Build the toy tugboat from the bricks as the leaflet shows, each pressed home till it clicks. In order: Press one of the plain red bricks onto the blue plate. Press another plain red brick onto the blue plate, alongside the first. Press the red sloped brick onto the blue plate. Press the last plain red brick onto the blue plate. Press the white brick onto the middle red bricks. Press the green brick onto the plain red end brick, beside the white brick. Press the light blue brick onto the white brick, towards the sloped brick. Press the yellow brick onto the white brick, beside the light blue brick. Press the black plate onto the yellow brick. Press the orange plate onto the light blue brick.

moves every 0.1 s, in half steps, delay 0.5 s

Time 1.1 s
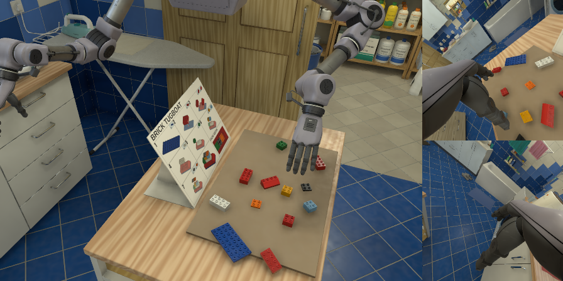C538 R349659469500600500463500407096t515488623i526605624m505606625r484606622l460602603e402629557 L573673451500600500537500593096t515512623i526395624m505394625r484394622l460398603e630592531

hold
B499503497
B496510489
B492519478
B487528467
B484537457
B482545449
B479552441
B478556437
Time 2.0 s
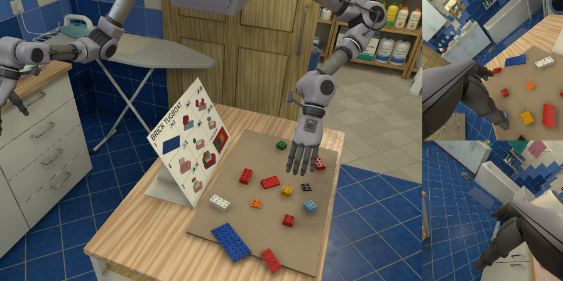C538 R350658474500600500460500408096t515488623i526605624m505606625r484606622l460602603e406629560 L573673449500600500540500591096t515512623i526395624m505394625r484394622l460398603e634592527

B477560433
B476562430
B476562429
B477561431
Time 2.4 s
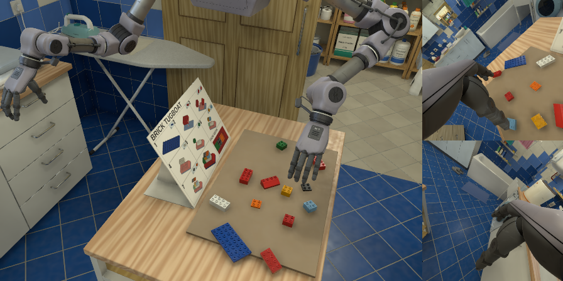C538 R359659498500600500446500416096t515488623i526605624m505606625r484606622l460602603e427629575 L575673439500600500554500584096t515512623i526395624m505394625r484394622l460398603e647592507

B478559433
B479554439
B481547446
B484540454
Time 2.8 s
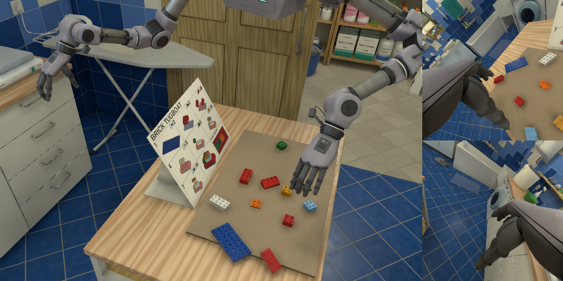C538 R377659529500600500430500429096t515488623i526605624m505606625r484606622l460602603e459629589 L575673426500600500570500571096t515512623i526395624m505394625r484394622l460398603e660592477

B487533462
B489525471
B493515482
B497506493
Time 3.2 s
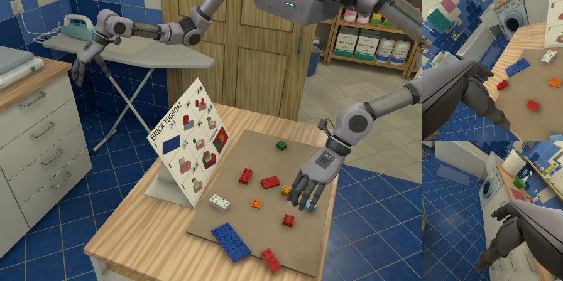C538 R398659552500600500417500444096t515488623i526605624m505606625r484606622l460602603e490629596 L573673413500600500583500556096t515512623i526395624m505394625r484394622l460398603e665592447

hold
hold
hold
hold
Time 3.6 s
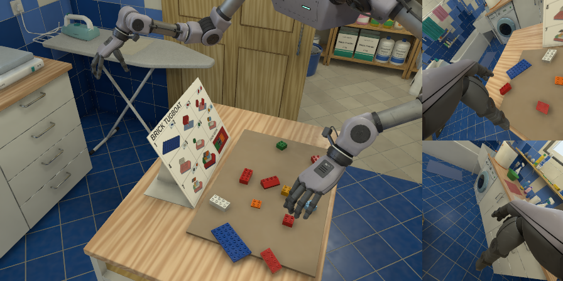C538 R409659562500600500413500451096t515488623i526605624m505606625r484606622l460602603e505629597 L571673407500600500588500548096t515512623i526395624m505394625r484394622l460398603e666592433

hold
Lr500502500
Lr502520501l502508504
Lr504552487l508536505
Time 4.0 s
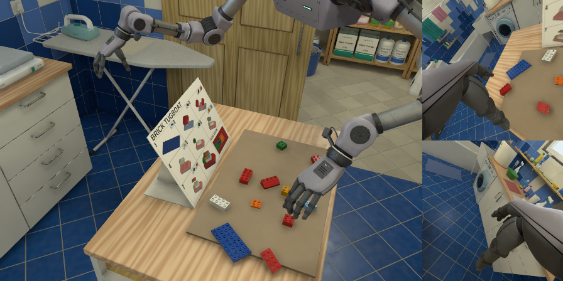C538 R409659562500600500413500452096t515488623i526605624m505606625r484606622l460602603e505629597 L571673407500600500588500548096t515512623i526395624m505394625r484394622l460398603e666592433

Lr505562457l512560485
Lr503543447l511554458
Lr501516459l505529454
Ll501506472
Lr500500494l500499490
L499502499t500499501i500501501m500502500l500499496
L495508491501500499500t500495501i500505501m500505500
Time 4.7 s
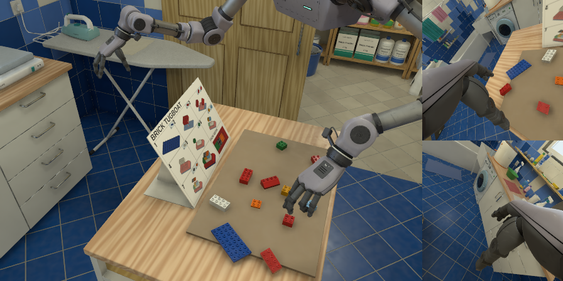C538 R409659562500600500413500452096t515488623i526605624m505606625r484606622l460602603e506629596 L571673407500600500588500548096t515512623i526395624m505394625r489455596l471448601e666592433

L488516487506500497500t500492501i499508501m500508500
L477526481509500497500t500490501i499509500m500510500l500500499
L468538472511500498500t500489501i499506499m500511500
L463546469513502496500t500489500m500511500
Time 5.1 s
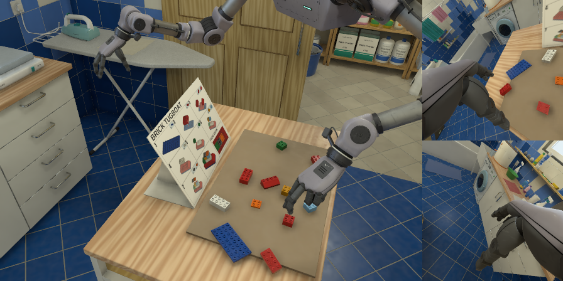C538 R409659562500600500413500452096t515488623i526605624m505606625r484606622l460602603e506629596 L571673407500600500588500548096t515512623i526395624m505394625r489460567l473463562e666593433

L461550468511502495500t500489500i500504499m500511500
L463552469510502496500t500489500i499506500m500511500
L464554471510500496500t500495500i499509500m500505500
L466556469510500496500t500496500i499510500m500505500
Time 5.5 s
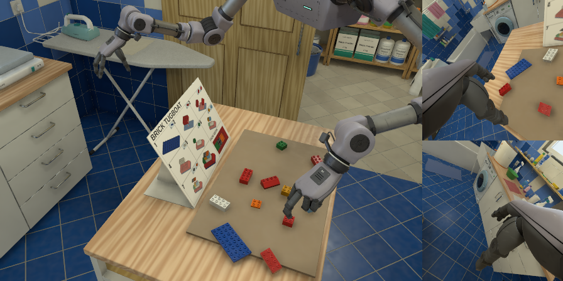C538 R409659562500600500413500452096t515488623i526605624m505606625r484606622l460602603e506629596 L567678404502600505588496548083t515503624i525406627m505403625r489460566l473463560e661609440

L467558471510500496500t500497500i500503500
L473558474510500496500i500503500
L475562477510502496500t500497500m500502500
L481556482510502496500t500492499i500505499m500505499r500500498l500499498
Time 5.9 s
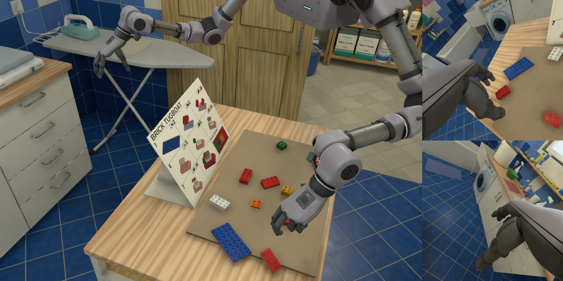C538 R409659562500600500412500452096t515488623i526605624m505606625r484606622l460602603e506629596 L559689397505599515588489546060t515490625i524412626m505417625r489460566l473463559e643625445

L486550488510500496500t499500500i500501500m500501500r500499500l500499500
L493538493507500496500t500501500m500499500r500500501l500500501
L497524494506500497500t500504500i500499500r500500501
L500512497
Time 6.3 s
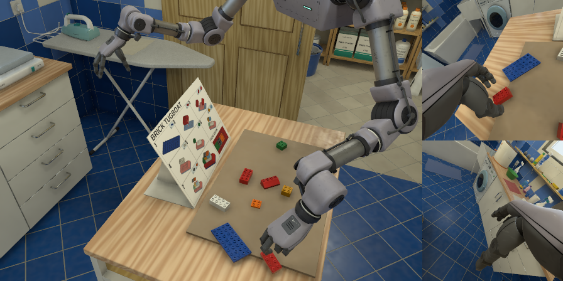C538 R409659562500600500412500452096t515488623i526605624m505606625r484606622l460602603e506629596 L552702391508597524588482545052t515486625i524419626m505420625r489460566l473463559e624632445

hold
hold
hold
L503514506t500498500i500502500m500502500
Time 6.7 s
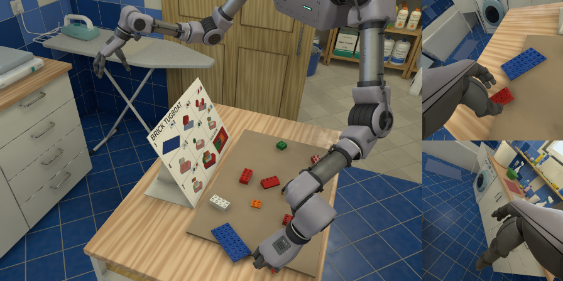C538 R409659562500600500413500452096t515488623i526605624m505606625r484606622l460602603e506629596 L549712389510595531587477542048t515485624i523421626m505422625r489460566l473462559e612633443

L504528510500500497500t500494500i500505500m500505500
L504526510
L501514504i500505500m500505500
Lt500496500i500505500m500505500
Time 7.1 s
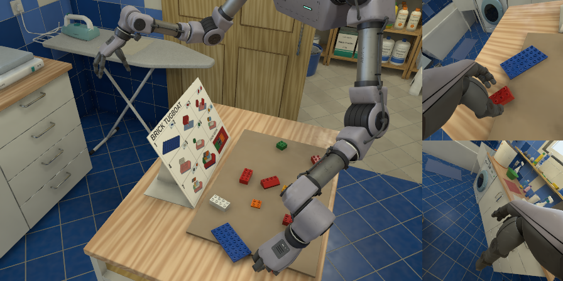C538 R409659562500600500413500452096t515488623i526605624m505606625r484606622l460602603e506629596 L550713389511594531587476542050t515486624i523421625m505421625r489460566l473462560e612633443

Li500505500m500505500
L500500500t500497500i500505500m500505500
Lt500496500i500505500m500505500
Lt500496500i500505500m500505500
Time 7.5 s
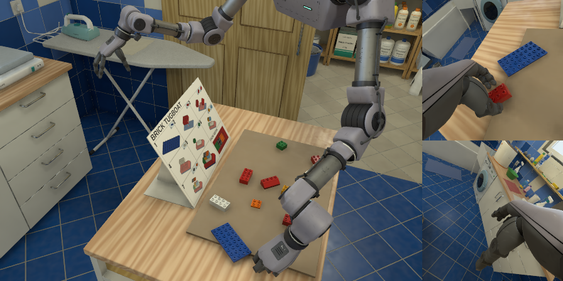C538 R409659562500600500413500452096t515488623i526605624m505606625r484606622l460602603e506629596 L550718391512594532587475542041t515481624i523425625m505425625r489460566l473462560e610633444

Lt500499500i500505500m500502500
L500494500t501487497i500506498m500506498r500500499l500500499
L498484504499498501500t502472491i499513496m500512495r500500497l500500497
L488472511493498504500t504461484i499518493m500517492
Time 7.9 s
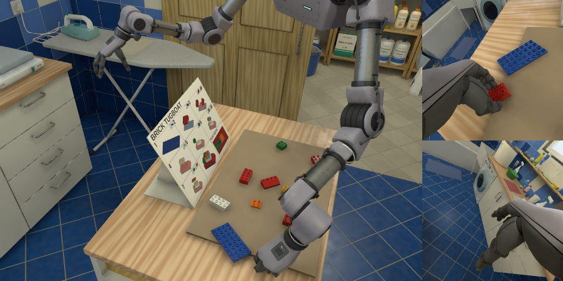C538 R409659562500600500413500452096t515488623i526605624m505606625r484606622l460602603e506629596 L550718391512594531587475542031t515478624i522431625m505431625r489460566l473462560e610633444

L477466522486498505500r500500497
L458468540483496508500t505463485i498520493m500519492r500500497l500500498
L442478552483496508500l500500498
L432490559481496506500r500500497l500500498
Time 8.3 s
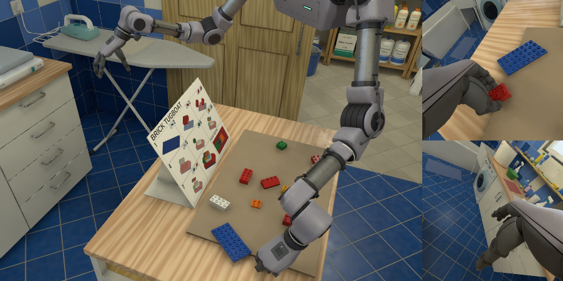C538 R409659562500600500413500452096t515488623i526605624m505606625r484606622l460602603e506629596 L550717391511594531587475543027t515476624i522434625m505434625r489460566l473462559e612634445

L432498559480496508500t505463484r500499497l500500498
L440508553481496506500
L453516541481498506500r500499497l500499498
L469518526483498505500
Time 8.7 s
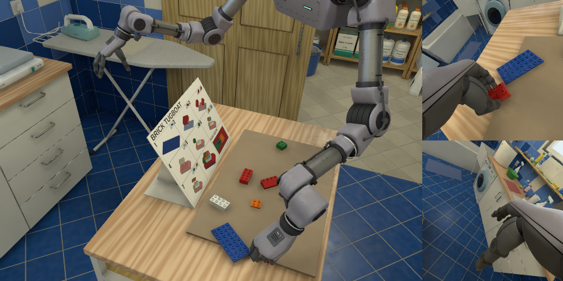C538 R409659562500600500413500452096t515488623i526605624m505606625r484606622l460602603e506629596 L543710397506598521587484547025t514474624i522434625m505434625r489460562l473462556e616638454

L485518517487498504500
L496512507t506463484m500519491r500499499l500499498
L499504501
hold
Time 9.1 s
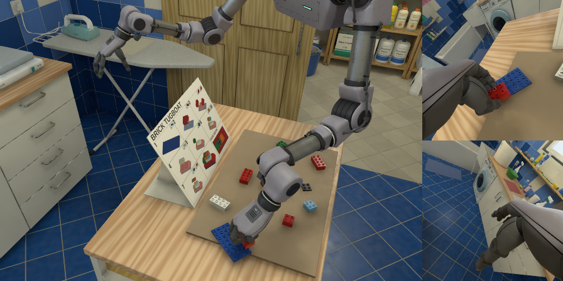C538 R409659562500600500413500452096t515488623i526605624m505606625r484606622l460602603e506629596 L529711408501600507586495551025t514474624i522434625m505434625r488459558l473462554e608643470

hold
L500504497506500497500
L500504494510502496500
L499504493509502497500
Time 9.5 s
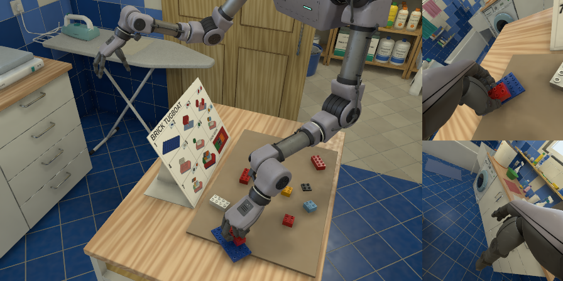C538 R409659562500600500413500452096t515488623i526605624m505606625r484606622l460602603e506629596 L526714411499600499586501552025t515474624i522434625m505434625r488458556l473461552e607644474

L500504497
L503504506497500500500
L504504510494500503500
L504506507493500504500
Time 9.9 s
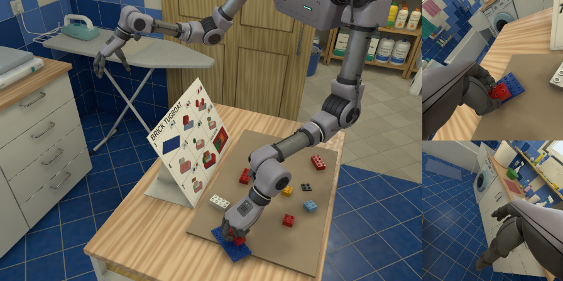C538 R409659562500600500413500452096t515488623i526605624m505606625r484606622l460602603e506629596 L526714411500600502586499552025t515474624i522434625m505434625r488458556l472461551e606644472

L503508500493500504500
L503514500
L504518502
L506524503
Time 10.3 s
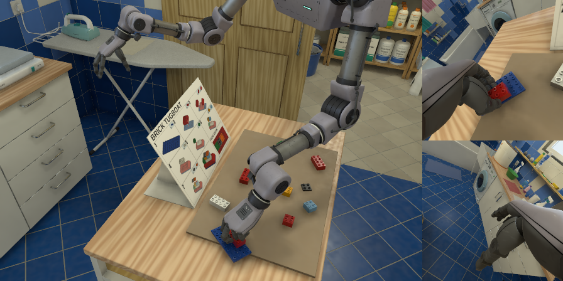C538 R409659562500600500413500452096t515488623i526605624m505606625r484606622l460602603e506629596 L526715411500600503586498551025t515474624i522434625m505434625r488458556l472461551e606644472

L507528504
L507524504
hold
hold
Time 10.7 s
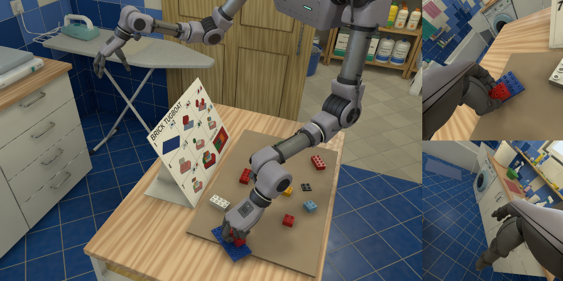C538 R409659562500600500413500452096t515488623i526605624m505606625r484606622l460602603e506629596 L526715411497600499586503551025t515475624i522435625m505435624r488458556l472461551e607644474

L506514503
L504508502
L501504501500500500500
L501502501
L507500504
L512502510
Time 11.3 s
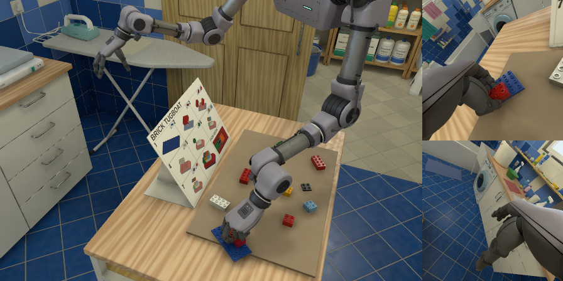C538 R409659562500600500413500452096t515488623i526605624m505606625r484606622l460602603e506629596 L526716411497600499586503551025t515475624i522435625m505435624r488458556l472461551e607644474

L525502521
L536502532
L545502540
L544502538
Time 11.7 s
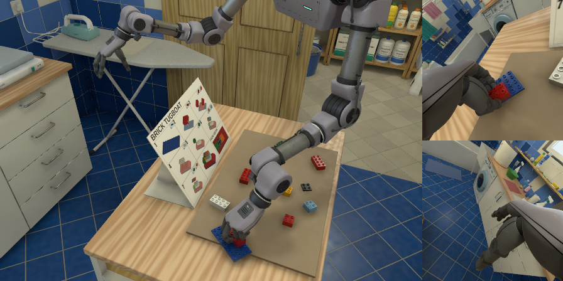C538 R409659562500600500413500452096t515488623i526605624m505606625r484606622l460602603e506629596 L526716411497600499586503551025t515475624i522435625m505435624r488458556l472461551e607644474

L533502529
L522502520
hold
L504504504
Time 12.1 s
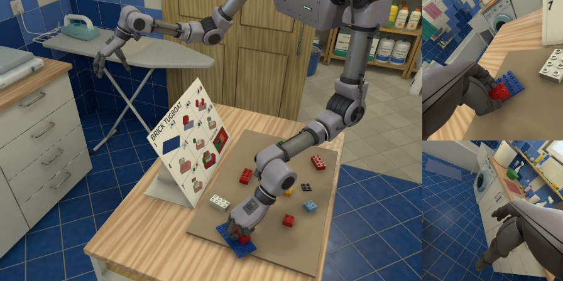C538 R409659562500600500413500452096t515488623i526605624m505606625r484606622l460602603e506629596 L532716416497600499586503551025t515475624i522435625m505435624r488458556l472461551e615644479

hold
hold
L501502501t503471490i499515495m500514495r500499500l500499500
Lt501490498i500505499m500505499r500499500
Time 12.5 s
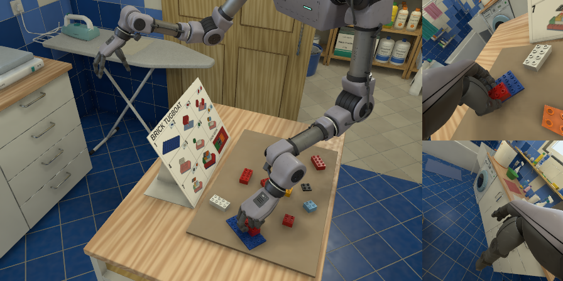C538 R409659562500600500413500452096t515488623i526605624m505606625r484606622l460602603e506629596 L539716422497600499586503551025t515475624i522435625m505435624r488458556l472461551e621644483

Lt500501500i500499500m500500499r500501500l500501500
L500500500m500499500r500501500l500501500
Li500499500
L501496501t500500499m500499500
L504482504500502500500t500502500i500497500m500498500
L510466510500506500500t500506500i501493500m500493500r500501503l500501502
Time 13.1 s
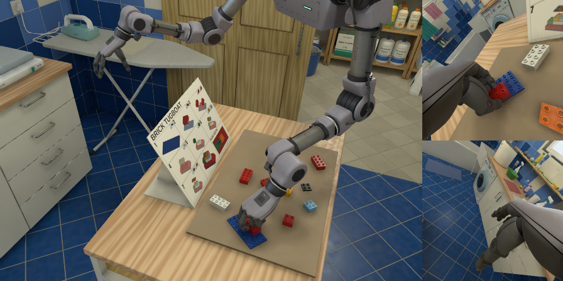C538 R409659562500600500413500452096t515488623i526605624m505606625r484606622l460602603e506629596 L539716422497600499586503551027t515476624i522434625m505434625r488457556l472460551e621644483

L530466532500524500500t500508500i501490500m500490500r500501505l500501505
L553478557500542500500t500509500i501489500m500488500r500501505l500501506
L567486571500550500500t500509500i501489500m500488500r500501506l500501505
L571488576501554499500t500509501i501489500m500489501r500501505l500500504
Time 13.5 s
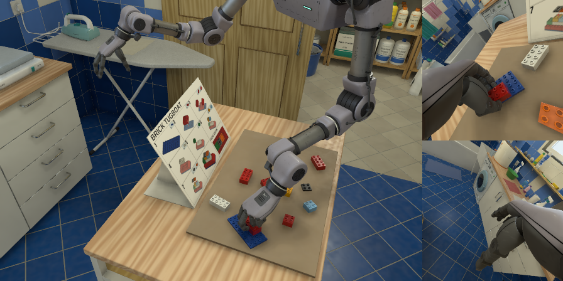C538 R409659562500600500413500452096t515488623i526605624m505606625r484606622l460602603e506629596 L539715423497600499586503550031t515478624i522432625m505432625r488458556l473461551e622644483

L573492577501554499500t500510500i501489500m500489500
L574496579503554500500t500511500i501489500m500489500r500500502
L572498580503552500500
L571498579501552499500t500505500
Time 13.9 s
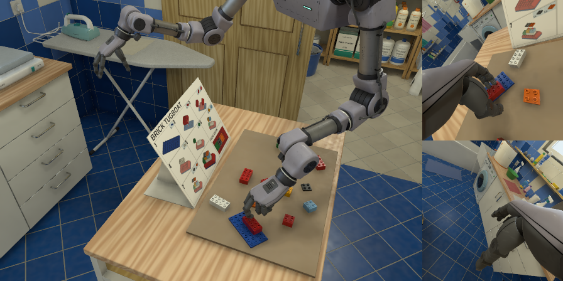C538 R409659562500600500413500452096t515488623i526605624m505606625r484606622l460602603e505629596 L549709433497600499597503526053t515488624i524419625m505419625r489459562l473462557e636640486

L571500579501552499500
L574500579501552499500
L575502580501552499500
L573502577501552499500
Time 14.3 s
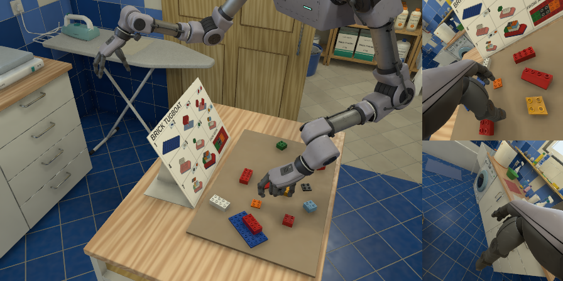C538 R409659562500600500413500452096t515488623i526605624m505606625r484606622l460602603e505629596 L565707451498600500599502486079t515500624i525406626m505406625r489460566l473462559e653632487

L571504579500552500500
L574506582500554500500
L574506582501554499500
L571508576501552499500
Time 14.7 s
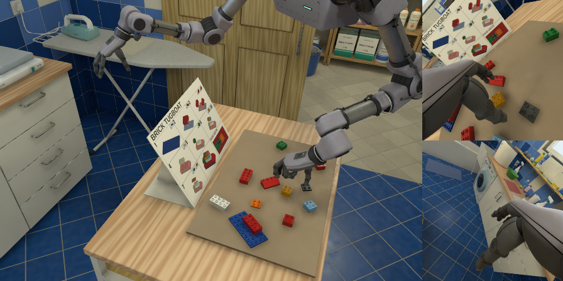C538 R409659562500600500413500452096t515488623i526605624m505606625r484606622l460602603e506629596 L582707468499600500586501448082t515502624i525405626m505405625r489460566l473462559e664625490

L564512569501552499500
L556514563500552497500
L537514542499544499500
L522514526500532500500
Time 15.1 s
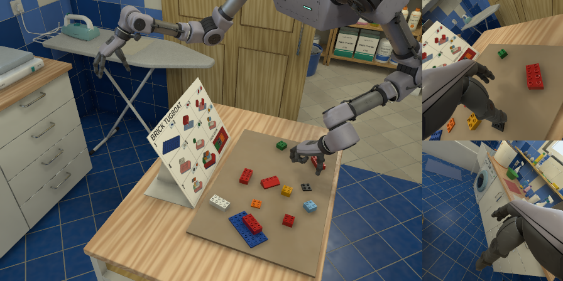C538 R409659562500600500413500452096t515488623i526605624m505606625r484606622l460602603e506629596 L597708486499600500559500419082t515502624i525405626m505405625r489460566l473462559e668620501

L511510509501518499500
L503504503
hold
hold
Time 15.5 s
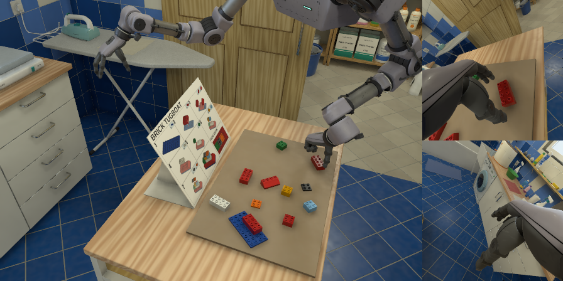C538 R409659562500600500413500452096t515488623i526605624m505606625r484606622l460602603e506629596 L609711499499600500525500403082t515502624i525405626m505405625r489460566l473462559e665618514

L501516499t500497500i500501500m500502500
L502532496t500494500i500505500m500505500
L502528496t500494500m500505500
L501514499t500494500i500505500m500505500
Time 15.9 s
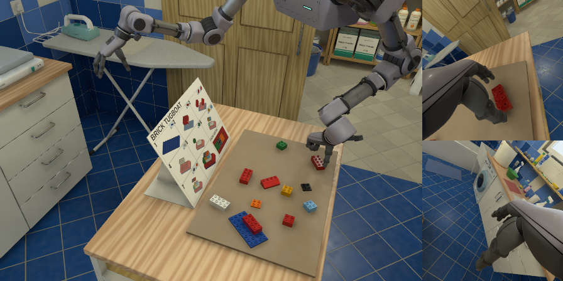C538 R409659562500600500413500452096t515488623i526605624m505606625r484606622l460602603e506629596 L611712500500600500517500402082t515502624i525405626m505405625r489460566l473462559e663619516

L501508501t500494500i500505500m500505500
Lt500494500i500505500m500505500
Lt500495500i500505500m500505500
Lt500495500i500505500m500505500
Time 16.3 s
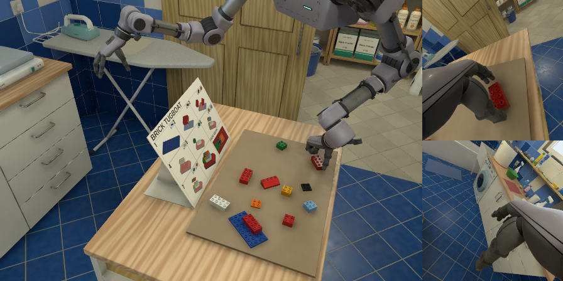C538 R409659562500600500413500452096t515488623i526605624m505606625r484606622l460602603e506629596 L611717499500600501518501402073t515497624i525409625m505409625r489460566l473462559e662621514

Lt500499500i500500499m500500501
L500498500t501485499i500506500m500506499r500500499l500500499
L500490500t502469495i499513499m500513497r500500497l500500497
L497482497t503459490i498520498m500520495
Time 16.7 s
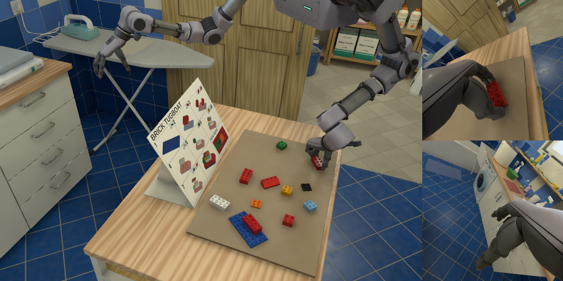C538 R409659562500600500413500452096t515488623i526605624m505606625r484606622l460602603e506629596 L611718500500600500518500402062t515491624i524414625m505414625r489460566l473462559e661621514

L484472483500498500500i498520498r500500497
L466464466500494500500t504459489i498523497m500522495r500500497l500500498
L447468446500492500500l500500498
L433474431500492500500r500500497l500500498
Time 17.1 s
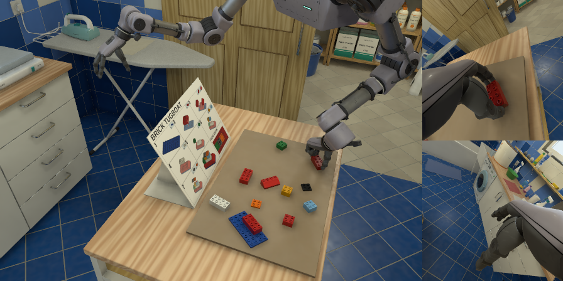C538 R409659562500600500413500452096t515488623i526605624m505606625r484606622l460602603e506629596 L611717500500600500518500402059t515489624i524415625m505415625r489460565l473462558e662621515

L427480423500490500500i498522497r500499497l500499498
L426486421500490500500
L426490421500492500500r500499498l500499498
L426492424500492500500
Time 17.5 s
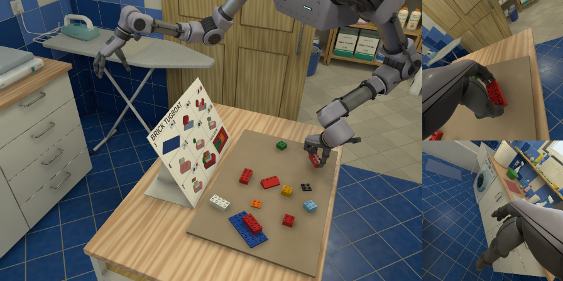C538 R409659562500600500413500452096t515488623i526605624m505606625r484606622l460602603e506629596 L604710493500600500521500402057t514488624i524416625m505416625r489460561l473462555e662623509

L426492424499492501500r500499498l500499498
L425494423499492501500
L426496424500490500500
L425498423500490500500
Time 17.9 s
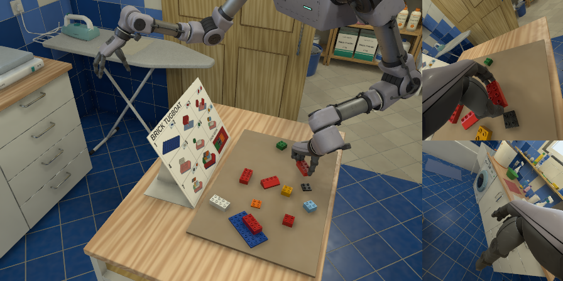C538 R409659562500600500413500452096t515488623i526605624m505606625r484606622l460602603e506629596 L588706475500600500528500404057t514488624i524416625m505416625r488459558l473461553e655632491

L426498424500492500500
L425498423500492500500
L425502423499492501500
L425504423499492501500
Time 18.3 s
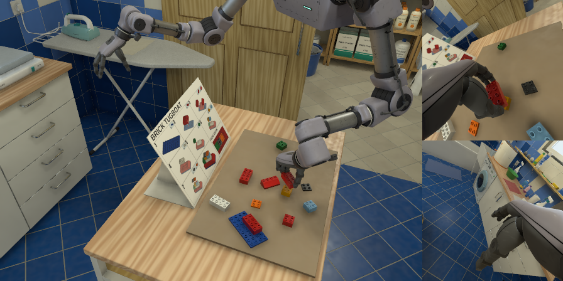C538 R409659562500600500413500452096t515488623i526605624m505606625r484606622l460602603e506629596 L571705458500600500535500406057t514488624i524416625m505416625r488458556l472460551e641638476

L426504424499492501500
L427506426499490501500
L436508434500490500500
L445510445499492499500
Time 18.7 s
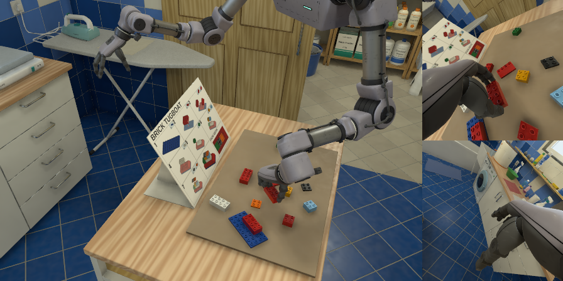C538 R409659562500600500413500452096t515488623i526605624m505606625r484606622l460602603e506629596 L554705441500600500540500409057t514488624i524416625m505416625r488458556l472460551e623640463

L463512461497494500500
L479512478499494501500
L492508491t506459488r500499500
hold
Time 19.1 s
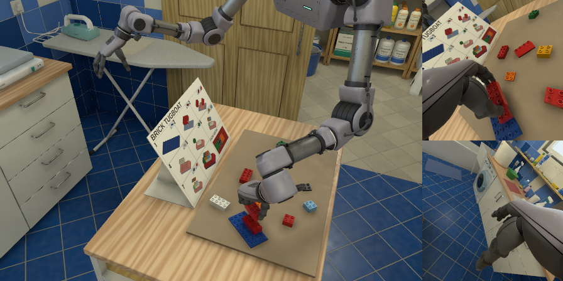C538 R409659562500600500413500452096t515488623i526605624m505606625r484606622l460602603e506629596 L538707425500600501547501412057t514488624i524416625m505416625r488458556l472460551e603638453

hold
hold
L501514501497502497500
L503528503496502496500
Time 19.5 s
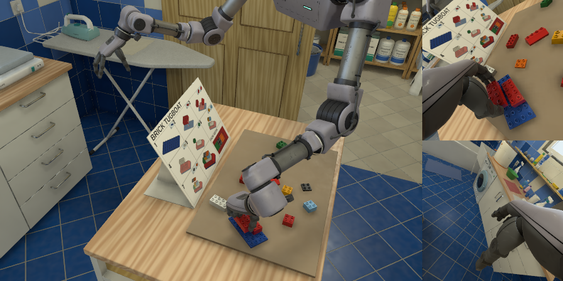C538 R409659562500600500413500452096t515488623i526605624m505606625r484606622l460602603e506629596 L533709419500600501550501414057t514488624i524416625m505416625r488458556l472460551e594635450

L503528503
L504520502497500497500
L503512500
L501506501
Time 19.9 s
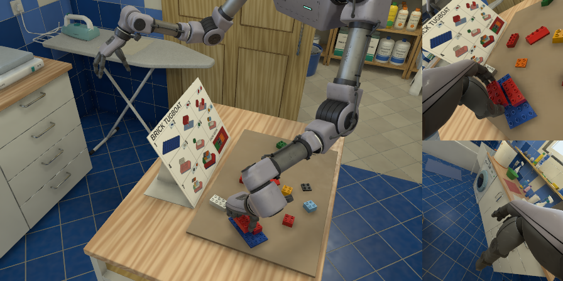C538 R409659562500600500413500452096t515488623i526605624m505606625r484606622l460602603e506629596 L533710419501600500550499413057t516488624i524416625m505416625r488457556l472460551e594635450

L504504499501500501500
L504504496501500504500
L504506496501500504500t503459489
L504510496501500504500
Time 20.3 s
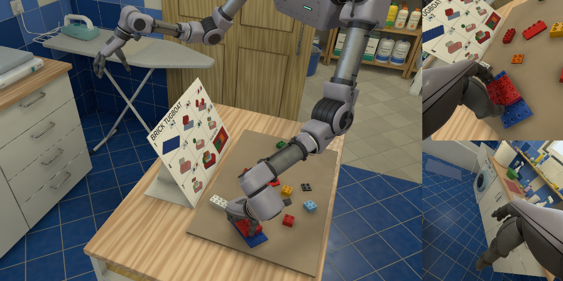C538 R409659562500600500413500452096t515488623i526605624m505606625r484606622l460602603e506629596 L534715419503600498550497413057t516488624i524416625m505416625r488457556l472460551e591635451

L504514496
L504518496
L504524496
L507526496
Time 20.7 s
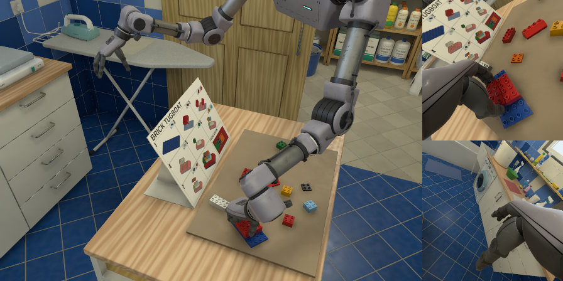C538 R409659562500600500413500452096t515488623i526605624m505606625r484606622l460602603e506629596 L534715419500600499550499413057t516488624i524416625m505416625r488457556l472460551e592635451

L506524495
hold
hold
L506516497t501470493i499518498m500517497
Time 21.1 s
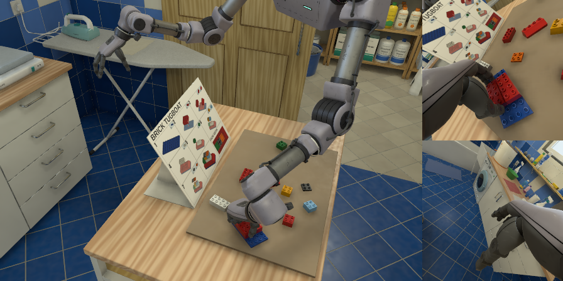C538 R409659562500600500413500452096t515488623i526605624m505606625r484606622l460602603e506629596 L534717419499600500550501413057t516487624i524415625m505415625r488457556l472460551e591634450

L504514499t500489499i500506500m500506500
L503510497t500501500i500499500m500500501
L501506499500500500500m500500501
Lt500501500m500499500
L503502500t500501500i500500501
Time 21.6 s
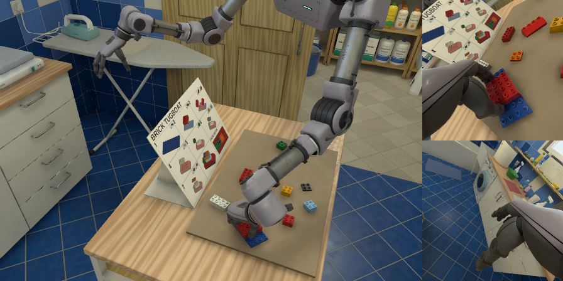C538 R409659562500600500413500452096t515488623i526605624m505606625r484606622l460602603e506629596 L534717418499600500549500413057t516487624i524414625m505415625r488457556l472460551e591634450

L503490500t500503500i500498500m500498500
L503472500t499508500i501494500m500494500r500501503l500501502
L504454504t499512500i501492500m500491500r500501505l500501504
L512446510t499512500i501491500m500490500r500501505l501502505
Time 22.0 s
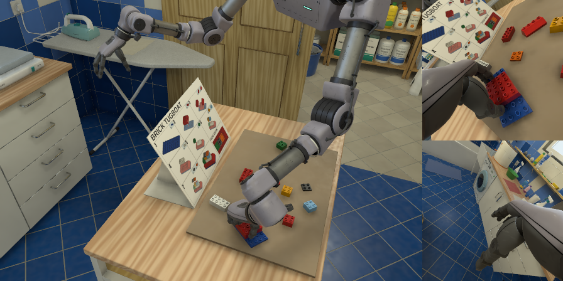C538 R409659562500600500413500452096t515488623i526605624m505606625r484606622l460602603e506629596 L534717418498600500549501413061t517488624i524412625m505413625r488457556l472460551e591634449

L526450522t499507500i500495500m500494500r500501505l500501505
L537460531i500499500m500499500r500501505l500501504
L539482532i500502500m500502500r500501504l500500503
L532504525t500499500i500503500m500503500r500501503
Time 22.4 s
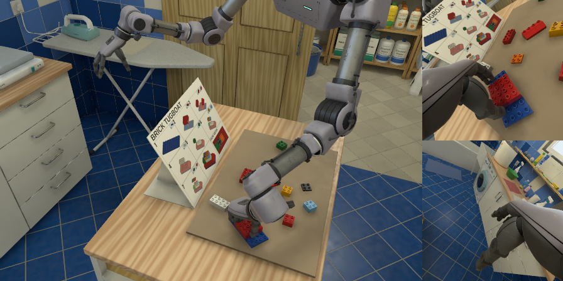C538 R409658562500600500413500452096t515488623i526605624m505606625r484606622l460602603e505629596 L534711419499600499549500413074t516495624i525406625m505407625r488458558l473461553e596636450

L517506515i500503500
Lm500502500
L500502500m500501500
hold
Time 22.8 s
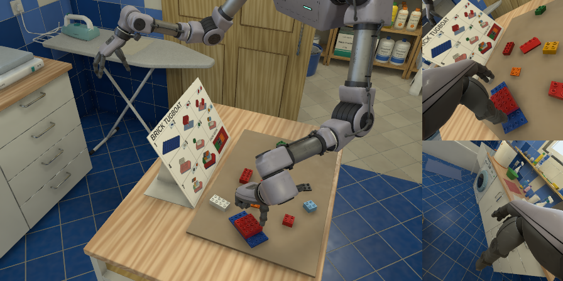C538 R409659562500600500413500452096t515488623i526605624m505606625r484606622l460602603e505629596 L541703424499600499549500413085t515503624i525402625m505402625r489459565l473462559e610638453

hold
hold
B500496500
B500486500
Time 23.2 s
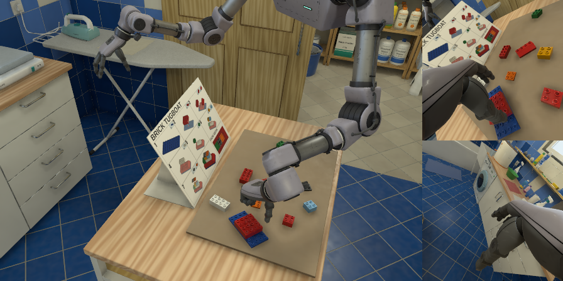C538 R409658562500600500413500452096t515488623i526605624m505606625r484606622l460602603e506629596 L543704426499600500549500413082t515502624i525405625m505405625r489460566l473462559e613638454

B500472500
B501459500
B501450500
B501444500
B500441500
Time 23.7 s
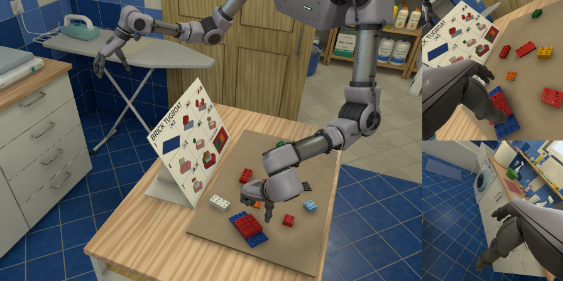C538 R409659563500600500413500452096t515488623i526605624m505606625r484606622l460602603e504629599 L543703427499600500549500413082t515501624i525405625m505405625r489460566l473462559e611638456

B500445499
B500452499
B501461500
B501474500
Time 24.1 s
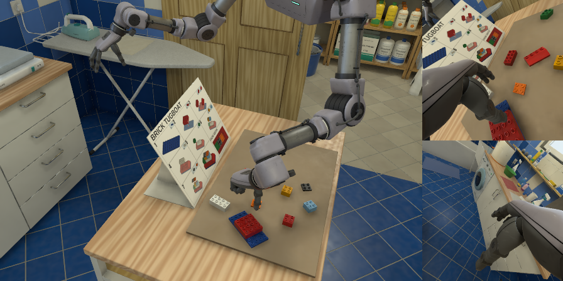C538 R399659579500600500413500452096t515488623i526605624m505606625r484606622l460602603e494629617 L533704443499600500549500413082t515501624i525405625m505405625r489460566l473462559e601638475

B500488500
hold
hold
hold
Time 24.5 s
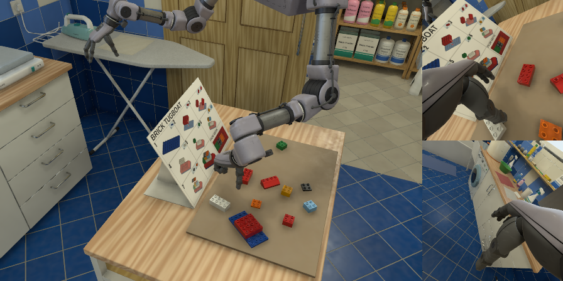C538 R388658601500600500412500452096t515488623i526605624m505606625r484606622l460602603e483629636 L522704465499600500549500413082t515501624i525405625m505405625r489460566l473462559e590638494

hold
hold
hold
L514496500500482500500
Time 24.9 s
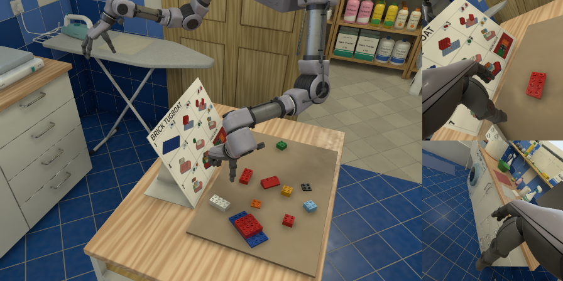C538 R385659605500600500412500452096t515488623i526605624m505606625r484606622l460602603e482629639 L520704469499600500549500413082t515501624i525405625m505405625r489460566l473462559e588638496

L532492502500460500500
L558492503500444500500
L573496505500432500500
L587502508500428500500
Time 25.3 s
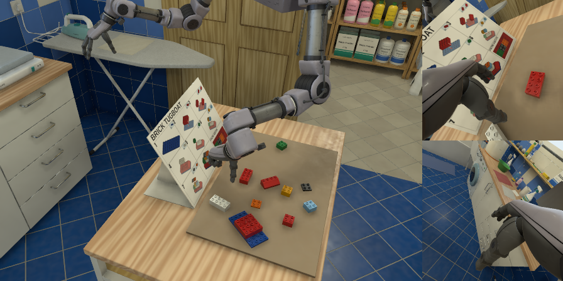C538 R385659604500600500412500452096t515488623i526605624m505606625r484606622l460602603e482629639 L519704468499600500549500413082t515501624i525405625m505405625r489460566l473462559e589638496

L595506507500428500500
L596512509501428501500
L592518507501428501500
L580526507500428500500
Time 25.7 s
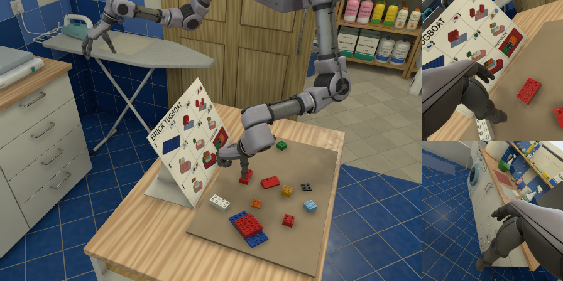C538 R385659605500600500412500452096t515488623i526605624m505606625r484606622l460602603e482629639 L531702469500600499579500439082t515501624i525405625m505405625r489460566l473462559e612634497

L565534505500430500500
L538534505499442501500
L520528503497454500500
L507516502499474499500
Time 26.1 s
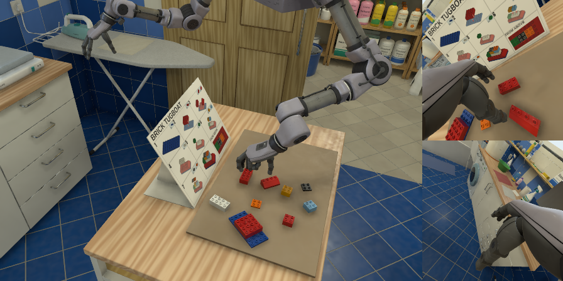C538 R386659605500600500412500452096t515488623i526605624m505606625r484606622l460602603e482629639 L551705471500600500599500490082t515501624i525405625m505405625r489460566l473462559e638621502

hold
hold
hold
hold
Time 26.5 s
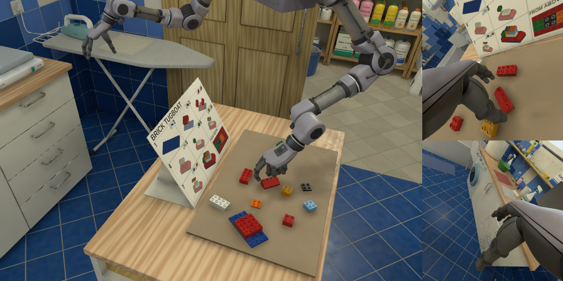C538 R385659605500600500412500452096t515488623i526605624m505606625r484606622l460602603e482629639 L561711472500600500594500535082t515501624i525405625m505405625r489460566l473462559e642622518

hold
hold
L501502499
hold
hold
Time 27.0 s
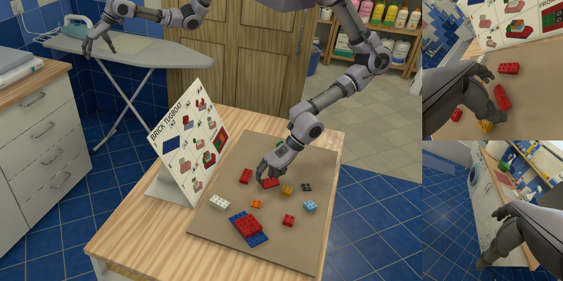C538 R385659605500600500412500452096t515488623i526605624m505606625r484606622l460602603e482629639 L561712472500600500593500538082t515501624i525405625m505405625r489460566l473462559e642623519

hold
L497520500t500495500i500503500m500504500
L497540500t500494500i500505500m500505500
L497532500t500494500m500505500
L500518500t500494500i500505500m500505500
L501506499t500494500i500505500m500505500
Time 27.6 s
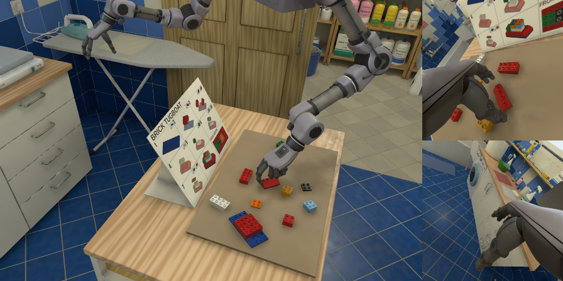C538 R385659605500600500412500452096t515488623i526605624m505606625r484606622l460602603e482629639 L561712471500600500593500538082t515501624i525405625m505405625r489460566l473462559e642623519

Lt500495500i500505500m500505500
Lt500495500i500505500m500505500
L500500500t500495500i500505500m500505500
Lt500499500i500501500m500501500
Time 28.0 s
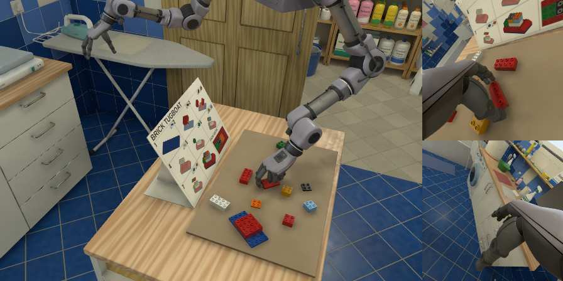C538 R385659605500600500412500452096t515488623i526605624m505606625r484606622l460602603e482629639 L561718471500600500593500538071t515496624i524410625m505410625r489460566l473462559e637626521

Lt501484499i500506500m500506499r500500499l500500499
L500492500t502469495i499514499m500513497r500500497l500500497
L500484497500498500500t503458490i498520498m500519496
L498472486500496500500t503460490m500520495r500500497
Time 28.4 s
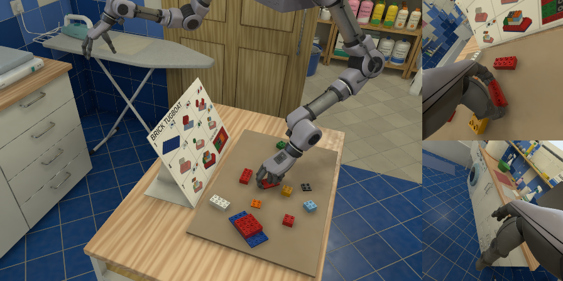C538 R385659605500600500412500452096t515488623i526605624m505606625r484606622l460602603e482629639 L561719471500600500593500538061t515491624i524415625m505415625r489460566l473462559e637626521

L491460470500496500500t504459489i498522497m500522495r500500497l500500498
L483460444500496500500l500500498
L478468424500496500500r500500497l500500498
L474476411500494500500r500499497l500499498
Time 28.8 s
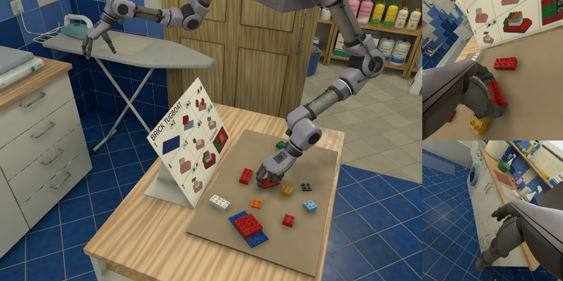C538 R385659605500600500412500452096t515488623i526605624m505606625r484606622l460602603e482629639 L561717471500600500592500538058t515488624i524416625m505416625r489460564l473462557e638626521

L474484411500494500500
L474490414500496500500r500499497l500499498
L476492413500496500500
L474494411497494500500
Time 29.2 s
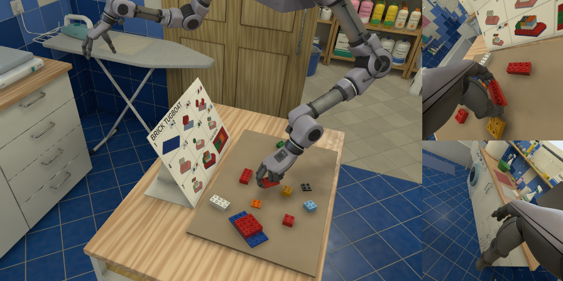C538 R385659605500600500412500452096t515488623i526605624m505606625r484606622l460602603e482629639 L558709460500600500591500541057t514488624i524416625m505416625r489460561l473462555e639623510

L474498411497494500500r500499499l500499498
L474504411500494500500
L474504411500494500500
L477508423
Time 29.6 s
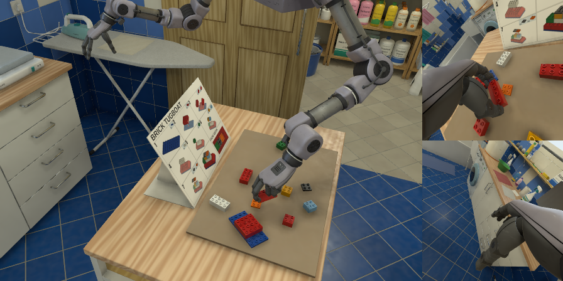C538 R385659605500600500412500452096t515488623i526605624m505606625r484606622l460602603e482629639 L552706440500600501590500545057t514488624i524416625m505416625r488459557l473461553e632623496

L482512437499496499500
L487514457499494499500
L494516476
hold
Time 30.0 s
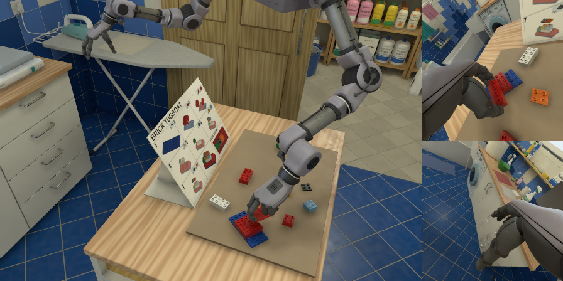C538 R385659604500600500412500452096t515488623i526605624m505606625r484606622l460602603e482629639 L547707421500600500587500549057t514488624i524416625m505416625r488458556l472460551e618625486

L500502497
hold
hold
L499514501503498500500t506459489r500499500
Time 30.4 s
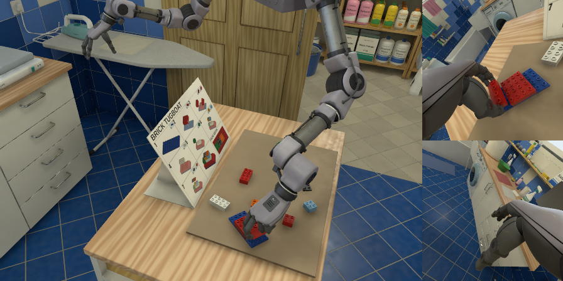C538 R385659605500600500412500452096t515488623i526605624m505606625r484606622l460602603e482629639 L544710410500600500586500551057t514488624i524416625m505416625r488458556l472460551e607627482

L499526501504498499500
L496524501504500499500
L497518503504500499500
L499512501
L500508503
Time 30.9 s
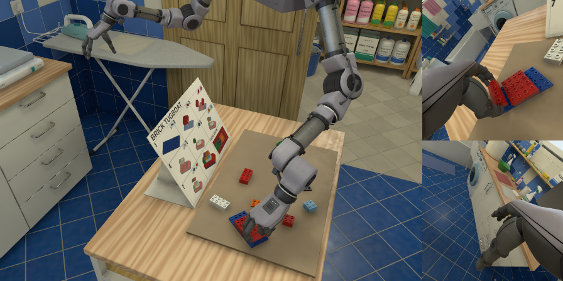C538 R385659605500600500412500452096t515488623i526605624m505606625r484606622l460602603e482629639 L544710410500600500586500551057t514488624i524416625m505416625r488458556l472460551e605628482

L503504503497500500500
L504504504496500501500
L504508504496500501500
L503512503496500501500
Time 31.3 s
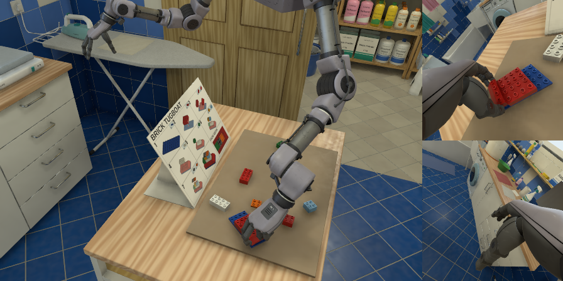C538 R385659605500600500412500452096t515488623i526605624m505606625r484606622l460602603e482629639 L543715411501600504585497552057t516488625i524416625m505416625r488457556l472460551e601629482

L503516503
L506520503
L507526504t502458488m500520495
L508530506
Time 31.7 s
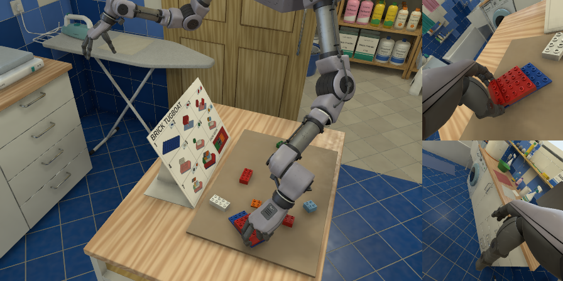C538 R385659605500600500412500452096t515488623i526605624m505606625r484606622l460602603e482629639 L543716411500600501585499552057t516488625i524416625m505416625r488457556l472460551e602629483

L508528509
L508524509
hold
hold
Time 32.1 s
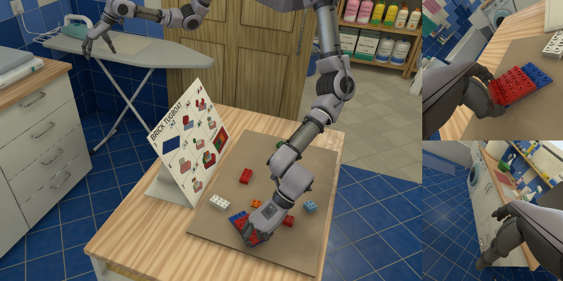C538 R385659604500600500412500452096t515488623i526605624m505606625r484606622l460602603e482629639 L543716410500600500586500551057t517489625i524417625m505417625r488457556l472460551e601629483

L504510504
L503504503500500500500
L501498501
L500492500
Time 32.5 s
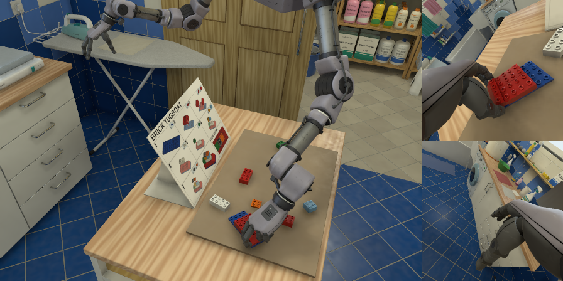C538 R385659604500600500412500452096t515488623i526605624m505606625r484606622l460602603e482629639 L543718410499600499586501552057t516489624i524417625m505417624r488457556l472460551e600630483

L499490499
hold
L500500500
Lt505458489
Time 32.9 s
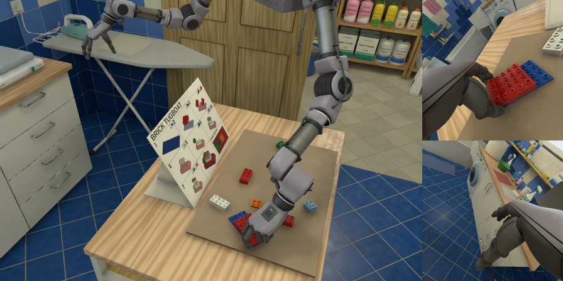C538 R385659604500600500412500452096t515488623i526605624m505606625r484606622l460602603e482629639 L543718410499600499586501552057t515489624i524417625m505417625r488457556l472460551e601630483

hold
L497502500501500499500
L497506500506500497500
L499506501
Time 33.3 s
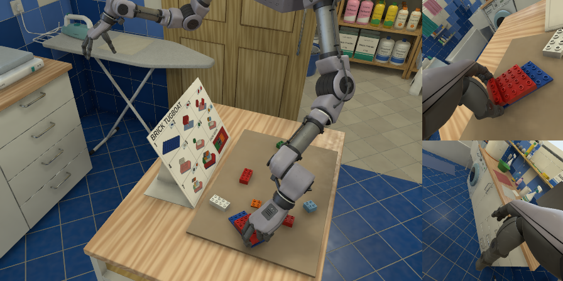C538 R385658605500600500412500452096t515488623i526605624m505606625r484606622l460602603e482629639 L543717410499600499586501552057t514489624i524417625m505417625r488457556l472460551e601630483

L500506500t506458489
L503506503497500500500
L504502504496500501500
L504506504496500501500
L501512501496500501500
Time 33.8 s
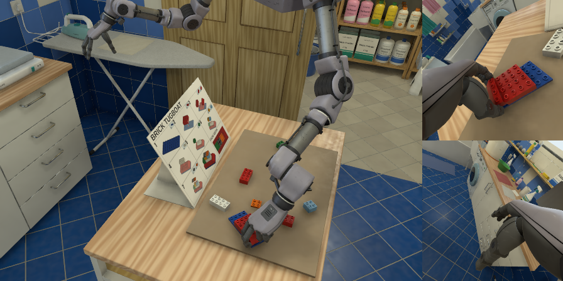C538 R385659605500600500412500452096t515488623i526605624m505606625r484606622l460602603e482629639 L543718410500600502586499552057t515489624i524417625m505417625r488457556l472460551e599629482

hold
hold
L503516503500498500500
L504520504
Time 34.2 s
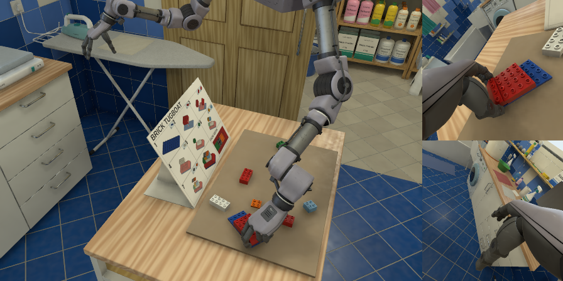C538 R385659604500600500412500452096t515488623i526605624m505606625r484606622l460602603e482629639 L543718411500600500586501552057t516489624i524417625m505417625r488457556l472460551e600630483

L504524504
L505526506t502458488
L507526507
L508526509
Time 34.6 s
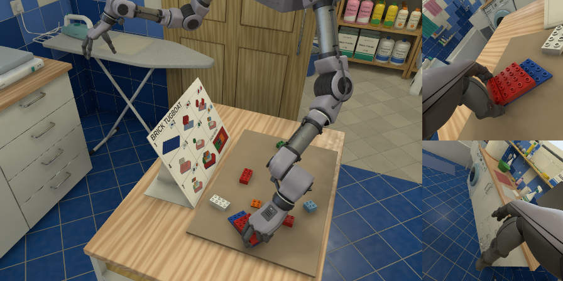C538 R385659604500600500412500452096t515488623i526605624m505606625r484606622l460602603e482629639 L543719411499600498586502552057t517489624i524417625m505417624r488457556l472460551e600630484

hold
hold
L507520507t500477497i499510499m500509498
L504516504t500500501i500501500m500501500
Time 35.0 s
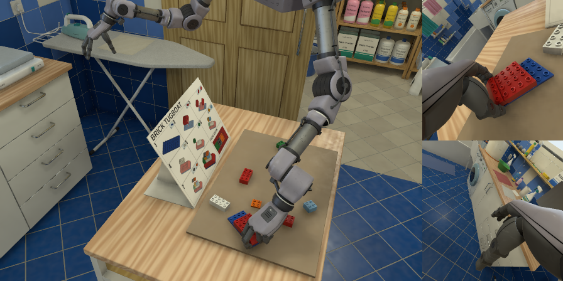C538 R385659604500600500412500452096t515488623i526605624m505606625r484606622l460602603e482629639 L543719410500600499585501552057t518491624i524418625m505419624r488457556l472460551e599630483

L503510503t500501500i500499500m500499500
L503506503
L503506503t500500499i500499500m500499500
L503502503t500501500i500499500m500499500
L503486503t500505500i500495500m500495500
L501464501500500500500t499508500i501491500m500490501r500502504l500501504
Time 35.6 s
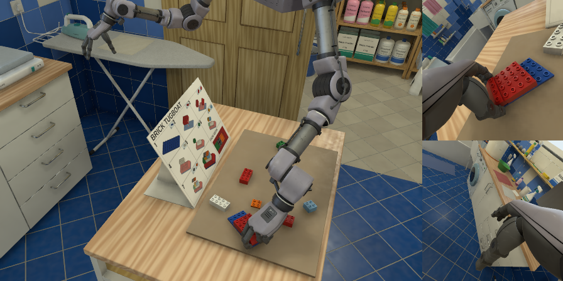C538 R385659604500600500412500452096t515488623i526605624m505606625r484606622l460602603e482629639 L543719410500600499585501552059t518492624i524418625m505418624r488457556l472460551e599630483

L497446503t498506500r500501505l500501505
L494442508503500500500t498502501i500496500m500496501r500501505l500501506
L494466511t498498501i500501500m500501500r500501505l500501505
L493496510r500501504
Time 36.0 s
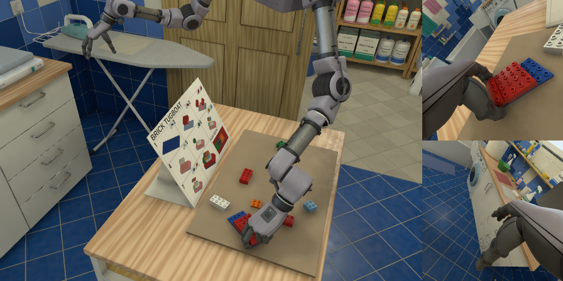C538 R385658604500600500412500452096t515488623i526605624m505606625r484606622l460602603e482629639 L543719410500600499585501552063t518494624i524416625m505416624r488457556l472460551e600630484

L494506508r500501504l500501502
hold
Ll500500501
hold
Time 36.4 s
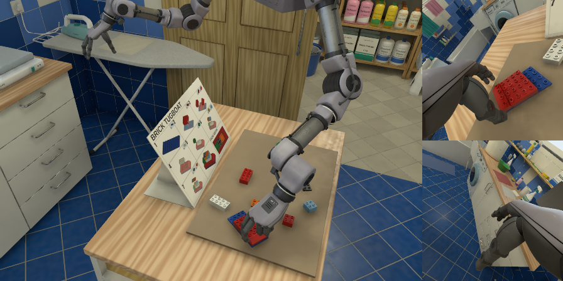C538 R386659605500600500412500452096t515488623i526605624m505606625r484606622l460602603e482629639 L543708412500600499585501552077t516500624i525408625m505407625r488458561l473461556e609628483

Li500502500m500502500
L501502501t500496500i499506500m500505500
L501504501t500493500i499509500m500509500
L501504501t500490500i499511500m500511500
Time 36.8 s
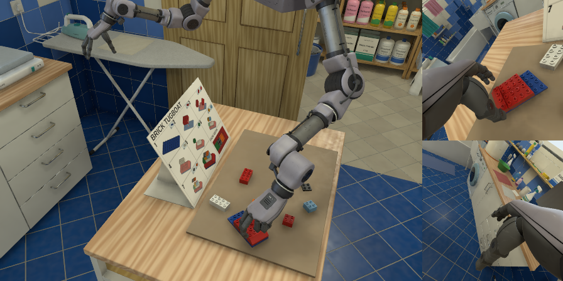C538 R385659605500600500412500452096t515488623i526605624m505606625r484606622l460602603e482629639 L542709413500600500585500552074t515498625i524409625m505409625r489459566l473462559e608628484

L500502500t500489500i499511500m500511500
L500502500t500490500i499511500m500511500
Lt500490500i499511500m500511500
L500502500t500490500i499511500m500511500
L500502500t500490500i499511500m500511500
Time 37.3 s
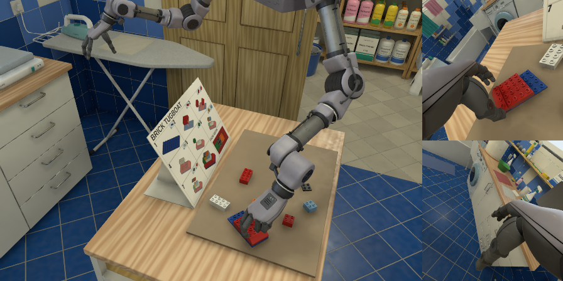C538 R385659605500600500412500452096t515488623i526605624m505606625r484606622l460602603e482629639 L542709413500600500585500552062t515493625i524416625m505415625r489459566l473462559e608628484

Lt500489500i500505500m500507500
Lt500489500i500505500m500505500
L500502500t500495500m500504500
Lt500498500i500501500m500501500
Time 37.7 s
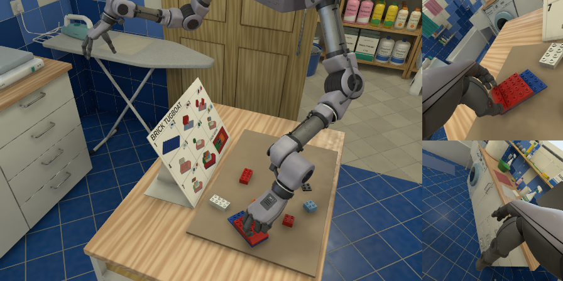C538 R385659605500600500412500452096t515488623i526605624m505606625r484606622l460602603e482629639 L542709413500600500585500552036t515481625i523430625m505429625r489459566l473462559e608628484

Lt500495498i500504499m500503499l500500499
L500502500t500498500i500501500m500501500l500501500
Lt500499500
Ll500500501
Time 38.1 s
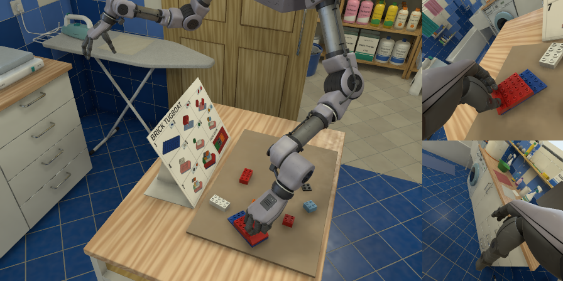C538 R385659605500600500412500452096t515488623i526605624m505606625r484606622l460602603e482629639 L542710413500600500585500552015t515468625i522438625m505439625r489459566l473462559e608628484

hold
L500502500
hold
L500502500
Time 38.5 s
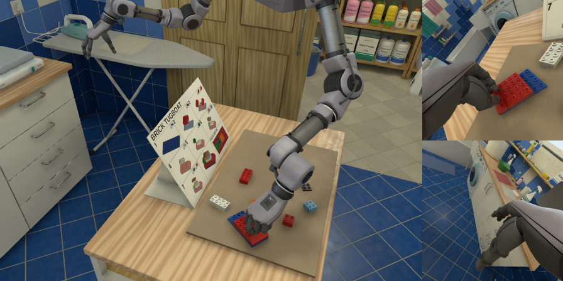C538 R385659605500600500412500452096t515488623i526605624m505606625r484606622l460602603e482629639 L542710413500600500585500552009t515465624i521441625m505441625r489459566l473463559e608629484

L500506500
L500510500
L500512500
L501512501
L503518503
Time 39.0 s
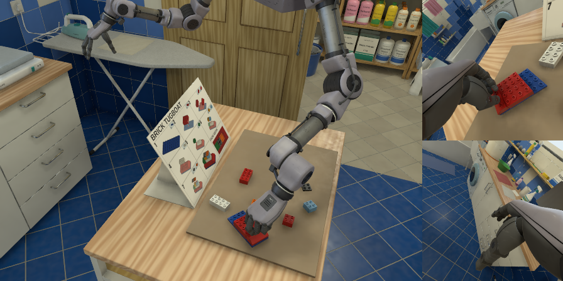C538 R385659605500600500412500452096t515488623i526605624m505606625r484606622l460602603e482629639 L542710413500600500585500552010t515466624i522441625m505441625r489459566l473462560e607629484

L504522504
L507524504
L508528506t498498500
L507526507
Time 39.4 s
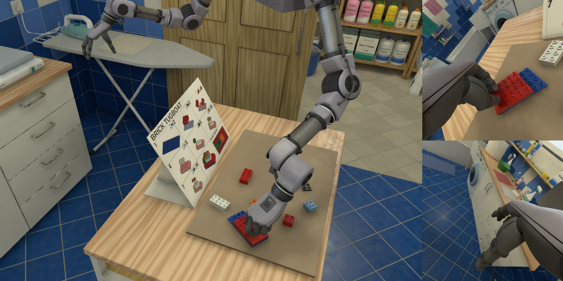C538 R385659604500600500412500452096t515488623i526605624m505606625r484606622l460602603e482629639 L542712413499600500585501552010t516466624i522441625m505441625r489459566l473462560e606629485

Lt497499500
hold
Lt496499501
Lt496502501i500498499m500497500
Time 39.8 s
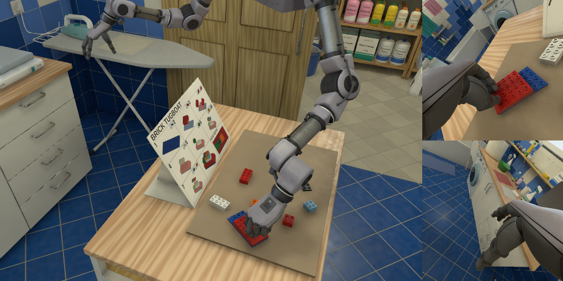C538 R385659604500600500412500452096t515488623i526605624m505606625r484606622l460602603e482629639 L542713413500600500585500552010t517466624i522440626m505441625r489459566l473462560e605629485

L505522506t495507501i501494499m500493500
L504516504t495512500i501489499m500490500
L503512503t495517500i501488500m500489500
L503506500t495523500i501485501m500489500
Lt497528500i502479502m500487500
L506502500t497533499i503473501m500485500
L508490506t498537498i503468500m500488500
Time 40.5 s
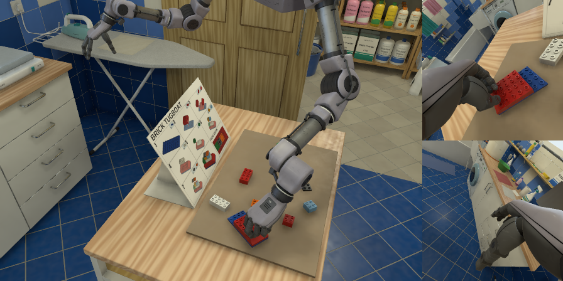C538 R385659604500600500412500452096t515488623i526605624m505606625r484606622l460602603e482629639 L542713413500600500585500552016t516467624i522436624m505435625r489459566l473462560e605629484

L502476514t500528496i501489500m500490500
L499476534500492500500t502509500i500496501m500491500
L497486561500482500500t503495502i500500501m500492500
L496494583500478500500t503489503m500494500
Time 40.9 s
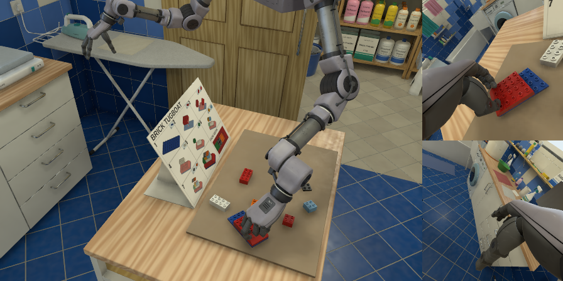C538 R385658604500600500412500452096t515488623i526605624m505606625r484606622l460602603e482629639 L542713412500600500585501552055t512489623i524418625m505420625r489459566l473462560e605629484

L496498586500478500500t502492502
L496498586500478500500
L496500589500478500500
L496502589500478500500
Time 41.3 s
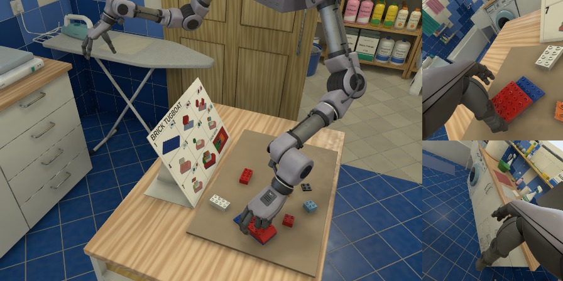C538 R385658604500600500412500452096t515488623i526605624m505606625r484606622l460602603e482629639 L542708420500600500582500558089t513510622i525405625m505408625r489459566l473462560e613630490

L496502586501478501500
L496504586501478501500
L496506586500478500500
L496506586500480500500
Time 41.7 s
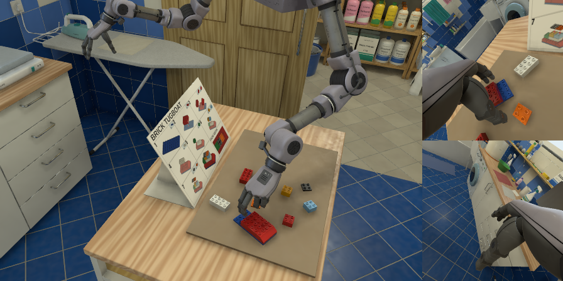C538 R385659605500600500412500452096t515488623i526605624m505606625r484606622l460602603e482629639 L541708439500600499571500571083t515502624i525405625m505405625r489459566l473462560e619634506

L496508586500480500500
L498512574501480499500
L497512564501478499500
L499514545500482500500
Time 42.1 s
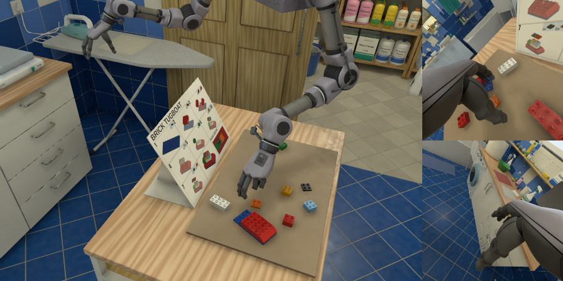C538 R385659605500600500412500452096t515488623i526605624m505606625r484606622l460602603e482629639 L541708458500600500558501582083t515502624i525405625m505405625r489459566l473462560e618638525

L499514528500486500500
hold
L499502501
hold
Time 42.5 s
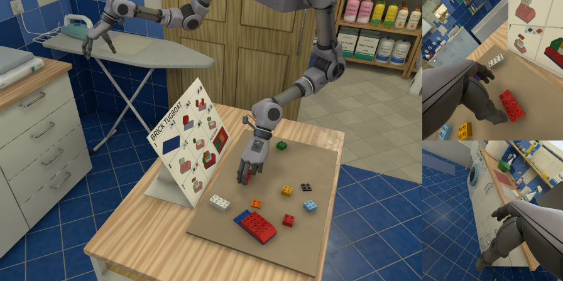C538 R385659605500600500412500452096t515488623i526605624m505606625r484606622l460602603e482629639 L540710475500600500543500590083t515502624i525405625m505405625r489459566l473462560e613639545

hold
L500518500t500496500i500503500m500502500
L500534500t500493500i499506500m500505500
L500532500i499506500m500505500
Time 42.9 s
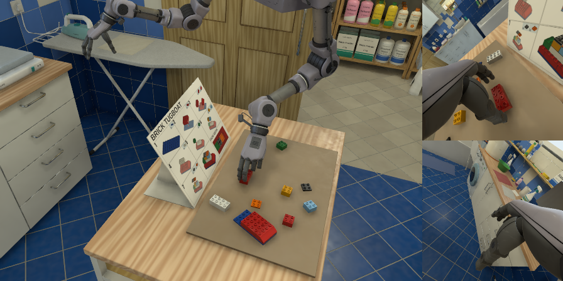C538 R385659605500600500412500452096t515488623i526605624m505606625r484606622l460602603e482629639 L540712479500600500538500593083t515502624i525405625m505405625r489459566l473462560e610639549

L500518500t500493500i499506500m500505500
Lt500494500i499506500m500505500
Lt500494500i499506500m500505500
Lt500495500i499506500m500505500
Lt500499500i500501500m500505500
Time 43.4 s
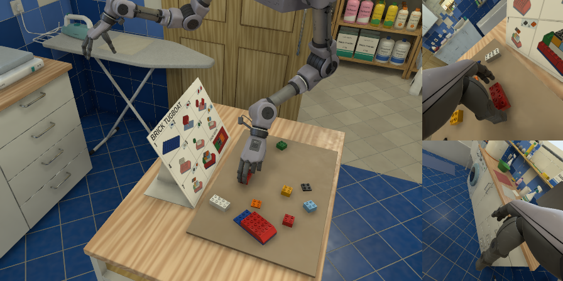C538 R385659605500600500412500452096t515488623i526605624m505606625r484606622l460602603e482629639 L540716479500600500538500593074t515498624i525409625m505408625r489459566l473462560e609639548

Lm500505500
Lt500493500i500504500m500502500l500500499
L500494500t501476498i499511500m500509499r500500498l500500498
L500484497t502461492i499518498m500515496r500500497l500500497
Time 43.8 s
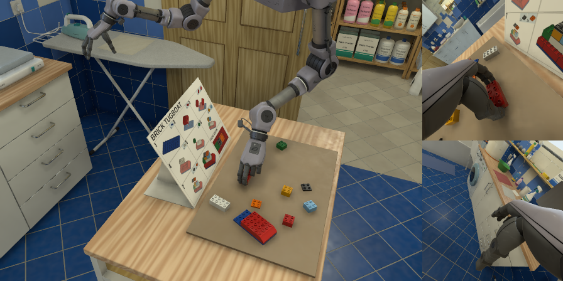C538 R385659605500600500412500452096t515488623i526605624m505606625r484606622l460602603e482629639 L540718479500600500538500593062t515492624i524415625m505414625r489459566l473462560e609639547

L499472482500508500500t503458489i498521497m500519495
L496464460500516500500t504459489i498523497m500521495r500500497l500500498
L491466435500520500500r500500497l500500498
L489474415500522500500l500500498
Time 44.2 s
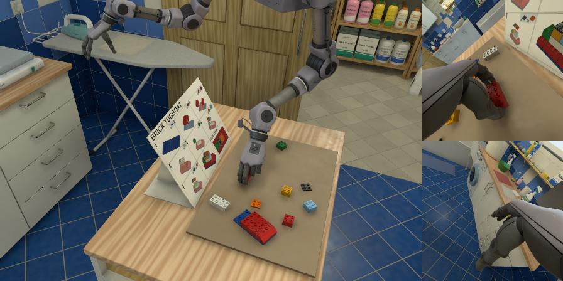C538 R385659605500600500412500452096t515488623i526605624m505606625r484606622l460602603e482629639 L540717479500600500538500593059t515491624i524416625m505416625r489459565l473462559e609639547

L487482408500522500500t505459489i498523496r500500497l500500498
L489488403500520500500
L489492403500520500500t506459489r500499497l500499498
L487496408500520500500
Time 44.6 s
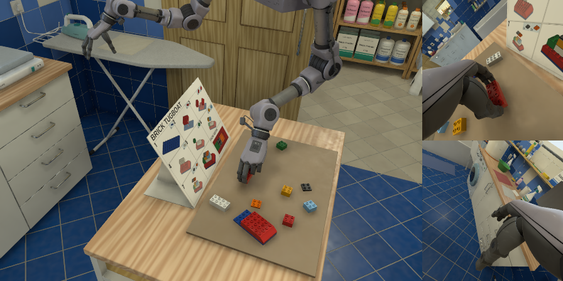C538 R385659605500600500412500452096t515488623i526605624m505606625r484606622l460602603e482629639 L539711471500600500547500588057t514489624i524417625m505416625r489459561l473462556e613640540

L488500418500520500500
L491504429500520500500r500499498l500499498
L494508450500516500500
L497508470499512501500
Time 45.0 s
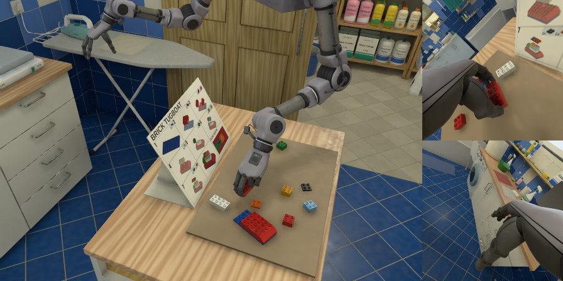C538 R385659605500600500412500452096t515488623i526605624m505606625r484606622l460602603e482629639 L536708450500600500561500579057t514489624i524417625m505416625r488459558l473462554e613639517

L499506487
L500502497500502500500
hold
hold
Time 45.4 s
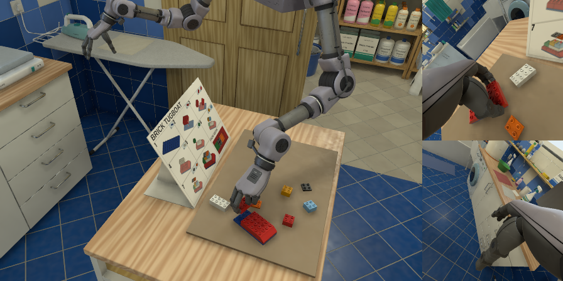C538 R385659604500600500412500452096t515488623i526605624m505606625r484606622l460602603e482629639 L534708434500600500572500570057t515489625i524417625m505417625r488458556l472461552e610637503

hold
hold
hold
hold
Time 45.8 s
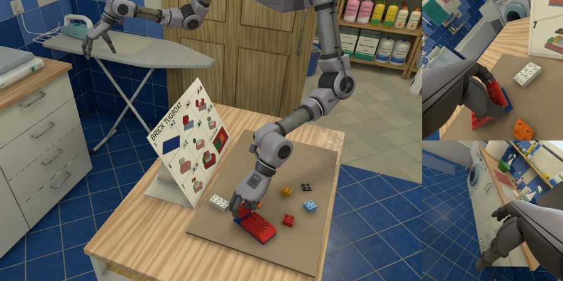C538 R385659605500600500412500452096t515488623i526605624m505606625r484606622l460602603e482629639 L534709432500600500574500567057t515489625i524417625m505417625r488458555l472461551e609636501

hold
L499512501500500497500
L499524501500500494500
L499524499500500494500
L502518496500500494500
L502514496
L501508499
L504504502500500503500
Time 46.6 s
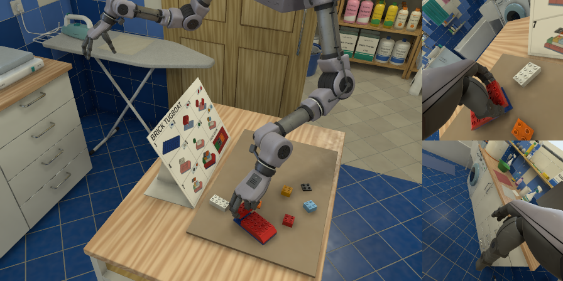C538 R386659605500600500412500452096t515488623i526605624m505606625r484606622l460602603e482629639 L534711433501600500574499568057t515489625i524417625m505417625r488458555l472461551e607637502

L507504502500500506500
L506506503500500506500
L503510503
L503514503501500501500
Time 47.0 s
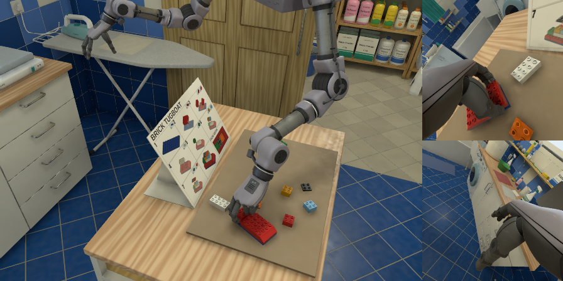C538 R385659605500600500412500452096t515488623i526605624m505606625r484606622l460602603e482629639 L534715432504600501574497568057t515489625i524417625m505417625r488458555l472461551e604638502

L504520504
L505526506
L508530509t503457489i498521497r500499500l500499499
L508528509
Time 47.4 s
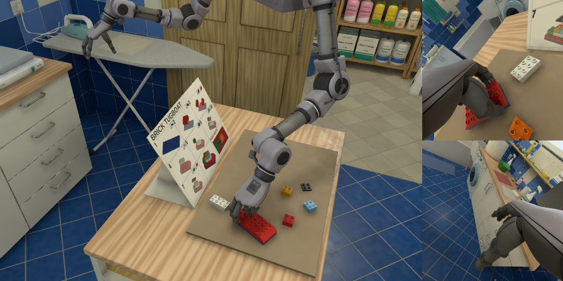C538 R385659604500600500412500452096t515488623i526605624m505606625r484606622l460602603e482629639 L534715432500600500574500567057t515489625i524417625m505417625r488458555l472461551e606638502

L508524509501498499500
hold
hold
L507518507t503467493i499516498m500514497
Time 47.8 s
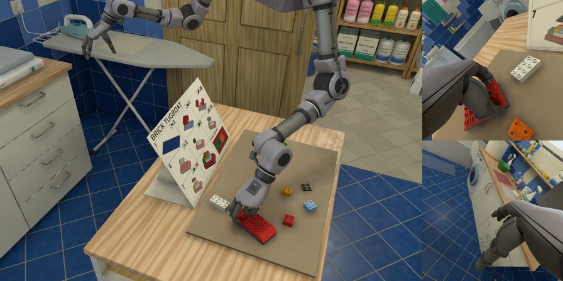C538 R385659604500600500412500452096t515488623i526605624m505606625r484606622l460602603e482629639 L534717432499600500574500567057t515490624i524418625m505418625r488458555l472461551e605638502

L505514506501500499500t501489500i500505500m500505500
L504510504t500501500i500499500m500500501
L503506503m500499500
L501504501500500500500t500501500
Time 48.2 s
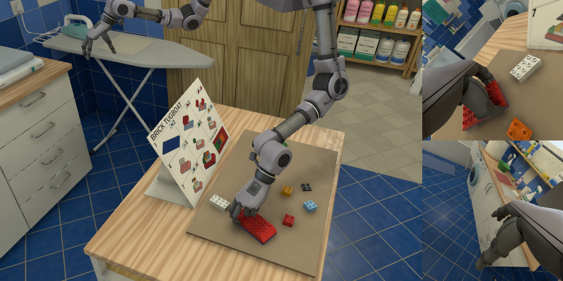C538 R385659604500600500412500452096t515488623i526605624m505606625r484606622l460602603e482629639 L534717432499600500574501568057t514490624i524418625m505418624r488457555l472460550e605638503

L501498501i500500501m500500499
L501482501t500502500i500498500m500498500
L497466503t501506499i501494500m500494500r500501503l500501502
L483454511500494500500t501508500i501492500m500491501r500503506l501502505
L465452524500488500500t501505500i501495500m500494501r500503506l501502506
L447464537500486500500t500501500i500499500m500498500r500502506l500502506
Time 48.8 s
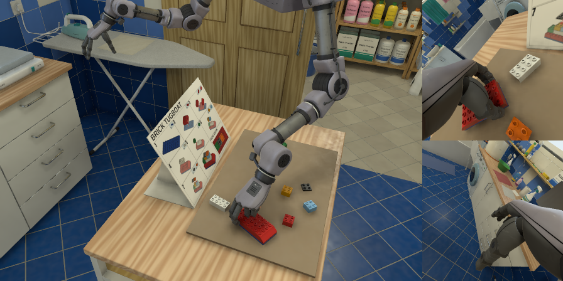C538 R385659605500600500412500452096t515488623i526605624m505606625r484606622l460602603e482629639 L534717432499600500574501568062t514493624i524416625m505415625r488457555l472460550e605638502

L435476542500486500500t500498500m500501500r500500505l500501504
L438490542500486500500t500498500m500502500r500500504
L447500537499486501500l500500501
L464508526500488500500l500500501
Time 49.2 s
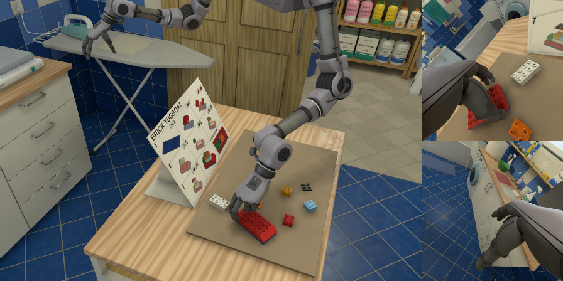C538 R386659604500600500412500452096t515488623i526605624m505606625r484606622l460602603e482629639 L532709434499600499572501570075t515499624i525409626m505408625r488459560l473461554e607638504

L478510515500492500500
L491506505
L497502503500498500500
hold
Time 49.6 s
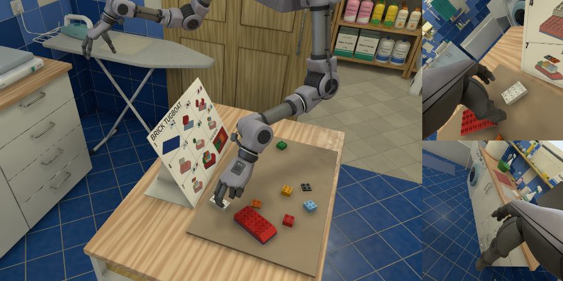C538 R385658605500600500412500452096t515488623i526605624m505606625r484606622l460602603e482629639 L519705443499600499563501577074t515498624i525409625m505409625r489460565l473463559e596643514

hold
L501508499t500497500i500502500m500502500
L500516500t500494500i500505500m500505500
L500516500
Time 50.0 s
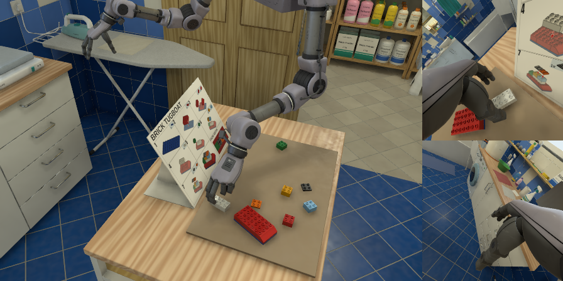C538 R385659605500600500412500452096t515488623i526605624m505606625r484606622l460602603e482629639 L515706446499600499559502581073t515498624i525409625m505409625r489460566l473463559e592644517

L500516500t500494500i500505500m500505500
L500516500t500495500i500505500m500505500
L500518500t500495500i500505500m500505500
L500518500t500495500i500505500m500505500
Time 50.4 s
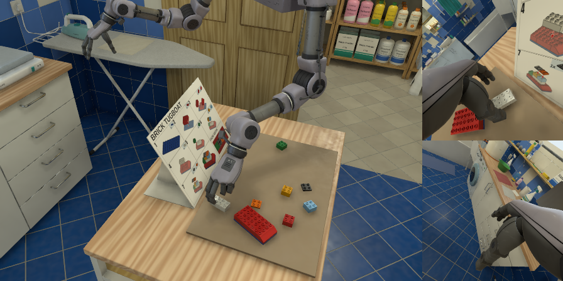C538 R385659605500600500412500452096t515488623i526605624m505606625r484606622l460602603e482629639 L515708446499600499559501581071t515497624i524410625m505410625r489460566l473463559e591644517

L499516499t500496500i500505500m500505500
L500518500t500496500i500505500m500505500
L500518500t500496500i500505500m500505500
L500516500t500496500i500505500m500505500
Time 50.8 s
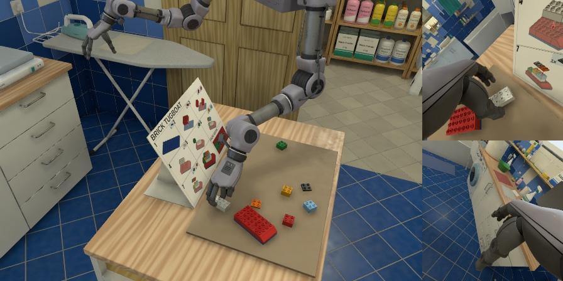C538 R385659605500600500412500452096t515488623i526605624m505606625r484606622l460602603e482629639 L515711446499600499559501581058t515490624i524417625m505417625r489460566l473463559e590644517

L500512500t500496500i500505500m500505500
L500506500t500496500i500505500m500505500
Lt500496500i500505500m500505500
Lt500496500i500505500m500505500
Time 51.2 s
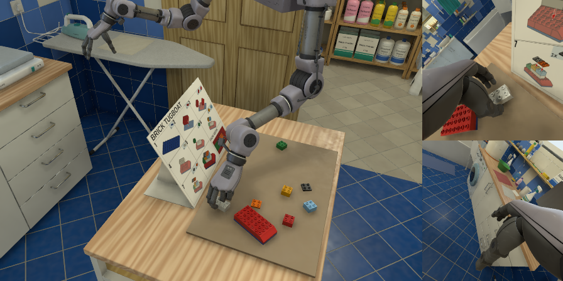C538 R385659605500600500412500452096t515488623i526605624m505606625r484606622l460602603e482629639 L515715446499600499559501581047t515485624i523423625m505423625r489460566l473463559e589644517

Lt499496500i500505500m500505500
Lt499496500i500505500m500505500
Lt500501500i499505500m500503500
L501492499t501492498i500504499m500504498
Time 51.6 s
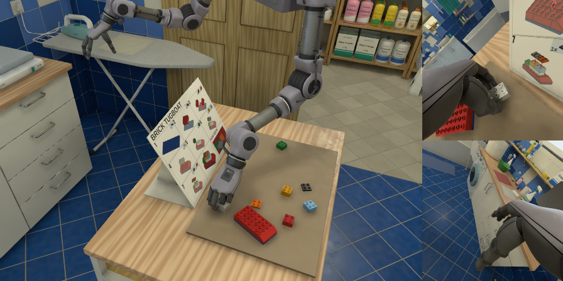C538 R385659605500600500412500452096t515488623i526605624m505606625r484606622l460602603e482629639 L515717446499600499559501581036t515480624i523429625m505429625r489460566l473463559e588644517

L503482500t502477493i499510496m500510495r500500497l500500498
L509464495500504500500t504462486i499515494m500515492
L517450486500508500500t504461484i499518493m500517492r500500497l500500497
L542452463500510500500t504462485i498519494r500500497
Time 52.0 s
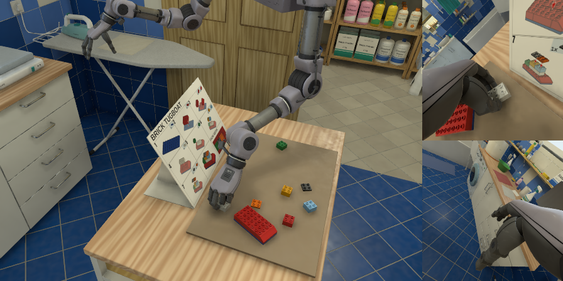C538 R385659605500600500412500452096t515488623i526605624m505606625r484606622l460602603e482629639 L515717446499600499559502581029t515478625i522434626m505434626r489460566l473463559e588644517

L567466445500512500500m500518492r500500497l500500498
L581478435500514500500t505463485l500500498
L581492435500514500500r500499497l500500498
L573504440500514500500
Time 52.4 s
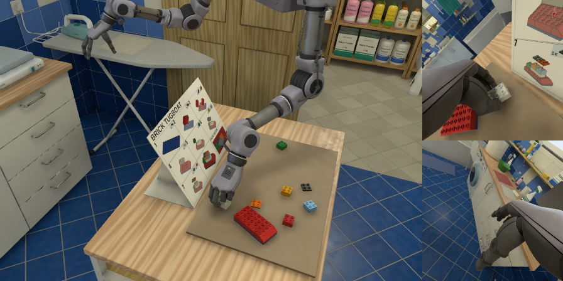C538 R385659605500600500412500452096t515488623i526605624m505606625r484606622l460602603e482629639 L516712445499600499560502580026t515475624i522435625m505435625r489460563l473463558e593643515

L560514452500512500500r500499497l500499498
L541520470500510500500
L520518484500508500500
L507512493i498519493r500499499l500499498
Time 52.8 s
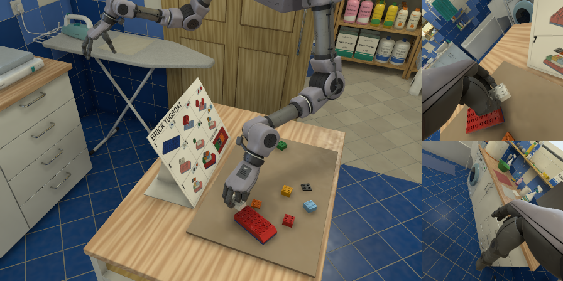C538 R386659605500600500412500452096t515488623i526605624m505606625r484606622l460602603e482629639 L531705433499600499568502573025t514475624i522435625m505435625r489460560l473463555e610636501

hold
hold
hold
L497502497510500502500r500499499l500499499
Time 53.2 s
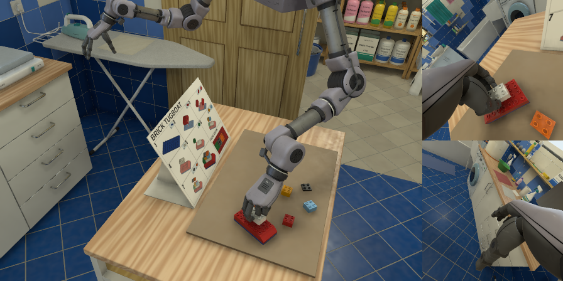C538 R386659605500600500412500452096t515488623i526605624m505606625r484606622l460602603e482629639 L542708424499600499574502567025t514475624i522435625m505435625r488459557l473462553e614632494

L497504494518500502500
L496504493514500500500
L499504499
L501504507497500500500
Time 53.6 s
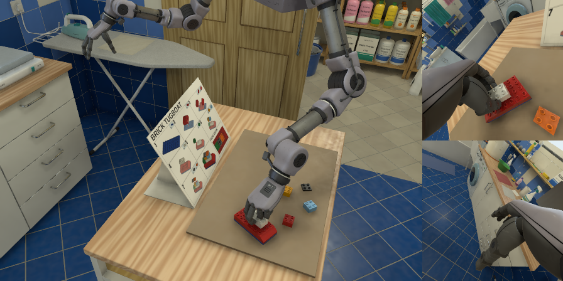C538 R385659605500600500412500452096t515488623i526605624m505606625r484606622l460602603e482629639 L542709423499600499575502567025t514475624i522435625m505435625r488458556l472461551e614632494

L503504509493500501500
L503508509493500504500
L503510503494500503500
L503514503
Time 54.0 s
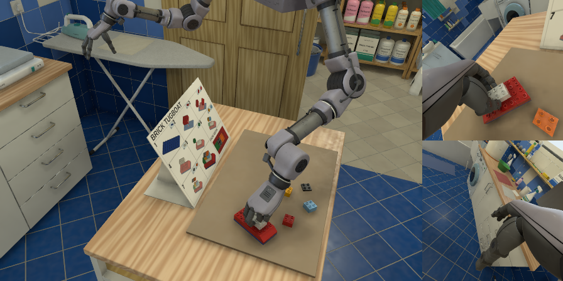C538 R385659605500600500412500452096t515488623i526605624m505606625r484606622l460602603e482629639 L542710423498600508575496566025t514475624i522435625m505435625r488457555l472460550e612631491

L504520504
L505526506t506462484m500517493
L507530507500498500500t504462484
L507526507
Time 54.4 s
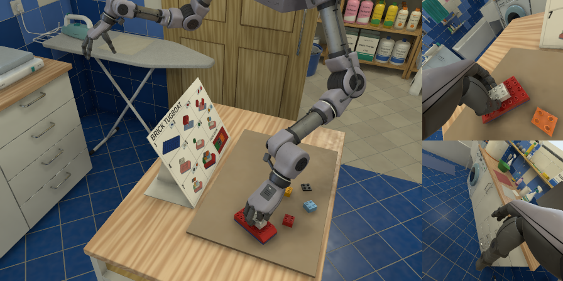C538 R386659604500600500412500452096t515488623i526605624m505606625r484606622l460602603e482629639 L542710424496600503575501566025t515475624i522435625m505435625r488457555l472460550e613631493

hold
hold
L505518506501500499500t502480495i499509497m500509497
L504514504t500500501i500501500m500501500
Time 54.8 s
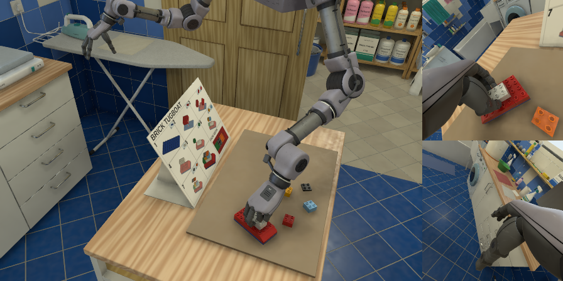C538 R385659604500600500412500452096t515488623i526605624m505606625r484606622l460602603e482629639 L542712423496600502575502566025t515476624i522436625m505436624r488457555l472460550e613632494

L503510503500500500500t500501500i500499500m500499500
L503506503
L503506503t500500499i500499500m500499500
L501502501t500501500i500499500m500499500
L501486501t500505500i500495500m500496500r500500501
L503468506500502500500t500508500i501489500m500490500r500502505l500501504
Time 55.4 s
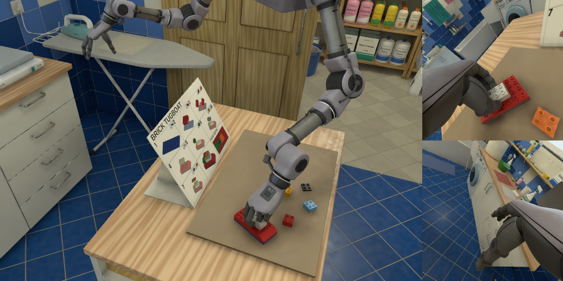C538 R385659604500600500412500452096t515488623i526605624m505606625r484606622l460602603e482629639 L542712423496600502575502566027t514478624i522435625m505435624r488457555l472460550e613632494

L511464526500514500500t500508500i501488500m500488500r500501505l501503505
L520472550500528500500t500504501m500491501r500501505l501502506
L528484570500534500500r500501505l500501505
L530492582500536500500r500501505l500500504
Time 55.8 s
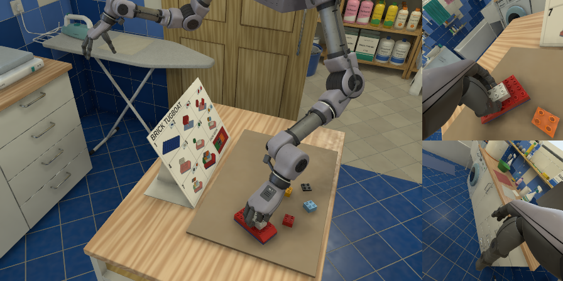C538 R385659605500600500412500452096t515488623i526605624m505606625r484606622l460602603e482629639 L542712424496600502575502567031t514479624i522433625m505433624r488457555l472460550e614632494

L530498587500536500500r500501504
L531500586500536500500r500501502
L533500587500536500500t501500500
L533500587500536500500
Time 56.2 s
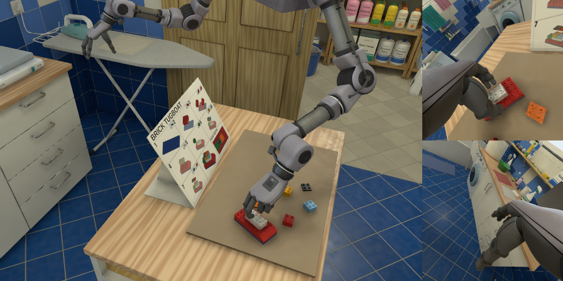C538 R385659605500600500412500452096t515488623i526605624m505606625r484606622l460602603e482629639 L545705431496600502583502555050t514486624i523421625m505421625r488458561l473463556e626625493

L533500590500536500500
L530500587500536500500
L531502586500536500500
L533504587500536500500
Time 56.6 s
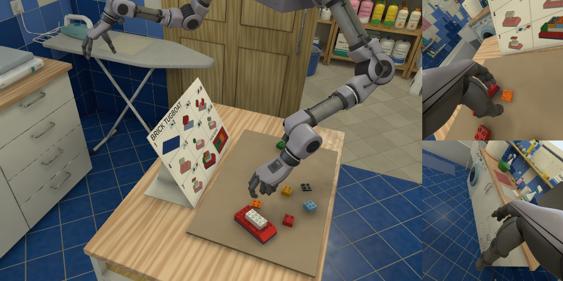C538 R385659605500600500412500452096t515488623i526605624m505606625r484606622l460602603e482629639 L552704450497600502595502531050t514486625i523421625m505421625r489460566l473463559e638619497

L534504589500536500500
L533504590503536500500
L531506589503536500500
L531506589500536500500
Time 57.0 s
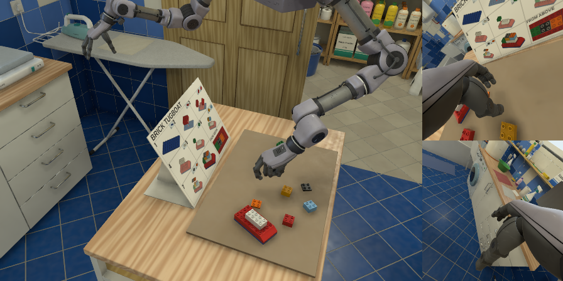C538 R385659605500600500412500452096t515488623i526605624m505606625r484606622l460602603e482629639 L559704470498600501600502504050t515486625i523421625m505421625r489460566l473463559e646613502

L531508589500536500500
L533510587500536500500
L531510586500536500500
L531512586500534500500
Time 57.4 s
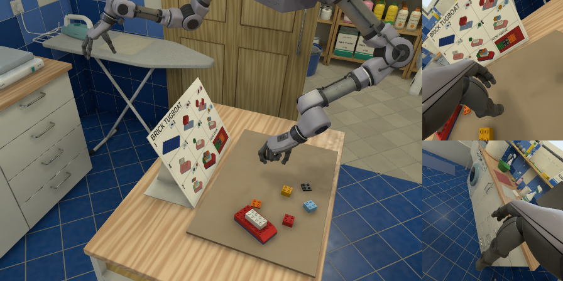C538 R385659605500600500412500452096t515488623i526605624m505606625r484606622l460602603e482629639 L566705489499600502597502478050t515486625i523421625m505421625r489460566l473463559e651610510

L526516577501534501500
L522518564500534500500
L514518541500530500500
L509518524501524499500
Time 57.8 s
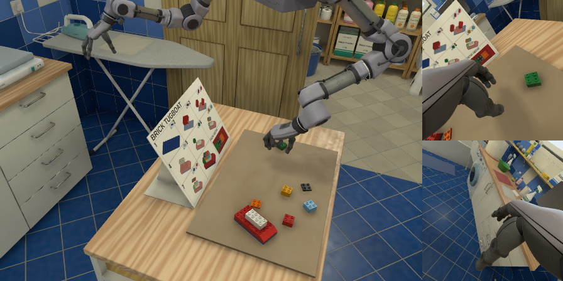C538 R385659605500600500412500452096t515488623i526605624m505606625r484606622l460602603e482629639 L573706508499600501588501452050t515486625i523421625m505421625r489460566l473463559e653611524

L505510509501512499500
hold
hold
hold
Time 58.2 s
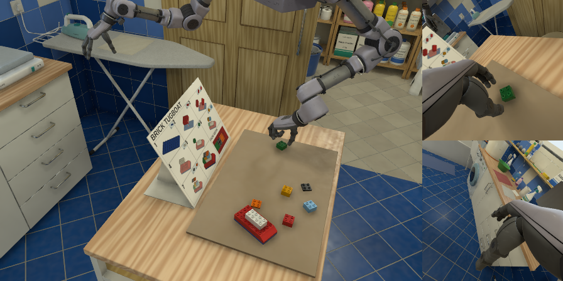C538 R385659605500600500412500452096t515488623i526605624m505606625r484606622l460602603e482629639 L579710524498600500572502431050t515486625i523421625m505421625r489460566l473463559e651614537

hold
hold
L499518499t500496500i500503500m500503500
L499536499t500495500i500505500m500505500
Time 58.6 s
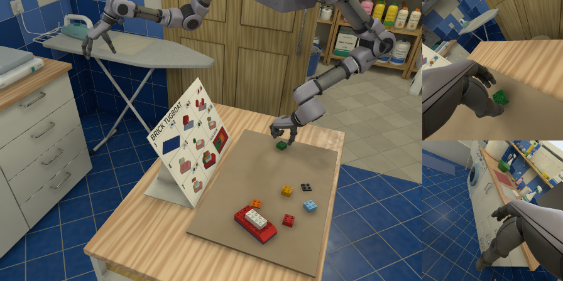C538 R385659605500600500412500452096t515488623i526605624m505606625r484606622l460602603e482629639 L580712526499600501567502425050t515486625i523421625m505421625r489460566l473463559e649615537

L499530501t500495500m500505500
L499516501t500495500i500505500m500505500
Lt500495500i500504500m500505500
Li500504500m500505500
Lt500495500i500504500m500505500
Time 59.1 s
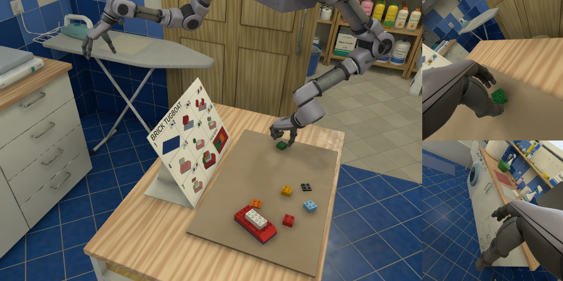C538 R385659605500600500412500452096t515488623i526605624m505606625r484606622l460602603e482629639 L580716526499600501567502426045t515484625i523423625m505423625r489460566l473463559e647617538

Lt500495500i500504500m500505500
Lt500495500i500504500m500505500
Lt500500499i500504500m500500499
L501494499t500492498i500503500m500504499
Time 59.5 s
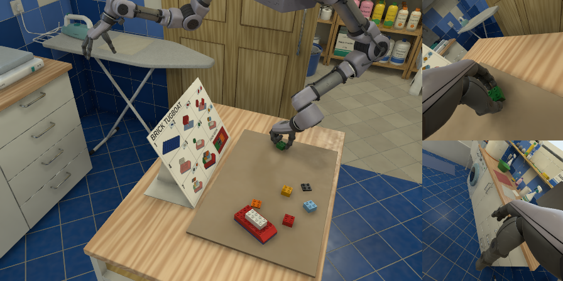C538 R385659605500600500412500452096t515488623i526605624m505606625r484606622l460602603e482629639 L580718526499600501567502426034t515478625i523428625m505429625r489460566l473463559e646619538

L500484497500498500500t502476493i499509498m500510496r500500498l500500498
L495472486500486500500t504463486i499515495m500517493r500500497
L485464470500472500500t504461483i499519493m500519491l500500497
L473464448500466500500t504462483i498520493m500520491r500500497
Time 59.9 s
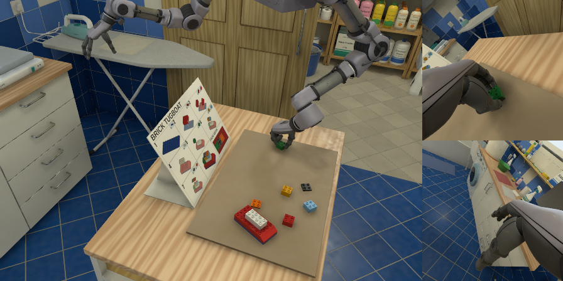C538 R385659605500600500412500452096t515488623i526605624m505606625r484606622l460602603e482629639 L580718526499600501567502426029t515476625i522432625m505432626r489460566l473463559e646619538

L465468431500464500500r500500497l500500498
L461476421499464501500l500500498
L460482420499464501500r500500497l500500498
L460486420500464500500
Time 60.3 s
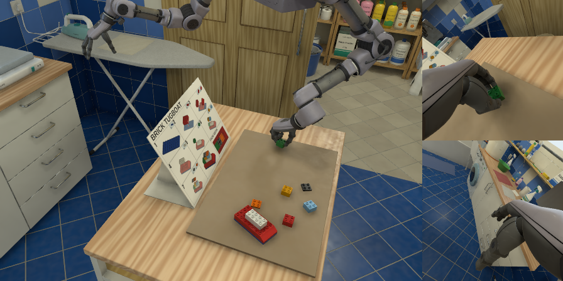C538 R385659605500600500412500452096t515488623i526605624m505606625r484606622l460602603e482629639 L578712523499600501574502433025t515473624i522432625m505433625r489460563l473463557e650615535

L460488420500466500500r500499497l500499498
L462490418499466501500
L461492421497466500500
L461494421499464499500t506462483r500499499l500499498
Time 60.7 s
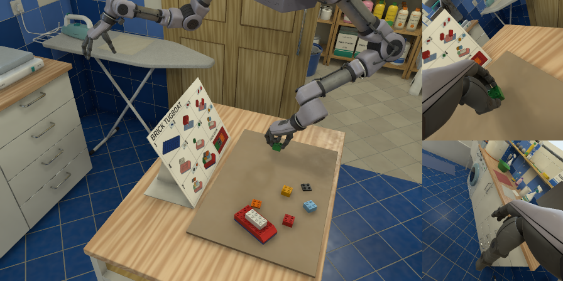C538 R385659605500600500412500452096t515488623i526605624m505606625r484606622l460602603e482629639 L570706506498600501590502456025t514473624i522432625m505433625r489460560l473463555e651613522

L460496420500464500500
L462496418499464501500
L460496420497466500500r500499499l500499499
L459498418499466499500
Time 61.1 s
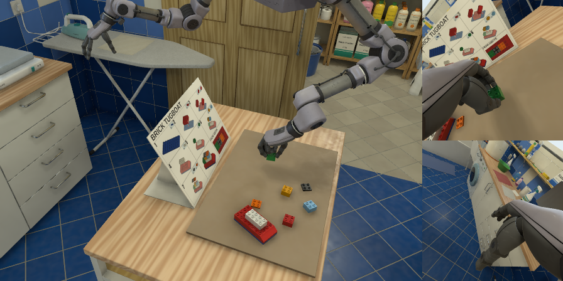C538 R386659605500600500412500452096t515488623i526605624m505606625r484606622l460602603e482629639 L561704488498600501598502481025t514473624i522432625m505433625r488459557l473462553e648615512

L459500418499464499500
L460500417497464500500
L461502421497464500500
L460502420500464500500
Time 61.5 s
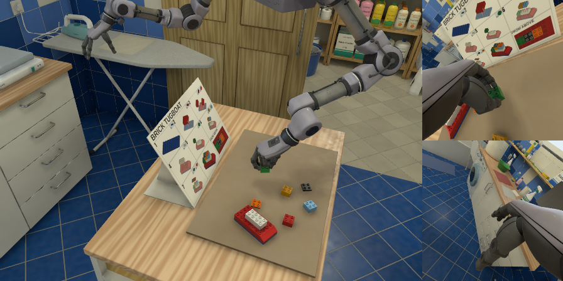C538 R386659605500600500412500452096t515488623i526605624m505606625r484606622l460602603e482629639 L553703471498600500600502508025t515473624i522432625m505433625r488458556l472461551e641619506

L460504422500466500500
L464504430499466499500
L471506442499466499500
L480508461499470499500
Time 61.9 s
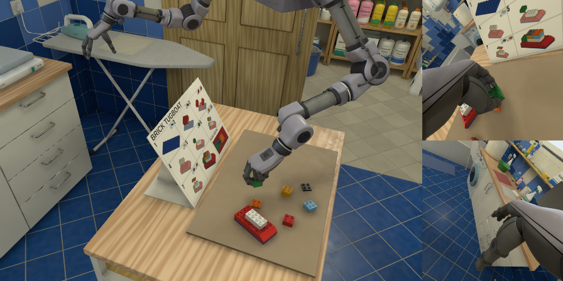C538 R386659605500600500412500452096t515488623i526605624m505606625r484606622l460602603e482629639 L544703452498600500594502534025t515473624i522432625m505433625r488457556l472460550e631627502

L489508477499478499500
L496506490499488499500
hold
hold
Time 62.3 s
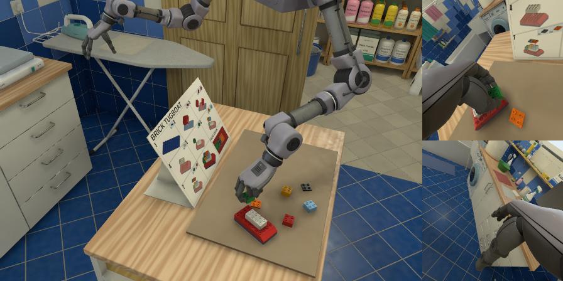C538 R385659605500600500412500452096t515488623i526605624m505606625r484606622l460602603e482629639 L536703437498600500582502558025t515473624i522432625m505433625r488457556l472460550e617633499

hold
L500514500501502499500
L500528500504504499500
L501526499503504497500
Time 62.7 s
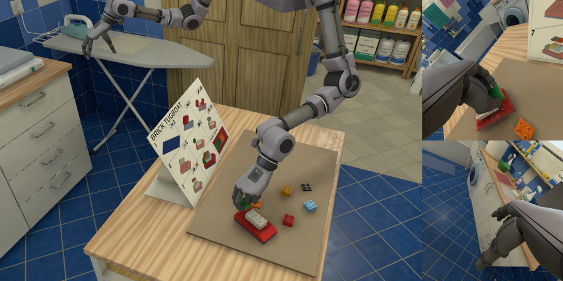C538 R385659605500600500412500452096t515488623i526605624m505606625r484606622l460602603e482629639 L534704433499600499575502566025t515473624i522432625m505433625r488457556l472460550e613635500

L503520497502502496500
L503514497
L501508499
L503502500500500503500
L506502503498500507500
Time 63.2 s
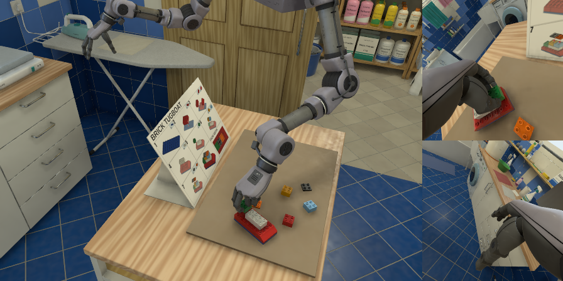C538 R385659605500600500412500452096t515488623i526605624m505606625r484606622l460602603e482629639 L534708433500600501576500564025t515473624i522432625m505433625r488457556l472460550e610636500

L506506503498500507500
L506512503497500506500
L506516503
L504520504
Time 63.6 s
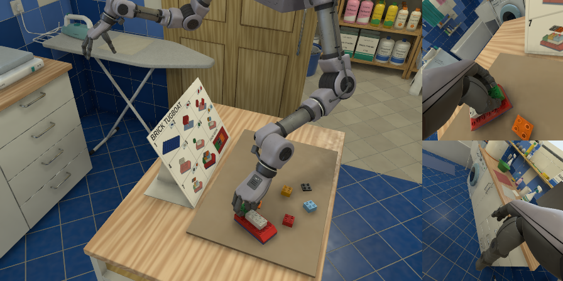C538 R385659605500600500412500452096t515488623i526605624m505606625r484606622l460602603e482629639 L535710433501600501577498564025t515473624i522432625m505433625r488457556l472460550e610636500

L504518504
L504516504
hold
hold
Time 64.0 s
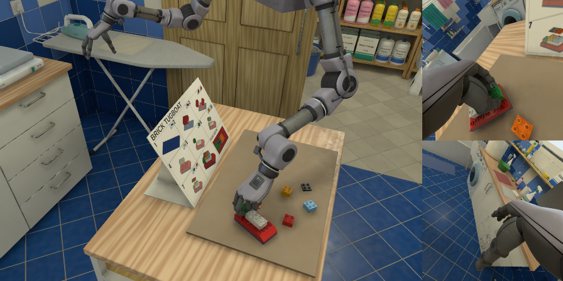C538 R385659604500600500412500452096t515488623i526605624m505606625r484606622l460602603e482629639 L535711433496600499577504564025t515473624i522432625m505433625r488457556l472460550e611636501

L503514503t502479494i499510498m500510497
L503510503t501500500i500501500m500501500
L503508503t500501500i500499500m500499500
L503508503500500500500
L503506503t500500499i500499500m500499500
L501502501t500501500i500499500m500499500
L501486501t500505500i500495500m500495500
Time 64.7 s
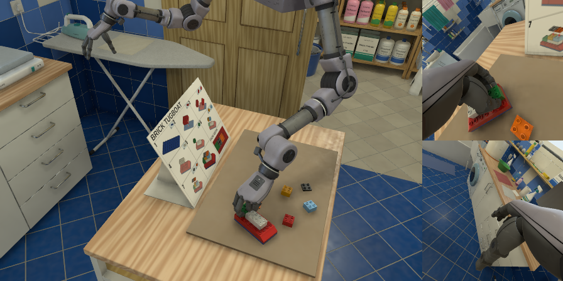C538 R385659604500600500412500452096t515488623i526605624m505606625r484606622l460602603e482629639 L535712433496600499577504564026t515474624i522432625m505433625r488457556l472460550e611636501

L506466503500496500500t500510501i501491500m500491500r500502505l500501504
L525458504500478500500t500511500i501489500m500489500r500501505l501503505
L549460509500458500500t500507500i501494500m500493500r500500506l501503506
L572474515500448500500i500498500m500498500r500501506l500501505
L587486517500446497500i500501500l500500504
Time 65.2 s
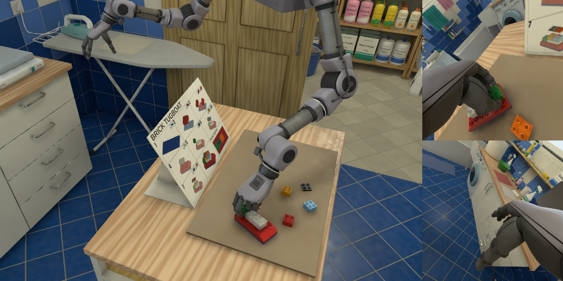C538 R385659605500600500412500452096t515488623i526605624m505606625r484606622l460602603e482629639 L535711433496600499577504564031t515476624i523430625m505430625r488457556l472460550e612636501

L594494516500446497500
L594500516500446500500r500500501
L593506517500448500500r500500501
L593510517500448497500
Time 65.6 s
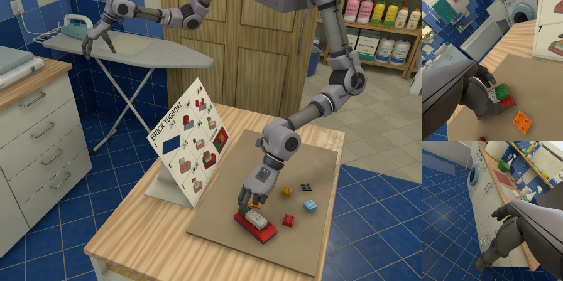C538 R385659605500600500412500452096t515488623i526605624m505606625r484606622l460602603e482629639 L543703435496600498561504579051t515486624i524420625m505420625r488458561l473463556e623632504

L594516519500446497500
L589520516501446499500
L576528514501448499500
L562534510501448499500
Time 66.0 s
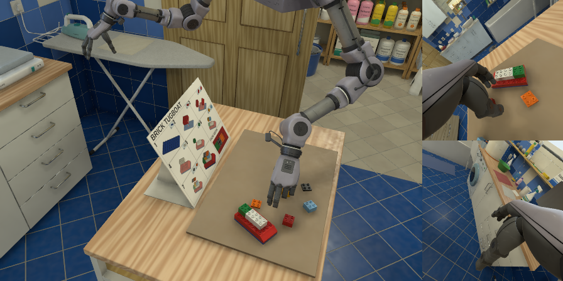C538 R385659605500600500412500452096t515488623i526605624m505606625r484606622l460602603e482629639 L563702438498600498525503597051t515486624i523421625m505420625r489460565l473463559e635625508

L536532510501456499500
L517526503501468499500
L504514502501482499500
L500504500
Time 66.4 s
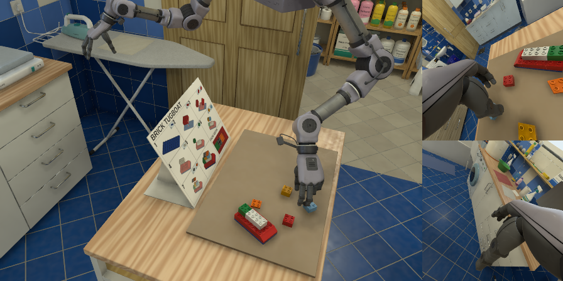C538 R386659605500600500412500452096t515488623i526605624m505606625r484606622l460602603e482629639 L583705442500600498485502599051t515486624i523421625m505420625r489460566l473463559e640622511

hold
hold
L500500500
hold
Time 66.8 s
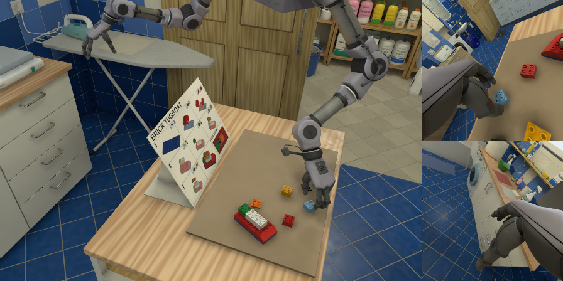C538 R385659605500600500412500452096t515488623i526605624m505606625r484606622l460602603e482629639 L590712443500600499457502590051t515486624i523421625m505420625r489460566l473463559e636626513

L500510500t500496500i500504500m500503500
L500528500t500495500i500505500m500505500
L499530499t500495500i500505500m500505500
L499522499t500496500i499505500m500505500
L500510500t500496500i499505500m500505500
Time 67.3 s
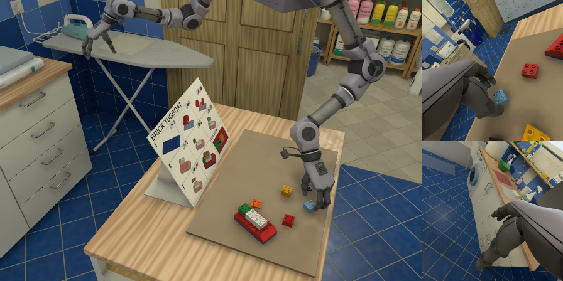C538 R385659605500600500412500452096t515488623i526605624m505606625r484606622l460602603e482629639 L590712443501600499456501590051t515486624i523421625m505420625r489460566l473463559e635627513

Lt500496500i499505500m500505500
L500500500t500496500i499506500m500505500
Lt500496500i499506500m500505500
Lt500496500i499506500m500505500
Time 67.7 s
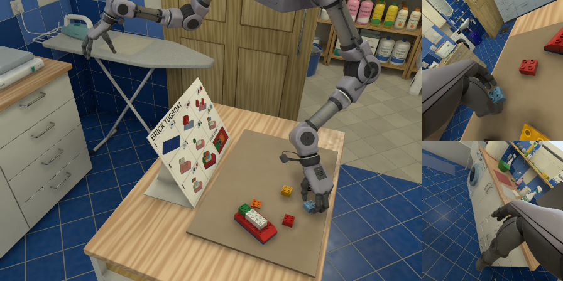C538 R385659605500600500412500452096t515488623i526605624m505606625r484606622l460602603e482629639 L590717443501600499456501590040t515481624i523426626m505426625r489460566l473463559e632629515

Lt500501500i500501500m500505500
L500496500t500492498i500505498m500503498
L500488500t502476493i499512496m500509496r500500497l500499498
L493474496500498500500t504462486i499518494m500514493l500500497
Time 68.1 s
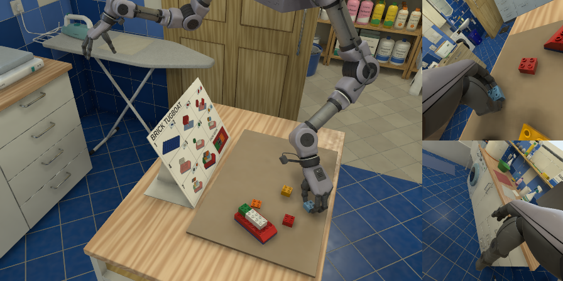C538 R385659605500600500412500452096t515488623i526605624m505606625r484606622l460602603e482629639 L590718443501600499456501590030t515477624i522433626m505432625r489460566l473463559e632630515

L481458488500492500500t505461484i498519493m500517492r500500497
L457452477500488500500i498521492m500518492r500500497l500500498
L430456464500488500500r500500497l500500498
L412466456500488500500l500500498
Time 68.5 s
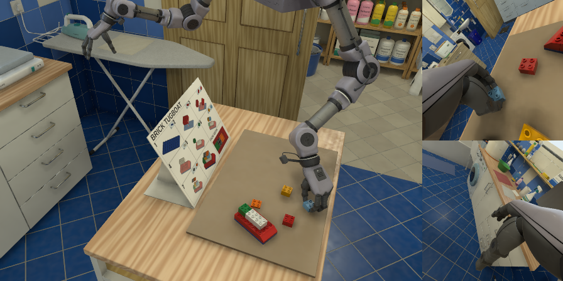C538 R385659605500600500412500452096t515488623i526605624m505606625r484606622l460602603e482629639 L590716443501600499456501590027t515477624i522435625m505434625r489460566l473463559e632629515

L407476453500488500500r500500497l500500498
L404484453500488500500
L402490452499488499500r500499497l500499498
L412496456499490499500
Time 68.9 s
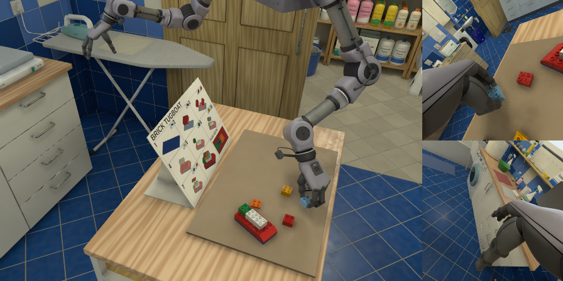C538 R386659605500600500412500452096t515488623i526605624m505606625r484606622l460602603e482629639 L581707438501600499449502586025t515475624i522434625m505434625r489460561l473462556e628631510

L422500461500490500500
L437504468500490500500r500499499l500499499
L460508480500490500500
L480508491
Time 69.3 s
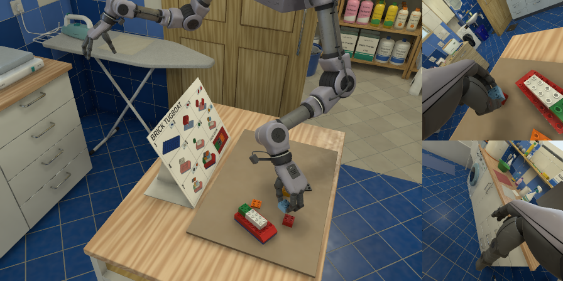C538 R385659605500600500412500452096t515488623i526605624m505606625r484606622l460602603e482629639 L560703428501600499441502581025t515475624i522434625m505434625r489460558l473462553e604639504

L494504497r500499499l500499499
hold
hold
L504504499500498508500
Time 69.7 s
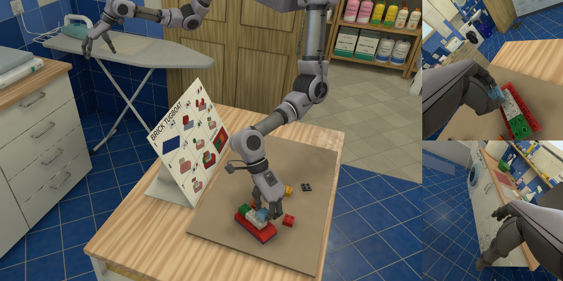C538 R385658605500600500412500452096t515488623i526605624m505606625r484606622l460602603e482629639 L546704421501600499435502576025t515475624i522434625m505434625r488458557l473461552e585639499

L508506500499498517500
L508506500501500513500
L503506500
L493504498500500497500
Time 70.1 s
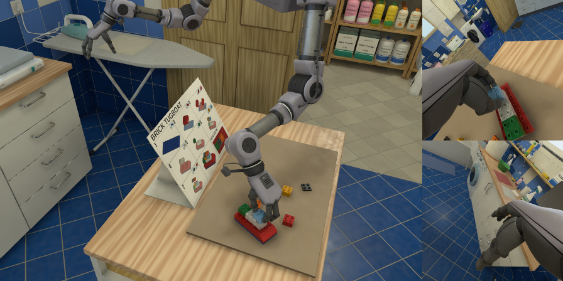C538 R385659605500600500412500452096t515488623i526605624m505606625r484606622l460602603e482629639 L546704420501600499435502576025t515475624i522434625m505434625r488457556l472460551e584639499

L490504501499500493500
L491508503499500490500
L496512504499500490500
L497516506
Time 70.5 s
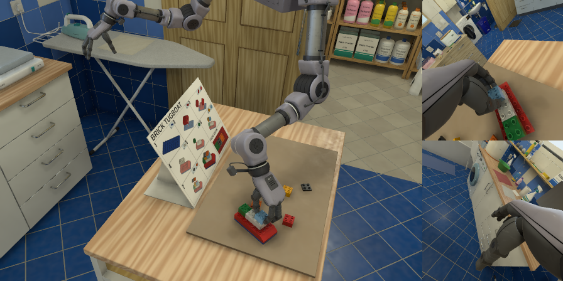C538 R386659605500600500412500452096t515488623i526605624m505606625r484606622l460602603e482629639 L547706420493600499434496575025t515475624i522434625m505434625r488457556l472460551e588639499

L500520506
L500516506
hold
hold
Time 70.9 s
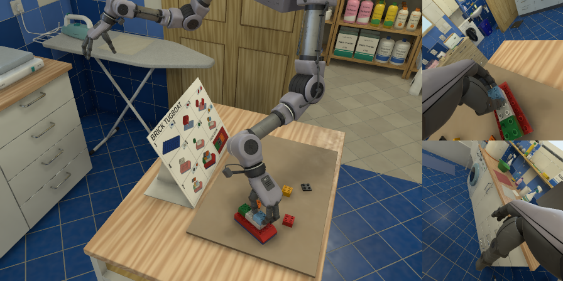C538 R385659604500600500412500452096t515488623i526605624m505606625r484606622l460602603e482629639 L545706420500600498434501575025t515474624i522435625m505434625r488457556l472460551e584639499

L498514504t503480494i499511497m500509497
L498510504t500501500i500501500m500501500
L500508503i500499500m500499500
L500506503500500500500
L500504503t501500500i500499500m500499500
L500500503t500501500
L501484504t501505500i500496500m500496500r500500501
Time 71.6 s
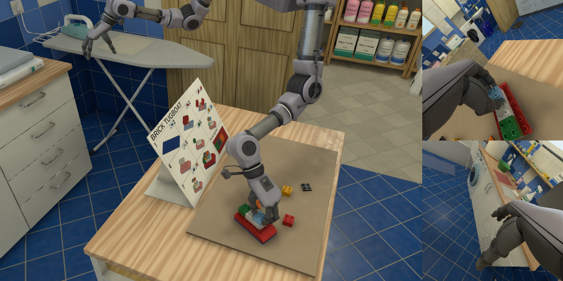C538 R386659604500600500412500452096t515488623i526605624m505606625r484606622l460602603e482629639 L546707420500600498434502575027t514476624i522434625m505434625r488457556l472460551e583640499

L507468510500504500500t501508500i501491500m500491500r500502505l500501504
L523466530500524500500t501509500i501489499m500489500r500501505
L542478557501544499500r500501505l500501505
L556488577501554499500t500502500i500496500m500497500r500501505l500501504
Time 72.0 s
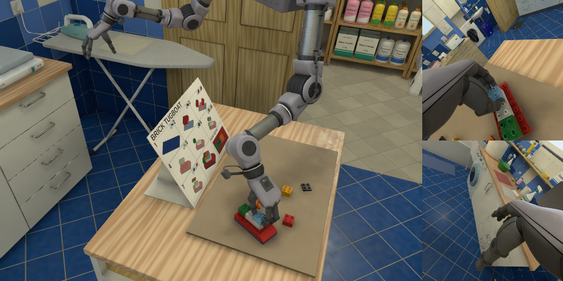C538 R385659605500600500412500452096t515488623i526605624m505606625r484606622l460602603e482629639 L545707420500600498434501575030t514477624i522432626m505432625r488457556l472460551e583640499

L556496577500556500500r500501505l500501504
L557502581500556500500
L557510581500554500500
L556518580500556500500r500500501
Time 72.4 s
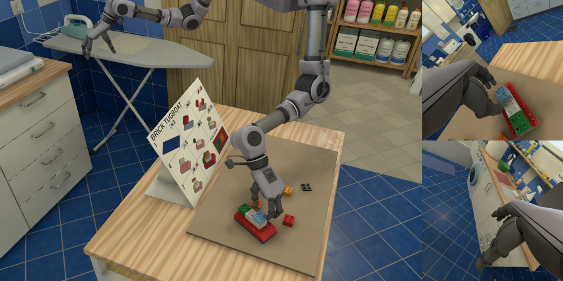C538 R385658604500600500412500452096t515488623i526605624m505606625r484606622l460602603e482629639 L550701427500600498448501586049t515486624i523422625m505421625r488459561l473461555e598640505

L554526575500556500500t500500501l500500501
L546534564501556501500
L537540551501554501500
L522538529500546500500
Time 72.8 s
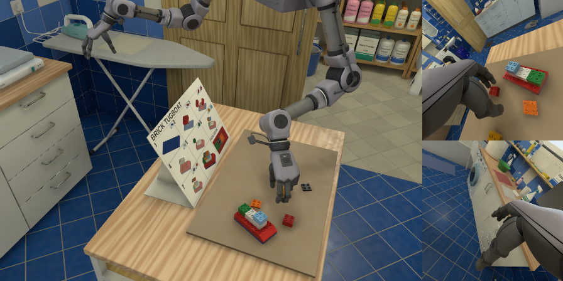C538 R385659605500600500412500452096t515488623i526605624m505606625r484606622l460602603e482629639 L563701445500600498488502599050t515486624i523420625m505421625r489460565l473462559e625634517

L509530513500534500500
L503518503501520501500
hold
hold
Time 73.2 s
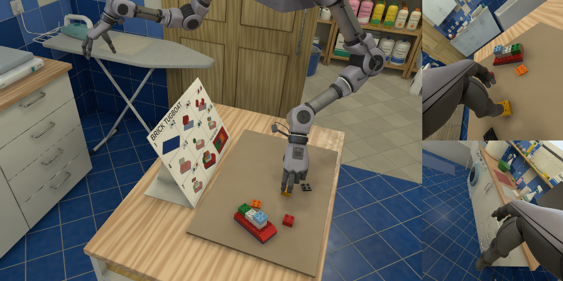C538 R386659605500600500412500452096t515488623i526605624m505606625r484606622l460602603e482629639 L573708459500600498530502595050t515486625i523420625m505421625r489460566l473462560e641624524

hold
L500518500t500496500i500503500m500503500
L500534500t500495500i500505500m500505500
L497530500
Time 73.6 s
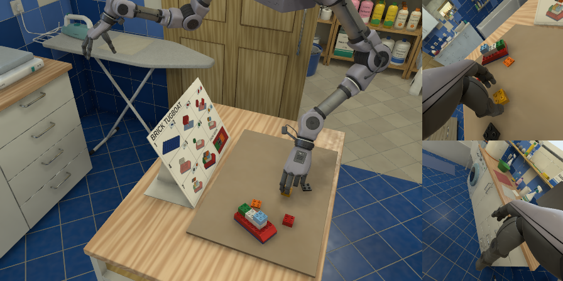C538 R385659605500600500412500452096t515488623i526605624m505606625r484606622l460602603e482629639 L574712461499600498545502589050t515486625i523420625m505421625r489460566l473462560e643622523

L499516501t500495500i500505500m500505500
L500506500t500495500i500505500m500505500
Lt500495500i500505500
Lt500495500i500505500m500505500
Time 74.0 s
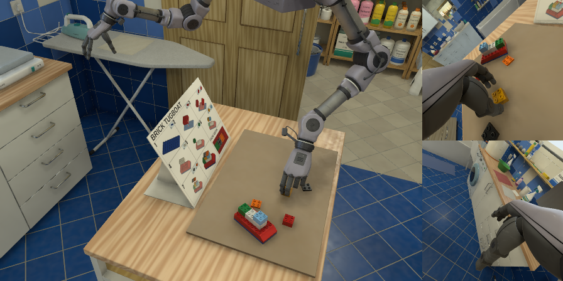C538 R385659605500600500412500452096t515488623i526605624m505606625r484606622l460602603e482629639 L574716461499600498545502589045t515483625i523423625m505423625r489460566l473462560e640624524

Lt500495499i500505500m500504500
Lt500494499i500505500m500505500
Lt500498499i500501500m500501500
L500492500t501484496i499507498m500506498r500500499l500500498
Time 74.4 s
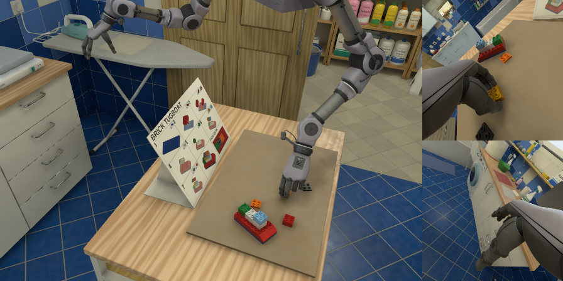C538 R385659605500600500412500452096t515488623i526605624m505606625r484606622l460602603e482629639 L574718461499600498545502589034t515478625i523429625m505429625r489460566l473462560e639625525

L499482499500502500500t503470489i499514495m500513494r500500497
L495462491500508500500t504461483i498520493m500518491l500500497
L482444481500514500500m500518492r500500497
L463440463500518500500t505463484r500500497l500500498
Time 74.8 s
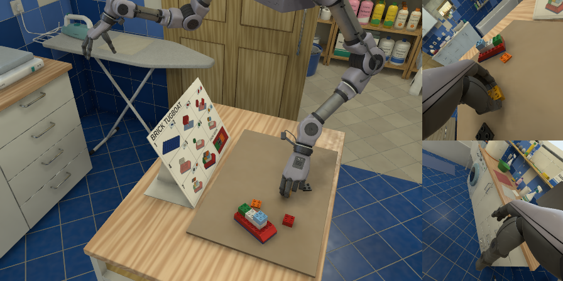C538 R385659605500600500412500452096t515488623i526605624m505606625r484606622l460602603e482629639 L574718461499600498545502589029t515476625i522432626m505432626r489460566l473462560e639625525

L441444446500518500500m500518492l500500498
L430456434500518500500r500500497l500500498
L424468428500518500500
L423480427500518500500r500499497l500499498
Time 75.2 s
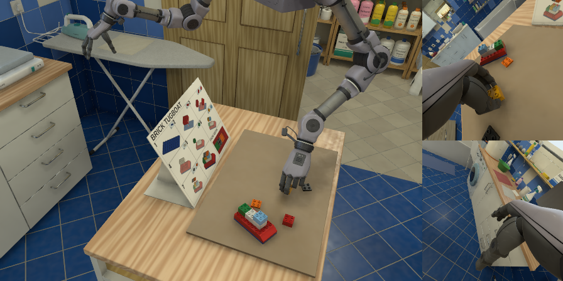C538 R386659605500600500412500452096t515488623i526605624m505606625r484606622l460602603e482629639 L572710459499600498550502586025t514473624i522433625m505432625r489460563l473462557e643621520

L424488428500518500500
L434494436499516499500
L442500444499516499500r500499498l500499498
L459506462500516500500
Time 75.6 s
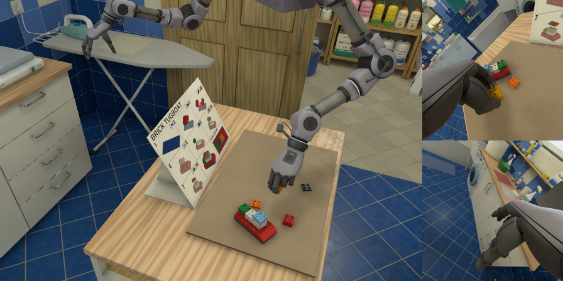C538 R385659605500600500412500452096t515488623i526605624m505606625r484606622l460602603e482629639 L557700445499600499562502579025t514473624i522433625m505432625r489460560l473462555e638623506

L475508477499512501500
L490506490
L497502497500502500500
L500500500
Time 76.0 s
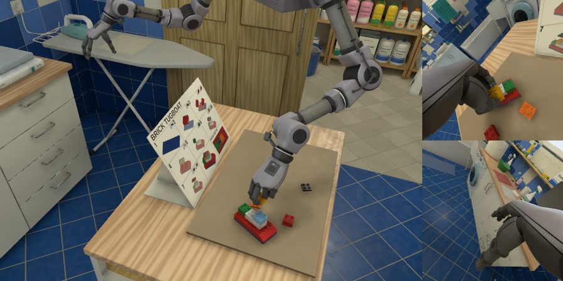C538 R385659605500600500412500452096t515488623i526605624m505606625r484606622l460602603e482629639 L543699431499600499572501570025t514473624i522433625m505432625r488458557l473461553e623628496

hold
L501502501
L500512500500500497500
L500524500500498494500
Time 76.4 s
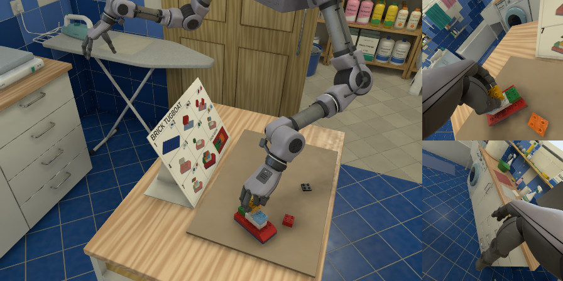C538 R385659605500600500412500452096t515488623i526605624m505606625r484606622l460602603e482629639 L539700428499600499576502566025t514473624i522433625m505433625r488458556l472460552e619630494

L500526500503498494500
L501520499502500496500
L502512496
L501508499
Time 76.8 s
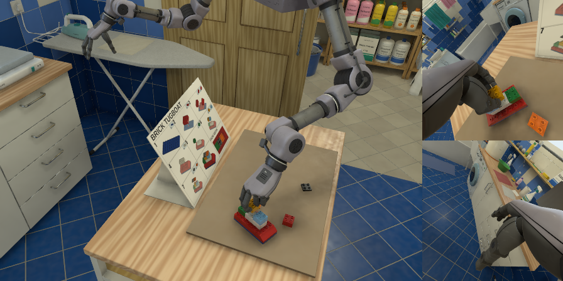C538 R386659605500600500412500452096t515488623i526605624m505606625r484606622l460602603e482629639 L539701428500600499576501565025t514473624i522433625m505433625r488458556l472460552e618630494

L504504502500500503500
L507504502500500506500
L507508502498500507500
L504512502498500507500
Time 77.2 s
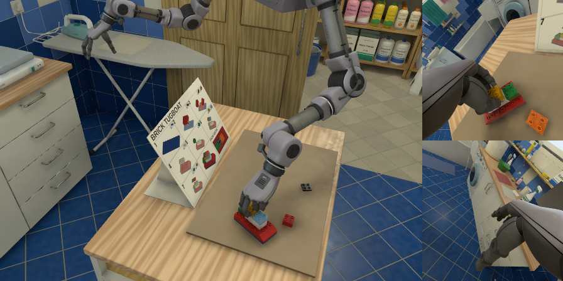C538 R385659605500600500412500452096t515488623i526605624m505606625r484606622l460602603e482629639 L540705427503600500575498566025t514473624i522433625m505432625r488458556l472460552e614632496

L504516504
L504518504
L504516504
hold
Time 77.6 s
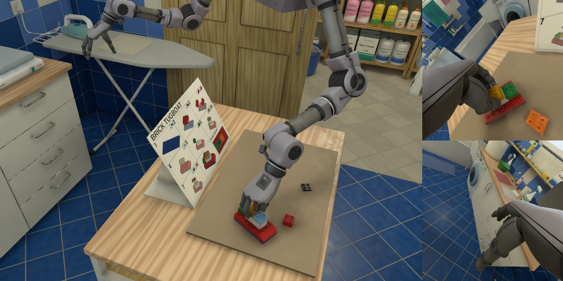C538 R385659605500600500412500452096t515488623i526605624m505606625r484606622l460602603e482629639 L540706427499600499575502566025t515473624i522433625m505433625r488458556l472460552e616632496

hold
L503512503t503480494i499510497m500509497
L503510503t501500500i500501500m500501500
L503508503500500500500t500501500i500499500m500499500
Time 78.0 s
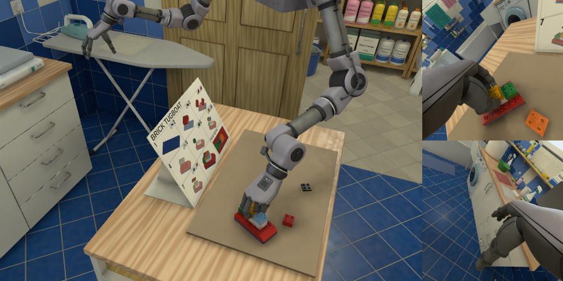C538 R385659604500600500412500452096t515488623i526605624m505606625r484606622l460602603e482629639 L540707427497600498575503566025t515473624i522433625m505433624r488458556l472460552e616632497

L503506503
Lt499500500i500499500m500499500
L500496500t500501500
L500478500t500505500i500496500m500496500
L500460500t500510500i501492500m500491500r500501505l500501504
L500458497i501492500m500490500l501502505
L499466499t500505500m500495500r500501505l501502506
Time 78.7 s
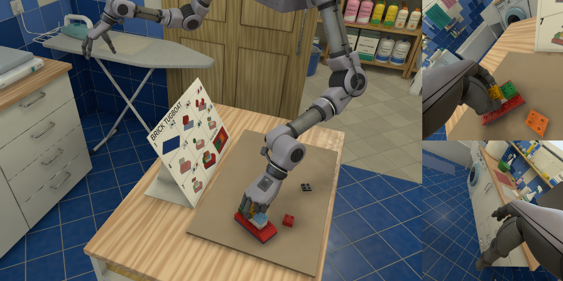C538 R385659605500600500412500452096t515488623i526605624m505606625r484606622l460602603e482629639 L540707428497600498575503565030t515475624i522430625m505430625r488458556l472460552e616632497

L497480500i500499500r500501505l500501504
L500494500t500499500m500502500r500501505l500500503
hold
hold
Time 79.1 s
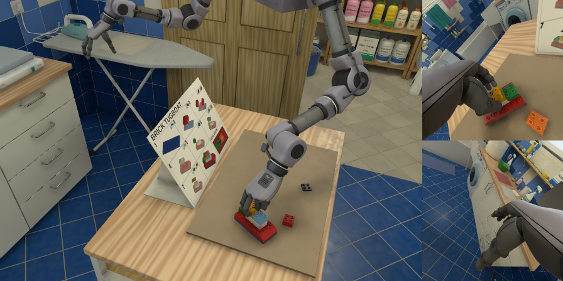C538 R385659605500600500412500452096t515488623i526605624m505606625r484606622l460602603e482629639 L541702428497600498575503566042t515482624i523425625m505424625r488459558l473461553e620629494

hold
hold
Lt500501500i500499500m500501500
Lt500507501i500492501m500510497
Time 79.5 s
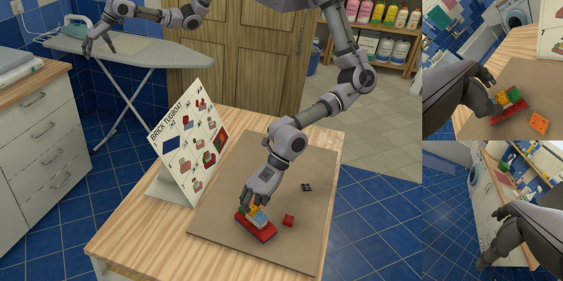C538 R385659605500600500412500452096t515488623i526605624m505606625r484606622l460602603e482629639 L540698428497600498575503566047t515484624i523422625m505422625r489460565l473462559e621628493

Lt500517501i501482501m500527479
Lt500524500i502477500m500530463
Lt501522498m500522458
Li501490498m500508474
Lm500501487
Lm500501494
hold
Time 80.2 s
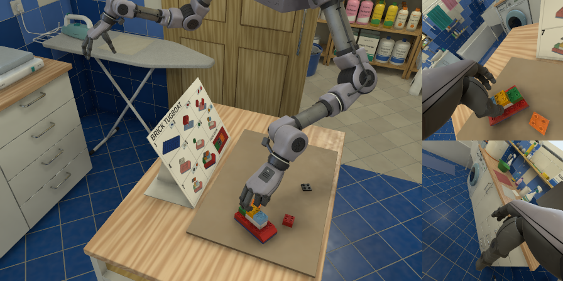C538 R385659605500600500412500452096t515488623i526605624m505606625r484606622l460602603e482629639 L540698427497600498575503566053t515494625i524410627m505442613r489460566l473462559e621628493

L507498504500496500500t500497501i500504501
L517494512500486500500t499494501i499508501m500500499
L532492525499478499500t500490501i499510500
L550496538499472499500t500489501i499510500
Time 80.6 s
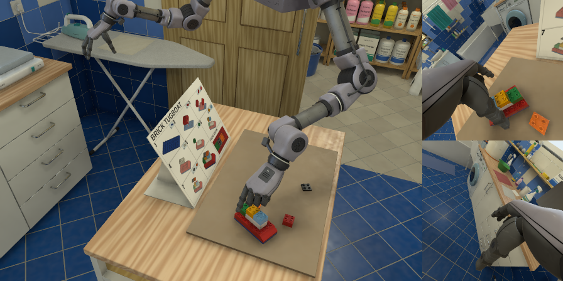C538 R385659605500600500412500452096t515488623i526605624m505606625r484606622l460602603e482629639 L540698427497600498575503566071t515512623i526396625m505456578r489460566l473462559e621628493

L564500547500466500500t500489498i499510496
L569502553500464500500t500489493i499510492
L572504556501466499500t500489489i499510488
L573508555501466499500t500490486i499509488
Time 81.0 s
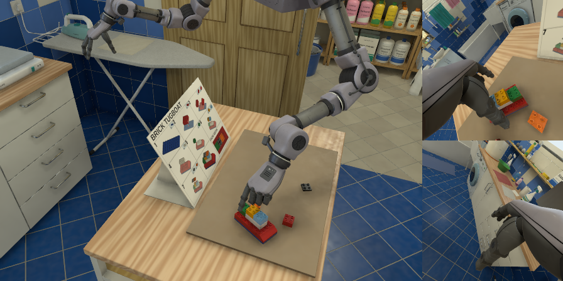C538 R385659605500600500412500452096t515488623i526605624m505606625r484606622l460602603e482629639 L543697429497600498571503571064t515508624i525402626m505457575r489460566l473462559e625627496

L573512555500466497500t500496493i500504493
L573516557500466497500t500496494i500503496
L572518553500466500500t500499500i500501499
L575524553500464500500t500493499i499506498m500500498r500500498l500500499
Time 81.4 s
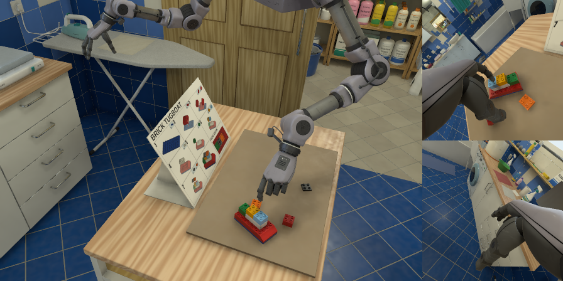C538 R385659605500600500412500452096t515488623i526605624m505606625r484606622l460602603e482629639 L557697440498600497550503586041t515493621i524416620m505457574r489460566l473462559e637622505

L569530553501466499500t500498499i500501500m500499500r500500501l500500501
L565538552501466499500t500496498i500503499m500500499r500500499l500500499
L557546543501466499500t500502499i500498501m500500501r500500501l500500501
L544552533501466499500i500498500
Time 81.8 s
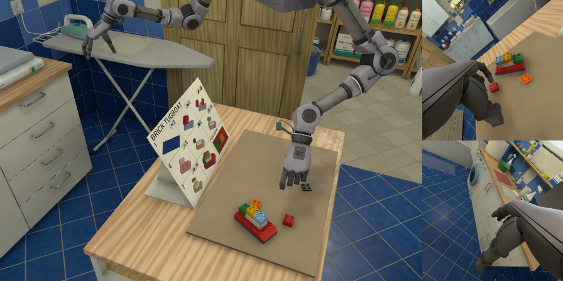C538 R385659605500600500412500452096t515488623i526605624m505606625r484606622l460602603e482629639 L573700452501600497527503596030t516485610i524423610m505457574r489460566l473462559e646618517

L528548521501468499500t500502500
L511536509500474497500
L504522502500484497500
L501510501
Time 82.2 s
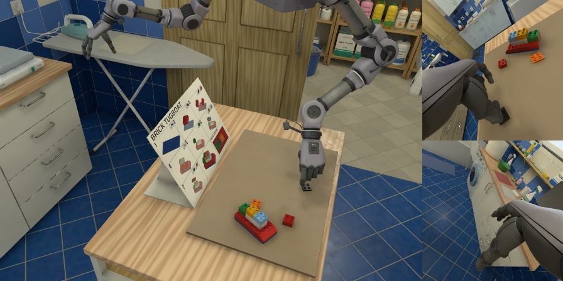C538 R385659605500600500412500452096t515488623i526605624m505606625r484606622l460602603e482629639 L589707464502600498500502600025t516481609i523426609m505456574r489460565l473462559e647619529

L500502500500498500500
hold
hold
hold
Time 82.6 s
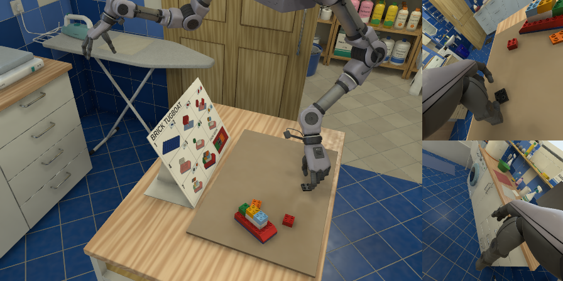C538 R385659605500600500412500452096t515488623i526605624m505606625r484606622l460602603e482629639 L594716467503600499479502598028t516483609i524424610m505456574r489460566l473462560e641624534

L501518499t500496500i500502500
L501536499500502500500t500493500i500505500
L500530500i499508500
L500512500i500505500
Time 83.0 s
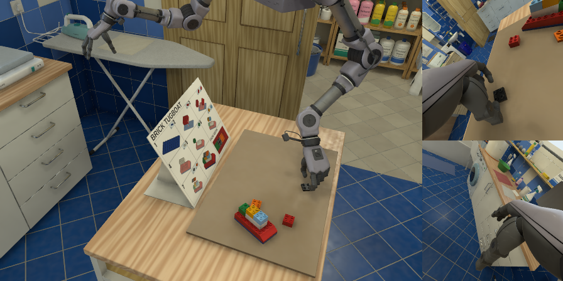C538 R385659605500600500412500452096t515488623i526605624m505606625r484606622l460602603e482629639 L594717468503600499477502597028t516483609i524424610m505456574r489460566l473462560e641624534

Li500505500
L501502501i500503500
Lt500499500i500503500
L500500500t500498500
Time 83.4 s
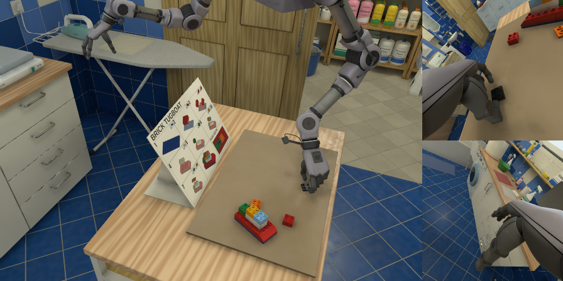C538 R385659605500600500412500452096t515488623i526605624m505606625r484606622l460602603e482629639 L594722467503600499478502597022t516479609i523427610m505456574r489460566l473462560e638626534

Lt500500499i500502499
Lt500497498i500504498m500500498r500500499l500500498
Lt500498499m500500497r500500497
L500498500t500496499i499505499m500500497l500500497
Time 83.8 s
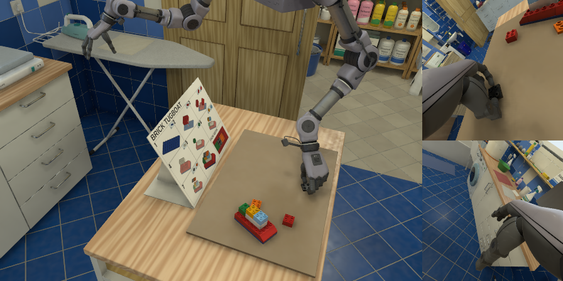C538 R385659605500600500412500452096t515488623i526605624m505606625r484606622l460602603e482629639 L594723467503600499478502597016t516476609i523433610m505456574r489460566l473462560e638627534

L500496500t501495499m500500497r500500497
L500494500t501494498i500506498m500500497r500500497l500500498
L500492500t501493498i500508497m500500497l500500498
L500486500t501492497m500500497r500500497l500500498
L499480499500502500500m500500497r500499497l500500498
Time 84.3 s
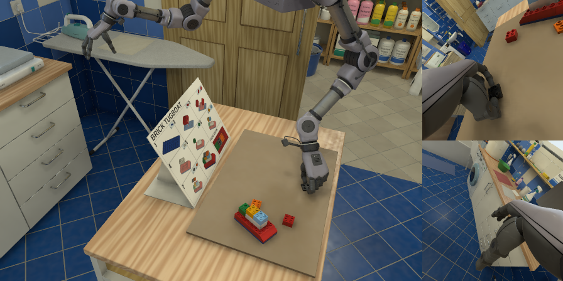C538 R385659605500600500412500452096t515488623i526605624m505606625r484606622l460602603e482629639 L594723467503600499478502597015t515475608i523434609m505456572r489460564l473462558e638626534

L490466493500514500500m500500497l500499498
L478452482500526500500m500500497r500499498l500499498
L459448465500532500500m500500497r500499498l500499498
L439454453500532500500
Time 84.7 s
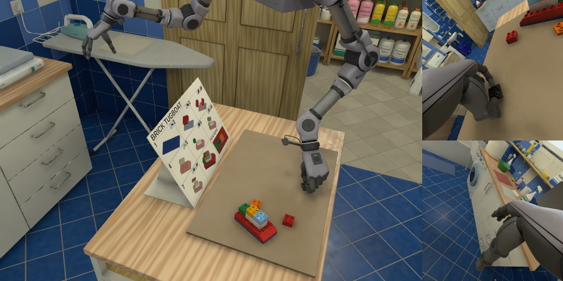C538 R385659605500600500412500452096t515488623i526605624m505606625r484606622l460602603e482629639 L594721467503600499478502597015t515475609i523435610m505456568r489460561l473462556e639626534

L425462444500532500500
L424472442500532500500t501492498m500499499r500499499l500499499
L424480440500532500500
L424486440500532500500
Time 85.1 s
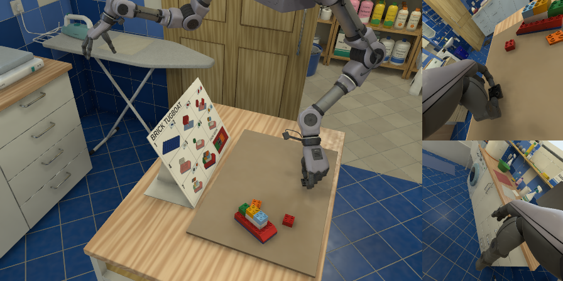C538 R386659605500600500412500452096t515488623i526605624m505606625r484606622l460602603e482629639 L591713465503600498491502600014t516475608i523435610m505456565r488459558l473461553e644622530

L423488441500532500500
L420490438500532500500
L423494438500530500500
L423498441500532503500
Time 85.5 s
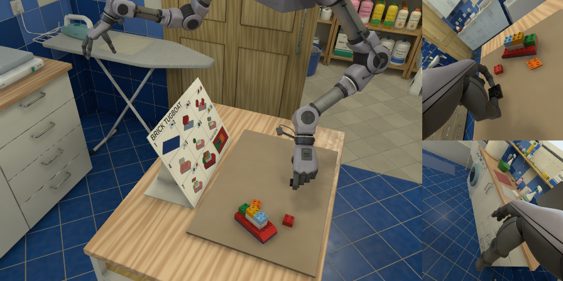C538 R385659605500600500412500452096t515488623i526605624m505606625r484606622l460602603e482629639 L575705452503600498516502599015t515475609i523435610m505456563r488458556l472461552e639625518

L431500447499532501500
L443502457500530500500
L461506470500526500500
L477506481500520500500
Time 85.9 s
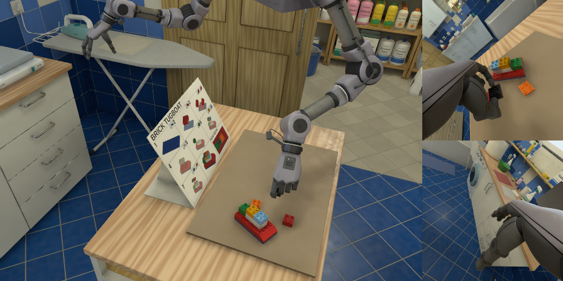C538 R385659605500600500412500452096t515488623i526605624m505606625r484606622l460602603e482629639 L557703439503600497539501592015t515475609i523435610m505455563r488457556l472460551e628630507

L489506491500512500500
hold
hold
hold
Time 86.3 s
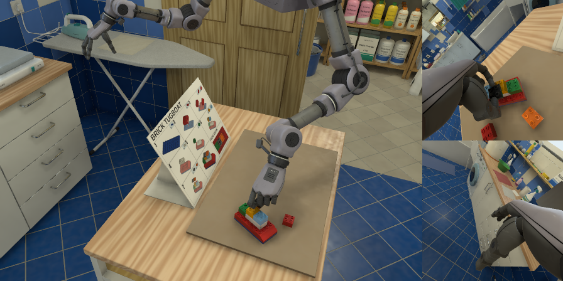C538 R385659605500600500412500452096t515488623i526605624m505606625r484606622l460602603e482629639 L543703428501600497559501580015t515475609i523435610m505455563r488457556l472460551e616633499

L501502499506500500500
L501504499513500499500
L500504497
L500506500
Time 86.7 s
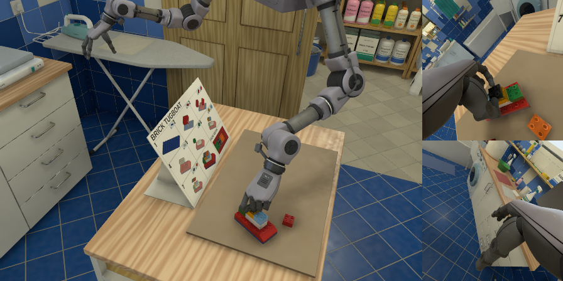C538 R385659605500600500412500452096t515488623i526605624m505606625r484606622l460602603e482629639 L541704426501600497565501576015t515475609i523435610m505455563r488457556l472460551e615633498

L501504504499500501500
L501502504494500503500
L501506504493500501500
L500512503494500500500
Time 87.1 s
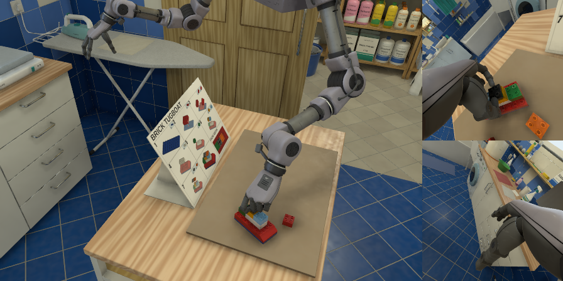C538 R385659604500600500412500452096t515488623i526605624m505606625r484606622l460602603e482629639 L541705426502600503565497576015t515475609i523435610m505455563r488457556l472460551e614632496

L501516501
L503518503
L503516503500498500500
L503514503
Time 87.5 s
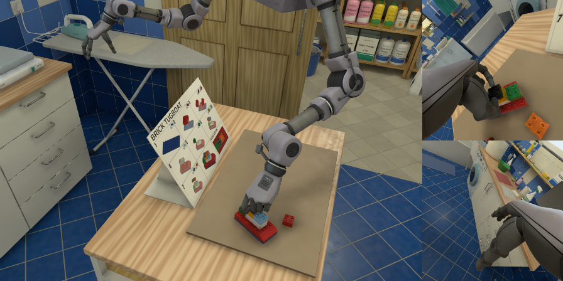C538 R385659604500600500412500452096t515488623i526605624m505606625r484606622l460602603e482629639 L541705426500600499565500576015t515475609i523435610m505455563r488457556l472460551e615633498

L503514503500500500500
hold
hold
L501512501t501494498i499506498
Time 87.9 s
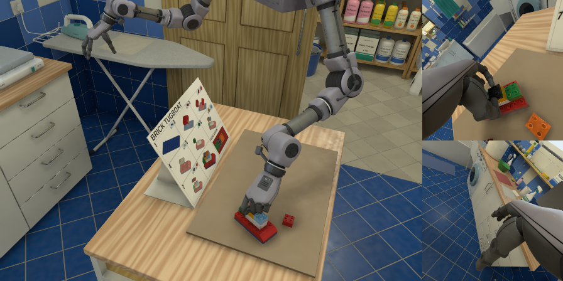C538 R386659604500600500412500452096t515488623i526605624m505606625r484606622l460602603e482629639 L541707426500600498565502576015t515476608i523435609m505455563r488457556l472460551e614634499

L501510501t500498500i500502500
L501508501t500501500i500499500
L501506501
L501504501t500502500
L501500501i500498500
L500490500t500504500i500496500
L501480501500496500500t500506500i501491500m500501503r500501503l500501502
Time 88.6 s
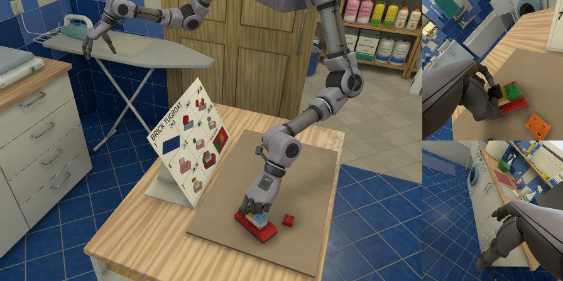C538 R386659604500600500412500452096t515488623i526605624m505606625r484606622l460602603e482629639 L541707426500600498565502576015t515476608i523435609m505455563r488457556l472460551e614634498

L501474507500478500500t500506500i501491500m500501506r500501505l500501504
L504472516500456500500t500503500r500501505l501502505
L506478530499438499500m500500506r500501506l500501505
L509488538499428499500m500500506r500501505l500501504
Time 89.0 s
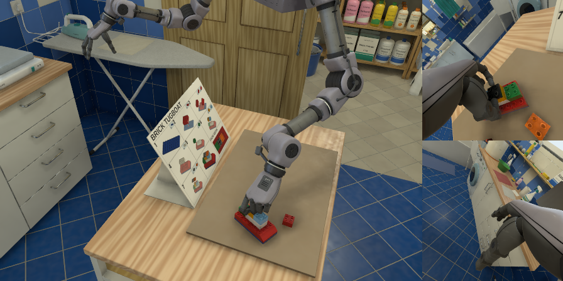C538 R385659605500600500412500452096t515488623i526605624m505606625r484606622l460602603e482629639 L541707426500600498565502576018t515478608i523433609m505455563r488457556l472460551e614633498

L509498544500424500500m500500505r500501504l500500503
L510506543500422500500
L510514540500424497500r500501501
L509522538500424497500
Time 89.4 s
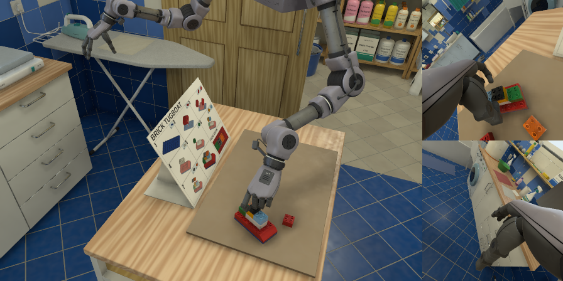C538 R385659605500600500412500452096t515488623i526605624m505606625r484606622l460602603e482629639 L542701429500600498546502589028t515484608i524424609m505456568r488458561l473462556e614635503

L506528536501424499500r500500501
L505534531501424499500
L505540526501422499500
L504542519501424499500
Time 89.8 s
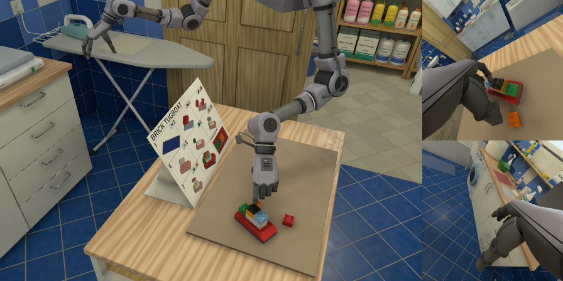C538 R385659605500600500412500452096t515488623i526605624m505606625r484606622l460602603e482629639 L544701438501600498490502599028t515483608i524424609m505456574r489460565l473462559e604642515

L502538511501424499500
L501534507501426499500
L500524503501438499500
L500514500501452499500
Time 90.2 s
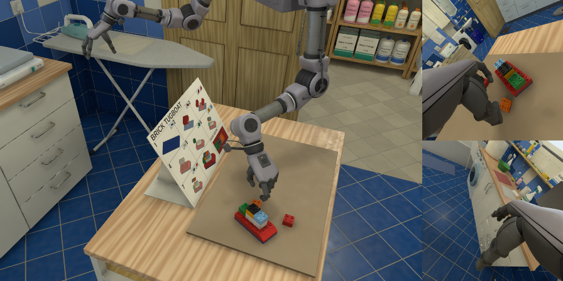C538 R385659605500600500412500452096t515488623i526605624m505606625r484606622l460602603e482629639 L546707445502600499437502577028t515483608i524424609m505456574r489460566l473462559e588644518

L501508499501472499500
hold
hold
hold
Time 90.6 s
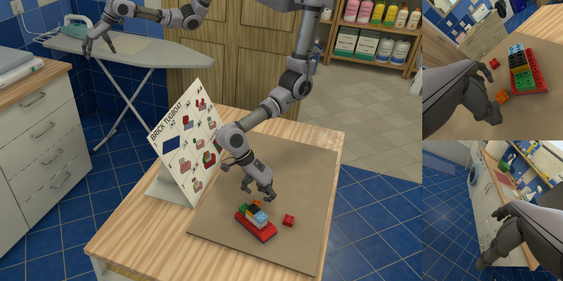C538 R385659605500600500412500452096t515488623i526605624m505606625r484606622l460602603e482629639 L547715448502600501405502532028t515483608i524424609m505456574r489460566l473462559e575642510

L500518500t501497500i500501500
L500536500t501493500i500505500
L499530501i499508500
L497514500t500496500i499507501
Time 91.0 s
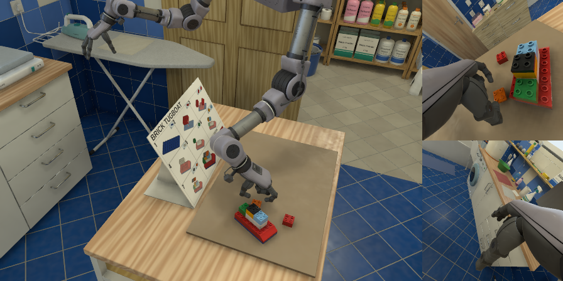C538 R385659605500600500412500452096t515488623i526605624m505606625r484606622l460602603e482629639 L547717448503600502401502515028t515483608i524424609m505456574r489460566l473462559e572641507

hold
Lt500499500i500504500
Lt500499500
Lt500499500i500502500
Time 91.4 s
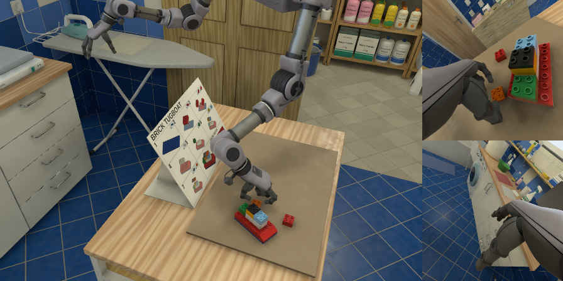C538 R385659605500600500412500452096t515488623i526605624m505606625r484606622l460602603e482629639 L547722448503600502401502515023t516479608i523426609m505456574r489460566l473462559e569640507

Lt500497500
Lt500499499i500503499r500500499
Lt500497499i500505498m500500497r500500497l500500497
L501498499t500497499
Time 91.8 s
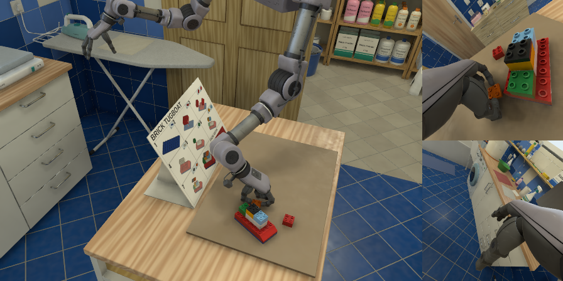C538 R385659605500600500412500452096t515488623i526605624m505606625r484606622l460602603e482629639 L547723448503600502401502515017t516476608i523433610m505456574r489460566l473462559e568640507

L501496499t500495499i499506498m500500497r500500497
L500494500t501494498m500500497r500500497l500500498
L500492500t501493498i500507498m500500497l500500498
L500490500t501492497i499508497m500500497r500500497l500500498
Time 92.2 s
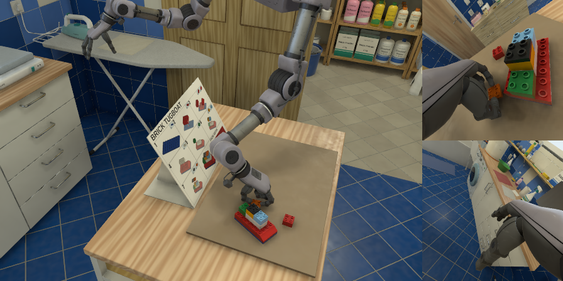C538 R385659605500600500412500452096t515488623i526605624m505606625r484606622l460602603e482629639 L547722448503600502401502515015t516476608i523435609m505456573r489460565l473462559e569640507

L500486500500504500500
L500472500500526500500m500500497r500499497l500499498
L500458500500550500500
L501444499500562500500
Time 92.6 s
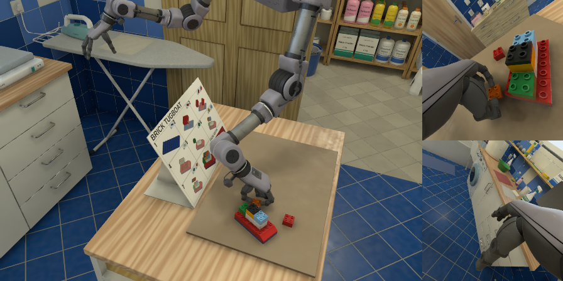C538 R385659605500600500412500452096t515488623i526605624m505606625r484606622l460602603e482629639 L547721448502600502401502515015t515475609i523435610m505456569r489460561l473462555e569641507

L500436492500562500500m500499497r500499498l500499498
L499430484500564500500
L501432480500566500500
L501432472500568500500
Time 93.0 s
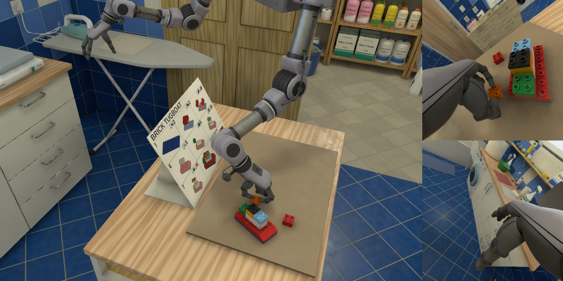C538 R385659605500600500412500452096t515488623i526605624m505606625r484606622l460602603e482629639 L547715448503600502406502534015t515475609i523435610m505456566r488459558l473461553e576643511

L500438465500566500500
L500448453500564500500
L500460445501566501500
L502482438501564501500
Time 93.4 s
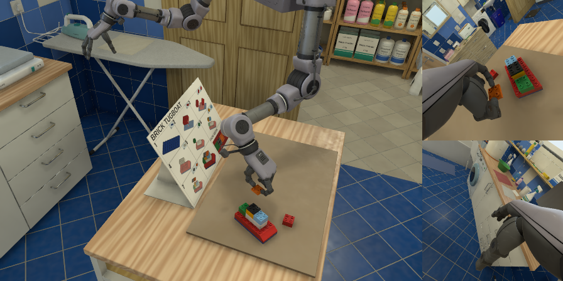C538 R385659605500600500412500452096t515488623i526605624m505606625r484606622l460602603e482629639 L547700445504600500433502574015t515475609i523435610m505455563r488458556l472461551e590644516

L501502434499564501500
L500528442499564501500
L501546455501564501500
L502554470501564501500
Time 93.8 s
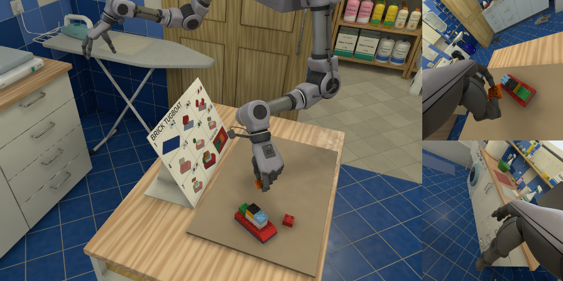C538 R385659605500600500412500452096t515488623i526605624m505606625r484606622l460602603e482629639 L547689435504600499477502597015t515475609i523435610m505455563r488458556l472461551e606640509

L502550482500562503500
L503540492500552503500
L503526497499540501500
L501514499499522501500
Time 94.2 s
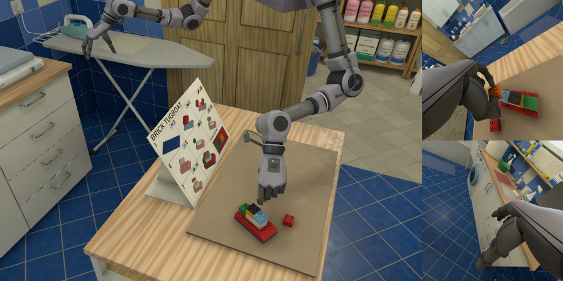C538 R385659605500600500412500452096t515488623i526605624m505606625r484606622l460602603e482629639 L547693422503600498527501596015t515475609i523435610m505455563r488458556l472461551e616632497

hold
hold
L500500500500500500500
hold
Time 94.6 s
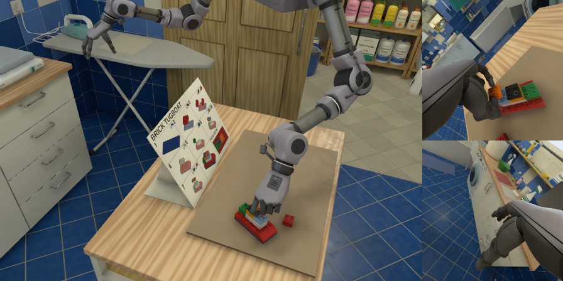C538 R385659605500600500412500452096t515488623i526605624m505606625r484606622l460602603e482629639 L547702420501600496563502578015t515475609i523435610m505455563r488458556l472461551e619629493

L500502500
L499510501503500500500
L496518501506500500500
L496516501
L497508503
L501502504499498501500
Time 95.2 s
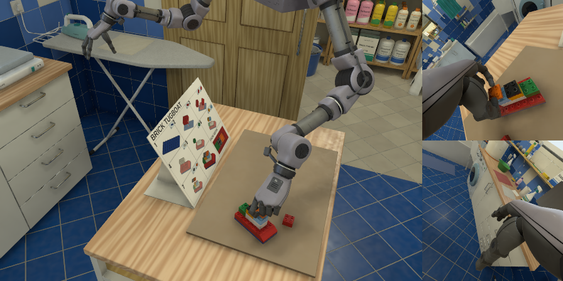C538 R385659605500600500412500452096t515488623i526605624m505606625r484606622l460602603e482629639 L547702420501600496565502576015t515475609i523435610m505455563r488458556l472461551e619629493

L503502503
L501506501499500501500
L501512501499500501500
L501516501
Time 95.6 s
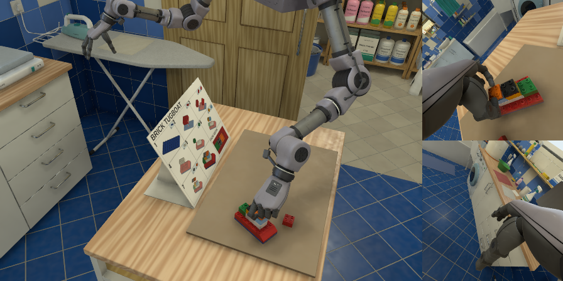C538 R385659605500600500412500452096t515488623i526605624m505606625r484606622l460602603e482629639 L546705420501600499565500576015t515475609i523435610m505455563r488458556l472461551e617630493

L500520503500500500500
hold
hold
hold
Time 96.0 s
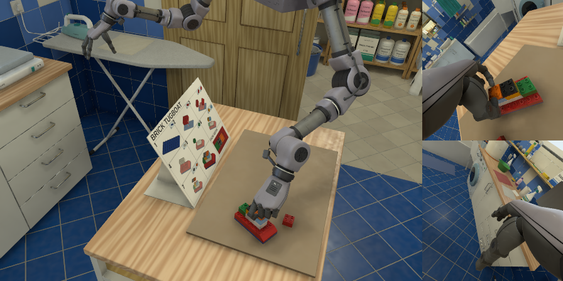C538 R385659604500600500412500452096t515488623i526605624m505606625r484606622l460602603e482629639 L546706420499600498565502576015t515475608i523435610m505455563r488458556l472461551e617630494

L501512501t501496499i500505498
L501510501t500499500i500501500
L501508501t500501500i500499500
L501506501
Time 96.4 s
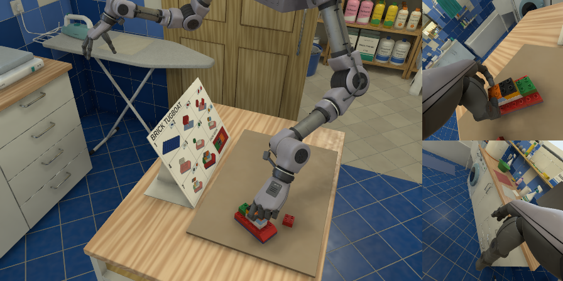C538 R386659604500600500412500452096t515488623i526605624m505606625r484606622l460602603e482629639 L546707420499600497565503576015t515475608i523435609m505455563r488458556l472461551e616631495

L500504500t500502500i500499500
L499498501t500502500i500498500
L500480503t500506501i501494501m500500501
L501458501t500509501i501490500m500501505r500501505l500501504
L501436504t500510506i501488504m500500506r500502506l501502505
L502420514501500499500t500511510i501489508m500500506r500502507l501502505
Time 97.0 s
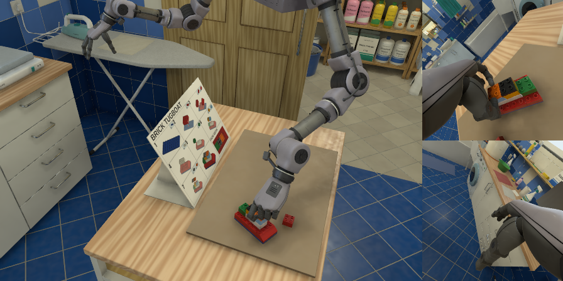C538 R385659605500600500412500452096t515488623i526605624m505606625r484606622l460602603e482629639 L546707420499600497565503576017t515476608i523433609m505455563r488458556l472461551e616631494

L505424534504500499500t500511514i501490512m500500506r500501505l500501504
L506436550t500509511i500492511m500501505r500500504l500500503
L507468548t500503505m500501504
L505496537503500500500t500500501
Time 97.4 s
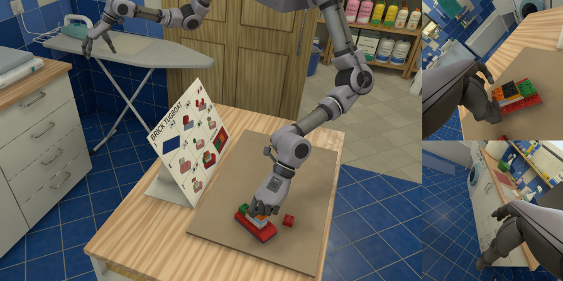C538 R385658605500600500412500452096t515488623i526605624m505606625r484606622l460602603e482629639 L546698421499600497565503576030t515485609i524424610m505456567r489459560l473462554e622627492

L501506521m500500501l500500501
hold
hold
hold
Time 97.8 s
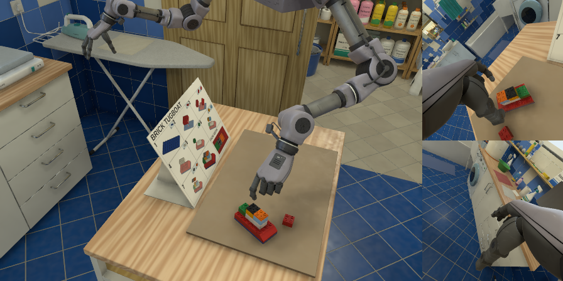C538 R386659605500600500412500452096t515488623i526605624m505606625r484606622l460602603e482629639 L548685430500600498565501576047t515496624i524412624m505457573r489460566l473463559e633617489

hold
hold
hold
hold
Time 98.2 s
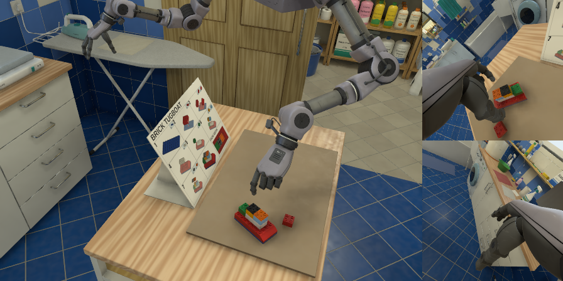C538 R385659605500600500412500452096t515488623i526605624m505606625r484606622l460602603e482629639 L548686433500600500565500576046t515495623i524412625m505457574r489460566l473463559e633618490

hold
hold
hold
hold
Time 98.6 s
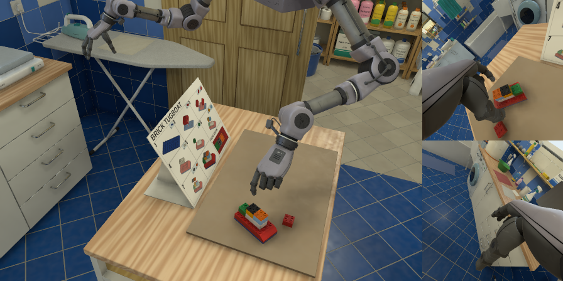C538 R385659605500600500412500452096t515488623i526605624m505606625r484606622l460602603e482629639 L548686433500600500565500576046t515495623i524412625m505457574r489460566l473463560e633618490

hold
hold
hold
hold
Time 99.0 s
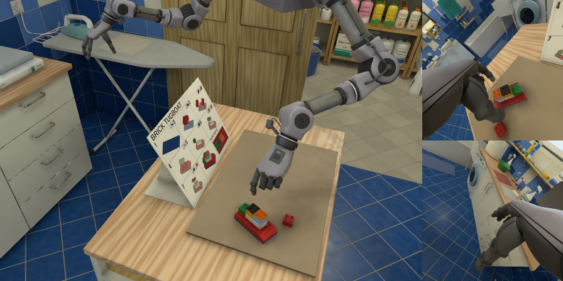C538 R385659605500600500412500452096t515488623i526605624m505606625r484606622l460602603e482629639 L548686433500600500565500576046t515495623i524412625m505457574r489460566l473463560e633618490

done
